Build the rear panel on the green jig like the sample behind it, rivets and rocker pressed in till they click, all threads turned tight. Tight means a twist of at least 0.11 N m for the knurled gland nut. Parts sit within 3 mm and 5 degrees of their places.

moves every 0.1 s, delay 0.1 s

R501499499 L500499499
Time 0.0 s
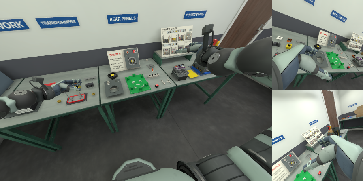C546 R552542356448533579583496556081t513490603i518589604m503590605r489590602e606538274 L420584343587535534543481412080t513510603i518411604m503411605r489410602e373553235

R501497499 L500497499
R500492499e500492501 L501492499e500492501
R500484498e500483501 L501484499e500483501
R500477498e500477501 L500477498e500477501
R501473498e499476500 L500473498e501475500
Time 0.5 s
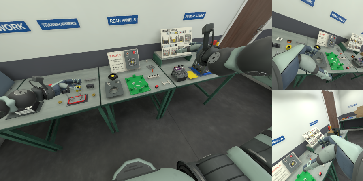C546 R552542356448533579583496556081t513490603i518589604m503590605r489590602e606537273 L420584343587535534543481412080t513510603i518411604m503411605r489410602e373553235

R501474499e499477500 L501473499e501476501
R501475499e499477500 L501475499e501477501
R500478499e499478501 L500477499e500478501
R500479499e499479501 L500478499e500479501
R500480499e500480501 L500480499e500479501
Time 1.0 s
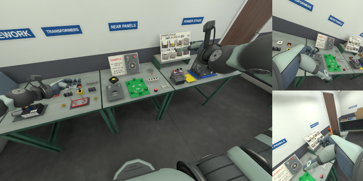C546 R552540356448533579583496556081t513490603i518589604m503590605r489590602e606537273 L420582343587535534543481412080t513510603i518411604m503411605r489410602e374552235

R501479498e500480500 L500480499e500479501
R501479498e500480500 L501479499e500479501
R501482499e500481501 L501481499e500481502
R501489499e501485502 L501489498e500484502
L500496499e500492502
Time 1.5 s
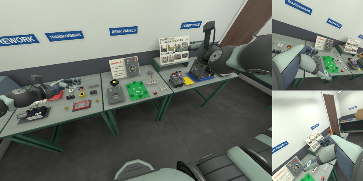C546 R552541356448533579583496556081t513490603i518589604m503590605r489590602e606537274 L420584343587535534543481412080t513510603i518411604m503411605r489410602e373552235

R500500499
hold
hold
hold
B501499500
L501499498 B506497501
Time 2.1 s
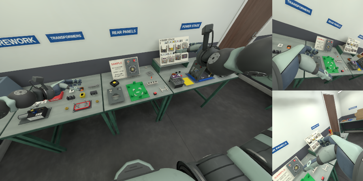C546 R552542356448533579583496556081t513490603i518589604m503590605r489590602e606538274 L420584343587535534543481412080t513510603i518411604m503411605r489410602e374553235

B513493502
B520489503
B527485503
B534481504
B540478506
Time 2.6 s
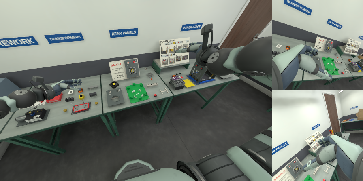C546 R552542356448533579583496556081t513490603i518589604m503590605r489590602e608538277 L420584344587535534543481412080t513510603i518411604m503411605r489410602e375552238

B545474508
B549472507
B553470506
B556469506
B559468507
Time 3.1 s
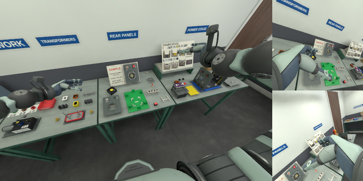C546 R553541356448532579583496556081t513490603i518589604m503590605r489590602e606539275 L421583343587536535543482411080t513510603i518411604m503411605r489410602e372552236

B560468508
B561468509
B559469508
B558469507
B555469507
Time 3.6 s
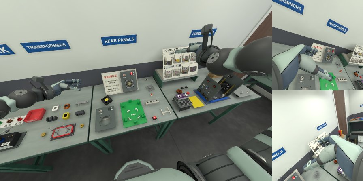C546 R552542356449534579583496556081t513490603i518589604m503590605r489590602e608537276 L420584343587535534543481412080t513510603i518411604m503411605r489410602e375553237

B552471507
B548474506
B543476506
B538479505
B532482504
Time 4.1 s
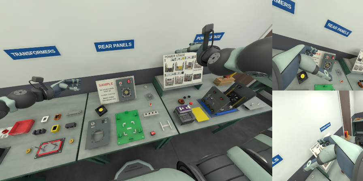C546 R552542356448534579583496556081t513490603i518589604m503590605r489590602e606537272 L420584343587536534543481412080t513510603i518411604m503411605r489410602e373553234

B525486503
B518490503
B511494502
hold
hold
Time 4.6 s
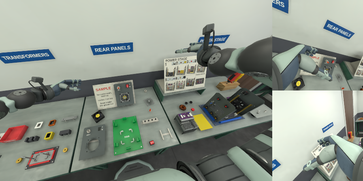C546 R552542355448533579583496556081t513490603i518589604m503590605r489590602e606537272 L420584342587536534543481412080t513510603i518411604m503411605r489410602e373553234

hold
hold
hold
hold
hold
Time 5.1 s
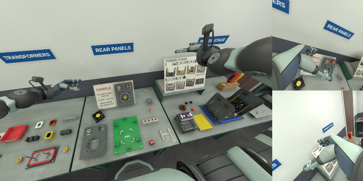C546 R552542356448533579583496556081t513490603i518589604m503590605r489590602e606537274 L420584343587535534543481412080t513510603i518411604m503411605r489410602e373552236

hold
hold
R500499498
Lt500503499i500496498m500498499
Lt500510495i500489494m500492496r500495498
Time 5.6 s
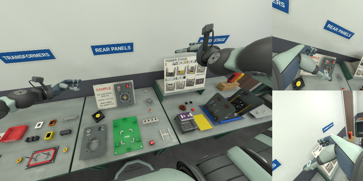C546 R552542356448533579583496556081t513490603i518589604m503590605r489590602e606537274 L420584343587535534543481412080t513511603i518410604m503410605r489410602e373553235

Lt499516491i500484491m500488493r500490494
Lt499516488i500483489m500482488r500483488
Lt498511490i500486489m500487490r500487490
Lt499506494i500491492m500491493r500492494
Lt501503497i500495495r500494495
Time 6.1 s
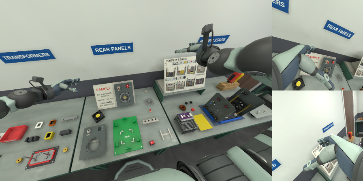C546 R552542356448533579583496556081t513490603i518589604m503590605r489590602e606537274 L420584343587535534543481412080t511530590i517393595m503391592r489393591e373553235

Li500495495r500496497
Li500496495
Li500497496
Li500497497
Li501497497
Li501497497
Li501497497
Li500497496
Li500497496
Li500497496
hold
Li500497497
Li500497497
Li500497497
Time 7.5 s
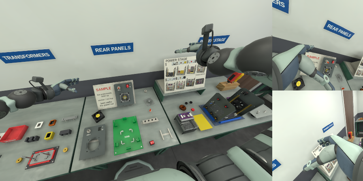C546 R552542356448533579583496556081t513490603i518589604m503590605r489590602e606537274 L420584343587535534543481412080t512531589i517390592m503389591r489389588e373553235

Li500497497
Li500497497
Li500497497
R500501499500500499500 L501500499500500501500t500498502i500514508m500504502r500503502
R500503499499499498500 L500503500501501503500t500494505m500507505r500506505
R498508500498497495500 L500508501501502506500t500491508m500510508r500509507
R496514502496494491500 L500515502502504510500t500490508m500511508r500511508
R494520503494492488500 L500520503503505513500t500492505m500505503r500505504
R493524503493491486500 L499524504503506516500t500494503m500505503r500505503
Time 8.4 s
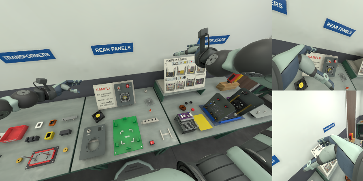C546 R550548357447544573578490562081t513490603i518589604m503590605r489590602e607539275 L420590344583546531540489409080t512520598i517407603m503401600r489400597e374551238

R492525503494490485500 L499527504503506517500i500502500m500503501r500503502
R493525502494490484500 L500526504503507517500t500506496i501497498m500500501r500501500
R494525501494490484500 L500526503503507517500t500502499m500501501r500501501
R493525501494489485500 L499526502503508518500t502499501
R493525500494489486500 L499527501503508517500i500496497
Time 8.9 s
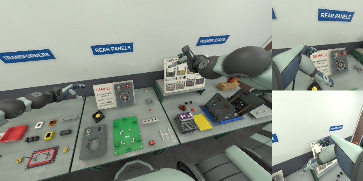C546 R547561358451565558562479576081t513490603i518589604m503590605r489590602e607542277 L419604346570567526531504405080t512521598i518408603m503403601r489403598e377549246

R494525499495488485500 L499526501503509517500
R494524499495487485500 L499526501503509517500t499499500
R494524498495487486500 L500526500502509516500i500497498
R495524498496487486500 L500526499502509516500i500497498
R495525497497487486500 L499525499503510516500i500497498
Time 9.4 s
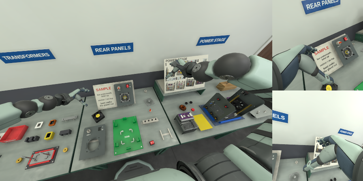C546 R543575358459582541537474589081t513490603i518589604m503590605r489590602e608545279 L418619347550584519512515402080t513517600i517408603m503404602r489403599e380548255

R495524496497486487500 L499525499503510516500i500497498
R495524496497486487500 L500525499502510515500i500497498
R496523496497486487500 L500525498502511515500i500496498
R497523495497485487500 L500524498502511515500
R496522494498485488500 L500524497502511515500
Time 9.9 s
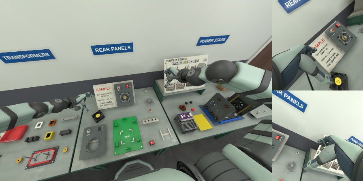C546 R541590356474593525503474597081t513490603i518589604m503590605r489590602e608548281 L417634347525595516485520403080t513517600i517407603m503404602r489403599e384549263

R496522494499485489500 L500524497502512515500
R497523494499484489500 L500524497502512515500e507508515
R498522494499484488500 L501523497502512514500
R497521494500484489500 L502523496502513514500
R497521493501483490500 L501523496503513514500
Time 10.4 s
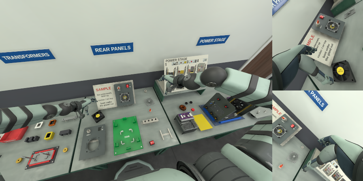C546 R540601353486597518473479594081t513490603i518589604m503590605r489590602e609552282 L416646346505599516462516409080t513517600i517407603m503404602r489403599e388553271

R498521493501483490500 L501523496502513514500
R498521493501483490500e501509504 L502522496502513513500
R498521493502483490500e500509505 L503522496502513513500
R498520493502483491500 L503522495502514513500
R498519492502483491500 L503524496502513512500
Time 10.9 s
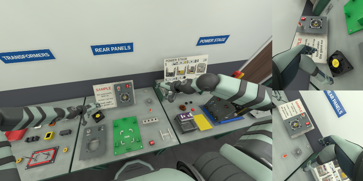C546 R539614350500598518440485578081t513490603i518589604m503590605r489590602e610557283 L416660345483596522436506424080t513517600i517407603m503404602r489403599e394557278

R499519492503483492500 L502530496502510510500
R498519492504482492500 L501531496501507507500
R498519492504482492500 L501524497501504503500
R498518493504482493500 L500515499
R498517492505482493500
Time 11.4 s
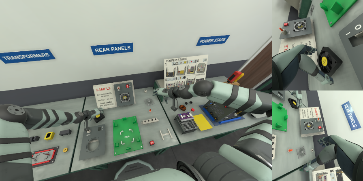C546 R538623347507597524418491557081t513490603i518589604m503590605r489590602e610560283 L417673344475593526427500432080t513517600i517407603m503404602r489403599e397567284

R499517492506483494500 L500501499
R499517492506483494500
R499516492506483494500
R499514493506483495500 L500499499
R499513493505486496500
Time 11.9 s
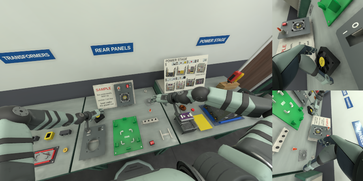C546 R537632344508593537404497527081t513490603i518589604m503590605r489590602e611564283 L417674344475593526427500432080t513517600i517407603m503404602r489403599e397567284

R499509495504491497500
R499504496502494498500
R500501498
hold
hold
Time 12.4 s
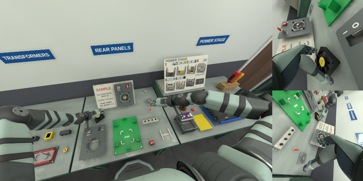C546 R537636343506591542401500515081t513490603i518589604m503590605r489590602e611565283 L417674344475593526427500432080t513517600i517407603m503404602r489403599e397567284

hold
hold
R499499498
R499498497 L500499498
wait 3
L499499499
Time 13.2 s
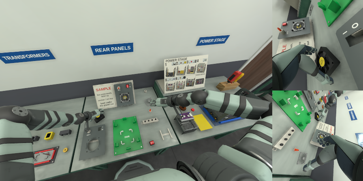C546 R537636342506591542401500515081t513490603i518589604m503590605r489590602e612565283 L417673344475593526427500432080t513517600i517407603m503404602r489403599e397567284

hold
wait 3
L499501503
L499503507500499500500
L499507507
L499510505t500498501i501504502m500502501r500502501
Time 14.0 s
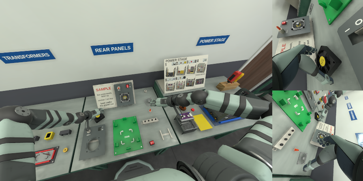C546 R537636342506591542401500515081t513490603i518589604m503590605r489590602e611565283 L416675346475593526428500431080t513517600i517407603m503404602r489403599e398569285

L499511502t500495503i500509503m500505503r500506503
L499509500500500500500t500492504i500511502m500508503r500509503
L500505498t500490504i500504501m500510502r500511502
Lt500499500i500497499m500511501r500510501
Lt501493502i500502501m500499500r500505501
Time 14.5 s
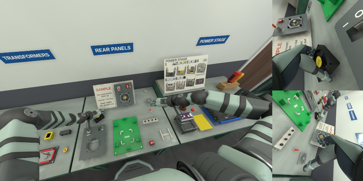C546 R537636342506591542401500515081t513490603i518589604m503590605r489590602e612565283 L416679347475593526428500431080t512511603i517413605m503417605r490417602e399573286

L499501499t501481504i500514503m500500501
Lt501467503i500523503m500504501
Lt502464502i500524502m500507500
Lt503461502i499527501m500510500r500506501
Lt503462501i499528499r500507501
L500500499t504462501
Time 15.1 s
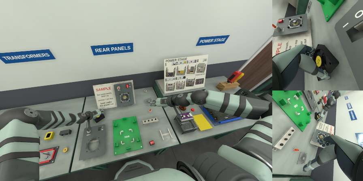C546 R537636342506591542401500515081t513490603i518589604m503590605r489590602e611565284 L416679347475593526428500431077t511508604i517418606m503418606r490417603e399573286

L500496498i499525499
L502489498
L507476498500502500500e496481495
L516467496500504500500e500472496
L528468494500506500500t499463501i500526500e506474500
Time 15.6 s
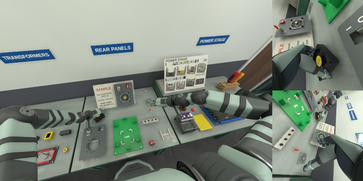C546 R537636342506591541401500515081t513490603i518589604m503590605r489590602e612565283 L419672346475593526426499432076t514507604i517418605m503418606r489418603e399565284

L539475492500508500500
L547485490500509500500
L549494487500510500500
L548499481500511500500
L545499475500512499500
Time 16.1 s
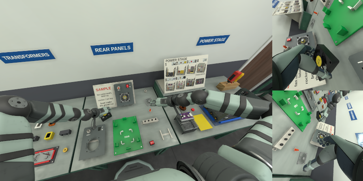C546 R537635342506591541401500515081t513490603i518589604m503590605r489590602e611564283 L443663340480593530416499446076t514507604i517418605m503418606r489418603e406557288

L541498468500512499500t498463501
L537498464500512499500
L536498462500513500500e510501505
L536499462500513500500e511503506
L536501462500512500500e514504508
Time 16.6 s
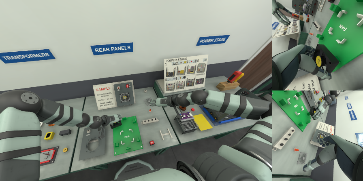C546 R537635342506591542401500515081t513490603i518589604m503590605r489590602e611564283 L462663324487593533406499465076t512507604i517418605m503417606r489417603e413556291

L535503463500511499500e515509509
L532508466500508499500e515515510
L525513472500505500500t500464501
L517513480500503500500
R499499499 L509510488
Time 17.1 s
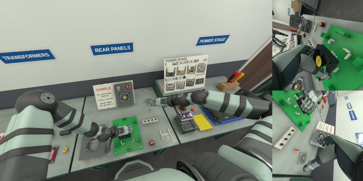C546 R537635342506591541401500515081t513490603i518589604m503590605r489590602e611564283 L479668306492593535402500480076t512507604i517418605m503418606r489417603e420564296

L503505495
L500501498
hold
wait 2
Lt500465501i500527500
hold
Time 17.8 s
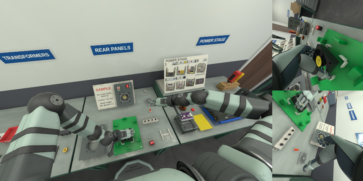C546 R537635342506591541401500515081t513490603i518589604m503590605r489590602e611564283 L480669305493593535402500480076t512507604i518419605m503418606r489417603e421565296

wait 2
L499506500501499501500
L500511500501498501500
L500513499501498501500
L500512499t500466502m500509500
L499511499
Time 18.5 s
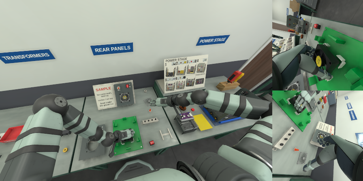C546 R537635342506591541401500515081t513490603i518589604m503590605r489590602e611564283 L480675306490593536403499478076t512507604i518419605m503418606r489417603e422571297

L499509498t500475503i499520501m500507500r500504500
L499505499t500491502i500507501m500502500r500501500
L499502499t500499500i500499500m500499500r500499500
Lt500499500
Lt500499500i500499500m500499500r500499500
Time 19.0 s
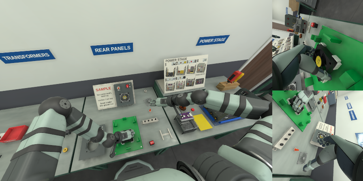C546 R537635342506591542401500515081t513490603i518589604m503590605r489590602e611564284 L480677306490593536403499478080t512510603i517417605m503417606r489416602e422573298

Lt501500499m500499500r500499500
Lt501502498i500498500m500496500r500497500
Lt499507496i501492499m500491498r500491498
Lt500511494i501485494m500488495r500487495
Lt499509496i501487494
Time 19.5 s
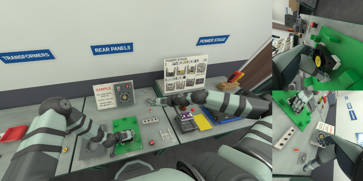C546 R537635342506591541401500515081t513490603i518589604m503590605r489590602e611564283 L480677306490593536403499478080t512516600i518408603m503408604r489408601e422573297

Lt501505498i500494496
Lt501501500i500500499m500498499
Lt503499501
Lt502498501
Lt500499501
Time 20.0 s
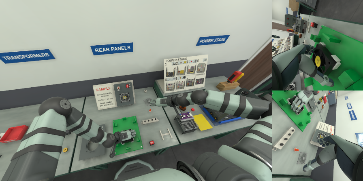C546 R537635342506591542401500515081t513490603i518589604m503590605r489590602e611564283 L480677306490593536403499478080t514519599i518403599m503403601r489402598e422573297

hold
hold
R493501497500501501500t500502501i500498501m500498500r500498500 L499493499
R485504494499501503500t500505501i500495501m500495500r500495500 L499487499
R473507489498502504500t500508501i500492501m500492500r500492500 L499482499
R463509486497503506500t500510500i500491500m500490500r500490500 L496481499500499499500
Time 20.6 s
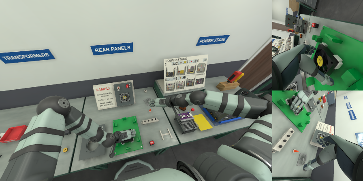C546 R531637340504592540401497517077t513495604i518583606m503585605r490585602e608563287 L480673306491593536403499478080t513519599i518403599m503403601r489402598e422569297

R455512483496503508500t500510500i500490500m500489500r500490500e477500530 L485480498499498497500
R450514482496503508500t500510500i500490500m500489500r500489500e472505534 L471480497499495495500t500497501m500501501r500501501
R448514481496504509500t500511500i500490500m500489500r500489500 L456484497499492492500t500494503i500504503m500505503r500505503e445494473
R447514481496504509500t500511500i500490500m500489500r500489500 L446489497499489489500t500491504i500507504m500508504r500508504e437500464
R448514481496504509500t500513499m500497499r500495500 L441493496499487487500t500490504i500510505m500510503r500511503
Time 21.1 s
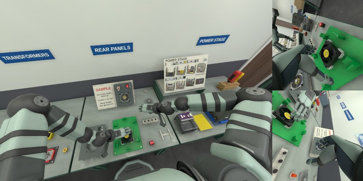C546 R505645332493594533404484524044t513511604i518568605m503568605r490568602e593566305 L463664305497594533406509467080t513514602i518406602m503407603r489407600e401563286

R449514481496504509500t500499500i500499500m500499500r500499500 L441495496499487487500t500489503i500511504m500511502r500511502
R451514481496504509500t500499500i500498500m500498500r500498500 L442496496498487487500t500490502i500510503m500510501r500510501
R451514481496503509500t500507499i500494499r500498500 L442496496498487487500i500508501m500510500r500510500
R451514482496503509500t502526493i500484496m500493498e458531516 L442496496498487487500t500498500i500508500m500510500r500510500
R450514482496504509500t500501500i500499500m500499500e457532512 L443497496498487487500i500509500m500511500r500510500
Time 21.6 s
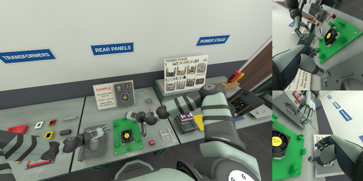C546 R478653322480594527410472532025t513523603i518558604m503563605r490564602e572578318 L433662304513594531422529445066t513501605i518421606m503423605r489423602e380564262

R450514481496504509500t500492501i500506501e457535507 L443497496498487487500t500497500i500510500m500511500r500511500
R451514482496504509500t499486503 L444498496499488488500t500493500i500511500m500505500r500505500
R451515482496504509500 L449505497499490490500t500490500i500509500m500505500r500505500
R452516482496503508500 L457513497499492493500t500490500i500504500m500504500r500504500
R456517484497503507500e459529491 L472515498499495496500t500490500i500502500
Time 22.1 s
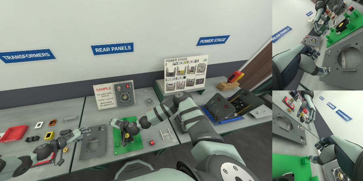C546 R454660314468592522417462540036t512515604i518563605m503563605r490564602e548595319 L408663303525591533440541431047t513494605i518435606m503434605r489433602e372570245

R462518486498502505500e465528488 L486512499500498498500t500497500i500504500
R475515490499501503500 L496506500t501487498i499510498m500505499
R488511494 Lt500499500i500500499m501500500
R497506497 Lt499499500i500497500m500499500
hold
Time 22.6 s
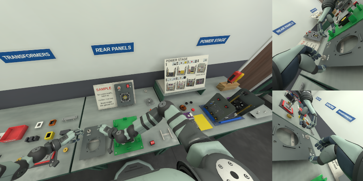C546 R439668309463591520420458543036t512515605i518564605m503563605r490564602e537604315 L402667303527590533443543429034t513484605i518438605m504437605r489436602e372574244

L501499499
hold
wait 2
R502499500 L502499499
L503498499
R502500500
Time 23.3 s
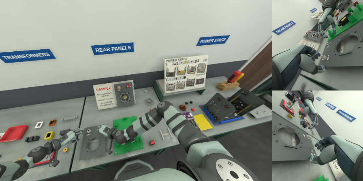C546 R439668309463591520420458543036t512515605i518564605m503563605r490564602e537604315 L402667303527590533443543429035t512485605i518437605m503436605r489436602e372574244

hold
hold
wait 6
R502504501 L502504500500499500500
R503509504500501501500 L503510500
R503516504 L503517500
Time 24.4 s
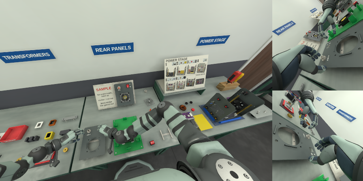C546 R439670310463591521421458544036t512515605i518564605m503563605r490564602e537605315 L402669303527590533444543429035t512485605i518437605m503436605r489436602e372576245

R501519503 L503520500500499501500
R497516500 L505517500
R494510498 L508511501500500500500
R493504497 L510504501
R494501497 L509501500
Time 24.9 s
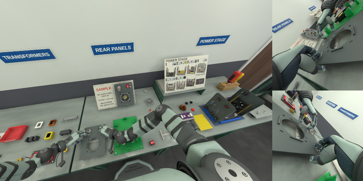C546 R437677311463591521421458544036t512515605i518564605m503563605r490564602e533609312 L405677304526591533444542429035t512485605i518437605m503436605r489436602e374583249

R497499499 L506499500
hold
Lt501500500
Rt501502500
L502498500t502499500
R501495499e503501500 L502495500
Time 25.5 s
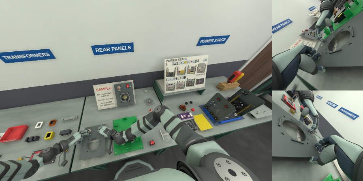C546 R436677311463591521421457544038t512514605i518564605m503563605r490564602e532609312 L406677304526591533444542429036t512486605i518437605m503437605r489436602e374583249

R501490499 L502490499
R504482499t502503500 L504481500
R509476501t502504500 L509475501t502497500m500499501e496480491
R521477504 L521477504
R533482507 L534482507
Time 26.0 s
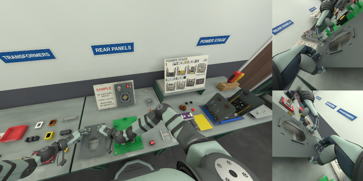C546 R439670311463590521421457544037t512514605i518564605m503564605r490564602e538604315 L409669304526591533444542429037t512487605i518437605m503437605r489436602e373575247

R542490509e537487509 L543490509t503496499
R546496510t502504499e540491505 L547495510
R547500510e541491502 L548498509
R547499510e540489500 L547499509500499500500t502496500
R547500510500499500500e541488498 L547499509m500500499
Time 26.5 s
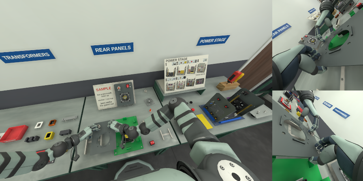C546 R463667316463591521421457544036t512515604i518564605m503564605r490564602e558598317 L433666310526591533444542428036t513486604i518437605m503436606r489436602e377576258

R547500510t503504500e541489495 L547499510t502496500
R547500510 L547499510
R546500509 L546499510
R541501508 L541500509
R534502507 L535501507
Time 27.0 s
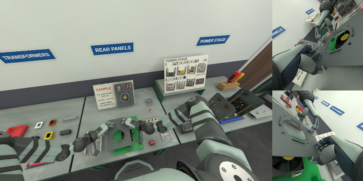C546 R486667322463590520421457543036t513515604i518564605m503564605r490564602e578592313 L456666315526591533444542428036t513485604i518437605m503437605r489436602e386583273

R524502504 L524501504t502496500
R515502502 L515501502
Rt502503500
L501500500
R500499499 Lm500500501
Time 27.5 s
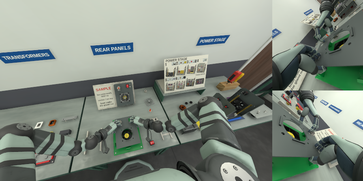C546 R493668323463591520421457543036t513515604i518564605m503564605r490564602e583590311 L464667316526591533444542428036t513485604i518437605m503437605r489436602e391585277

hold
L500499499
Lt502496500m500499500
R499500498
R498502498 L498502499
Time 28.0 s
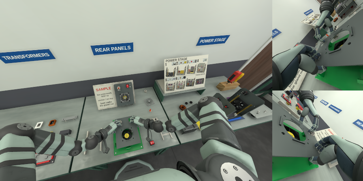C546 R494668323463591520421458543036t513515604i518564605m503564605r490564602e583590311 L464667316526591533445542428036t513485605i518437605m503436605r489436602e391585277

R496505497500501500500 L496505498
R496508497t502504500 L496508498500501500500t502496500
R497510497 L497509498
R499510498 L498510499
R499508498 L499509499
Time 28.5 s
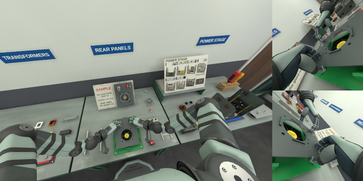C546 R493672323463591520421458544036t513515604i518564605m503564605r490564602e581594311 L463671316526591533444542429036t513485605i518437605m503436605r489436602e391588277

R499508498 L500507499
R500507498 L499506499
R504504499 L496503499
R507500500t503504500 L492500498
R510494502e510495496 L488495497
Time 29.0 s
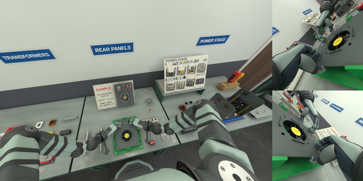C546 R494675323463590520421457544034t514517605i518564605m503564605r490564602e581595310 L461674316527591533444542429034t514483605i518437605m503436605r489436602e391590277

R512488502500501500500 L487488496t500499499
R510480501t500501500 L489480497t499502500
R507475500t498498500 L493475498t498503500
R504478500t498497500 L496478499t499503500e490482491
R503486499t498497500 L497486498t499502500e494489494
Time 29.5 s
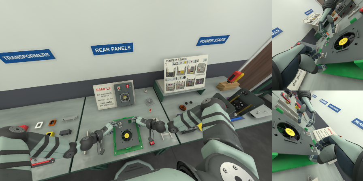C546 R498666324463590521421457545033t514518605i518564605m503564605r490564602e588588309 L457665315526591533444542429034t513483604i518437605m503436605r489436602e386581273

R502494499 L499493498m500501500e498495498
L500497499
hold
hold
hold
hold
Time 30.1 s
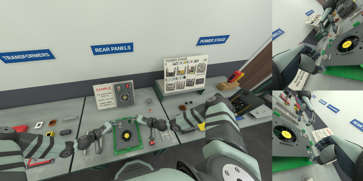C546 R499664324463591521421457545036t513515605i518564605m503564605r490564602e589586308 L456663315526591533444542429035t513485604i518437605m503437605r489436602e385580272

R499499499 L499500499
hold
L499500499
hold
R500500498
hold
B496502500
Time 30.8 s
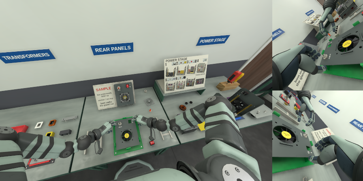C546 R498664324463590521421457545036t513515605i518564605m503564605r490564602e589587308 L456663315526591533444542429035t513485604i518437605m503437605r489436602e385580272

R500499499 B486509500
B472517500
B461524500
B458525501
B463522501
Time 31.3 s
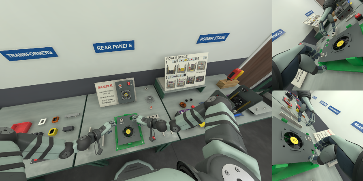C546 R498663323463590521421457545036t513515605i518564605m503564605r490564602e589587308 L456663314526591533444542429035t513485604i518437605m503437605r489436602e385580271

B475515501
hold
hold
hold
hold
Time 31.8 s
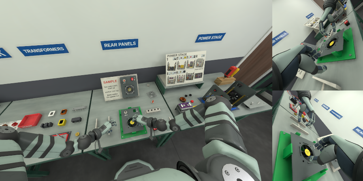C546 R498664324463591520421458545036t513515605i518564605m503564605r490564602e589586309 L456663315526591533444542429035t513485604i518437605m503437605r489436602e386580272

hold
hold
hold
hold
hold
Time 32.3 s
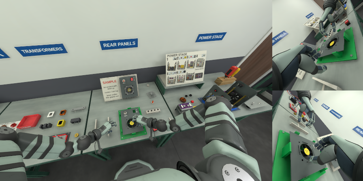C546 R498664324463590521421457545036t513515605i518564605m503564605r490564602e589587309 L456663315526591533444542429035t513485604i518437605m503437605r489436602e385580273

hold
hold
B504497500
B515489500
B527480500
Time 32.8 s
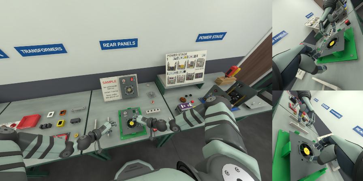C546 R498663324463590521421457545036t513515605i518564605m503564605r490564602e590587311 L456663315526591533444542429035t513485604i518437605m503437605r489436602e386580275

B534475501
B532477500
B522484500
hold
hold
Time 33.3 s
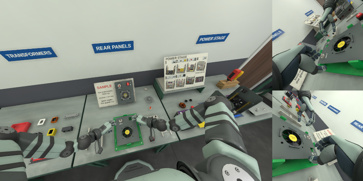C547 R497664322462590520421457545036t513515605i518564605m503564605r490564602e587586304 L455663313526591532444541428035t513485604i518437605m503437605r489436602e383579268

hold
hold
hold
hold
hold
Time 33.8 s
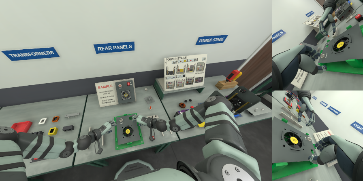C546 R498664324463591520421458545036t513515605i518564605m503564605r490564602e588586308 L456663315526591533444542429035t513485604i518437605m503437605r489436602e385580272

hold
hold
hold
hold
Rt500498500i500503501m500498499
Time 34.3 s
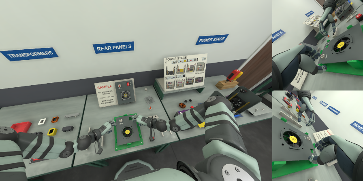C546 R498664324463591521421457545036t513515605i518564605m503564605r490564602e589586309 L456663315526591533444542429035t513485604i518437605m503437605r489436602e385580272

Rt500491501i499510501m500487492r500493498
Rt500482500i497518500m501477478r501475483
Rt500478499i496521498m501478468r502470466
Rt500482498m502487471r502479461
Rt500490498i498507498m501497483r501494472
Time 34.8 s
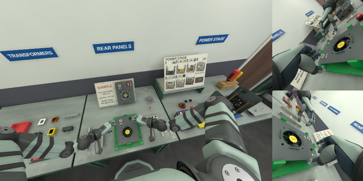C546 R498664324463590521421457545054t513496605i514585605m505539577r491535577e589586308 L456663315526591533444542429035t513485604i518437605m503437605r489436602e385580272

Rm500498492r500500489
Rm500499495r500500495
Rm500499496r500500497
hold
hold
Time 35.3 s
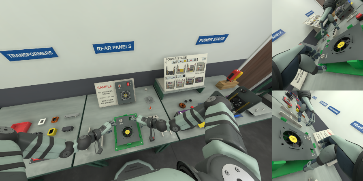C546 R498664324463591520421457545060t513489603i513587605m505536563r491533556e589586308 L456663315526591533444542429035t513485604i518437605m503437605r489436602e385580272

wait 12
R502499504501500499500t500506501i500498500 L496496499500501502500
R506500511501500497500t500509501i500495501 L491493500500502504500
R511501522502501494500t500511501i500492500 L484487501501503507500
R515501531502501491500t500511500i500492499 L476482501501504511500
R518501539503502489500t500511500i500493499 L470477502501506514500
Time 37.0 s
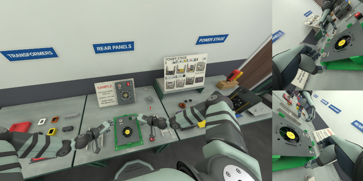C546 R503664332470593523419463544042t513501605i513576606m505536563r491533556e588581309 L449658315518593533437537432035t513485604i518437605m503437605r489436602e383570269

R520502544504502488500t500511500i500493499 L466475503501507516500
R521502546504502487500t500512500i500492500 L464474503501507517500
R522502546504502487500t500510500i500490500e491486506 L464474502501506517500
R522502545504502487500t500503500i500495500 L464474502500506516500
R521502545504502487500t500501500i500495500 L465474502500507516500
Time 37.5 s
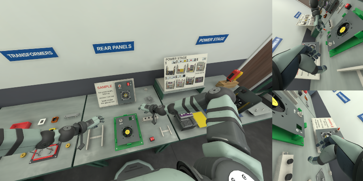C546 R514666354490595529414477545022t513516605i513565605m505536563r491533556e584574312 L432647317497594534423519440035t513485604i518437605m503437605r489436602e383547259

R521502546504502487500t500501500i500497500 L468476503501506515500
R521503546504502488500t501513497i501486497m500500498r500501498 L472480502501505513500
R521505545504501488500t500501500i499498500m500501500r500501500 L480485501501504510500
R521508543504501488500t500509498i500491498m500500499r500500499 L488490500500503506500
R517514537503501491500t499495501i499505501m500500501r500500501 L495495500
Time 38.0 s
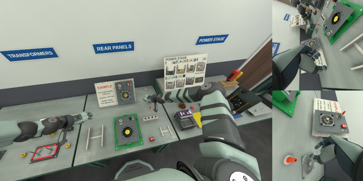C546 R527668382515592536412496547013t513522604i513557605m505537562r491534555e573573317 L417636318479591536415501448035t513485604i518437605m503437605r489436602e387535253

R513521529502501495500e482527505 L498498499500500501500
R509520517501501497500 L500500499
R505514507
R502506502i500501500
hold
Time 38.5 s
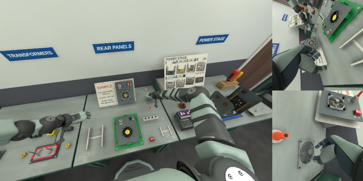C546 R531677390520591537412500548018t512518604i513560605m505536562r491534555e568582318 L416636318478591536415500448035t513485604i518437605m503437605r489436602e388534252

hold
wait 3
L501499499
R501498499
L501499499
hold
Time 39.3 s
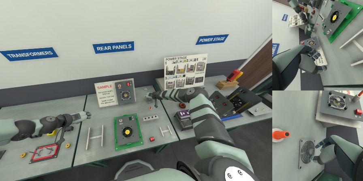C546 R531676391520591537412500548019t512518604i513561605m505536562r491534555e568582318 L416636319478591536415500448035t513485604i518437605m503437605r489436602e388534253

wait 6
R501503500
R501507500500501500500t501502500i500499500
R500509499t501505500i500496500
R500508499t500509500i500492500
R500504499t500510500i500490500
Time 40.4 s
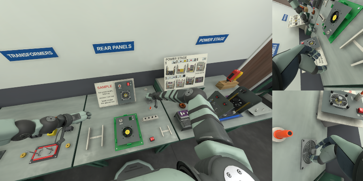C546 R532679391521591537413500549015t513521604i513559605m505536562r491534555e566585318 L416636319478591536415500448035t513485604i518437605m503437605r489436602e388534253

R501501498t500503499i500497499 L501499499
R501501498t501506498i501495498m500500498r500500498
Rt501506498i501495498m500500497
Rt501505499i501496499r500500497
Rt501505499i501495499m500500497
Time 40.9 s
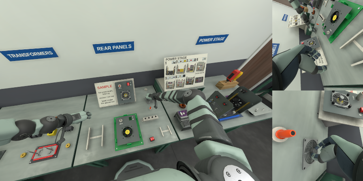C546 R532680391521591537413500549006t512526604i513553604m505537560r491534553e566585318 L416635319478591536415500448035t513485604i518437605m503437605r489436602e388534253

Rt502506499r500500498
Ri501494498m500500497r500500498
R501500498t501508498i501492498r500500498
R500495497m500500497r500500498
R498487494500498500500r500501498
R493475486500495500500t501505499i500496499m500500498r500501498
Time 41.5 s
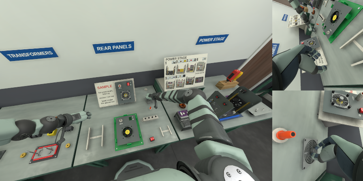C546 R531677389520591537412500547006t512526604i513552605m505537555r491535549e567583318 L416635319478591536415500448035t513485604i518437605m503437605r489436602e388534252

R488467477500491500500t501502500i500498500m500501499
R482468468500486500500m500500501
R480476462500482500500r500500501e512476495
R478486460500481500500t500503499m500500502e510484495
R479494460500480500500t500504499i501496499
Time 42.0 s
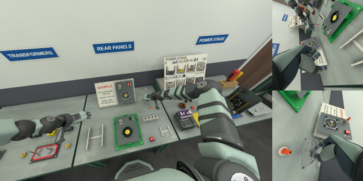C546 R520665372509591542402500520006t513526604i513553605m505537556r491535549e574568316 L416635319478591536415500448035t513485604i518437605m503437605r489436602e388534253

R479497461500480500500t499503499i500497499
R479497462500480500500t499504499i500495499r500500501
R479497462500480500500
R478497461500480500500t500504499
R478497461500480500500
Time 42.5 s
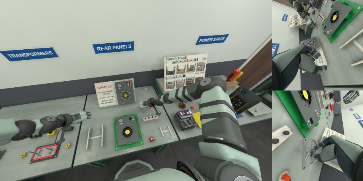C546 R509664354495590542401501487006t512526604i513553605m505537556r491535550e573564316 L416636319478591536415500448035t513485604i518437605m503437605r489436602e388534253

R479497461499481500500e492497502
R479497462499481500500
R479497461500480501500
R479497462500480501500
R479497462500480500500
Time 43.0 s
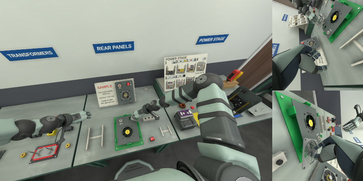C546 R496662332479591537413500450006t512526604i513553605m505537556r491535550e567561318 L416635319478591536415500448035t513485604i518437605m503437605r489436602e388534253

R478498461500480500500
R478500461500481500500
R478506461500484500500
R480513464500487500500
R486514474500492500500
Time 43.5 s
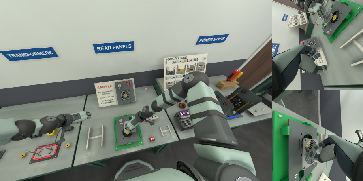C546 R485665314470591530431500428006t512526604i513553605m505537556r491535550e554562320 L416635319478591536415500448035t513485604i518437605m503437605r489436602e388534253

R492511485500496500500
R498506493
hold
R501499499500500501500
R501499499
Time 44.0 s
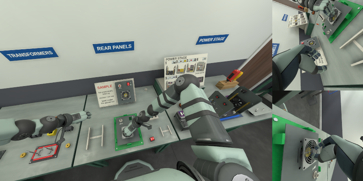C546 R482668310468590528433500425006t512526604i513553605m505537556r491535550e551565321 L416635319478591536415500448035t513485604i518437605m503437605r489436602e388534253

hold
hold
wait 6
R501502501499498500500
R501504503499496500500
R501506502499496500500e500509501
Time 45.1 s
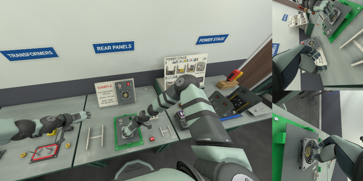C546 R482669311467591526436499423006t512526604i513553605m505537556r491535550e550566321 L416635319478591536415500448035t513485604i518437605m503437605r489436602e388534253

R501507500t500502500i501497499e501509501
R501505500t500501500i500499500
Rt500500499i500501500
Rt500499500
Ri500501500
Rt500499500i500501500
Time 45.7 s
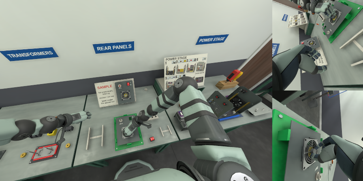C546 R482671311467591525437499423009t512525604i513554605m505537556r491535550e551569321 L416635319478591536415500448035t513485604i518437605m503437605r489436602e388534253

Rt501497500i500504500
Rt501495500i500506500
Rt500495500
Rt500496500i499504500
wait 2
Ri500499500
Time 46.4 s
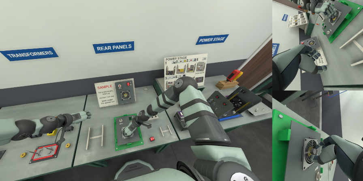C546 R482671311467591526437499423016t512519604i513559605m505537556r491535550e551569321 L416635319478591536415500448035t513485604i518437605m503437605r489436602e388534253

Rt501499500i501498500
hold
R501499499t501500500i500499500
R501494499t501502500i500497499m500499506r500499505
R502488500t501505500i501495499m500499504r500499503
R506482503500504500500t501506499i501494499m500500501r500499500
R511481507499509500500t500499501i500501501m500501502r500500502
R516485510499514500500t500500501i499500501
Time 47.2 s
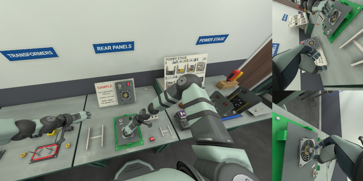C546 R485664314469591528430498428011t513522604i513556605m505537561r491534554e555563320 L416635319478591536415500448035t513485604i518437605m503437605r489436602e388534253

R518491512499517500500t500502500i500499500m500500502r500500502
R518496514499519500500t500501500i500499500m500500501r500500501
R518499514499520499500
R518500513499520499500
R517501512500519500500
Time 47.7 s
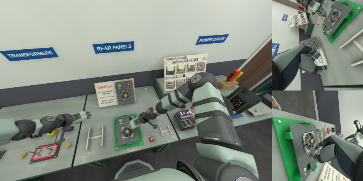C546 R495663321481592535410498457010t513523604i513556605m505537562r491534555e566561318 L416635319478591536415500448035t513485604i518437605m503437605r489436602e388534253

R517501512500519500500
R517501513499520499500
R517500513499520499500e514503496
R517501513499519500500e514503496
R517501513499519500500e512504496
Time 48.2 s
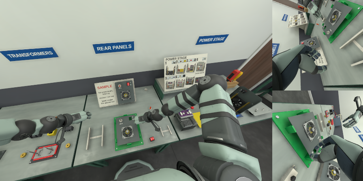C546 R503664327494593537401498488010t513523604i513556605m505537562r491534555e574563316 L416636319478591536415500448035t513485604i518437605m503437605r489436602e388534253

R517501513499519499500e511504496
R517500513499519499500e508501497
R518502513499519500500
R518508514500518500500
R518515514500515499500
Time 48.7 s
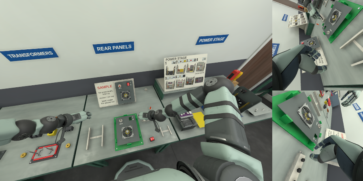C546 R514667336508593535403499525010t513523604i513556605m505537562r491534555e579565314 L416636319478591536415500448035t513485604i518437605m503437605r489436602e388534253

R514516510500510499500
R508513506500505500500
R503507502500502500500
R501502499
R500500498500500500500
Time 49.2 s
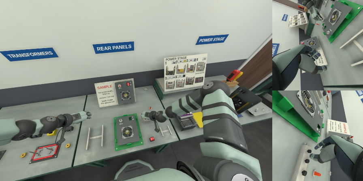C546 R517671338511593534405500532010t513523604i513556605m505537562r491534555e578569315 L416636319478591536415500448035t513485604i518437605m503437605r489436602e388534253

hold
hold
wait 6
R501503500
R501508500500501500500t500501500i500498500
R501510499t500505500i500495500
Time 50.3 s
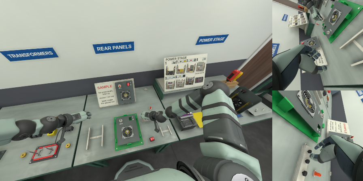C546 R517672338511593534405500532010t513523604i513555605m505537562r491534555e578570315 L416636319478591536415500448035t513485604i518437605m503437605r489436602e388534253

R501509499i500495500
R501505499t500505500i500495500
Rt500505500i501495500
Rt500505500i501494500
Rt500501499i500497499
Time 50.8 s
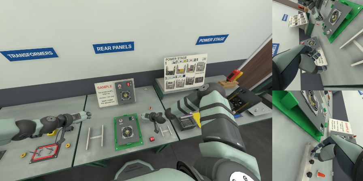C546 R517676338512593534406500533002t513529605i513550606m505537562r491534555e577572315 L416636319478591536415500448035t513485604i518437605m503437605r489436602e388534253

Rt500501499m500500499r500500499
hold
Ri500499499m500500498r500500498
hold
R500499499
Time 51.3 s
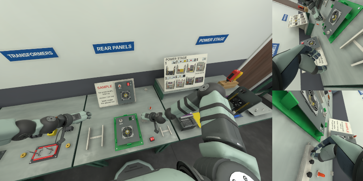C546 R517676338512593534406500533003t513528605i513549605m506537561r491534554e577572315 L416636319478591536415500448035t513485604i518437605m503437605r489436602e388534253

R500496499
R500491499
R499488498500499500500
R495487496500498500500
R486483493500495500500
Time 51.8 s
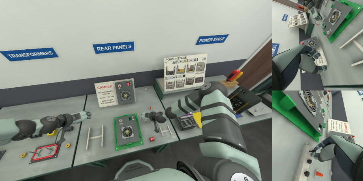C546 R517672338511593534405500532003t513528605i513550605m506537560r492534553e578569315 L416636319478591536415500448035t513485604i518437605m503437605r489436602e388534253

R477481489500491500500e492488502
R470484485500486500500e486491504
R466489483500483500500
R465492482500482500500
R465493482500482500500
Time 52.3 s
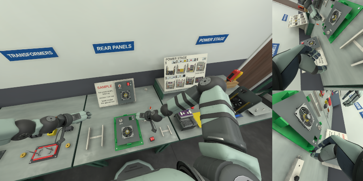C546 R502664331504593536401500510003t513528605i513550605m506537560r491534553e569563318 L416635319478591536415500448035t513485604i518437605m503437605r489436602e388534253

R464493483500482500500
R464493483500482500500
R465493483500483501500
R466494483500483501500
R467502484500485501500
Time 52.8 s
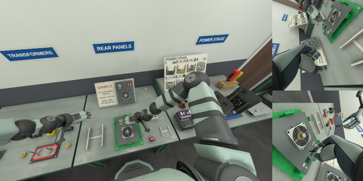C546 R483661323492593535402500478003t513528605i513550605m506537560r491534553e553561320 L416635319478591536415500448035t513485604i518437605m503437605r489436602e388534253

R472511486500489500500e473514503
R481514490500493500500e481516502
R491511494e489513501
R498506497
hold
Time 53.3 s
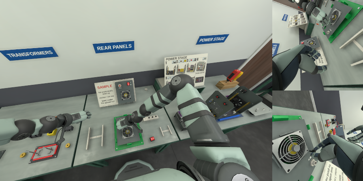C546 R472666318487593533407500464003t513528605i513550605m506537560r492534553e545566321 L417635319478591536415500448035t513485604i518437605m503437605r489436602e389534252

hold
hold
hold
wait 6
R501500499
R501502500500500499500
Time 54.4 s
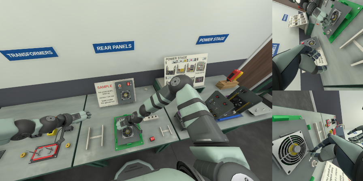C546 R472666318487593533407500464003t513528605i513550605m506537560r492534553e545566321 L416635319478591536415500448035t513485604i518437605m503437605r489436602e388534253

R501503500
R501503499
R501503499
R501503499
R501503499
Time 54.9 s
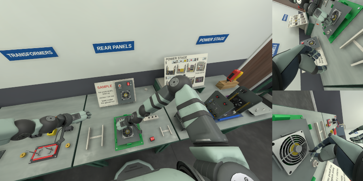C546 R472668318488594533407501464003t513528605i513550605m506537560r492534553e544567321 L416635319478591536415500448035t513485604i518437605m503437605r489436602e388534253

R501504499501500500500
R501505500
R501505500
R501503499
hold
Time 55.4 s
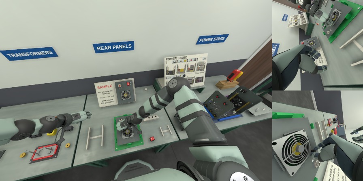C546 R471670318488593534407501464003t513528605i513550605m506537560r492534553e543569321 L416635319478591536415500448035t513485604i518437605m503437605r489436602e388534253

R501500499
hold
hold
Ri500499500
Rt500501500i500499500
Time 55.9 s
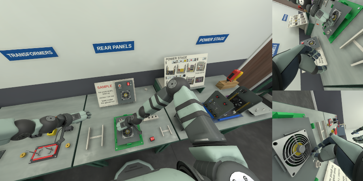C546 R471670318488593534407501464003t513528605i513550605m506537560r492534553e543569321 L416635319478591536415500448035t513485604i518437605m503437605r489436602e388534253

Rt500499500i500501500
hold
Rt500498500i500502500
hold
Rt500497500i499503500
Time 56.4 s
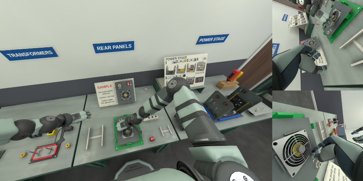C546 R471670318488593534407501464006t512526605i513551605m506537560r492534553e543569321 L416635319478591536415500448035t513485604i518437605m503437605r489436602e388534253

Rm500500501r500500501
Ri499503500m500500502r500500502
Ri500502500
R501497499
R501492499
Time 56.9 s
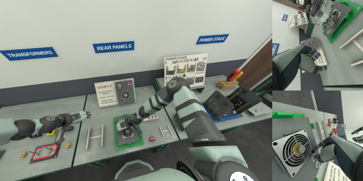C546 R471670318488593534407501464009t512524605i513554605m506537562r491534555e543569321 L416635319478591536415500448035t513485604i518437605m503437605r489436602e388534253

R505486501500501500500
R514481504500504500500
R525481509500508500500
R537487514500513501500e536490498
R545495518500517501500e542497497
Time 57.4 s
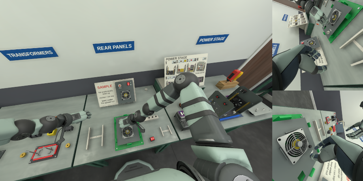C546 R481663322492593535403501475009t512524605i513555605m506537562r491534555e553562320 L417635319478591536415500448035t513485604i518437605m503437605r489436602e388534253

R548500519500519500500e541500495
R547502519500519500500
R546501519500519500500
R546501518500519500500
R546502518500519500500
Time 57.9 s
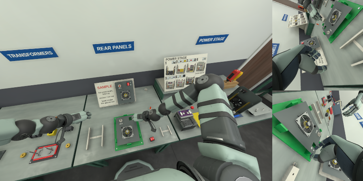C546 R506663332504593536400500509009t512524605i513555605m506537562r491534555e573562316 L416636319478591536415500448035t513485604i518437605m503437605r489436602e388534253

R545505518500518501500
R541512517500515501500e527511489
R532516513500510500500e518513493
R519516507500505499500e507512498
R508511503
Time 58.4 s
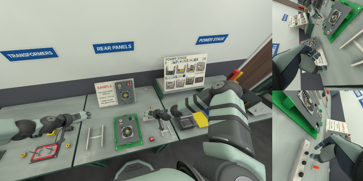C546 R524670339511594533405500532009t512524605i513555605m506537562r491534555e585567311 L416635319478591536415500448035t513485604i518437605m503437605r489436602e387534253

hold
hold
hold
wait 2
R500500499
hold
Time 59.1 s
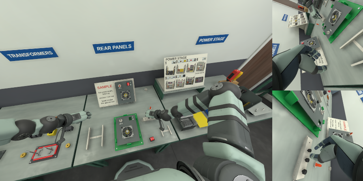C546 R525671340511593534405500532009t512524605i513555605m506537562r491534555e585568311 L416635319478591536415500448035t513485604i518437605m503437605r489436602e388534253

hold
hold
R499504499501501500500
R498509498t500502500i500498500
R499511498t500506500i500495500
R500509499
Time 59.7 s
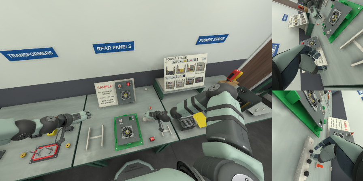C546 R524674339512593534405500533007t512526605i513553605m506537562r491534555e583571312 L416635319478591536415500448035t513485604i518437605m503437605r489436602e388534253

R500505499t500505500i500495500
Rt500503500i501495500
Ri500497499
R501500500t501502499m500500499r500500499
Ri500499499
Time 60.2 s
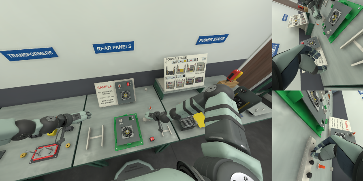C546 R524675339512593534405500533002t512528605i513550606m506537562r491534555e583572313 L416635319478591536415500448035t513485604i518437605m503437605r489436602e388534253

Rm500500498
Rr500500499
hold
R500499499
R500496499
R500491499
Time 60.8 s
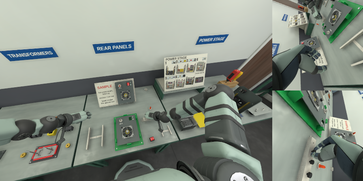C546 R524675339512593534405500533002t513529605i513550605m506537560r491534554e583571313 L416635319478591536415500448035t513485604i518437605m503437605r489436602e388534253

R498488497500499501500
R495486493500498501500
R486483487500495500500
R477481480500491500500
R468485473500486500500
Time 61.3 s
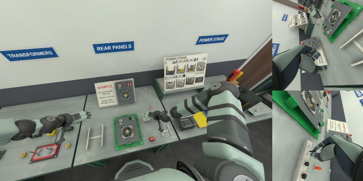C546 R518667335509593535403499526002t513529605i513550605m506537560r491534554e582566312 L416635319478591536415500448035t513485604i518437605m503437605r489436602e388534253

R462489468500483500500e477495510
R460492466500482500500e474498511
R460493466500482500500e470499511
R460493465500482500500e466497511
R461492466500482500500e465496509
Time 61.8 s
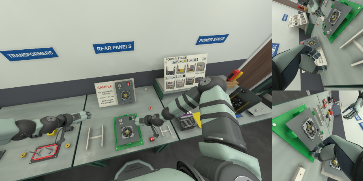C546 R497663318497593536400500493002t513529605i513550605m506537560r491534554e568564318 L416636319478591536415500448035t513485604i518437605m503437605r489436602e388534253

R461492466500482500500
R461494466500482500500
R465502470500485500500
R471511475499490501500
R481514484500494501500
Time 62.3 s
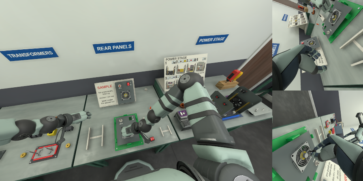C546 R479662304488593534405500467002t513529605i513550605m506537560r491534554e548565321 L416636319478591536415500448035t513485604i518437605m503437605r489436602e388534253

R491512491
R498506496
R501501499500500500500
hold
hold
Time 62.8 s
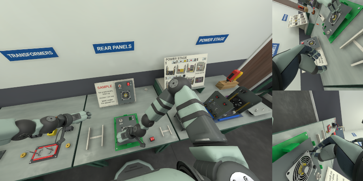C546 R475666300487593534407500464002t513529605i513550605m506537560r491534554e544569321 L416635319478591536415500448035t513485604i518437605m503437605r489436602e388534253

hold
hold
R501500499
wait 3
R502501500500500502500t499502499
R503503500500500504500
R503504500
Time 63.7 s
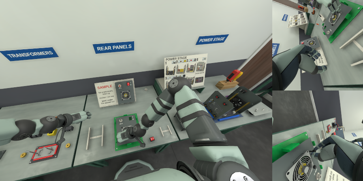C546 R475667300484593534407497464002t512529604i513550605m506537560r491534554e546571321 L416636319478591536415500448035t513485604i518437605m503437605r489436602e388534253

R502503500
R501503500
R501503499
R501504499
R501505499
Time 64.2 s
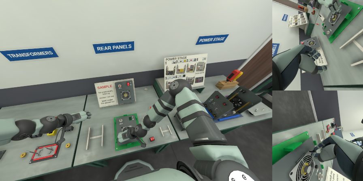C546 R475669301484593534407497464002t512529604i513550605m506537560r491534554e546573322 L416636319478591536415500448035t513485604i518437605m503437605r489436602e388534253

R501505499
R501504499501500501500
R501503499
hold
hold
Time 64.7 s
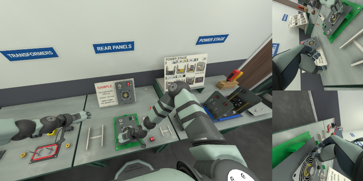C546 R475671300483592534407496464002t512528604i513550605m506537560r491534554e546575322 L416635319478591536415500448035t513485604i518437605m503437605r489436602e388534253

Rt501502500
hold
Rt500501500i500499500
Rt500500499i500501500
Rt500499500
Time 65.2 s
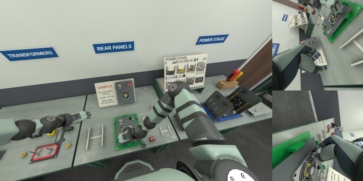C546 R475671300483592534407496464003t512528604i513550606m506537560r491534554e546575322 L416635319478591536415500448035t513485604i518437605m503437605r489436602e388534253

Rt500499500i500501500
Rt500498500i500502500
Rt500497500i500503500
Rt500497500i499504500
Rm500500501r500500501
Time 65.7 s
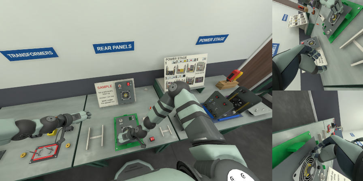C546 R475671301483592534407496464007t512526604i513553605m506537560r491534554e546575322 L416636319478591536415500448035t513485604i518437605m503437605r489436602e388534253

Rt501499500i500501500
R501499499m500500502
R501495499r500500501
R502489500e504491500
R508484504500502500500e512486500
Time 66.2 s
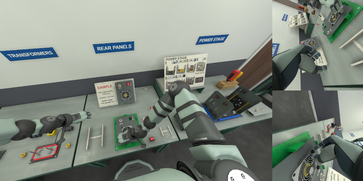C546 R475669301483592534407496464009t513524604i513555605m506537562r491534555e547573321 L416635319478591536415500448035t513485604i518437605m503437605r489436602e388534253

R515482510499505500500t500499500i500501500e519483499
R526485518499509499500e530483498
R536489525500512499500e536486495
R542495529500515499500e540490493
R543499530500516499500
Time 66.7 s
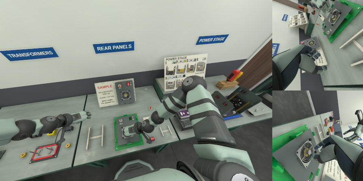C546 R492663313492593536401497484010t512523604i513555605m506537562r491534555e563566319 L416635319478591536415500448035t513485604i518437605m503437605r489436602e388534253

R543501530499517499500
R543501531499517499500
R543501531500517499500
R542501531500516499500
R542501531500516499500e529498485
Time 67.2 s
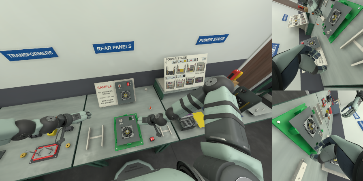C546 R515663329504593536401499514010t512523604i513555605m506537562r491534555e581563313 L416635319478591536415500448035t513485604i518437605m503437605r489436602e388534253

R542503530499516499500
R538509527500514499500
R532515522500510499500
R521516514
R510512508500502500500
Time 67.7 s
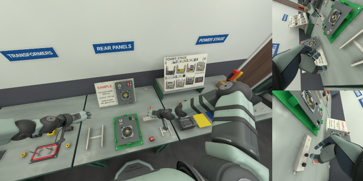C546 R531669340511594533405500532010t512523604i513555605m506537562r491534555e589565308 L416635319478591536415500448035t513485604i518437605m503437605r489436602e388534253

R504507502
hold
hold
hold
hold
hold
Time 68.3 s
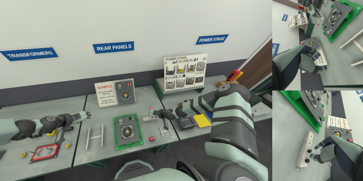C546 R532671341511594533405500532010t512523604i513555605m506537562r491534555e589567308 L416635319478591536415500448035t513485604i518437605m503437605r489436602e388534253

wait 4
R500504500
R499509500501500500500t500501500i500498500
R499511500t500504500i500495500
R500510500i500495500
Rt500504500i500494500
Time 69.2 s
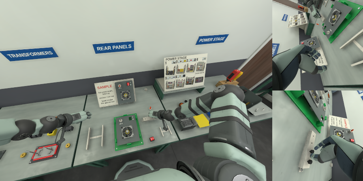C546 R531675341511593534405500532006t512526604i513552606m506537562r491534555e588570310 L416635319478591536415500448035t513485604i518437605m503437605r489436602e388534253

R501502498t500504500i500494500
Rt500504500i501494500
Rt500501500i500497499
Rm500500499r500500499
Rm500500498
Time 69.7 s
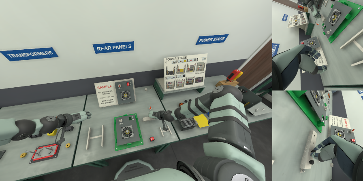C546 R532675341511593534405500532003t512527605i513548606m506537562r491534555e588571310 L416635319478591536415500448035t513485604i518437605m503437605r489436602e388534253

Rt501502499
hold
R500499499
R500495499
R500490499
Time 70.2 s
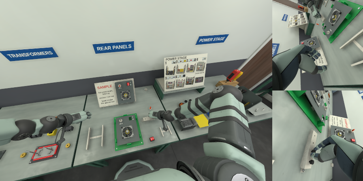C546 R532674341511593534405500532003t513527604i513548606m506537560r491534554e588570310 L416635319478591536415500448035t513485604i518437605m503437605r489436602e388534253

R497486497500499500500
R491483495500497500500
R481481490500492500500
R472482485500486500500e488489505
R465485482500482500500e483491508
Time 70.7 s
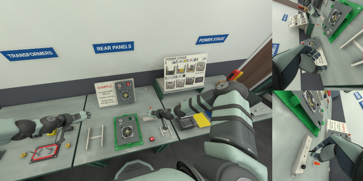C546 R522666337506593535402500518003t513527604i513548606m506537560r491534554e586564310 L416635319478591536415500448035t513485604i518437605m503437605r489436602e388534253

R462489481500481500500e478493511
R462491481500480500500e473494512
R462493480500480500500e471493512
R462492480500480500500e472496510
R463493481500480500500e471496509
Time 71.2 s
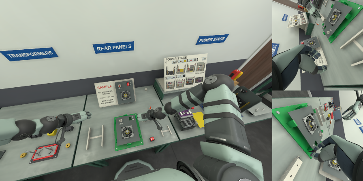C546 R503662328495593536401500485003t513527604i513548606m506537560r491534554e573560315 L416635319478591536415500448035t513485604i518437605m503437605r489436602e388534253

R465500482500483500500
R468508484500486500500
R477512488500491501500
R488512494500496501500
R497507497
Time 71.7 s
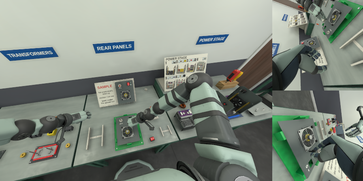C546 R489666321487593534407500464003t513527604i513548606m506537560r491534554e560563320 L416635319478591536415500448035t513485604i518437605m503437605r489436602e388534253

hold
R501500499500500500500
R501500499
hold
hold
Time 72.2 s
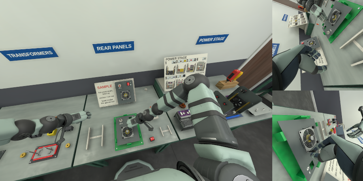C546 R489666321487593533407500464003t513527604i513548606m506537560r491534554e559564320 L416635319478591536415500448035t513485604i518437605m503437605r489436602e388534253

hold
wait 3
R500501500499500501500
R500502501498500501500
R500503501
R500502501
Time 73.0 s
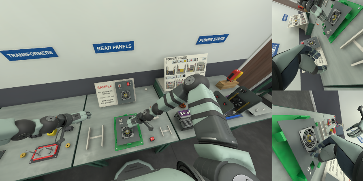C546 R488667322486594532407499464003t513527604i513548606m506537560r491534554e559565320 L416635319478591536415500448035t513485604i518437605m503437605r489436602e388534253

R500503499
R501503499
R501504499
R501505499
R501505499
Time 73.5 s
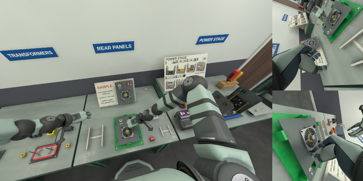C546 R488669322486594532407499464003t513527604i513548606m506537560r491534554e559567320 L416635319478591536415500448035t513485604i518437605m503437605r489436602e388534253

R501504500
hold
R501501499
hold
hold
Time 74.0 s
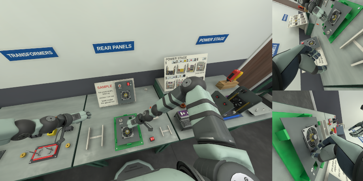C546 R488671322486594532407499464003t513527604i513548606m506537560r491534554e558568320 L416635319478591536415500448035t513485604i518437605m503437605r489436602e388534253

Rt499501500r500500499
Rt500501500i500499500
Rt500499500i500501500r500500501
Rr500500501
Rt500499500i500501500
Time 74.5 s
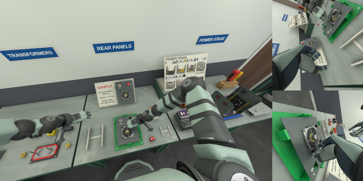C546 R488671322486594532407499464004t513526604i513549606m506537560r491534554e558568320 L416635319478591536415500448035t513485604i518437605m503437605r489436602e388534253

Rt501499500i500502500
Rt500497500i499503500
Rt500495500i499507500m500500501
Rt500497500
Rt500499500i500504500m500500501r500500501
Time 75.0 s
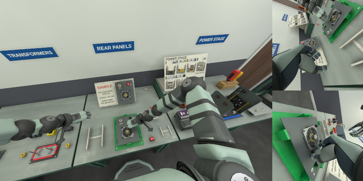C546 R488671322486594532407499464011t513522604i512555606m506537561r491534555e558568320 L416635319478591536415500448035t513485604i518437605m503437605r489436602e388534253

R500499499m500500501
R500495499
R501490499
R507484501500501500500
R515481505500503500500t500501500i500499500
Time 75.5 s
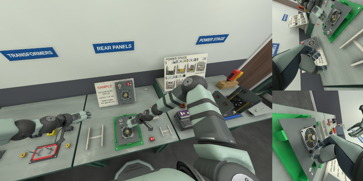C546 R489667322487594532406499465012t513522604i513556606m506537562r491534555e560565320 L416635319478591536415500448035t513485604i518437605m503437605r489436602e388534253

R528484510500507500500
R539490515501511500500
R545495518501514500500e538497488
R547499518500515500500e539500486
R547502519500516499500e535501485
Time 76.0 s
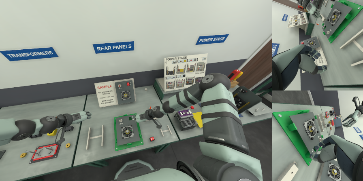C546 R511663331494594534401499487011t513523604i513555606m506537562r491534555e577561314 L416636319478591536415500448035t513485604i518437605m503437605r489436602e388534253

R547502519501516499500e533502483
R547501519501515499500
R546502518501514499500
R541509516501512500500
R533516513500509500500
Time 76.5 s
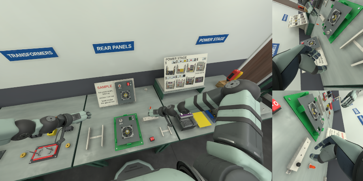C546 R533665340503593536401500510011t513523604i513555606m506537562r491534555e592562305 L416635319478591536415500448035t513485604i518437605m503437605r489436602e388534253

R521516508500505500500
R510512504
R504507500
hold
hold
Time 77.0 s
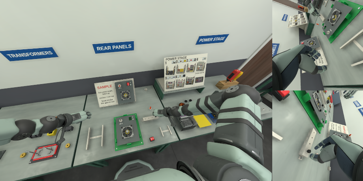C546 R539670342505593536401500515011t513523604i513555606m506537562r491534555e594566304 L416635319478591536415500448035t513485604i518437605m503437605r489436602e388534253

hold
hold
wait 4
R500505500500501499500
R499510501t500502500i500497500
R499512500t500505500i500494500
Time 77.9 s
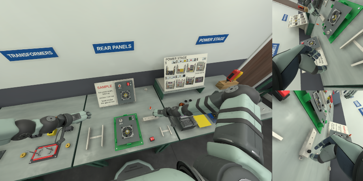C546 R539672342506593535401500516010t513523604i513555606m506537562r491534555e593567306 L416635319478591536415500448035t513485604i518437605m503437605r489436602e388534253

R500510499i501493500
R501506499t500505500i501493500
R500501499t500505500i501493500
Rt500502499i500496498
Ri500497498m500500499r500500499
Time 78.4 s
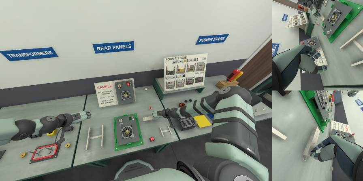C546 R539675342506593536401500516002t513528605i513548607m506537562r491534555e592569307 L416635319478591536415500448035t513485604i518437605m503437605r489436602e388534253

hold
Rr500500498
hold
hold
R500495499
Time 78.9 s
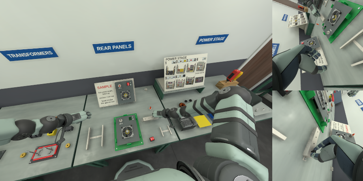C546 R539675342506593535401501516003t513527604i513548605m506537561r491534553e592569307 L416635319478591536415500448035t513485604i518437605m503437605r489436602e388534253

R500491499
R499488498
R496487495500499500500
R487484488500496500500e502491497
R479481481500493500500e499488499
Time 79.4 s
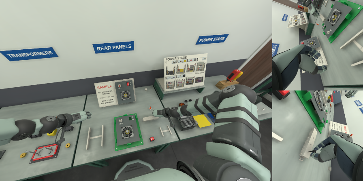C546 R537670341506593535401501514003t513527604i513548605m506537561r492534553e593565305 L416635319478591536415500448035t513485604i518437605m503437605r489436602e388534253

R471484474500490500500e491488505
R464488469500488500500e484493510
R461492466500486500500
R461492466500486500500
R461493466500486500500
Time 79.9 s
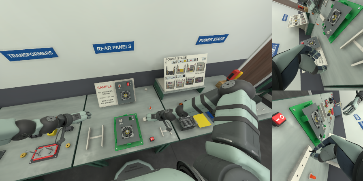C546 R520664327498593536400501494003t513527604i513548605m506537561r492534553e585561310 L416635319478591536415500448035t513485604i518437605m503437605r489436602e388534253

R461493465500486500500
R461492465500486500500
R463494467500486501500
R467503471500489501500
R473511476500492500500
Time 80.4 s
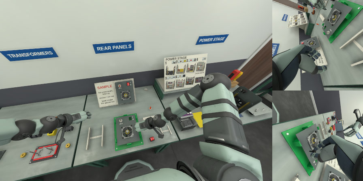C546 R497662308489593534405500468003t513527604i513548605m506537561r492534553e568562318 L416635319478591536415500448035t513485604i518437605m503437605r489436602e388534253

R483514484
R492511491500498500500
R497506496e498511501
Re502506500
hold
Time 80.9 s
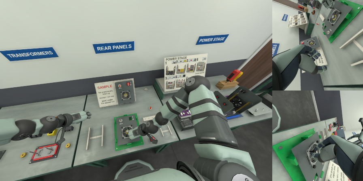C546 R492666304488593534407501464003t513527604i513548605m506537561r492534553e562567320 L416635319478591536415500448035t513485604i518437605m503437605r489436602e388534253

hold
hold
hold
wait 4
R501501499501500501500
R502504500503500502500
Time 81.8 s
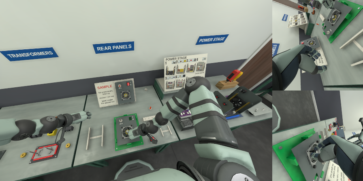C546 R492667304487593535407500464003t513527604i513548605m506537561r492534553e562568320 L416636319478591536415500448035t513485604i518437605m503437605r489436602e388534253

R502505500
R501504499
R500503499
R500503499
R501504499
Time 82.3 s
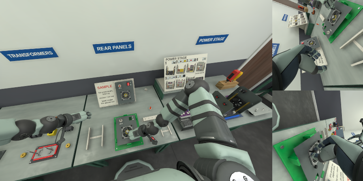C546 R492669304486592536407500464003t513527604i513548605m506537561r492534553e563571320 L416636319478591536415500448035t513485604i518437605m503437605r489436602e388534253

R501505499
R501505500
R501504499
R501503499
hold
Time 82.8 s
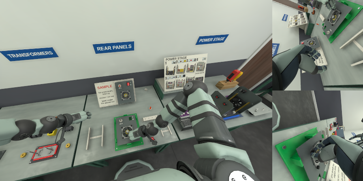C546 R492671304486592536407500464003t513527604i513548605m506537561r492534553e562573320 L416636319478591536415500448035t513485604i518437605m503437605r489436602e388534253

R501500499
hold
hold
hold
hold
hold
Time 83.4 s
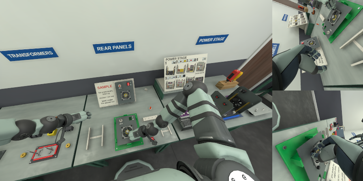C546 R492671304486592536407500464003t513527604i513548605m506537561r492534553e563573320 L416636319478591536415500448035t513485604i518437605m503437605r489436602e388534253

Rt501502500i500498500m500500499
Rt500501500i500499500
R501500500t499500500i500500499m500500501
Rt500499500i500501500m500500501
Ri500501500
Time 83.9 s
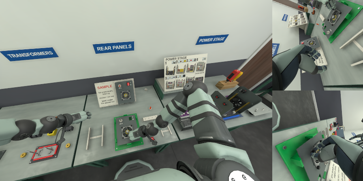C546 R492671304486592536407500464004t512526605i513548605m506537561r492534553e563573320 L416636319478591536415500448035t513485604i518437605m503437605r489436602e388534253

Rt500499500i500502500
Rt500498500i500502500
Rt500496500i499505500
Rt500497500i499506500
Rt500499500
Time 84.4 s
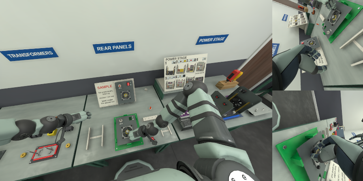C546 R492671304486592536407500464010t512522605i513552605m506537562r492534553e563573320 L416636319478591536415500448035t513485604i518437605m503437605r489436602e388534253

Rt500501500i499504500
R500496499i500501500
R501491499i500499500
R505484498i500500501r500500501
R513479498500501500500i500501500
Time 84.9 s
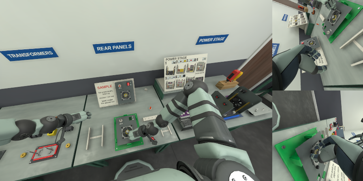C546 R492669304486592536407500464010t512523605i513555605m506537562r492534553e564570320 L416636319478591536415500448035t513485604i518437605m503437605r489436602e388534253

R526482496t500496500i500504500m500500501r500500502
R541491495499502500500t500493500i500507500
R551499494499502500500t500492500i500508500
R555503493499502499500
R549508493499502499500
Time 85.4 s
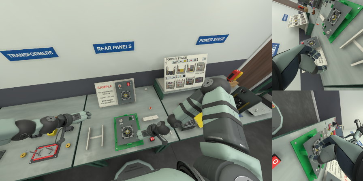C546 R511664302487593536406500466021t512517605i513563605m506537562r491534555e585565311 L416636319478591536415500448035t513485604i518437605m503437605r489436602e388534253

R541515494499502500500
R528517496e522512485
R515516498e511512493
R505511498
R501504499
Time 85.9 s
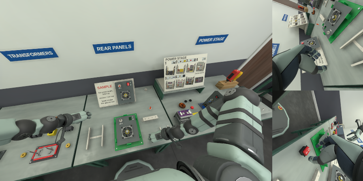C546 R526671300488593535405500468023t512515605i513564605m506537562r491534555e596570304 L416635319478591536415500448035t513485604i518437605m503437605r489436602e388534253

hold
hold
hold
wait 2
R499500500
hold
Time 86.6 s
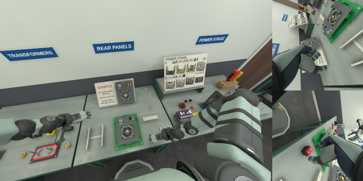C546 R526671300488593535405500468023t512515605i513564605m506537562r491534555e596570304 L416635319478591536415500448035t513485604i518437605m503437605r489436602e388534253

hold
hold
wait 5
R500505498500501500500
R499510498499501500500t500503500i500498500
R500511498t500506500i500495500
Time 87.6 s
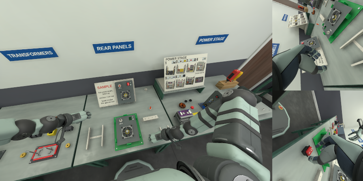C546 R526673300489593534405500469023t512515605i513564605m506537562r491534555e595572305 L416635319478591536415500448035t513485604i518437605m503437605r489436602e388534253

R500510499
R500506499t500505500i500495500
Rt500505500i500495500
Rt500505500i500495500
Rt500501499i500498499
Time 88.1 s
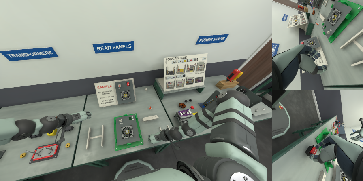C546 R526676299489593534405500469013t512522605i512557605m506537562r491534555e594574306 L416635319478591536415500448035t513485604i518437605m503437605r489436602e388534253

Rt501505498i501494498m499499498r500500499
Rm500500497r500500497
Rt501506499i501495499
Rm500500497
Rm500500497r500500498
Rr500500498
R500499499
R499494501500499500500
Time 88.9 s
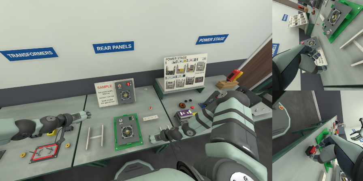C546 R526676299489593534405500469012t513522604i513557605m506537557r492534551e594574306 L416635319478591536415500448035t513485604i518437605m503437605r489436602e388534253

R496487504500496500500m500500499r500501499
R490480509501491500500
R486477513501486499500
R483481516500483499500
R483488517500481500500
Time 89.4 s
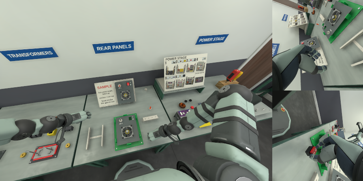C546 R520667305483593532412500452012t513522604i513557605m506537556r491535550e587563309 L416635319478591536415500448035t513485604i518437605m503437605r489436602e388534253

R484493516500480500500
R484494516500480500500
R484495516500481500500
R484495516500481500500
R483496515500480500500
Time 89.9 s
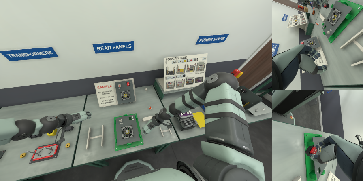C546 R512664313474593525432500426012t513522604i513557605m506537556r491535550e572557315 L416635319478591536415500448035t513485604i518437605m503437605r489436602e388534253

R483496515500480500500
R483495516500481500500
R484495516500481500500
R484495516500480500500
R484496516500480500500
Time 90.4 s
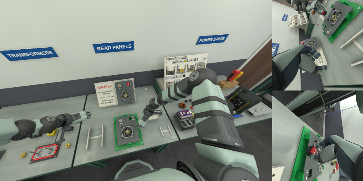C546 R503662322467594513463500407012t513522604i513557605m506537556r491535550e555557319 L416635319478591536415500448035t513485604i518437605m503437605r489436602e388534253

R483495517500481501500
R483496516500481501500
R484496516501481500500e463511501
R484497516501481500500e461515500
R482503518501482500500e464527500
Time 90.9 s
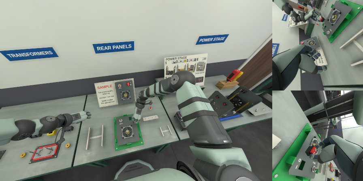C546 R494660331464593501498500400012t513522604i513557605m506537556r491535550e537562319 L416635319478591536415500448035t513485604i518437605m503437605r489436602e388534253

R482511518500484500500
R487514513500489500500
R493512508500495500500
R498507503
hold
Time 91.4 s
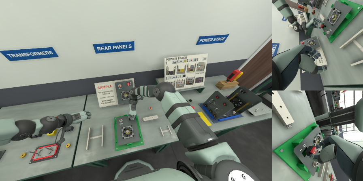C546 R487666337465594493519499402012t513522604i513557605m506537556r491535550e529576318 L417636318478591536415500448035t513485604i518437605m503437605r489436602e388534252

R501499499501500501500
hold
hold
hold
hold
hold
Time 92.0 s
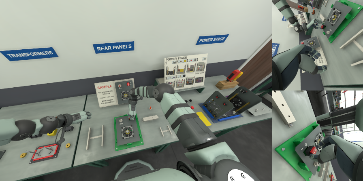C546 R487666338465593493519500402012t513522604i513557605m506537556r491535550e529576319 L416636319478591536415500448035t513485604i518437605m503437605r489436602e388534253

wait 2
R500501499
R499502500500501500500
R499503500
R501503499500501500500
R501503498
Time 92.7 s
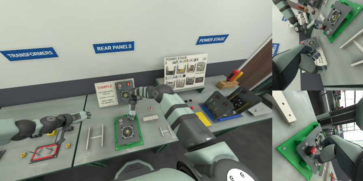C546 R486667338465593494518500402012t513522604i513557605m506537556r491535550e528578319 L416636319478591536415500448035t513485604i518437605m503437605r489436602e388534253

R501502499
R501503499
R501504499
R501505499
R501505499
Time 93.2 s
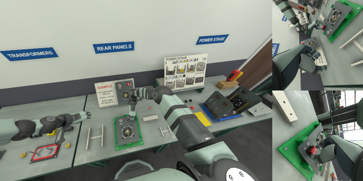C546 R486670338465593494517500402012t513522604i513557605m506537556r491535550e528580319 L416635319478591536415500448035t513485604i518437605m503437605r489436602e388534253

R501504499
R502503499
R502502499
R501501499
hold
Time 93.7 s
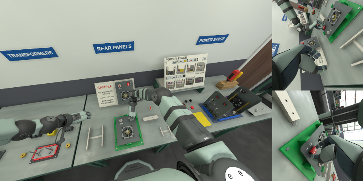C546 R486671338465593494517500402012t513523604i513557605m506537556r491535550e528582318 L416636319478591536415500448035t513485604i518437605m503437605r489436602e388534253

hold
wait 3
R502499499
hold
hold
R502499498
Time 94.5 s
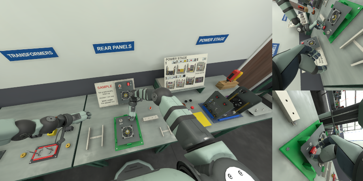C546 R486671338465593494518500402012t513523604i513557605m506537556r491535550e528582318 L416636319478591536415500448035t513485604i518437605m503437605r489436602e388534253

hold
Rt500503499i500497499
Rt500501500i500499500
R501499499t500499500i500501500
hold
Rt500499500i500501500
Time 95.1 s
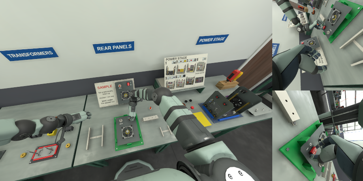C546 R487671338465593494517500402014t513521605i513559605m506537556r491535550e528582318 L416636319478591536415500448035t513485604i518437605m503437605r489436602e388534253

Rt500499500i500501500
Rt500497500i500504500
Rt500496500i500503500
Rt500496500m500500503r500499503
Rm500500505r500499504
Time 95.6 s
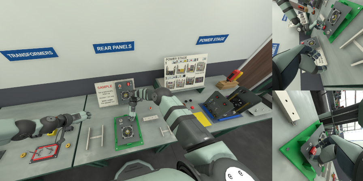C546 R487671338465593494517500402019t513518604i513562605m506537556r491535550e528582318 L416636319478591536415500448035t513485604i518437605m503437605r489436602e388534253

R501497499r500499504
R501492499m500500503
R502486499r500500502
R502478499
R502470498m500500501
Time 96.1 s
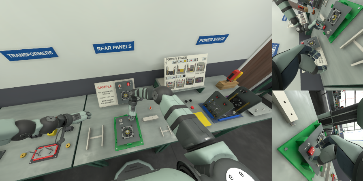C546 R487667338465593494517500402021t513516604i513562605m506537562r492534555e529576319 L416636319478591536415500448035t513485604i518437605m503437605r489436602e388534253

R501460499
R501455499
R501456499
R502465498
R501476499
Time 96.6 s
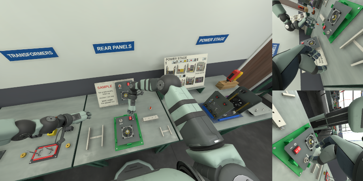C546 R487645338465593494517500402021t513516604i513562605m506537562r492534556e532559318 L416636319478591536415500448035t513485604i518437605m503437605r489436602e388534253

R501486499
R501494499
hold
hold
hold
hold
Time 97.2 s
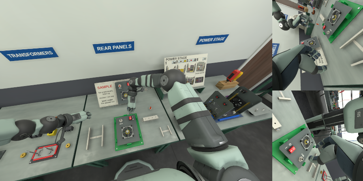C546 R487642338465593494517500402021t513516604i513562605m506537562r492534556e533557317 L416636319478591536415500448035t513485604i518437605m503437605r489436602e388534253

R502500499
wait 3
R502501499 L501501499
R502507499e499512501 L501506499e500508502
R501515499e498520501 L501514499e501516502
R501522499e498526501 L501522499e500523503
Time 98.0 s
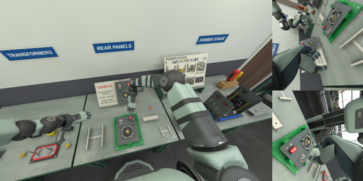C546 R487643338465593494517500402021t513516604i513562605m506537562r492534556e532558318 L416636319478591536415500448035t513485604i518437605m503437605r489436602e388535253

R501524499e499527501 L501525499e499525505
R501522499e499524501 L501522499e500523503
R501520499e500523500 L502519499e501521502
R501520498e500523500 L502519499e501521502
R501520498e500524501 L501520499e500522502
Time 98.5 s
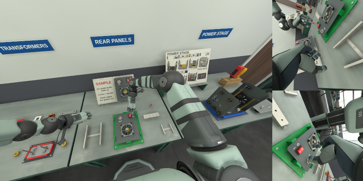C546 R487644338465593494517500402021t513516604i513562605m506537562r492534556e532558318 L416637319478591536415500448035t513485604i518437605m503437605r489436602e388534254

R501518499e500522500 L501518500e500520501
R501512500e501518500 L501512500e502516498
R501505499 L501504499
hold
hold
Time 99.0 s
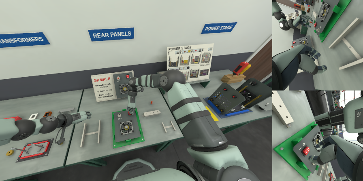C546 R487642338465593494517500402021t513516604i513562605m506537562r492534556e532557317 L417635319478591536415500448035t513485604i518437605m503437605r489436602e388534252

R502500499
hold
Rt500503500i500498500 L501498500
R503499501501502500500t500505500i500496500 L501492499
R505499503501506500500i500496500 L501482499
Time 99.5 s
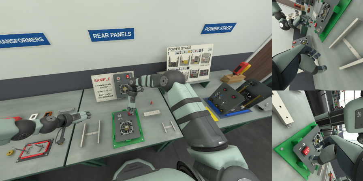C546 R487642338465593494516500401017t513519604i513560605m506537562r492534556e533557317 L417634319478591536415500448035t513485604i518437605m503437605r489436602e389533252

R508499506501510500500 L501471498
R510499509502514500500t500499500i499500500 L501465499
R512499512503516500500t500501500i500499500 L501471499
R513499512503518500500t500505499i500495499m500500499r500500499 L501481499
R514499513502519500500t500501500i500499500m499500500r501500500 L500491499
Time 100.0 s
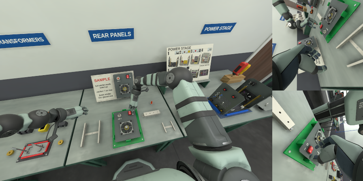C546 R492642344465593507491504400013t513522604i513557605m506537562r492534555e540554318 L416621319478591536415500448035t513485604i518437605m503437605r489436602e393524244

R514499513502519500500t500499500r501500500
R514499513502518500500t500498500m500500501r500500501
R515499512502518501500t500499500r499500500
R516499512502518501500
R517498511502518500500 L502499499
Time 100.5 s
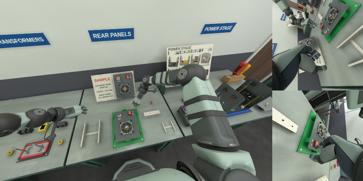C546 R499642352469593521458507409013t513521604i513557605m505537563r491534555e550551317 L416620318478591536415500448035t513485604i518437605m503437605r489436602e393524244

R517498511501519500500
R516498510501519501500
R517498510501518501500
R518499509501518501500
R518499509501519501500
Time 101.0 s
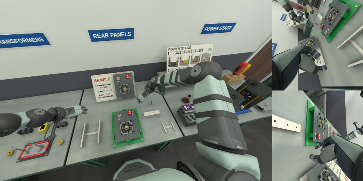C546 R509641358479592533428508431013t513521604i513557605m505537563r491534555e559548315 L416620318478591536415500448035t513485604i518437605m503437605r489436602e393524244

R518498508501519502500
R518498507501518502500
R519498507501518502500
R519499506500519502500e521500494
R519499505500519502500
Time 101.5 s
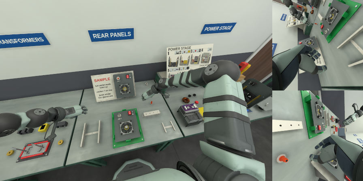C546 R519640363488591540408505460013t513521604i513557605m505537563r491534555e569546312 L416620319478591536415500448035t513485604i518437605m503437605r489436602e393524244

R520499504500518502500
R520499504500518502500
R519499503500518503500
R517502501500517503500
R515512501500514502500
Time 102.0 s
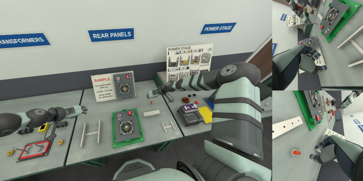C546 R528641365496591542401501489013t513521604i513557605m505537563r491534555e579545308 L416620319478591536415500448035t513485604i518437605m503437605r489436602e393524244

R510520500500510501500
R505520499
R501514499
R500507499
hold
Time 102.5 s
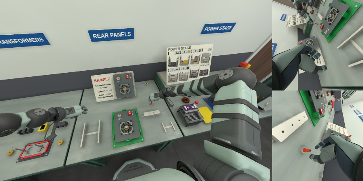C546 R531649365499591542400500497013t513521604i513557605m505537563r491534555e580551309 L416620319478591536415500448035t513485604i518437605m503437605r489436602e393524244

hold
hold
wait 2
R499499500
hold
R499499499
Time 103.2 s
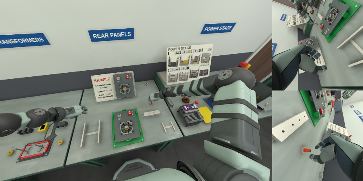C546 R531649365499591542400500497013t513521604i513557605m505537563r491534555e580551310 L416620319478591536415500448035t513485604i518437605m503437605r489436602e393524244

hold
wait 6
R501500499
R501504499
R501508499501501501500
R500511499
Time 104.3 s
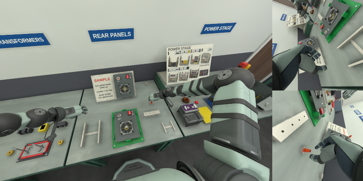C546 R531650365499591542400500497013t513521604i513557605m505537563r491534555e580552310 L416620319478591536415500448035t513485604i518437605m503437605r489436602e393524244

R500512499t500501500i500499500
R499511498t500504500i500495500
R500508499
R500504499t500504500i500495500
R500501499t500503500i501495500
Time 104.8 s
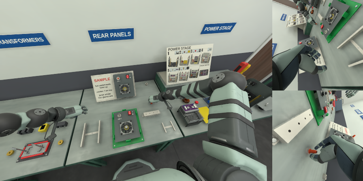C546 R531656365499590543400500498008t513525604i513553605m505537563r491534555e579556312 L416620319478591536415500448035t513485604i518437605m503437605r489436602e393524244

Rt500503500i501495500
Rt500503500i501495500
Rt500504500i500495500
Rt500501499i500498499
Rt500502499i500497498m500500498r500500499
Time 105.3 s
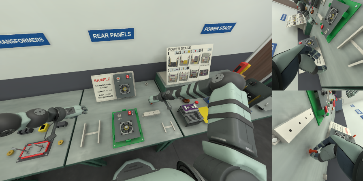C546 R531656365499590543400499498002t513528605i513548606m505537563r491534555e579556312 L416620319478591536415500448035t513485604i518437605m503437605r489436602e393524244

Rm500500497r500500498
Rt500505499i500496499r500500498
Rm500500498r500500498
R500498499
R500495499
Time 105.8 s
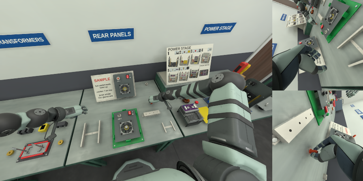C546 R531656365499590543400499498002t512528604i513548605m506537560r491534553e579556312 L416620319478591536415500448035t513485604i518437605m503437605r489436602e393524244

R500491498
R495487496500499500500
R488484493
R475482486500497500500e493486498
R463480481500494500500e487486500
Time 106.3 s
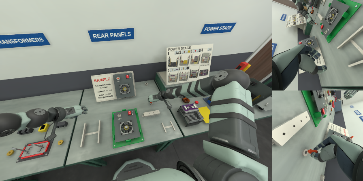C546 R527650363498590543400499497002t512528604i513548605m506537559r491534553e578550310 L416620319478591536415500448035t513485604i518437605m503437605r489436602e393524244

R456482477500492500500
R453485474500492500500
R451487473500492500500
R451487474500491500500
R451487474500491500500
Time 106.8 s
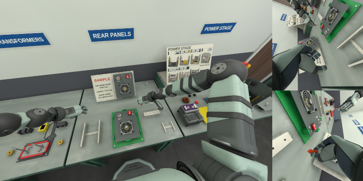C546 R503642351492590542401500483002t512528604i513548605m506537559r491534553e565543312 L416620319478591536415500448035t513485604i518437605m503437605r489436602e393524244

R452487473500491500500
R452487473500491500500e469493501
R453489474500492500500e469496501
R456498477500494500500
R463508480500495501500
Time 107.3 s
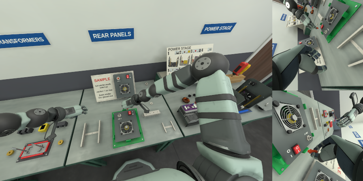C546 R477636338486590540405500468002t512528604i513548605m506537559r491534553e548539313 L416620319478591536415500448035t513485604i518437605m503437605r489436602e393524244

R475512486
R487511492500498501500
R496506497500499500500
R500502498
L501499499
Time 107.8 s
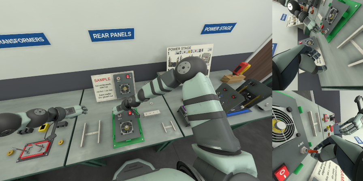C546 R467641333484590540407500464002t512528604i513548605m506537559r491534553e541543314 L416620319478591536415500448035t513485604i518437605m503437605r489436602e393524244

hold
hold
hold
R502499500t501503500i501496499m500500499
R503499500
hold
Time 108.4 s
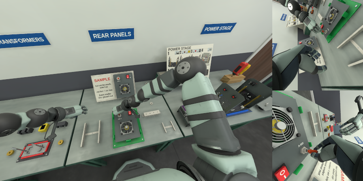C546 R467641333484590540407500464002t513528605i514548606m506537559r491534553e541543314 L416620319478591536415500448035t513485604i518437605m503437605r489436602e393524244

hold
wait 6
R501500499
R501502498
R501504498
R501504498
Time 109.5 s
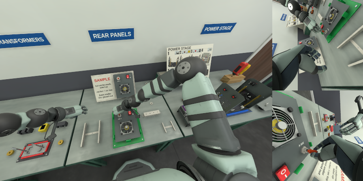C546 R467642333484590540407500464002t513528605i514548606m506537558r491534553e541544314 L416620319478591536415500448035t513485604i518437605m503437605r489436602e393524244

R501503499
R501503499
R501503499
R501504499
R501504499
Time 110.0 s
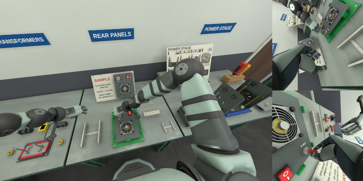C546 R467644333484590540407500464002t513528605i514548606m506537558r491534553e541545315 L416620319478591536415500448035t513485604i518437605m503437605r489436602e393524244

hold
hold
Ri500498499
Rt500501500i500499500
Rt500499500i500501500
hold
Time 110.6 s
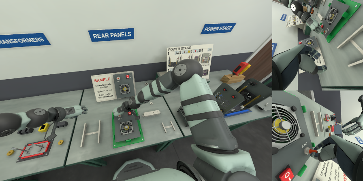C546 R467645333484590540407500464003t513527605i514548606m506537558r491534553e540546315 L416620319478591536415500448035t513485604i518437605m503437605r489436602e393524244

Rt500499500i500501500
Rt500499500i500501500
Rt500497500i500503500
Rt500494500i499507500m500500501r500500501
Ri499507500m500500502r500500502
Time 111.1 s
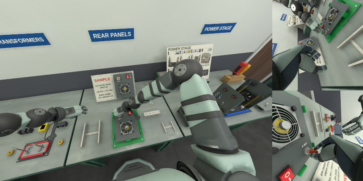C546 R467645333484591540407500464007t512525605i514551606m506537558r491534553e540546315 L416620319478591536415500448035t513485604i518437605m503437605r489436602e393524244

R501499500t500498500m500499503
Rm500500502r500500502
Rm500500502
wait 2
R501499499
R501496499
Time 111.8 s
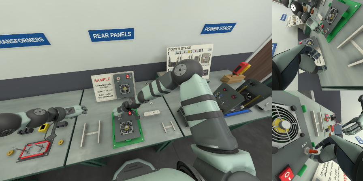C546 R467645333484590540407500464013t512521605i513557606m506537562r491534555e540546315 L416620319478591536415500448035t513485604i518437605m503437605r489436602e393524244

R501492499
R501487499
R501483499
R502484499
R502489499
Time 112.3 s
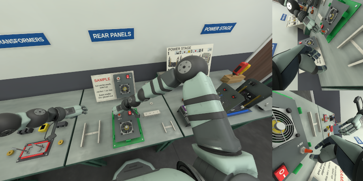C546 R467639333484590540407500464013t512521605i513557606m506537562r491534555e542541313 L416620319478591536415500448035t513485604i518437605m503437605r489436602e393524244

R501494499
hold
hold
hold
Rt510505500i500509500m499500502r500500501
Rt532519494i499529498m499505522r500498511
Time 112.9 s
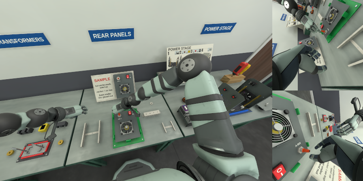C546 R467637333484590540407500464013t515522605i513559606m505537563r491534556e542540312 L416620319478591536415500448035t513485604i518437605m503437605r489436602e393524244

Rt542535481i502547488m497538542r498518538
Rt532547468i508549479m502583526r495560541
Rt504549462i505530482m500586500r494585514
Rt490535473i504516487m499552485r496570488
Rt492516486i503506494m498513492
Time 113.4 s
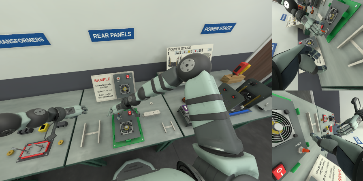C546 R467637333484590540407500464025t553582566i519616586m505622592r486611591e542540312 L416620319478591536415500448035t513485604i518437605m503437605r489436602e393524244

Rt497502499i500496504m499497502r500509492
Rt498488509i495471520m498471513r501485510
Rt491477512i493443524m500431503r503445516
Rt481467507i496432513m501424474r505420490
Rt473464496i499453503m502449460r505435461
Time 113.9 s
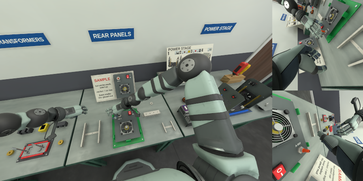C546 R467637333484590540407500464000t539565575i514566608m504556596r489565598e542540312 L416620319478591536415500448035t513485604i518437605m503437605r489436602e393524244

Rt480473494i501475497m501481470
Rt489485495i500492498
Rt495494498i500497499m500498495
Rt498498499r500500496
R503499496498501502500t499498499i500498499
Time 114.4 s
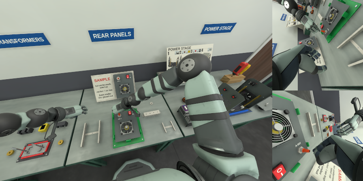C546 R467637333484590540407500464000t520538568i514541605m505537564r492534558e542540312 L416620319478591536415500448035t513485604i518437605m503437605r489436602e393524244

R505499491496502505500t499499499
R508499484492504508500i500501500m500500499
R510499479489505511500t499500500i500501501
R511500476488505513500
R511502476488505513500t499500500
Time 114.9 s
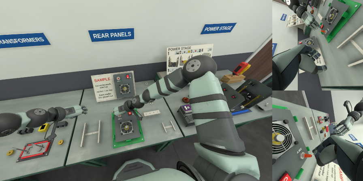C546 R470637324472592527406480472000t518537567i515539604m505536562r491534555e553545315 L416620319478591536415500448035t513485604i518437605m503437605r489436602e393524244

R508512483492504509500
R504522492496502504500e507530509
R501526497e500528508
R500523499500500501500e497523507
R500518499
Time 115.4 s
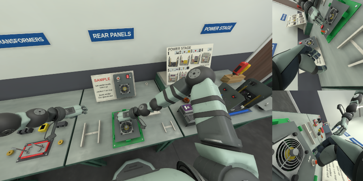C546 R472647319465591521407470477000t518537567i515540604m505536562r491534555e557558319 L416620319478591536415500448035t513485604i518437605m503437605r489436602e393524244

R501513499
R503511499i500499500
hold
Ri500499500
Ri500501500
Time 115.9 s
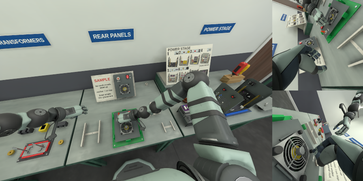C546 R471649320463590522408468477000t518537567i515539604m505536562r491534555e556561320 L416620319478591536415500448035t513485604i518437605m503437605r489436602e392525245

R502510499
R502511499
R502512499i500501500
R502513499i500501500
R502514499
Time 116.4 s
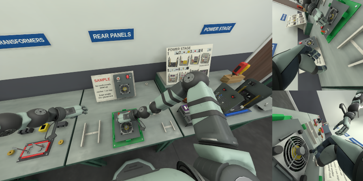C546 R471649320463590522408468477000t518537568i515538604m505536562r491534555e556561321 L416620319478591536415500448035t513485604i518437605m503437605r489436602e392524245

R503514499
hold
hold
R503505499i500502501
R503496496499500497500i499503501
R505490481499500497500i499503501
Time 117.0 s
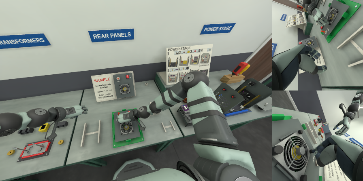C546 R472649319465591521407469478000t518537568i515540604m505536562r491534555e556559320 L416621319478591536415500448035t513485604i518437605m503437605r489436602e393524245

R507486465499499498500i499503501
R510492458498499499500i500501500
R509502461
R506511476
R502515491i500499500
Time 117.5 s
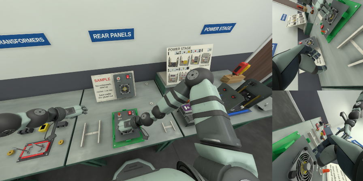C546 R475647303466592519407471477000t518537567i515540604m505536562r491534555e557559320 L416620319478591536415500448035t513485604i518437605m503437605r489436602e393524245

R500515499i500498500
R502514500500500499500
R503515500i500501500
Ri500502501
Ri500501500
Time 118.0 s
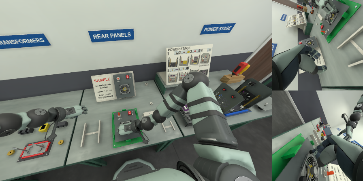C546 R474649302464591519408469478000t518537567i515540604m505536562r491534555e556562321 L416620319478591536415500448035t513485604i518437605m503437605r489436602e392525246

Ri500499500
R502513500
R502506500
R504497501i500501500
R518490504501500497500
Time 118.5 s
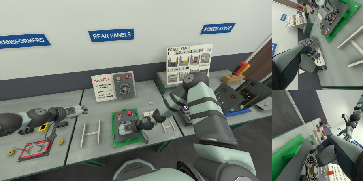C546 R476649302466592518407470478000t518537567i514541605m505536562r491534555e557560320 L416620319478591536415500448035t513485604i518437605m503437605r489436602e393524245

R534486506502500498500e535482489
R542493506502500499500i500499500
R540503506502500499500i500500501
R524510504i500499500
R508514501
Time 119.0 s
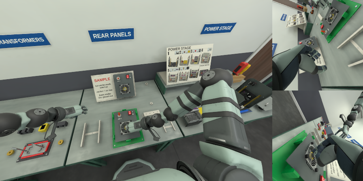C546 R492647305469593521406473477000t518537567i515540605m505536562r491534555e573556315 L416620319478591536415500448035t513485604i518437605m503437605r489436602e392524244

R500515500
R501515500i500501500
R503515499
hold
R503512500
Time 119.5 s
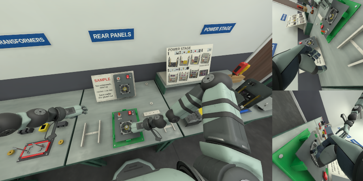C546 R492650306467592522407472477000t518537567i515539604m505536562r491534555e573559316 L416620319478591536415500448035t513485604i518437605m503437605r489436602e393524245

hold
R503510500
R503503500
R503494503i500502501
R499488517i500502501
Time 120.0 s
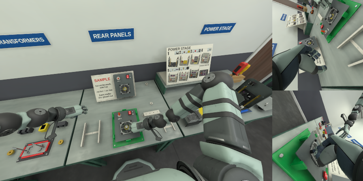C546 R493648306469593521406474477000t518537567i515540604m505536562r491534555e574557315 L416620319478591536415500448035t513485604i518437605m503437605r489436602e393524244

R494486532501501500500i500501500
R492493539502501500500
R492502537i500499500
R495510523
R498514508
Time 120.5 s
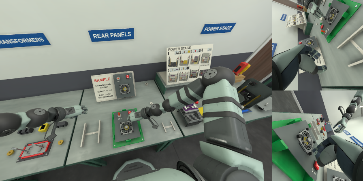C546 R489648323469592523406474477000t518537567i515540605m505536562r491534555e570554315 L416620319478591536415500448035t513485604i518437605m503437605r489436602e393524244

R500514499501500501500
R502515498
R503515498i500502501
hold
hold
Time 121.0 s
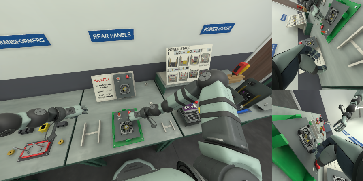C546 R488649324466591524407472477000t518537567i515539604m505536562r491534555e569557317 L416620319478591536415500448035t513485604i518437605m503437605r489436602e392525246

Ri500503501
R503513499
R503506499
R502499501i499503501
R498492514i499503501
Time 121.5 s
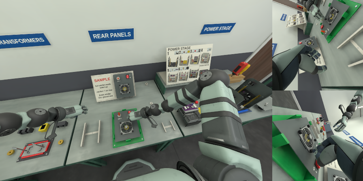C546 R489648324468592523406473477000t518537567i514541605m505536562r491534555e569555316 L416620319478591536415500448035t513485604i518437605m503437605r489436602e393524245

R495487528i500502500
R494492534501500499500i500499500e494497501
R494501533
R497510521i500497499
R499513507500501500500i500499500
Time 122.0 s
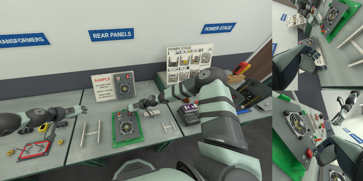C546 R487648338469592524406475477000t518537567i514540604m505536562r491534555e566556317 L416620319478591536415500448035t513485604i518437605m503437605r489436602e393524244

R501513500
R502513498
R502513498
hold
hold
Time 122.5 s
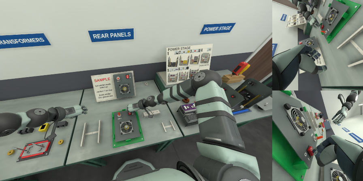C546 R486649340468591525406473477000t518537567i515539604m505536562r491534555e565558319 L416620319478591536415500448035t513485604i518437605m503437605r489436602e392524245

R502508498
R503503498i499503501
R502496498
R501488498i500502501
R500484498
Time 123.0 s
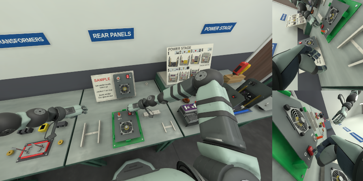C546 R487646338470592524406475478000t518537567i514541605m505536562r491534555e566555316 L416620319478591536415500448035t513485604i518437605m503437605r489436602e393524244

R501486498i500499500
hold
hold
R501500500
hold
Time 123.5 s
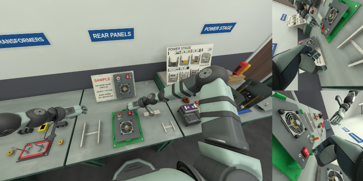C546 R487643338470592524406475478000t518537567i514540605m505536562r491534555e566553316 L416620319478591536415500448035t513485604i518437605m503437605r489436602e393524244

B501500500
B508500500
B520499500
B531499500
B534499500
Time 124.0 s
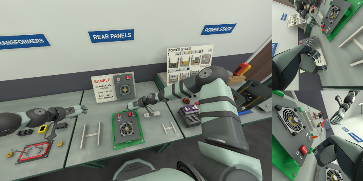C546 R487643340470592524406475478000t518537567i514540605m505536562r491534555e566553318 L416620320478590537415500448035t513485604i518437605m503437605r489436602e393524247

B528499500
B515499500
R502495492
hold
hold
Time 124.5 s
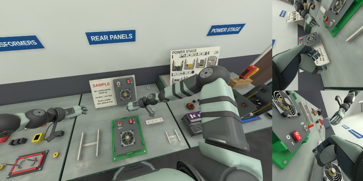C546 R487643337469592524406475478000t518537567i514540605m505536562r491534555e566552315 L416620318478591536414500448035t513485604i518437605m503437605r489436602e393524243

hold
hold
hold
hold
hold
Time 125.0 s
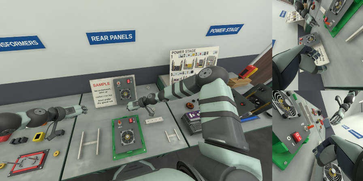C546 R487643338470592524406475478000t518537567i514540605m505536562r491534555e566553315 L416620318478591536415500448035t513485604i518437605m503437605r489436602e393524244

hold
hold
Rt500500501i500502501
Rt499500511i499512503m500500507
Rt498488529i500528503m499509525
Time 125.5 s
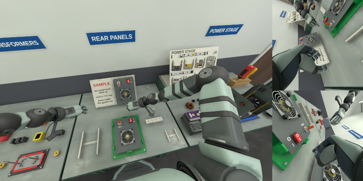C546 R487643338470592524406475478000t517537574i514547607m505536567r491534555e566553315 L416620319478591536415500448035t513485604i518437605m503437605r489436602e393524244

Rt496465535i503538501m499532539
Rt496455523i505533498m500550533
Rt497465508i505525496m501542517
Rt499482499m502525503
Rt500493499i502507498m501510500
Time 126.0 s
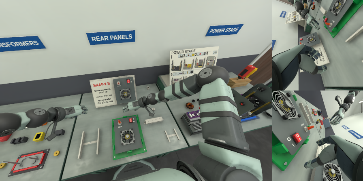C546 R487643338470592524406475478081t513492604i519587605m505587605r491534555e566553316 L416620319478591536415500448035t513485604i518437605m503437605r489436602e393524244

Rt500497499
hold
R503499500t500507501i500497501m500497500
R508500502500502499500t500511502i500493501m500493500
R516500505500505499500t500513501i500490501m500490500
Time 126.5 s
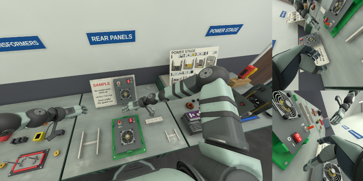C546 R488643339470592524405475479079t513494604i520585606m505587606r491534555e567552315 L416620319478591536415500448035t513485604i518437605m503437605r489436602e393524244

R528500510501508498500i500490500m500490500
R538501515501510497500i500490500m500490500
R544501520501513496500t500502499i500490500m500489500
R545502526500515495500t500502499i500490500m500489500
R542502531501517495500t500506499i500491499m500490499
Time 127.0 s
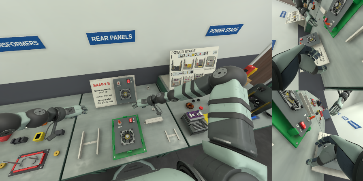C546 R510644350483594530402482501050t513505605i520567606m505568606r491534555e577550311 L416620319478591536415500448035t513485604i518437605m503437605r489436602e393524244

R536502536501517495500t500509500i500496500m500495500
R529502541501518494500t500509500i500497500m500497500
R521501545501518494500t500501500i500497500m500497500e492503505
R514501547501518494500i500499500m500499500e486506509
R510501549501518494500t500501500
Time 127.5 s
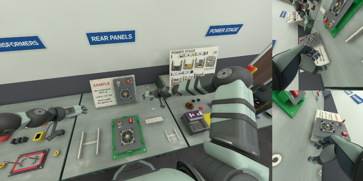C546 R523646373504594534406492533039t513512605i520562605m505563605r491534555e576551311 L416620319478591536415500448035t513485604i518437605m503437605r489436602e393524244

R506501550501518495500t500503500i500499500m500499500
R504501551501518495500t500504500r500500499
R505503552501517495500t500502500i500501500m500501500r500500501
R505506550501514495500i500501500m500501500r500500501
R505512545501510496500
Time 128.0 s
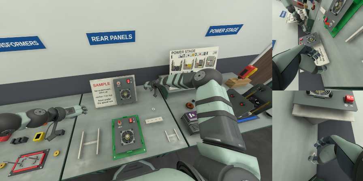C546 R527648400522593531419499559036t513515605i520563605m505563605r491534556e561559319 L416620319478591536415500448035t513485604i518437605m503437605r489436602e393524244

R504514536501507498500
R503513521
R502508510501501500500
R501503503
hold
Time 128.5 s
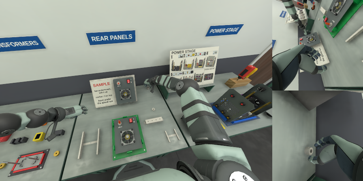C546 R528653409524592530422500562036t513515605i520563605m505563605r491534556e553572321 L416620318478591536415500448035t513485604i518437605m503437605r489436602e393524244

hold
hold
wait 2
R501499497
hold
hold
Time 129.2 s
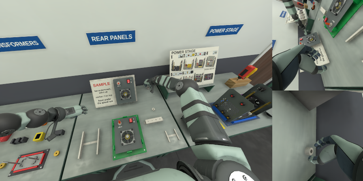C546 R528653409524592531422500562036t513515605i520563605m505563605r491534556e553572321 L416620318478591536415500448035t513485604i518437605m503437605r489436602e393524244

hold
R500499499
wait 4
R501504500
R502509501500501499500t500503500i500498500m500498500
R502513500t500506500i500495500m500495500
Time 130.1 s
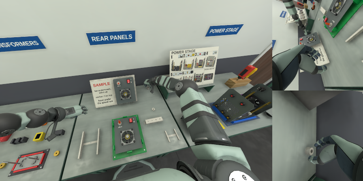C546 R528655409525592530422500563035t513515605i520562605m505563605r491534556e552574321 L416620318478591536415500448035t513485604i518437605m503437605r489436602e393524244

R501511499i500495500m500495500
R501507498t500506500i500495500m500495500
Rt500506500i500494500m500495500
Rt500505500i500494500m500495500
Rt500502499i500499499m500499499
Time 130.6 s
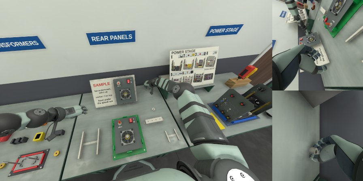C546 R528658410525592530422500563021t513522605i520555606m505556606r491534556e552577321 L416620318478591536415500448035t513485604i518437605m503437605r489436602e393524244

Rt500507498i500498499m500498499r500500499
Rt501511496i499496498m500497498r500500497
Rt501513496i499494498m500495498
Rm500494498
Rt500511497i499494499r500500498
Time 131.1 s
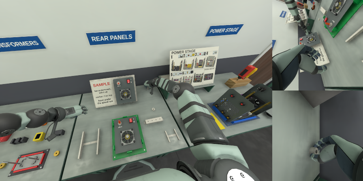C546 R529659409525592530422501563020t513524604i520555605m505556605r491534553e552577321 L416620318478591536415500448035t513485604i518437605m503437605r489436602e393524244

Rr500500498
R500498498r500500498
R500493497500499500500
R499486494500498500500r500500498
R498474486501496500500
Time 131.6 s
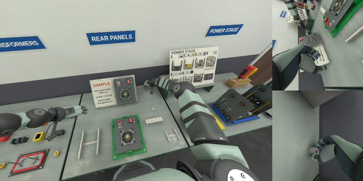C546 R528655408525592531421501561020t513524604i520555605m505556605r491534550e553574321 L416620318478591536415500448035t513485604i518437605m503437605r489436602e393524244

R495466477500494500500e518459494
R492465465500491500500t501511497r500501498
R489471456500488500500
R487479449500486500500
R486486447499486500500
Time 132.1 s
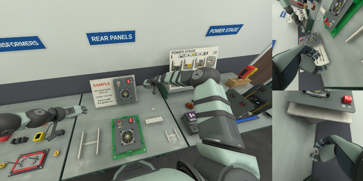C546 R522640388518592536411500545020t513524604i520555605m505556605r491535548e563551316 L416620319478591536415500448035t513485604i518437605m503437605r489436602e393524244

R483489447499485500500r500501499
R480490448499484500500
R476491450499484500500
R472491452500484500500e501488493
R467492454500482501500e496490495
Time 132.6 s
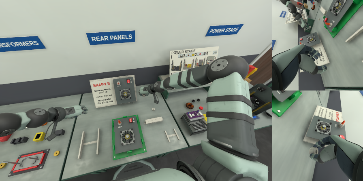C546 R510636364509592539402501520020t513524604i520555605m505556605r491536547e567539310 L416620319478591536415500448035t513485604i518437605m503437605r489436602e393524244

R466492457500482501500e490491497
R465493457499482500500e486491498
R465493457499483500500
R465493457500483500500
R465493458500483500500
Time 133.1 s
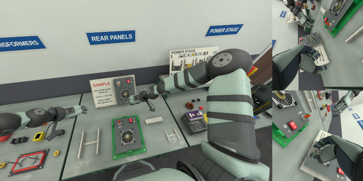C546 R491632342495592539401500488020t513524604i520555605m505556605r491536547e560534308 L416620319478591536415500448035t513485604i518437605m503437605r489436602e393524244

R465496458500484500500
R466501458500485500500
R468507461500489500500
R472511466499493501500
R481512476499496501500
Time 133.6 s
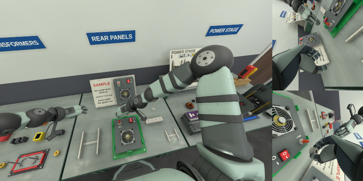C546 R473634322487592537406500466020t513524604i520555605m505556605r491536547e545534309 L416620319478591536415500448035t513485604i518437605m503437605r489436602e393524244

R491509486
R497504494
hold
hold
hold
hold
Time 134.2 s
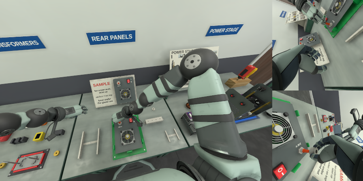C546 R470636318486592536407500464020t513524604i520555605m505556605r491536547e542535310 L416620319478591536415500448035t513485604i518437605m503437605r489436602e393524244

hold
R501500500t501510498r500501500
R502500501
hold
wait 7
R500503499499499499500
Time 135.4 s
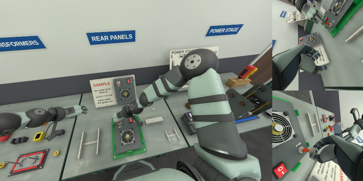C546 R470636319486592536407500464020t513523605i520555605m505556605r491537547e542536310 L416620319478591536415500448035t513485604i518437605m503437605r489436602e393524244

R499508499498499499500
R499513499
R500516499
R501515499
R502512498
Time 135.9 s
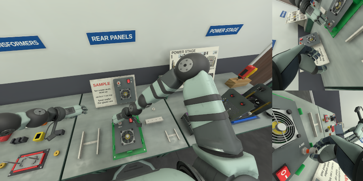C546 R469643318486593535407500464019t512523605i520554605m505556605r491537547e540540313 L416620319478591536415500448035t513485604i518437605m503437605r489436602e393524244

R503509499
hold
hold
R501500500
hold
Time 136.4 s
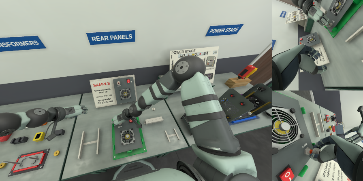C546 R470645318486593535407500464018t513524605i519553605m505556605r491537547e539542313 L416620319478591536415500448035t513485604i518437605m503437605r489436602e393524244

hold
hold
hold
R501502500500501500500
R501503500
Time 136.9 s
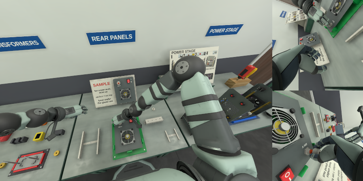C546 R469645318487593535407500464018t513524605i519552605m505556605r491537547e539542313 L416620319478591536415500448035t513485604i518437605m503437605r489436602e393524244

R501505500
R501506501
R501500500500500500500i500499499
Rt500510497i500498499m500495499
Ri500498500m500496499
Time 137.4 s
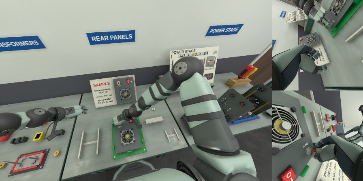C546 R470645318487593535407500464009t514530603i519550604m505553605r491537547e539542313 L416620319478591536415500448035t513485604i518437605m503437605r489436602e393524244

hold
R501498499m500495498
Rt500506498i500498499m499494498
hold
R501498500499500500500
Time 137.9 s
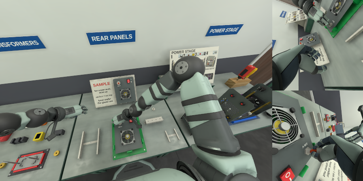C546 R470645318487593535407500464008t514530603i519548604m505552604r491537547e539542313 L416620319478591536415500448035t513485604i518437605m503437605r489436602e393524244

R501497499i500499500
R501497499
Rt499506498
hold
hold
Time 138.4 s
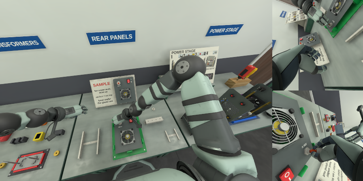C546 R470644318487593534407500464007t514530603i519548604m505552604r491537547e539542313 L416620319478591536415500448035t513485604i518437605m503437605r489436602e393524244

hold
hold
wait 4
R501500500
R502501500
R502502499
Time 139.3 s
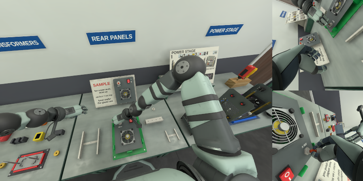C546 R470645319487593534407500464007t514530603i519548604m505552604r491537547e539542313 L416620319478591536415500448035t513485604i518437605m503437605r489436602e393524244

R501502499
R501502499
R501502499
R501502499
R501502499
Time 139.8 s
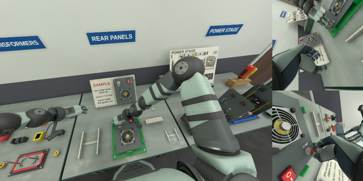C546 R470646318487593534407500464007t514530603i519548604m505552604r491537547e539543314 L416620319478591536415500448035t513485604i518437605m503437605r489436602e393524244

hold
hold
hold
hold
hold
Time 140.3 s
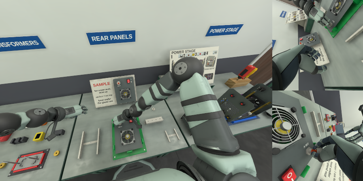C546 R470646318487593534407500464007t514530603i519548604m504552604r491537547e539543314 L416620319478591536415500448035t513485604i518437605m503437605r489436602e393524244

R501500499
Rt499506499i499498499m501495498
hold
hold
Ri500498500
Rt500503499i500499500m500498499
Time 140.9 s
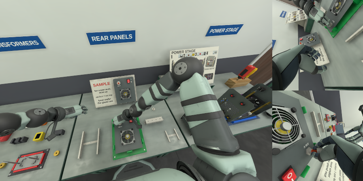C546 R470646318487593534407500464007t513530604i519547604m506552604r491537547e539543314 L416620319478591536415500448035t513485604i518437605m503437605r489436602e393524244

Rt501500500i500501500m499500500
Rt500499500m500501500
hold
Rt500499500i500502500m500501500
Rt500498500m500502500
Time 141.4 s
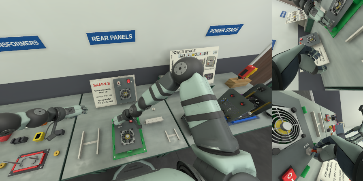C546 R470647318487593534407500464011t513528604i519549604m506554605r491537547e539543314 L416620319478591536415500448035t513485604i518437605m503437605r489436602e393524244

Rt500497500i500504500m500503500
Rt500497500m500502500r500499501
Rt500497500i501504501r500499504
Rt500497500i501503501r500499504
Ri501503501r500499505
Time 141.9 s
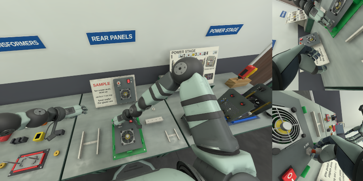C546 R470647318487593534407500464019t513524604i520554604m505556605r491535551e539543314 L416620319478591536415500448035t513485604i518437605m503437605r489436602e393524244

Rr500499504
Rt500495501i500505501m500504501r500499504
Ri500505501
Rt500496500m500504500
Ri500502500
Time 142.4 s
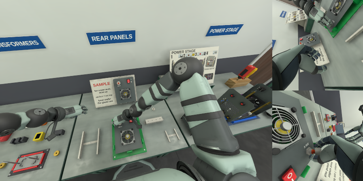C546 R470647318487593534407500464029t513519605i520560606m506560605r492534555e539543314 L416620319478591536415500448035t513485604i518437605m503437605r489436602e393524244

hold
hold
hold
Rt500499500
Rt500496500i500504500m500504500
Rt500495500i500505500m500505500
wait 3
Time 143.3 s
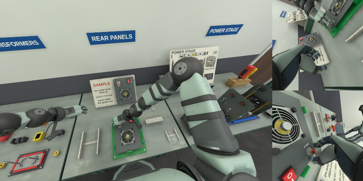C546 R470647318487593534407500464040t513513604i520565605m506566605r492534555e539543314 L416620319478591536415500448035t513485604i518437605m503437605r489436602e393524244

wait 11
R501499499499501499500t500498500i500502500m500501500
R500498500497501497500t500497500i500503500m500503500
R500497500494501493500
R500497500492501490500
R498497501490501488500
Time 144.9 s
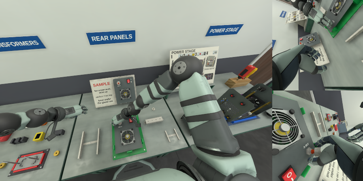C546 R470646318498597525406507466045t512511604i520568605m506568605r492534555e536541312 L416620319478591536415500448035t513485604i518437605m503437605r489436602e393524244

R498497501489501488500
R499497501489501487500
R499497501490501487500
R499497502490501487500
R499497501489502488500
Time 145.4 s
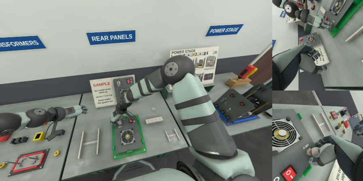C546 R469645319519598507409520465045t512511604i520568605m506569605r492534555e528541310 L416620319478591536415500448035t513485604i518437605m503437605r489436602e393524244

R499497501489502488500
R499497501490501487500
R499498501490501488500
R499498500491501489500
R500498500493501492500
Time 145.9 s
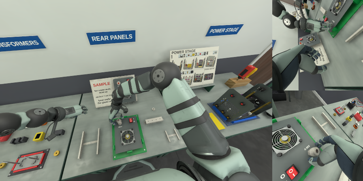C546 R469643319541590487414534462045t512511604i520568605m506569605r492534555e520546309 L416620319478591536415500448035t513485604i518437605m503437605r489436602e393524244

R501498500496501494500
R502499500498500497500
hold
hold
hold
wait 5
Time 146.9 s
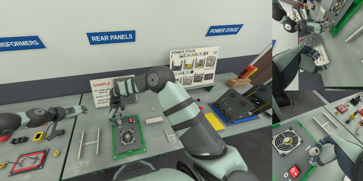C546 R469643319545588484415536461044t512511604i520568605m506568605r492534555e517548309 L416620319478591536415500448035t513485604i518437605m503437605r489436602e393524244

Rt500504500i500497500m500497500
Rt500506500i500495500m500495500
Ri500495500
R501500500t500504500i500495500m500495500
Rt500504500i500495500m500495500
Ri500494500m500495500
R501499499t500503500i500494500m500495500
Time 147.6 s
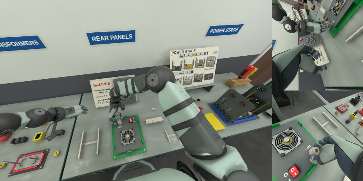C546 R469643319545588484415536461030t513518604i520560606m506561605r492534555e517548309 L416620319478591536415500448035t513485604i518437605m503437605r489436602e393524244

Rt500504500i500494500m500495500
Ri500494500m500495500
Rt500504500i500494500m500495500
Rt500501500i500498500m499500500
Rt500505499i499498499m500499499r500500499
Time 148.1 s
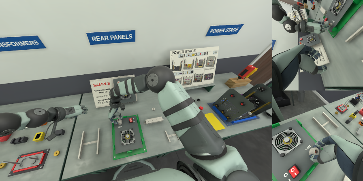C546 R469643319544588484415536461021t513520605i520553606m506555605r492534555e517548309 L416620319478591536415500448035t513485604i518437605m503437605r489436602e393524244

Rt501510497i499496498m500497498r500500497
Rt501512497i499494498m500495498
hold
Ri499493498m500495498r500500498
Rr500500498
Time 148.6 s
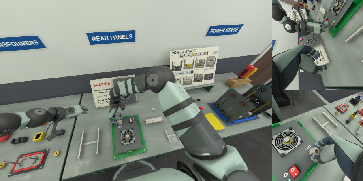C546 R469643319545588484415536461019t512522604i520553605m506555605r492534551e517548309 L416620319478591536415500448035t513485604i518437605m503437605r489436602e393524244

Rr500500498
hold
Rm499495499r500500498
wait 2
R501499499501500502500r500501498
R501498499501500505500
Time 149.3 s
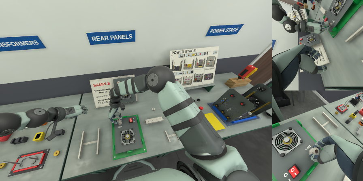C546 R469643319544589484415535461019t512522604i520553605m505554605r492534548e518548309 L416620319478591536415500448035t513485604i518437605m503437605r489436602e393524244

R502497499502500507500
R503498499503501509500
R503498498503501510500
R503498498503500510500
R503499499503500510500
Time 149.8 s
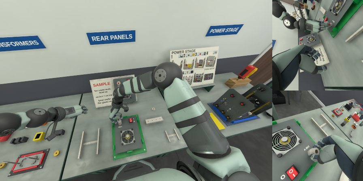C546 R469642319529595489410523463019t512522604i520553605m505554605r492535547e525545311 L416620319478591536415500448035t513485604i518437605m503437605r489436602e393524244

R503499499503500511500
R503499499503500511500
R503499499503500510500
R504499498503500510500
R504499498504500510500
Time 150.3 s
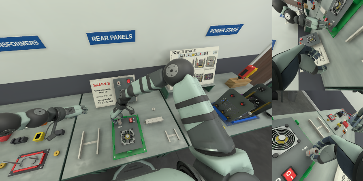C546 R469642319513599494407510464019t512522604i520553605m505554605r492535547e534544313 L416620319478591536415500448035t513485604i518437605m503437605r489436602e393524244

R503499499503500509500
R502499499502500507500
R501499499501500504500
hold
hold
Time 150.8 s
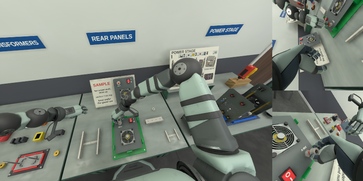C546 R469642319501600498407500464019t512522604i520553605m505554605r492535547e539544314 L416620319478591536415500448035t513485604i518437605m503437605r489436602e393524244

hold
hold
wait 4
R501500498501500500500
R501500498502500499500
R502500497503500498500e499499499
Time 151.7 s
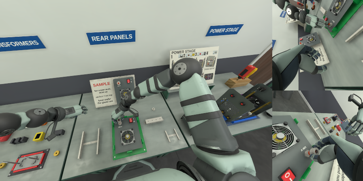C546 R469642319501600499407501464019t512522604i520553605m505554605r492535547e538544314 L416620319478591536415500448035t513485604i518437605m503437605r489436602e393524244

Re499498499
R501500499502500499500
hold
hold
R501499499
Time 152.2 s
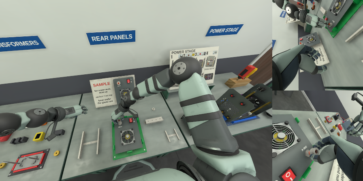C546 R470643318503600502407504464019t512522604i520553605m505554605r492535547e537543313 L416620319478591536415500448035t513485604i518437605m503437605r489436602e393524244

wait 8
R501500499
R501501499
R501502499
R501502500
R501503500
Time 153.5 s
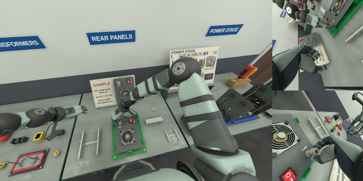C546 R470644319503600502407504464019t512522604i520553605m505554605r492535547e537544314 L416620319478591536415500448035t513485604i518437605m503437605r489436602e393524244

R501503499
R501503499
R501503499
R501502499
R501501499
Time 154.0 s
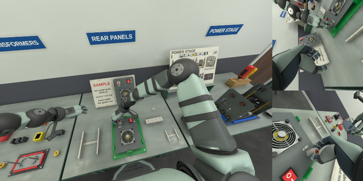C546 R470645319503600502407504464019t512522604i520553605m505554605r492535547e536545314 L416620319478591536415500448035t513485604i518437605m503437605r489436602e393524244

hold
hold
hold
R501501499t500511498m501495498r500501499
R501502499
R501503499
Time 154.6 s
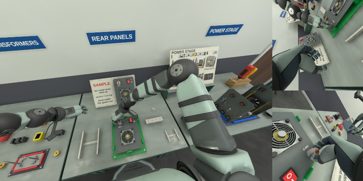C546 R469646318503600502407504464019t512522604i520552605m506554605r492536546e536545314 L416620319478591536415500448035t513485604i518437605m503437605r489436602e393524244

R501504499
R502504499
R502504500
hold
hold
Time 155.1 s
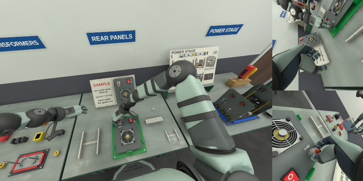C546 R470648319503600502407504464019t512522605i520552605m506554605r492536546e536547315 L416620319478591536415500448035t513485604i518437605m503437605r489436602e393524244

hold
R501501499500520501500
R501501499501541501500t503519494i498491497m499492497r500500501e511498501
R501501499502550501500t504527489i498487495m499488494
R502501499502550501500t505528489
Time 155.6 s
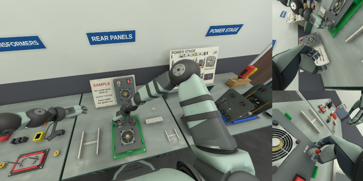C546 R469648319503600502402503519018t511523604i520552605m506555605r492536547e538545315 L416620319478591536415500448035t513485604i518437605m503437605r489436602e393524244

R502501499501548501500t505528489i498486495m499486494
R501502499501547501500t505527490m498485494
R502502499502545500500
R502502499502544500500t506526490e451503482
R502502499502545500500t506523491i497487495m499486494e453513483
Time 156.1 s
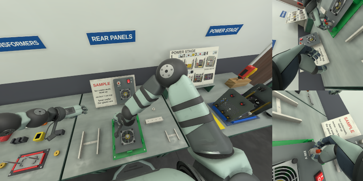C546 R470648319503600502440500580017t511523604i520552605m505555605r492536547e520543308 L416620319478591536415500448035t513485604i518437605m503437605r489436602e393524244

R502502499502548501500t505522493i497488496m500487495e460529491
R502502498502550501500t502511497i499494498m500494498e464533492
R502502498502550501500t499500500i501500500m500500501e466531489
R502502497501524500500t499500500m499500500e480512490
R502502497500485499500t499500500i500500499m500501500
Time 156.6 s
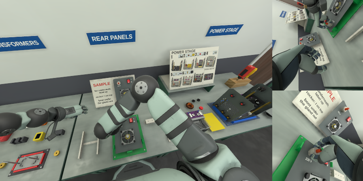C546 R470648319503600502510497599020t511522604i521554606m505556606r492536547e504554303 L417620319478591536415500448035t513485604i518437605m503437605r489436602e394524244

R502501498499459499500t500499500i500500499m500500499
R503499499498452500500t500499500i500501500m500501499e547489525
R502499499498453500500t500495499i500504500m500504499
R501499499499455500500t501493500i499508500m500507500r500499504
R500498499499456500500t501495500i499508499
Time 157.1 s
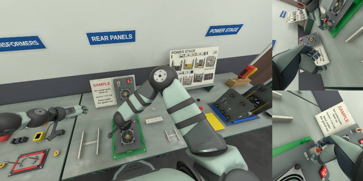C546 R470649318503600502437500578030t512518604i521559605m505561605r492536548e526549313 L416620319478591536415500448035t513485604i518437605m503437605r489436602e393524244

R500498499499454499500t501498501i499504500m500502501r500499505
R501498499498453499500m500499500r500499504e543508510
R501498500498451500500t500501500i500499500r500499504
R501499500498449500500i500499500
R500499500499447500500
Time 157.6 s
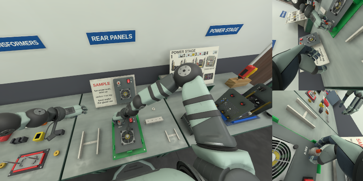C546 R469648318503600501400503493034t512516604i520563605m505562605r492534555e544551317 L416620319478591536415500448035t513485604i518437605m503437605r489436602e393524244

R500499499499448499500
R500499499498448499500
R501499499498448499500
R502499499498448499500
R502499498498448499500
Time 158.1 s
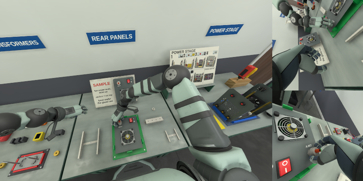C546 R470648319503600502448503415033t512516604i520562605m505562605r492534555e529552315 L416620319478591536415500448035t513485604i518437605m503437605r489436602e393524244

R502499498498448499500t500504500i500496500m500496500
R502499498498449499500t500507500i500493500m500495500
R501499498499464499500t500504500i500495500m500495500
R501499498500484499500t500504500i500495500m500495500
Rt500499500i500496500m500495500
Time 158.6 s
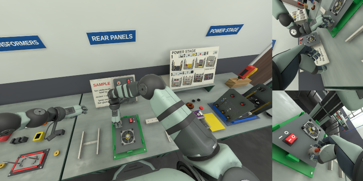C546 R470648319504600502507502400023t513521605i520556605m505556605r492534555e510556308 L417620319478591536415500448035t513485604i518437605m503437605r489436602e394524244

Rt500507498i500497499m500498499
R502500499500501500500t501516495i499494498m500495497r500500498
R501500499500516501500t503525492i498491497m500491496
R501500499501536501500t503524492i498490497m500490496r500500497
R502499499502549501500t503525491i498488496m499489496e547493521
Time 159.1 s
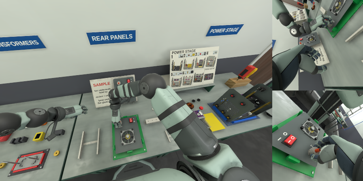C546 R470648319504600502482502402019t513523604i520555605m505555604r492534553e517555311 L417620319478591536415500448035t513485604i518437605m503437605r489436602e394524244

R501499498502552501500t503526490i498487496m499488495r500500498
R501499498502552501500r500500498
R501499499502552501500r500500498
R500499499502553501500i499488496r500500498
R501499499503553501500e528499503
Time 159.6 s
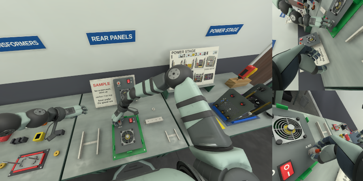C546 R470648318504600502409504458018t512523604i520554605m504554604r492534550e540551317 L416620318478591536415500448035t513485604i518437605m503437605r489436602e393524244

R501500499503552501500r500501498
R501500498502552501500
R500500498502550501500
R500500498502548500500r500501499e474498496
R501500498502546500500
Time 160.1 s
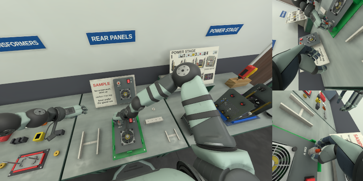C546 R470648319504600502417502555018t511524604i521554605m504555605r492536548e539550316 L416620319478591536415500448035t513485604i518437605m503437605r489436602e393524244

R501500498502544500500e452501489
R501501498502544500500
R500501498502546500500
R501501499502549500500t505521493i498490497m500490496
R501501499503552500500t502508498i499496499m500496499
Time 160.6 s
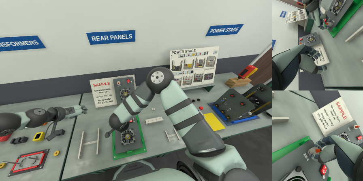C546 R470648319504600501485499599018t511524604i521554605m504555605r492536547e513551308 L416620319478591536415500448035t513485604i518437605m503437605r489436602e393524244

R501501499503545500500t500499500i500501500m500501500
R501501498501511500500e487501491
R501500499499473499500m500501500
R502500499498454499500t500499500i500501500e538487521
R503499499498452499500t500498500i500502500m500502500
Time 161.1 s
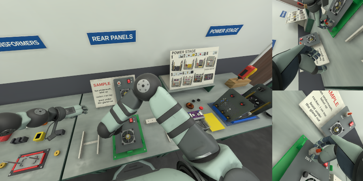C546 R470648319504600502476499597022t512522604i521556605m504557605r492536547e512551307 L417620319478591536415500448035t513485604i518437605m503437605r489436602e394524245

R502499499498454499500t500493500i500506500m500506500r500499502
R500499499499455499500t501494500i499506500m501506500r500499504e550491517
R500499499499456500500t501496500i499505500m501503500r500499505e544489510
R500498500498455500500t501499500i499501500r500499505
R501498500498453499500r500499504
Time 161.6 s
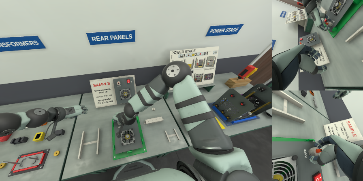C546 R470648318504600502413503549034t512516604i520563605m505563605r492534553e535546315 L416620319478591536415500448035t513485604i518437605m503437605r489436602e393524244

R501499500498450500500
R501500500497448500500
R501499500498448499500
R501499499498448499500
R501499499498448499500
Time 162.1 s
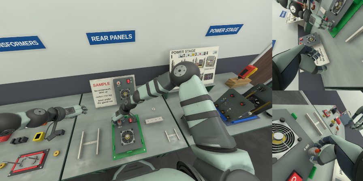C546 R469648319504600502413504451034t512516604i520562605m505562605r492534555e538549316 L416620319478591536415500448035t513485604i518437605m503437605r489436602e393524244

R501499499498448499500
R501499499498448499500
R502500498497448499500t500501500i500498500m500498500
R502500498497448499500t500505500i500495500m500495500
R502499498498454499500t500508500
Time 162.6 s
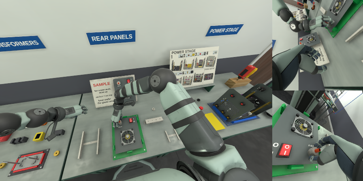C546 R470648319503600502480502402030t513517604i520560605m505560605r492534555e516554311 L416620319478591536415500448035t513485604i518437605m503437605r489436602e393524244

R501498498499472499500t500504500i500495500m500495500
R502499499500490500500t500503500i500495500m500495500
Rt500498500i500495500m500495500
R502499499t500508498i500497499m500497498
R501499499500505500500t501515496i499496498m500496497r500500498
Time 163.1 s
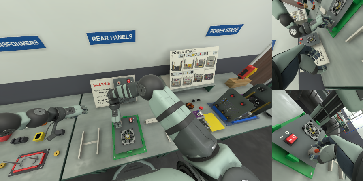C546 R470648319503600502505502400021t513521604i520554605m505554605r492534555e510556308 L416620319478591536415500448035t513485604i518437605m503437605r489436602e393524244

R501500499501524500500t502521494i499494498m500494497
R501499499501542500500i499493498m500492497r500500497e539494519
R501499498502551501500t502520494i499491498m500491497
R501499498502552501500i498490497m500490496r500500498
R501499498502552501500t502522492r500500498
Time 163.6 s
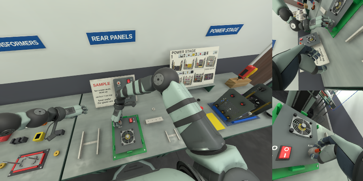C546 R469648318504600502432504426019t512523604i520554605m505555605r492534551e528552315 L416620318478591536415500448035t513485604i518437605m503437605r489436602e393524244

R501499499502552501500t504525490i498489496m500488495r500500498
R501499499502552501500t504527489i499488496r500500498
R501499499502552501500m499487495r500501498e523498502
R501499499502552501500t504526490r500501498
R501500499502551501500
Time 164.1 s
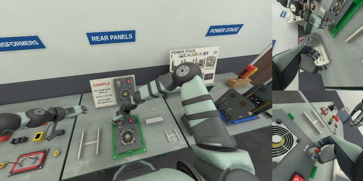C546 R470648318504600501401504513018t512524604i521554605m505555605r492535548e543549317 L416620319478591536415500448035t513485604i518437605m503437605r489436602e393524244

R500500498502549501500
R500500498502547500500t505526490r500501499e471499496
R500500498501545500500
R501501498501544500500
R501501498502545500500
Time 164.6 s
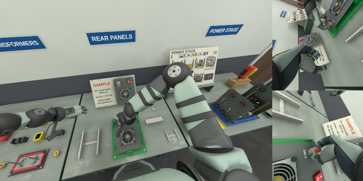C546 R470648318503600500436502577018t513524604i521554605m505555605r492536547e527548313 L416620319478591536415500448035t513485604i518437605m503437605r489436602e393524244

R501501498502547500500
R500501499502550500500t502516495i498492498m500492497
R500501499502552500500t500503500i500499500m500498500e455523479
R501501498502533499500t500499500i500501500m500501500e473515486
R501501498500494499500
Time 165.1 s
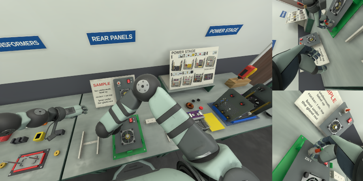C546 R470648319503600502509498600021t512523604i521556605m505557606r492536547e505554304 L417620319478591536415500448035t513485604i518437605m503437605r489436602e394524244

R502501499499463499500i500501499m500500499
R503499499498453499500t501499500i500501500m500500499
R502499499498453499500t500496500i500504500m500504500
R501499499499454500500t499493500i499506500m500507500r500499503
R500499499499456500500t499495500i499506500m500505500r500499504e546491513
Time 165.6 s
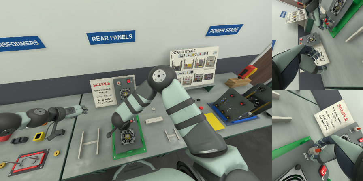C546 R470648318504600501439501580029t513519604i521560605m505561605r492535548e525548312 L416620319478591536415500448035t513485604i518437605m503437605r489436602e393524244

R500499500499456500500i499503500m500501500r500500505e539491508
R500498499498454499500r500499505
R501498499498451499500i500499500r500499504
R501499500498449500500
R501500501498448500500
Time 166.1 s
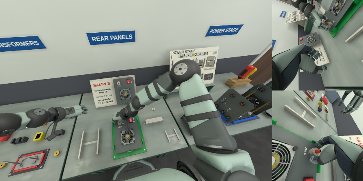C546 R469648318504600501400504507033t512516604i520562605m505562605r492534555e540547316 L416620319478591536415500448035t513485604i518437605m503437605r489436602e393524244

R501500500498448500500m501500500r500500501
R501499499498448500500
R501499498498448499500
R501499498498448499500
R502499499498449499500e462515493
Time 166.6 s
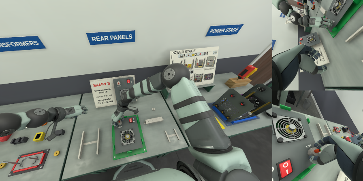C546 R469648319504600502436503423033t512516604i520562605m506562605r492534556e528551314 L416620319478591536415500448035t513485604i518437605m503437605r489436602e393524244

R502499499498449499500t500503500i500497500m500497500
R502499498498448499500t500507500i500494500m500495500
R501499498499459500500t500505500i500496500
R501499498499480500500t500504500i500496500m500495500
Rt500499500i500496500m500495500
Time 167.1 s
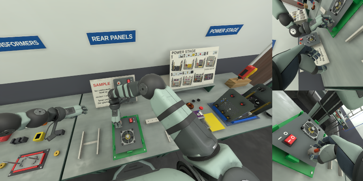C546 R470647319503600501506501400023t513520605i520556605m506556605r492534556e511556308 L417620319478591536415500448035t513485604i518437605m503437605r489436602e394524244

Ri500498500m500498500
Rt500509498i499498499m499498499r500500499
R501499500501505500500t501517495i499495498m499495497r500500497
R502499500501512500500t502521493i499492497m499492496
R502499499501525500500t502519494m500491496
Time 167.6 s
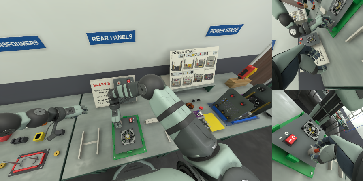C546 R470648319504600502494502400019t513523604i520554604m505555605r492534553e512555309 L416620319478591536415500448035t513485604i518437605m503437605r489436602e394524244

R502499499501542501500i499491498m500490497r500500498
R502499499502552501500r500500498
R501499499502556501500r500500498e550493515
R501500499502557500500t502521493i498491497m500489495r500500498
R501500499502556501500t503523492i498490497r500500498
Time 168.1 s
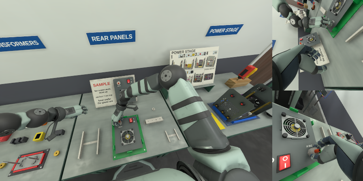C546 R470648319504600501415504448019t512523604i520553605m505554605r492534550e534551316 L416620319478591536415500448035t513485604i518437605m503437605r489436602e393524244

R501500499502556501500t503525490i498489496m499488494r500500498
R501500499502557500500t504526490r500501498
R501500499502556500500e500496498
R501500499502555500500
R501501499502552500500e476504498
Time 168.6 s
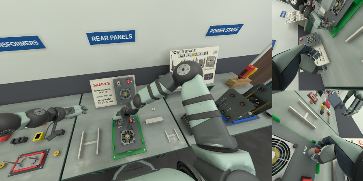C546 R470647319504600500411503545018t512524604i520554605m504555605r492535548e540547316 L416620319478591536415500448035t513485604i518437605m503437605r489436602e393524244

R501501499502547500500m500487494r500501499e467510498
R501501499502545500500
R501501499502544500500
R501501499502545499500
R501501499502539499500
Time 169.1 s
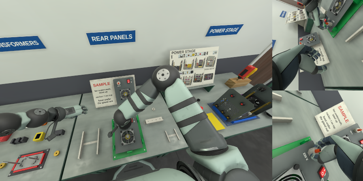C546 R470648319503600500471501596018t512524604i520554605m504554605r492536547e517550310 L416620319478591536415500448035t513485604i518437605m503437605r489436602e393524244

R501501499502523500500e471503484
Re484493486
R502501499500509499500t501515495i499493498m500492497
R501501499501529499500t500503500i500499500m500499500e478514490
R501501499501532500500t500499500i500501500m500501500e481522495
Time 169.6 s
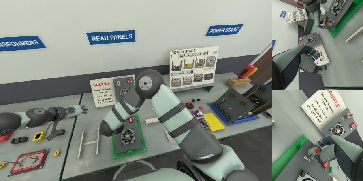C546 R470647319503600501501499600019t512523604i520554605m504555605r492536547e505551303 L416620319478591536415500448035t513485604i518437605m503437605r489436602e393524244

R501501499500499500500
R502501499499465499500t501500500i500501500m500500499
R503499499498452499500t500499500m500501500e543488523
R503499499498451500500t499496500i500504500m500504500
R501499499498453500500t499494500i500506500m500506500r500499503e554492521
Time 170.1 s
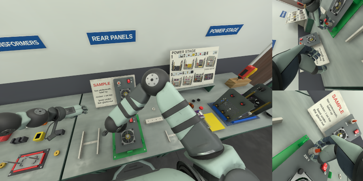C546 R470648319504600500456501590025t513520604i520558605m504558605r492536547e520549311 L417620319478591536414500448035t513485604i518437605m503437605r489436602e393524244

R500499499499455500500t500496500i500506500m501504500r500498505e544487511
R499498499499455500500r500498506
R500498499498454500500i500501500r500499505
R501499500498451500500i500499500
R501499501498449500500r500500502
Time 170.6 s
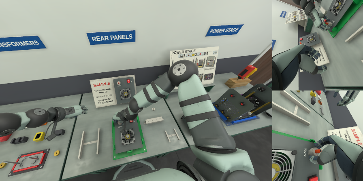C546 R470648319505600501404504528033t512516604i520563605m505562605r492533554e540547316 L416620319478591536415500448035t513485604i518437605m503437605r489436602e393524244

R501499500498448500500
R501499499498448500500
R501499499498447500500
R501499499498447500500
R501500499498448500500
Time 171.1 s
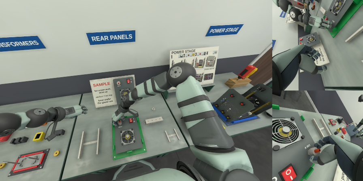C546 R470648319504600502428504431033t512516604i520562605m505562605r492533555e534550316 L416620319478591536415500448035t513485604i518437605m503437605r489436602e393524244

R501500498498449499500
R502499498498449499500t500503500i500497500m500497500
R502499498498449499500t500507500i500493500m500496500
R502499498499461499500i500496500m500496500
R501499498499482500500t500504500i500496500m500496500
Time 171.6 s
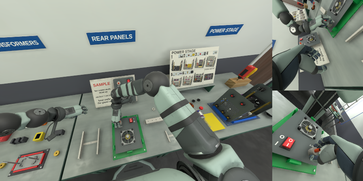C546 R470647319504600502501502400024t513521604i520557605m505558605r492533555e512556309 L416620319478591536415500448035t513485604i518437605m503437605r489436602e394524244

R502499499500496500500t500498500i500496500m500496500
Ri500496500m500496500
Rt500506499i499499500m500499500
R501500499500514500500t501514497i499496498m500496498r500501498
R501500499501534501500t501518495i499494497m500495497r500500497
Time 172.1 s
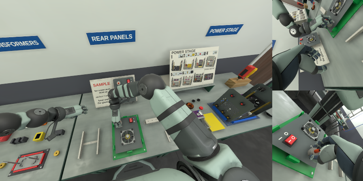C546 R470648319504600502495502400021t512522604i520555605m505555605r492534555e513555310 L416620319478591536415500448035t513485604i518437605m503437605r489436602e394524244

R501499499502547501500t502519494i499492497m500492496e545492519
R501499499502551501500r500500498
R501499499502552501500t502519494i499491498m499491497r500500498
R501499499502552501500t503520493i499490497m499490496r500500498
R501499499501551501500t503523492i498489497m499489496r500500498
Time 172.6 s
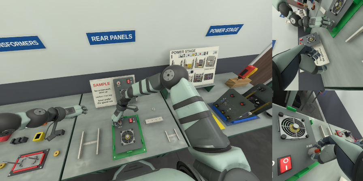C546 R470648318504600501413504451018t512523604i520553605m505555604r492534550e536551316 L416620319478591536415500448035t513485604i518437605m503437605r489436602e393524244

R500499500501551501500t504524491i498489496m500488495r500500498
R500499500502551500500t504525490i498488496r500501498
R501499500502552500500t504527490i498487496m500487495e503497499
R501500500502551501500t504526490r500501499
R501500499502549501500r500501499e477498496
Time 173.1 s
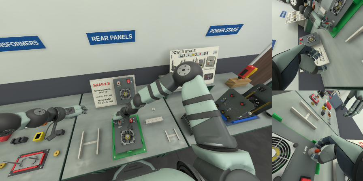C546 R470648319504600500405503532018t512524604i520553605m506555605r492535548e541549316 L416620319478591536415500448035t513485604i518437605m503437605r489436602e393524244

R501500499502547500500e463499493
R501500499502545500500
R501501499502544500500
R501501499502546500500
R501501499502549500500t504521492i498489496m499488495r500501499
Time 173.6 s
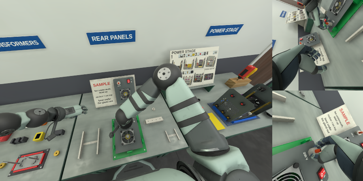C546 R470648319503600501459501591018t512524604i520554605m506555605r492536547e518548309 L416620319478591536415500448035t513485604i518437605m503437605r489436602e393524244

R501501499502551500500t501508498i499496499m500495499r500501500
R501501499502548500500t500499500i500501500m500501500r500499500e466523485
R502501499500515500500r500499501e490509496
R502501499499475500500i500501500
R503500499498454499500t500499500m500501500
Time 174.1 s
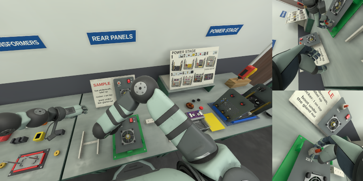C546 R470648319503600501497499600022t512522604i520555605m505557605r492535548e508552305 L417620319478591536415500448035t513485604i518437605m503437605r489436602e394524244

R502499499498451499500t499498500i500503500m500503500
R501499499498452500500t499494500i500506500m500507500r500500502
R500499499499455501500t500495500i500506500m500505500r500499504e553494519
R500499499499456500500m500502500r500499505e547494513
R500498500498454500500t501499500i500501500r500499504
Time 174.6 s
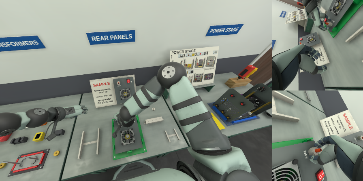C546 R470648318504600501423503564033t512517604i520563605m506563605r492534551e531546314 L416620319478591536415500448035t513485604i518437605m503437605r489436602e393524244

R500498500498452500500r500499503
R501499500498450500500r500500502
R501499500498448500500r500500502
R500499500498448500500
R500499499498448500500
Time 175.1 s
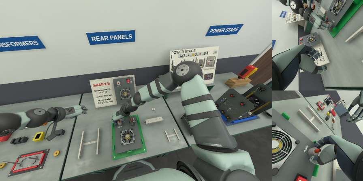C546 R470648319504600501402504479034t512516604i520562605m505562605r492534555e540549316 L416620319478591536415500448035t513485604i518437605m503437605r489436602e393524244

R501499499498448500500
R502499499498448500500
R502499499498448499500
R502500498498449499500t500502500i500497500m500498500
R501500498498448499500t500505500i500495500m500495500
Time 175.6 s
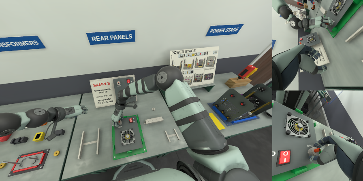C546 R470648319504600501469503405031t513517604i520561605m505561605r492534556e522553313 L416620319478591536415500448035t513485604i518437605m503437605r489436602e393524244

R501499498498454500500i500495500
R501498498499473500500t500504500i500494500m500495500
Rt500503500i500494500m500495500
Rt500501500i500499500m500499500
Rt501509498i499496499m500497499r500500498
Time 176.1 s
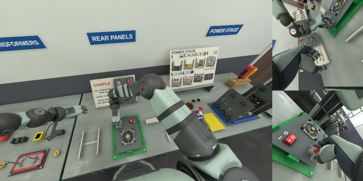C546 R470647319503600501502501400022t513520605i520555606m505555605r492534556e511556309 L417620319478591536415500448035t513485604i518437605m503437605r489436602e394524244

Rt502517495i498493497m499494497
Rt502520494i498491497m499492497r500500497
R501499499500506500500t502521493i499489496m500490496
R502499499501514500500i499489497r500500498
R502500500501529500500t502521493m500489496r500500498
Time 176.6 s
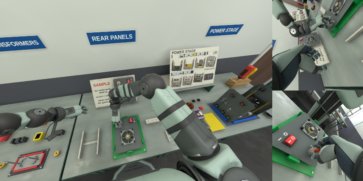C546 R470648319504600502488502401019t512523604i520554605m506555605r492534552e514555310 L416620319478591536415500448035t513485604i518437605m503437605r489436602e394524244

R502500500502544501500r500500498e542494518
R501499500502553501500t503522492i498489496r500500498
R501499500502555501500t503525491i498488496m499488495r500500498
R501500499502555501500t504526490i498487496m499487495r500500498
R500500499502556501500r500501498
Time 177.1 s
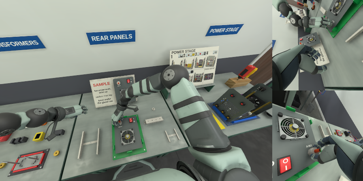C546 R470647319504600501411504454018t512523604i521553605m505555605r492534549e536551316 L416620319478591536415500448035t513485604i518437605m503437605r489436602e393524244

R500500499502556500500e526498503
R501500499502556500500
R501500500502555501500
R501501499502554501500i497489496r500501499e480496496
R501501499502551500500e466499494
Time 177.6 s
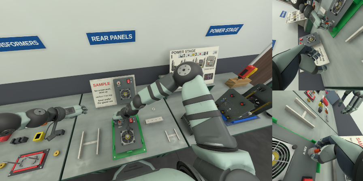C546 R470648319503600500413503549018t512524604i520553605m505555605r492535547e540548316 L416620319478591536415500448035t513485604i518437605m503437605r489436602e393524244

R501501499502548500500t504524491m499488495
R501501499502546500500
R501501499502546500500
R501502500502547500500
R501502500502549500500t501511497i499495498m500495498
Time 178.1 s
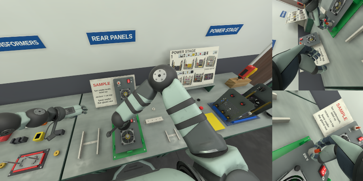C546 R470647319503600501471500596018t512523604i520554605m504554605r492536547e514549308 L416620319478591536415500448035t513485604i518437605m503437605r489436602e394524244

R501501499502552500500t499500500i500501500m500501500e457524480
R501501499501525500500t500499500e479510489
R501502499499483499500i500501500m500501500
R502501499498458499500t501500500i500501500
R503500499498452500500t500499500i500502500m500502500
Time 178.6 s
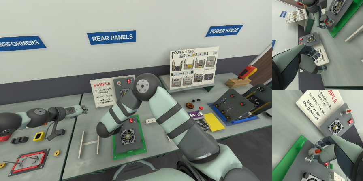C546 R470648319503600501474500597023t513521604i520556605m504556605r492536547e511550306 L417620319478591536415500448035t513485604i518437605m503437605r489436602e394524245

R502499500499453500500t499495500i500506500m500506500r500499501
R500499499499454500500t500495500i500507500m501506500r500499504e550491518
R500499499498455500500i500505500m501504500r500498506e546493513
R500499499498453500500i500501500r500499506e538494508
R500499500498450500500
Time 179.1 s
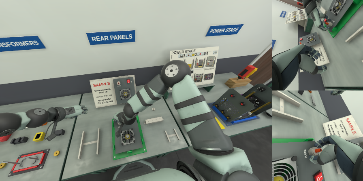C546 R470649319504600500415503552034t513516604i520563605m505562605r492534552e534545314 L416620319478591536415500448035t513485604i518437605m503437605r489436602e393524244

R500498500498448500500r500500503
R501499500498447500500
R501499500499447500500
R501499499499447500500t500502500i500498500m500498500
R501500499498447500500t500505500i500495500m500495500
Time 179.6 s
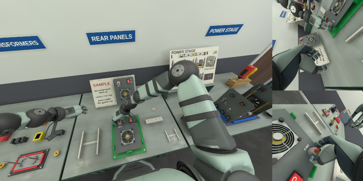C546 R470648319504600502412504452032t513517604i520561605m505561605r492534555e536548315 L416620319478591536415500448035t513485604i518437605m503437605r489436602e393524244

R501500499498451499500i500495500m500495500
R501499499499469499500t500504500i500495500m500495500
R501499498499488500500t500504500i500495500m500495500
Rt500499500i500499500m500499500
Rt501510497i499496498m500496498r500500499
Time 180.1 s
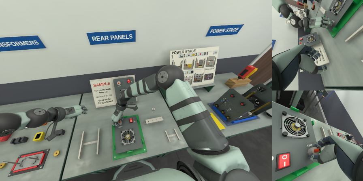C546 R470648319504600501436503423023t512520605i520556606m505555605r492534555e528551314 L416620319478591536415500448035t513485604i518437605m503437605r489436602e393524244

Rt502521493i499491497m500492496r500500497
Rt503527490i498487496m500488495
R501499499501510500500
R501499498501529500500i498486496m499488495r500500498
R502499499502542500500t504526490r500500498e529494505
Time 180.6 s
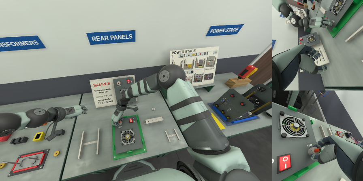C546 R470648319504600501418504443018t511523604i520554605m505554605r492534552e531549315 L416620319478591536415500448035t513485604i518437605m503437605r489436602e393524244

R502499499502547501500r500500498
R502500499502547501500t505526490r500500498
R501500499501547500500
R501500499501547500500r500500498
R501500499502547500500
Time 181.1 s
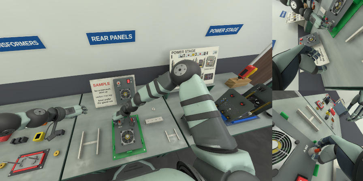C546 R470648319504600500401504517018t509523604i520554605m505554605r492534549e539546315 L416620319478591536415500448035t513485604i518437605m503437605r489436602e393524244

R501500499502547500500t505514496i499494498m500494498
R501501500502547500500t503500500i500501500m500499500r500500501
R501500501502530500500t503499500
R502500501500496500500t503499500i500503500m499498499e501497499
R502500500498467500500t502500500m500499499e524500507
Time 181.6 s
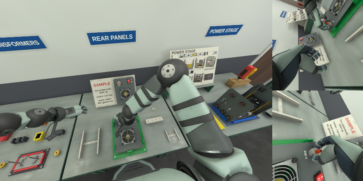C546 R470648319504600501423503563022t508521604i520555605m505556605r492534549e529543312 L417620319478591536415500448035t513485604i518437605m503437605r489436602e394524245

R503499500498453500500t502499500i499502500m500500499
R502499500498447500500t501495500i499505500m500505500
R500499498498444500500t502494500i499506500m500507500r500500503
R499499498498443501500t502496500i500505500r500500504
R500499499498443501500i500502500m500502500r500500504
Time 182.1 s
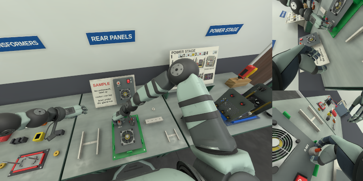C546 R470648319504600501403505475034t511516604i519562605m505562605r492534552e535546314 L416620319478591536415500448035t513485604i518437605m503437605r489436602e393524244

R501499500498444500500r500500503
R502499499498444499500t501500501
R502499498498444499500
R502499498498444499500t500504500i500496500m500496500r500500501
R501499498498448499500t500508500i500492500m500493500
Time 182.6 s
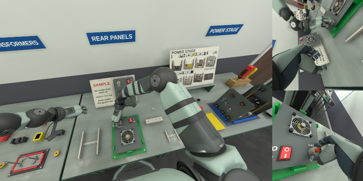C546 R470648319504600502481503402030t512518604i520561605m505560605r492534555e517554311 L416620319478591536415500448035t513485604i518437605m503437605r489436602e393524244

R501499498498465500500t500505500m500496500
R502499499499486500500t500504500m501496500
Rt500499500m501496500
Ri500499500m500498500
Rt501510498i500495499m500498499r500500499
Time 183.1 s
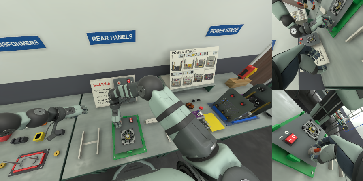C546 R470648319503600501502501400023t512520605i520556605m506555605r492534555e510557308 L416620319478591536415500448035t513485604i518437605m503437605r489436602e393524244

R501500499t502521494i499490497m499493497r500500497
R501500499500504500500t503528489i498486495m499489494
R502500499500513500500t503525490m499489495
R502499499501520500500t503520494i499488497m500491497r500500498
R501499499501522500500t505520493i499488496r500500498
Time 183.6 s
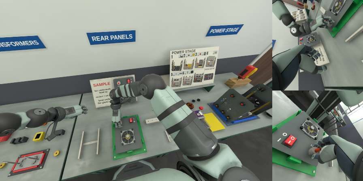C546 R470648319504600501482502402018t509524604i520554605m505555605r492534552e514555310 L416620319478591536415500448035t513485604i518437605m503437605r489436602e393524244

R501499499501523501500t507523492i498487496m500489496r500500498e521494509
R501499499501523501500t509526489i497487495m499487494r500500498
R500499499501520500500r500500498
R500499499501514500500t512526490r500500498
R500499499501510501500t514526490r500501498
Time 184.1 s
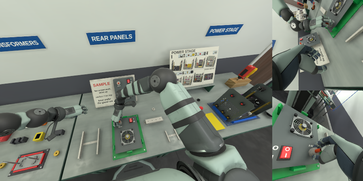C546 R470648319504600501453503412017t504525603i520552605m505555605r492534549e522552313 L416620319478591536415500448035t513485604i518437605m503437605r489436602e393524244

R500499499500497500500
Rt517527489m500486494
hold
R501499499t516527489m500487495r500501499
hold
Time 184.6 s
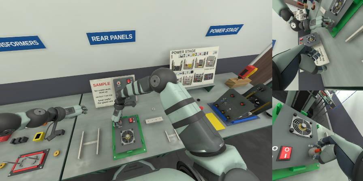C546 R470648319504600501455503411019t505523604i521553605m506555605r492535547e521552313 L416620319478591536415500448035t513485604i518437605m503437605r489436602e393524244

R501499499500501500500t511517495i498492498m499492497
Rt502503500i500499500m500498500r500499501
Rt500499500i500501500m500500499
R501500499m500501500
Rt501500500i500501500
Rt501500500i500501500m500501500
Rt501496500i500504500m500504500
Rt504491500i499509500m500508500r500500503
Rt506491500i499509500r500499505
Rt505496500i499505500r500499505
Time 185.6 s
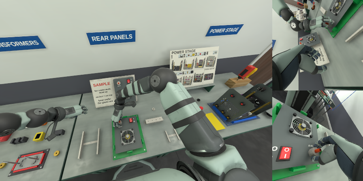C546 R470648319504600501455503411035t509515604i520562605m506563605r492534551e521552313 L416620319478591536415500448035t513485604i518437605m503437605r489436602e393524244

Rt504499500i500502500m500501500r500500504
Rr500500503
hold
Rt501501500
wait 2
R501493499
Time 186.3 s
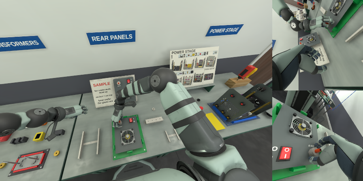C546 R470648319504600501455503411037t513514604i520564605m506564605r492534555e521552313 L416620319478591536415500448035t513485604i518437605m503437605r489436602e393524244

R501487499
R501483499
R502481500
R507480501501502501500
R513480503502505501500
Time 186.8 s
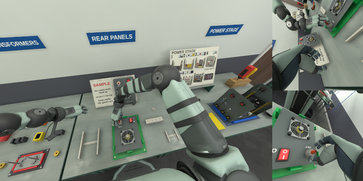C546 R471640319504600502454503411037t513514604i520564605m506564605r492534555e524546311 L416620319478591536415500448035t513485604i518437605m503437605r489436602e393524244

R524480507503510502500
R533481510505514503500
R536484511506517504500
R536489511506518504500
R535492511506518504500
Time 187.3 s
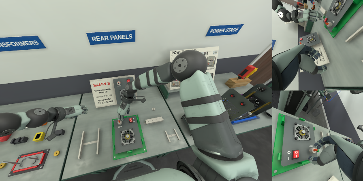C546 R486632324500599510432507427037t513514604i520564605m506564605r492534555e541533308 L416620319478591536415500448035t513485604i518437605m503437605r489436602e393524244

R535492511506517504500e538487492
R535491511506517503500e538489490
R535492511506518503500
R534492510507518504500
R534492510507518504500
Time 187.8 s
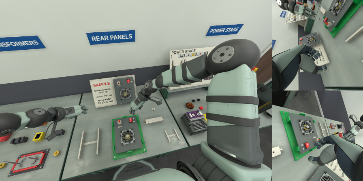C546 R502628330498598520414509451037t513514604i520564605m506564605r492534555e561526302 L416620319478591536415500448035t513485604i518437605m503437605r489436602e393524244

R534491511506517503500
R535491511506517503500
R534492511506518504500
R534492511506518504500
R534492511506518503500
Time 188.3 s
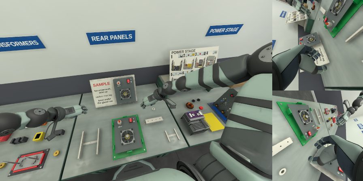C546 R522623337501594533401506485037t513514604i520564605m506564605r492534555e578524292 L416620319478591536415500448035t513485604i518437605m503437605r489436602e393524244

R534492511507517503500
R531492510506516503500
R526493508505514503500
R520495506504511502500
R513497503503507501500
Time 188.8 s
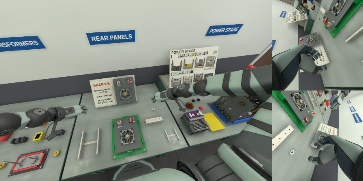C546 R536620342505591541401501511037t513514604i520564605m506564605r492534555e589525283 L416620319478591536415500448035t513485604i518437605m503437605r489436602e393524244

R506498501
R502499500500501500500
hold
hold
R500499499
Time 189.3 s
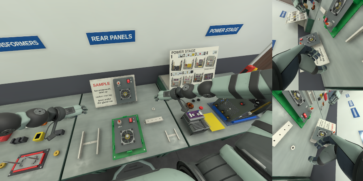C546 R538619343507591542401500516037t513514604i520564605m506564605r492534555e590525282 L416620319478591536415500448035t513485604i518437605m503437605r489436602e393524244

hold
hold
hold
hold
hold
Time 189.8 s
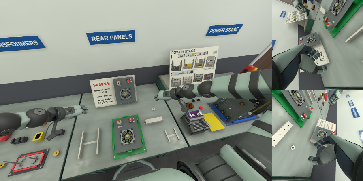C546 R538619343507591542401500515037t513514604i520564605m506564605r492534555e590525282 L416620319478591536415500448035t513485604i518437605m503437605r489436602e393524244

hold
hold
hold
hold
hold
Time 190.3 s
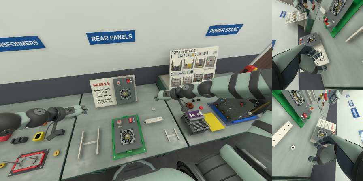C546 R538619343507591542401500515037t513514604i520564605m506564605r492534555e590525282 L416620319478591536415500448035t513485604i518437605m503437605r489436602e393524244

done
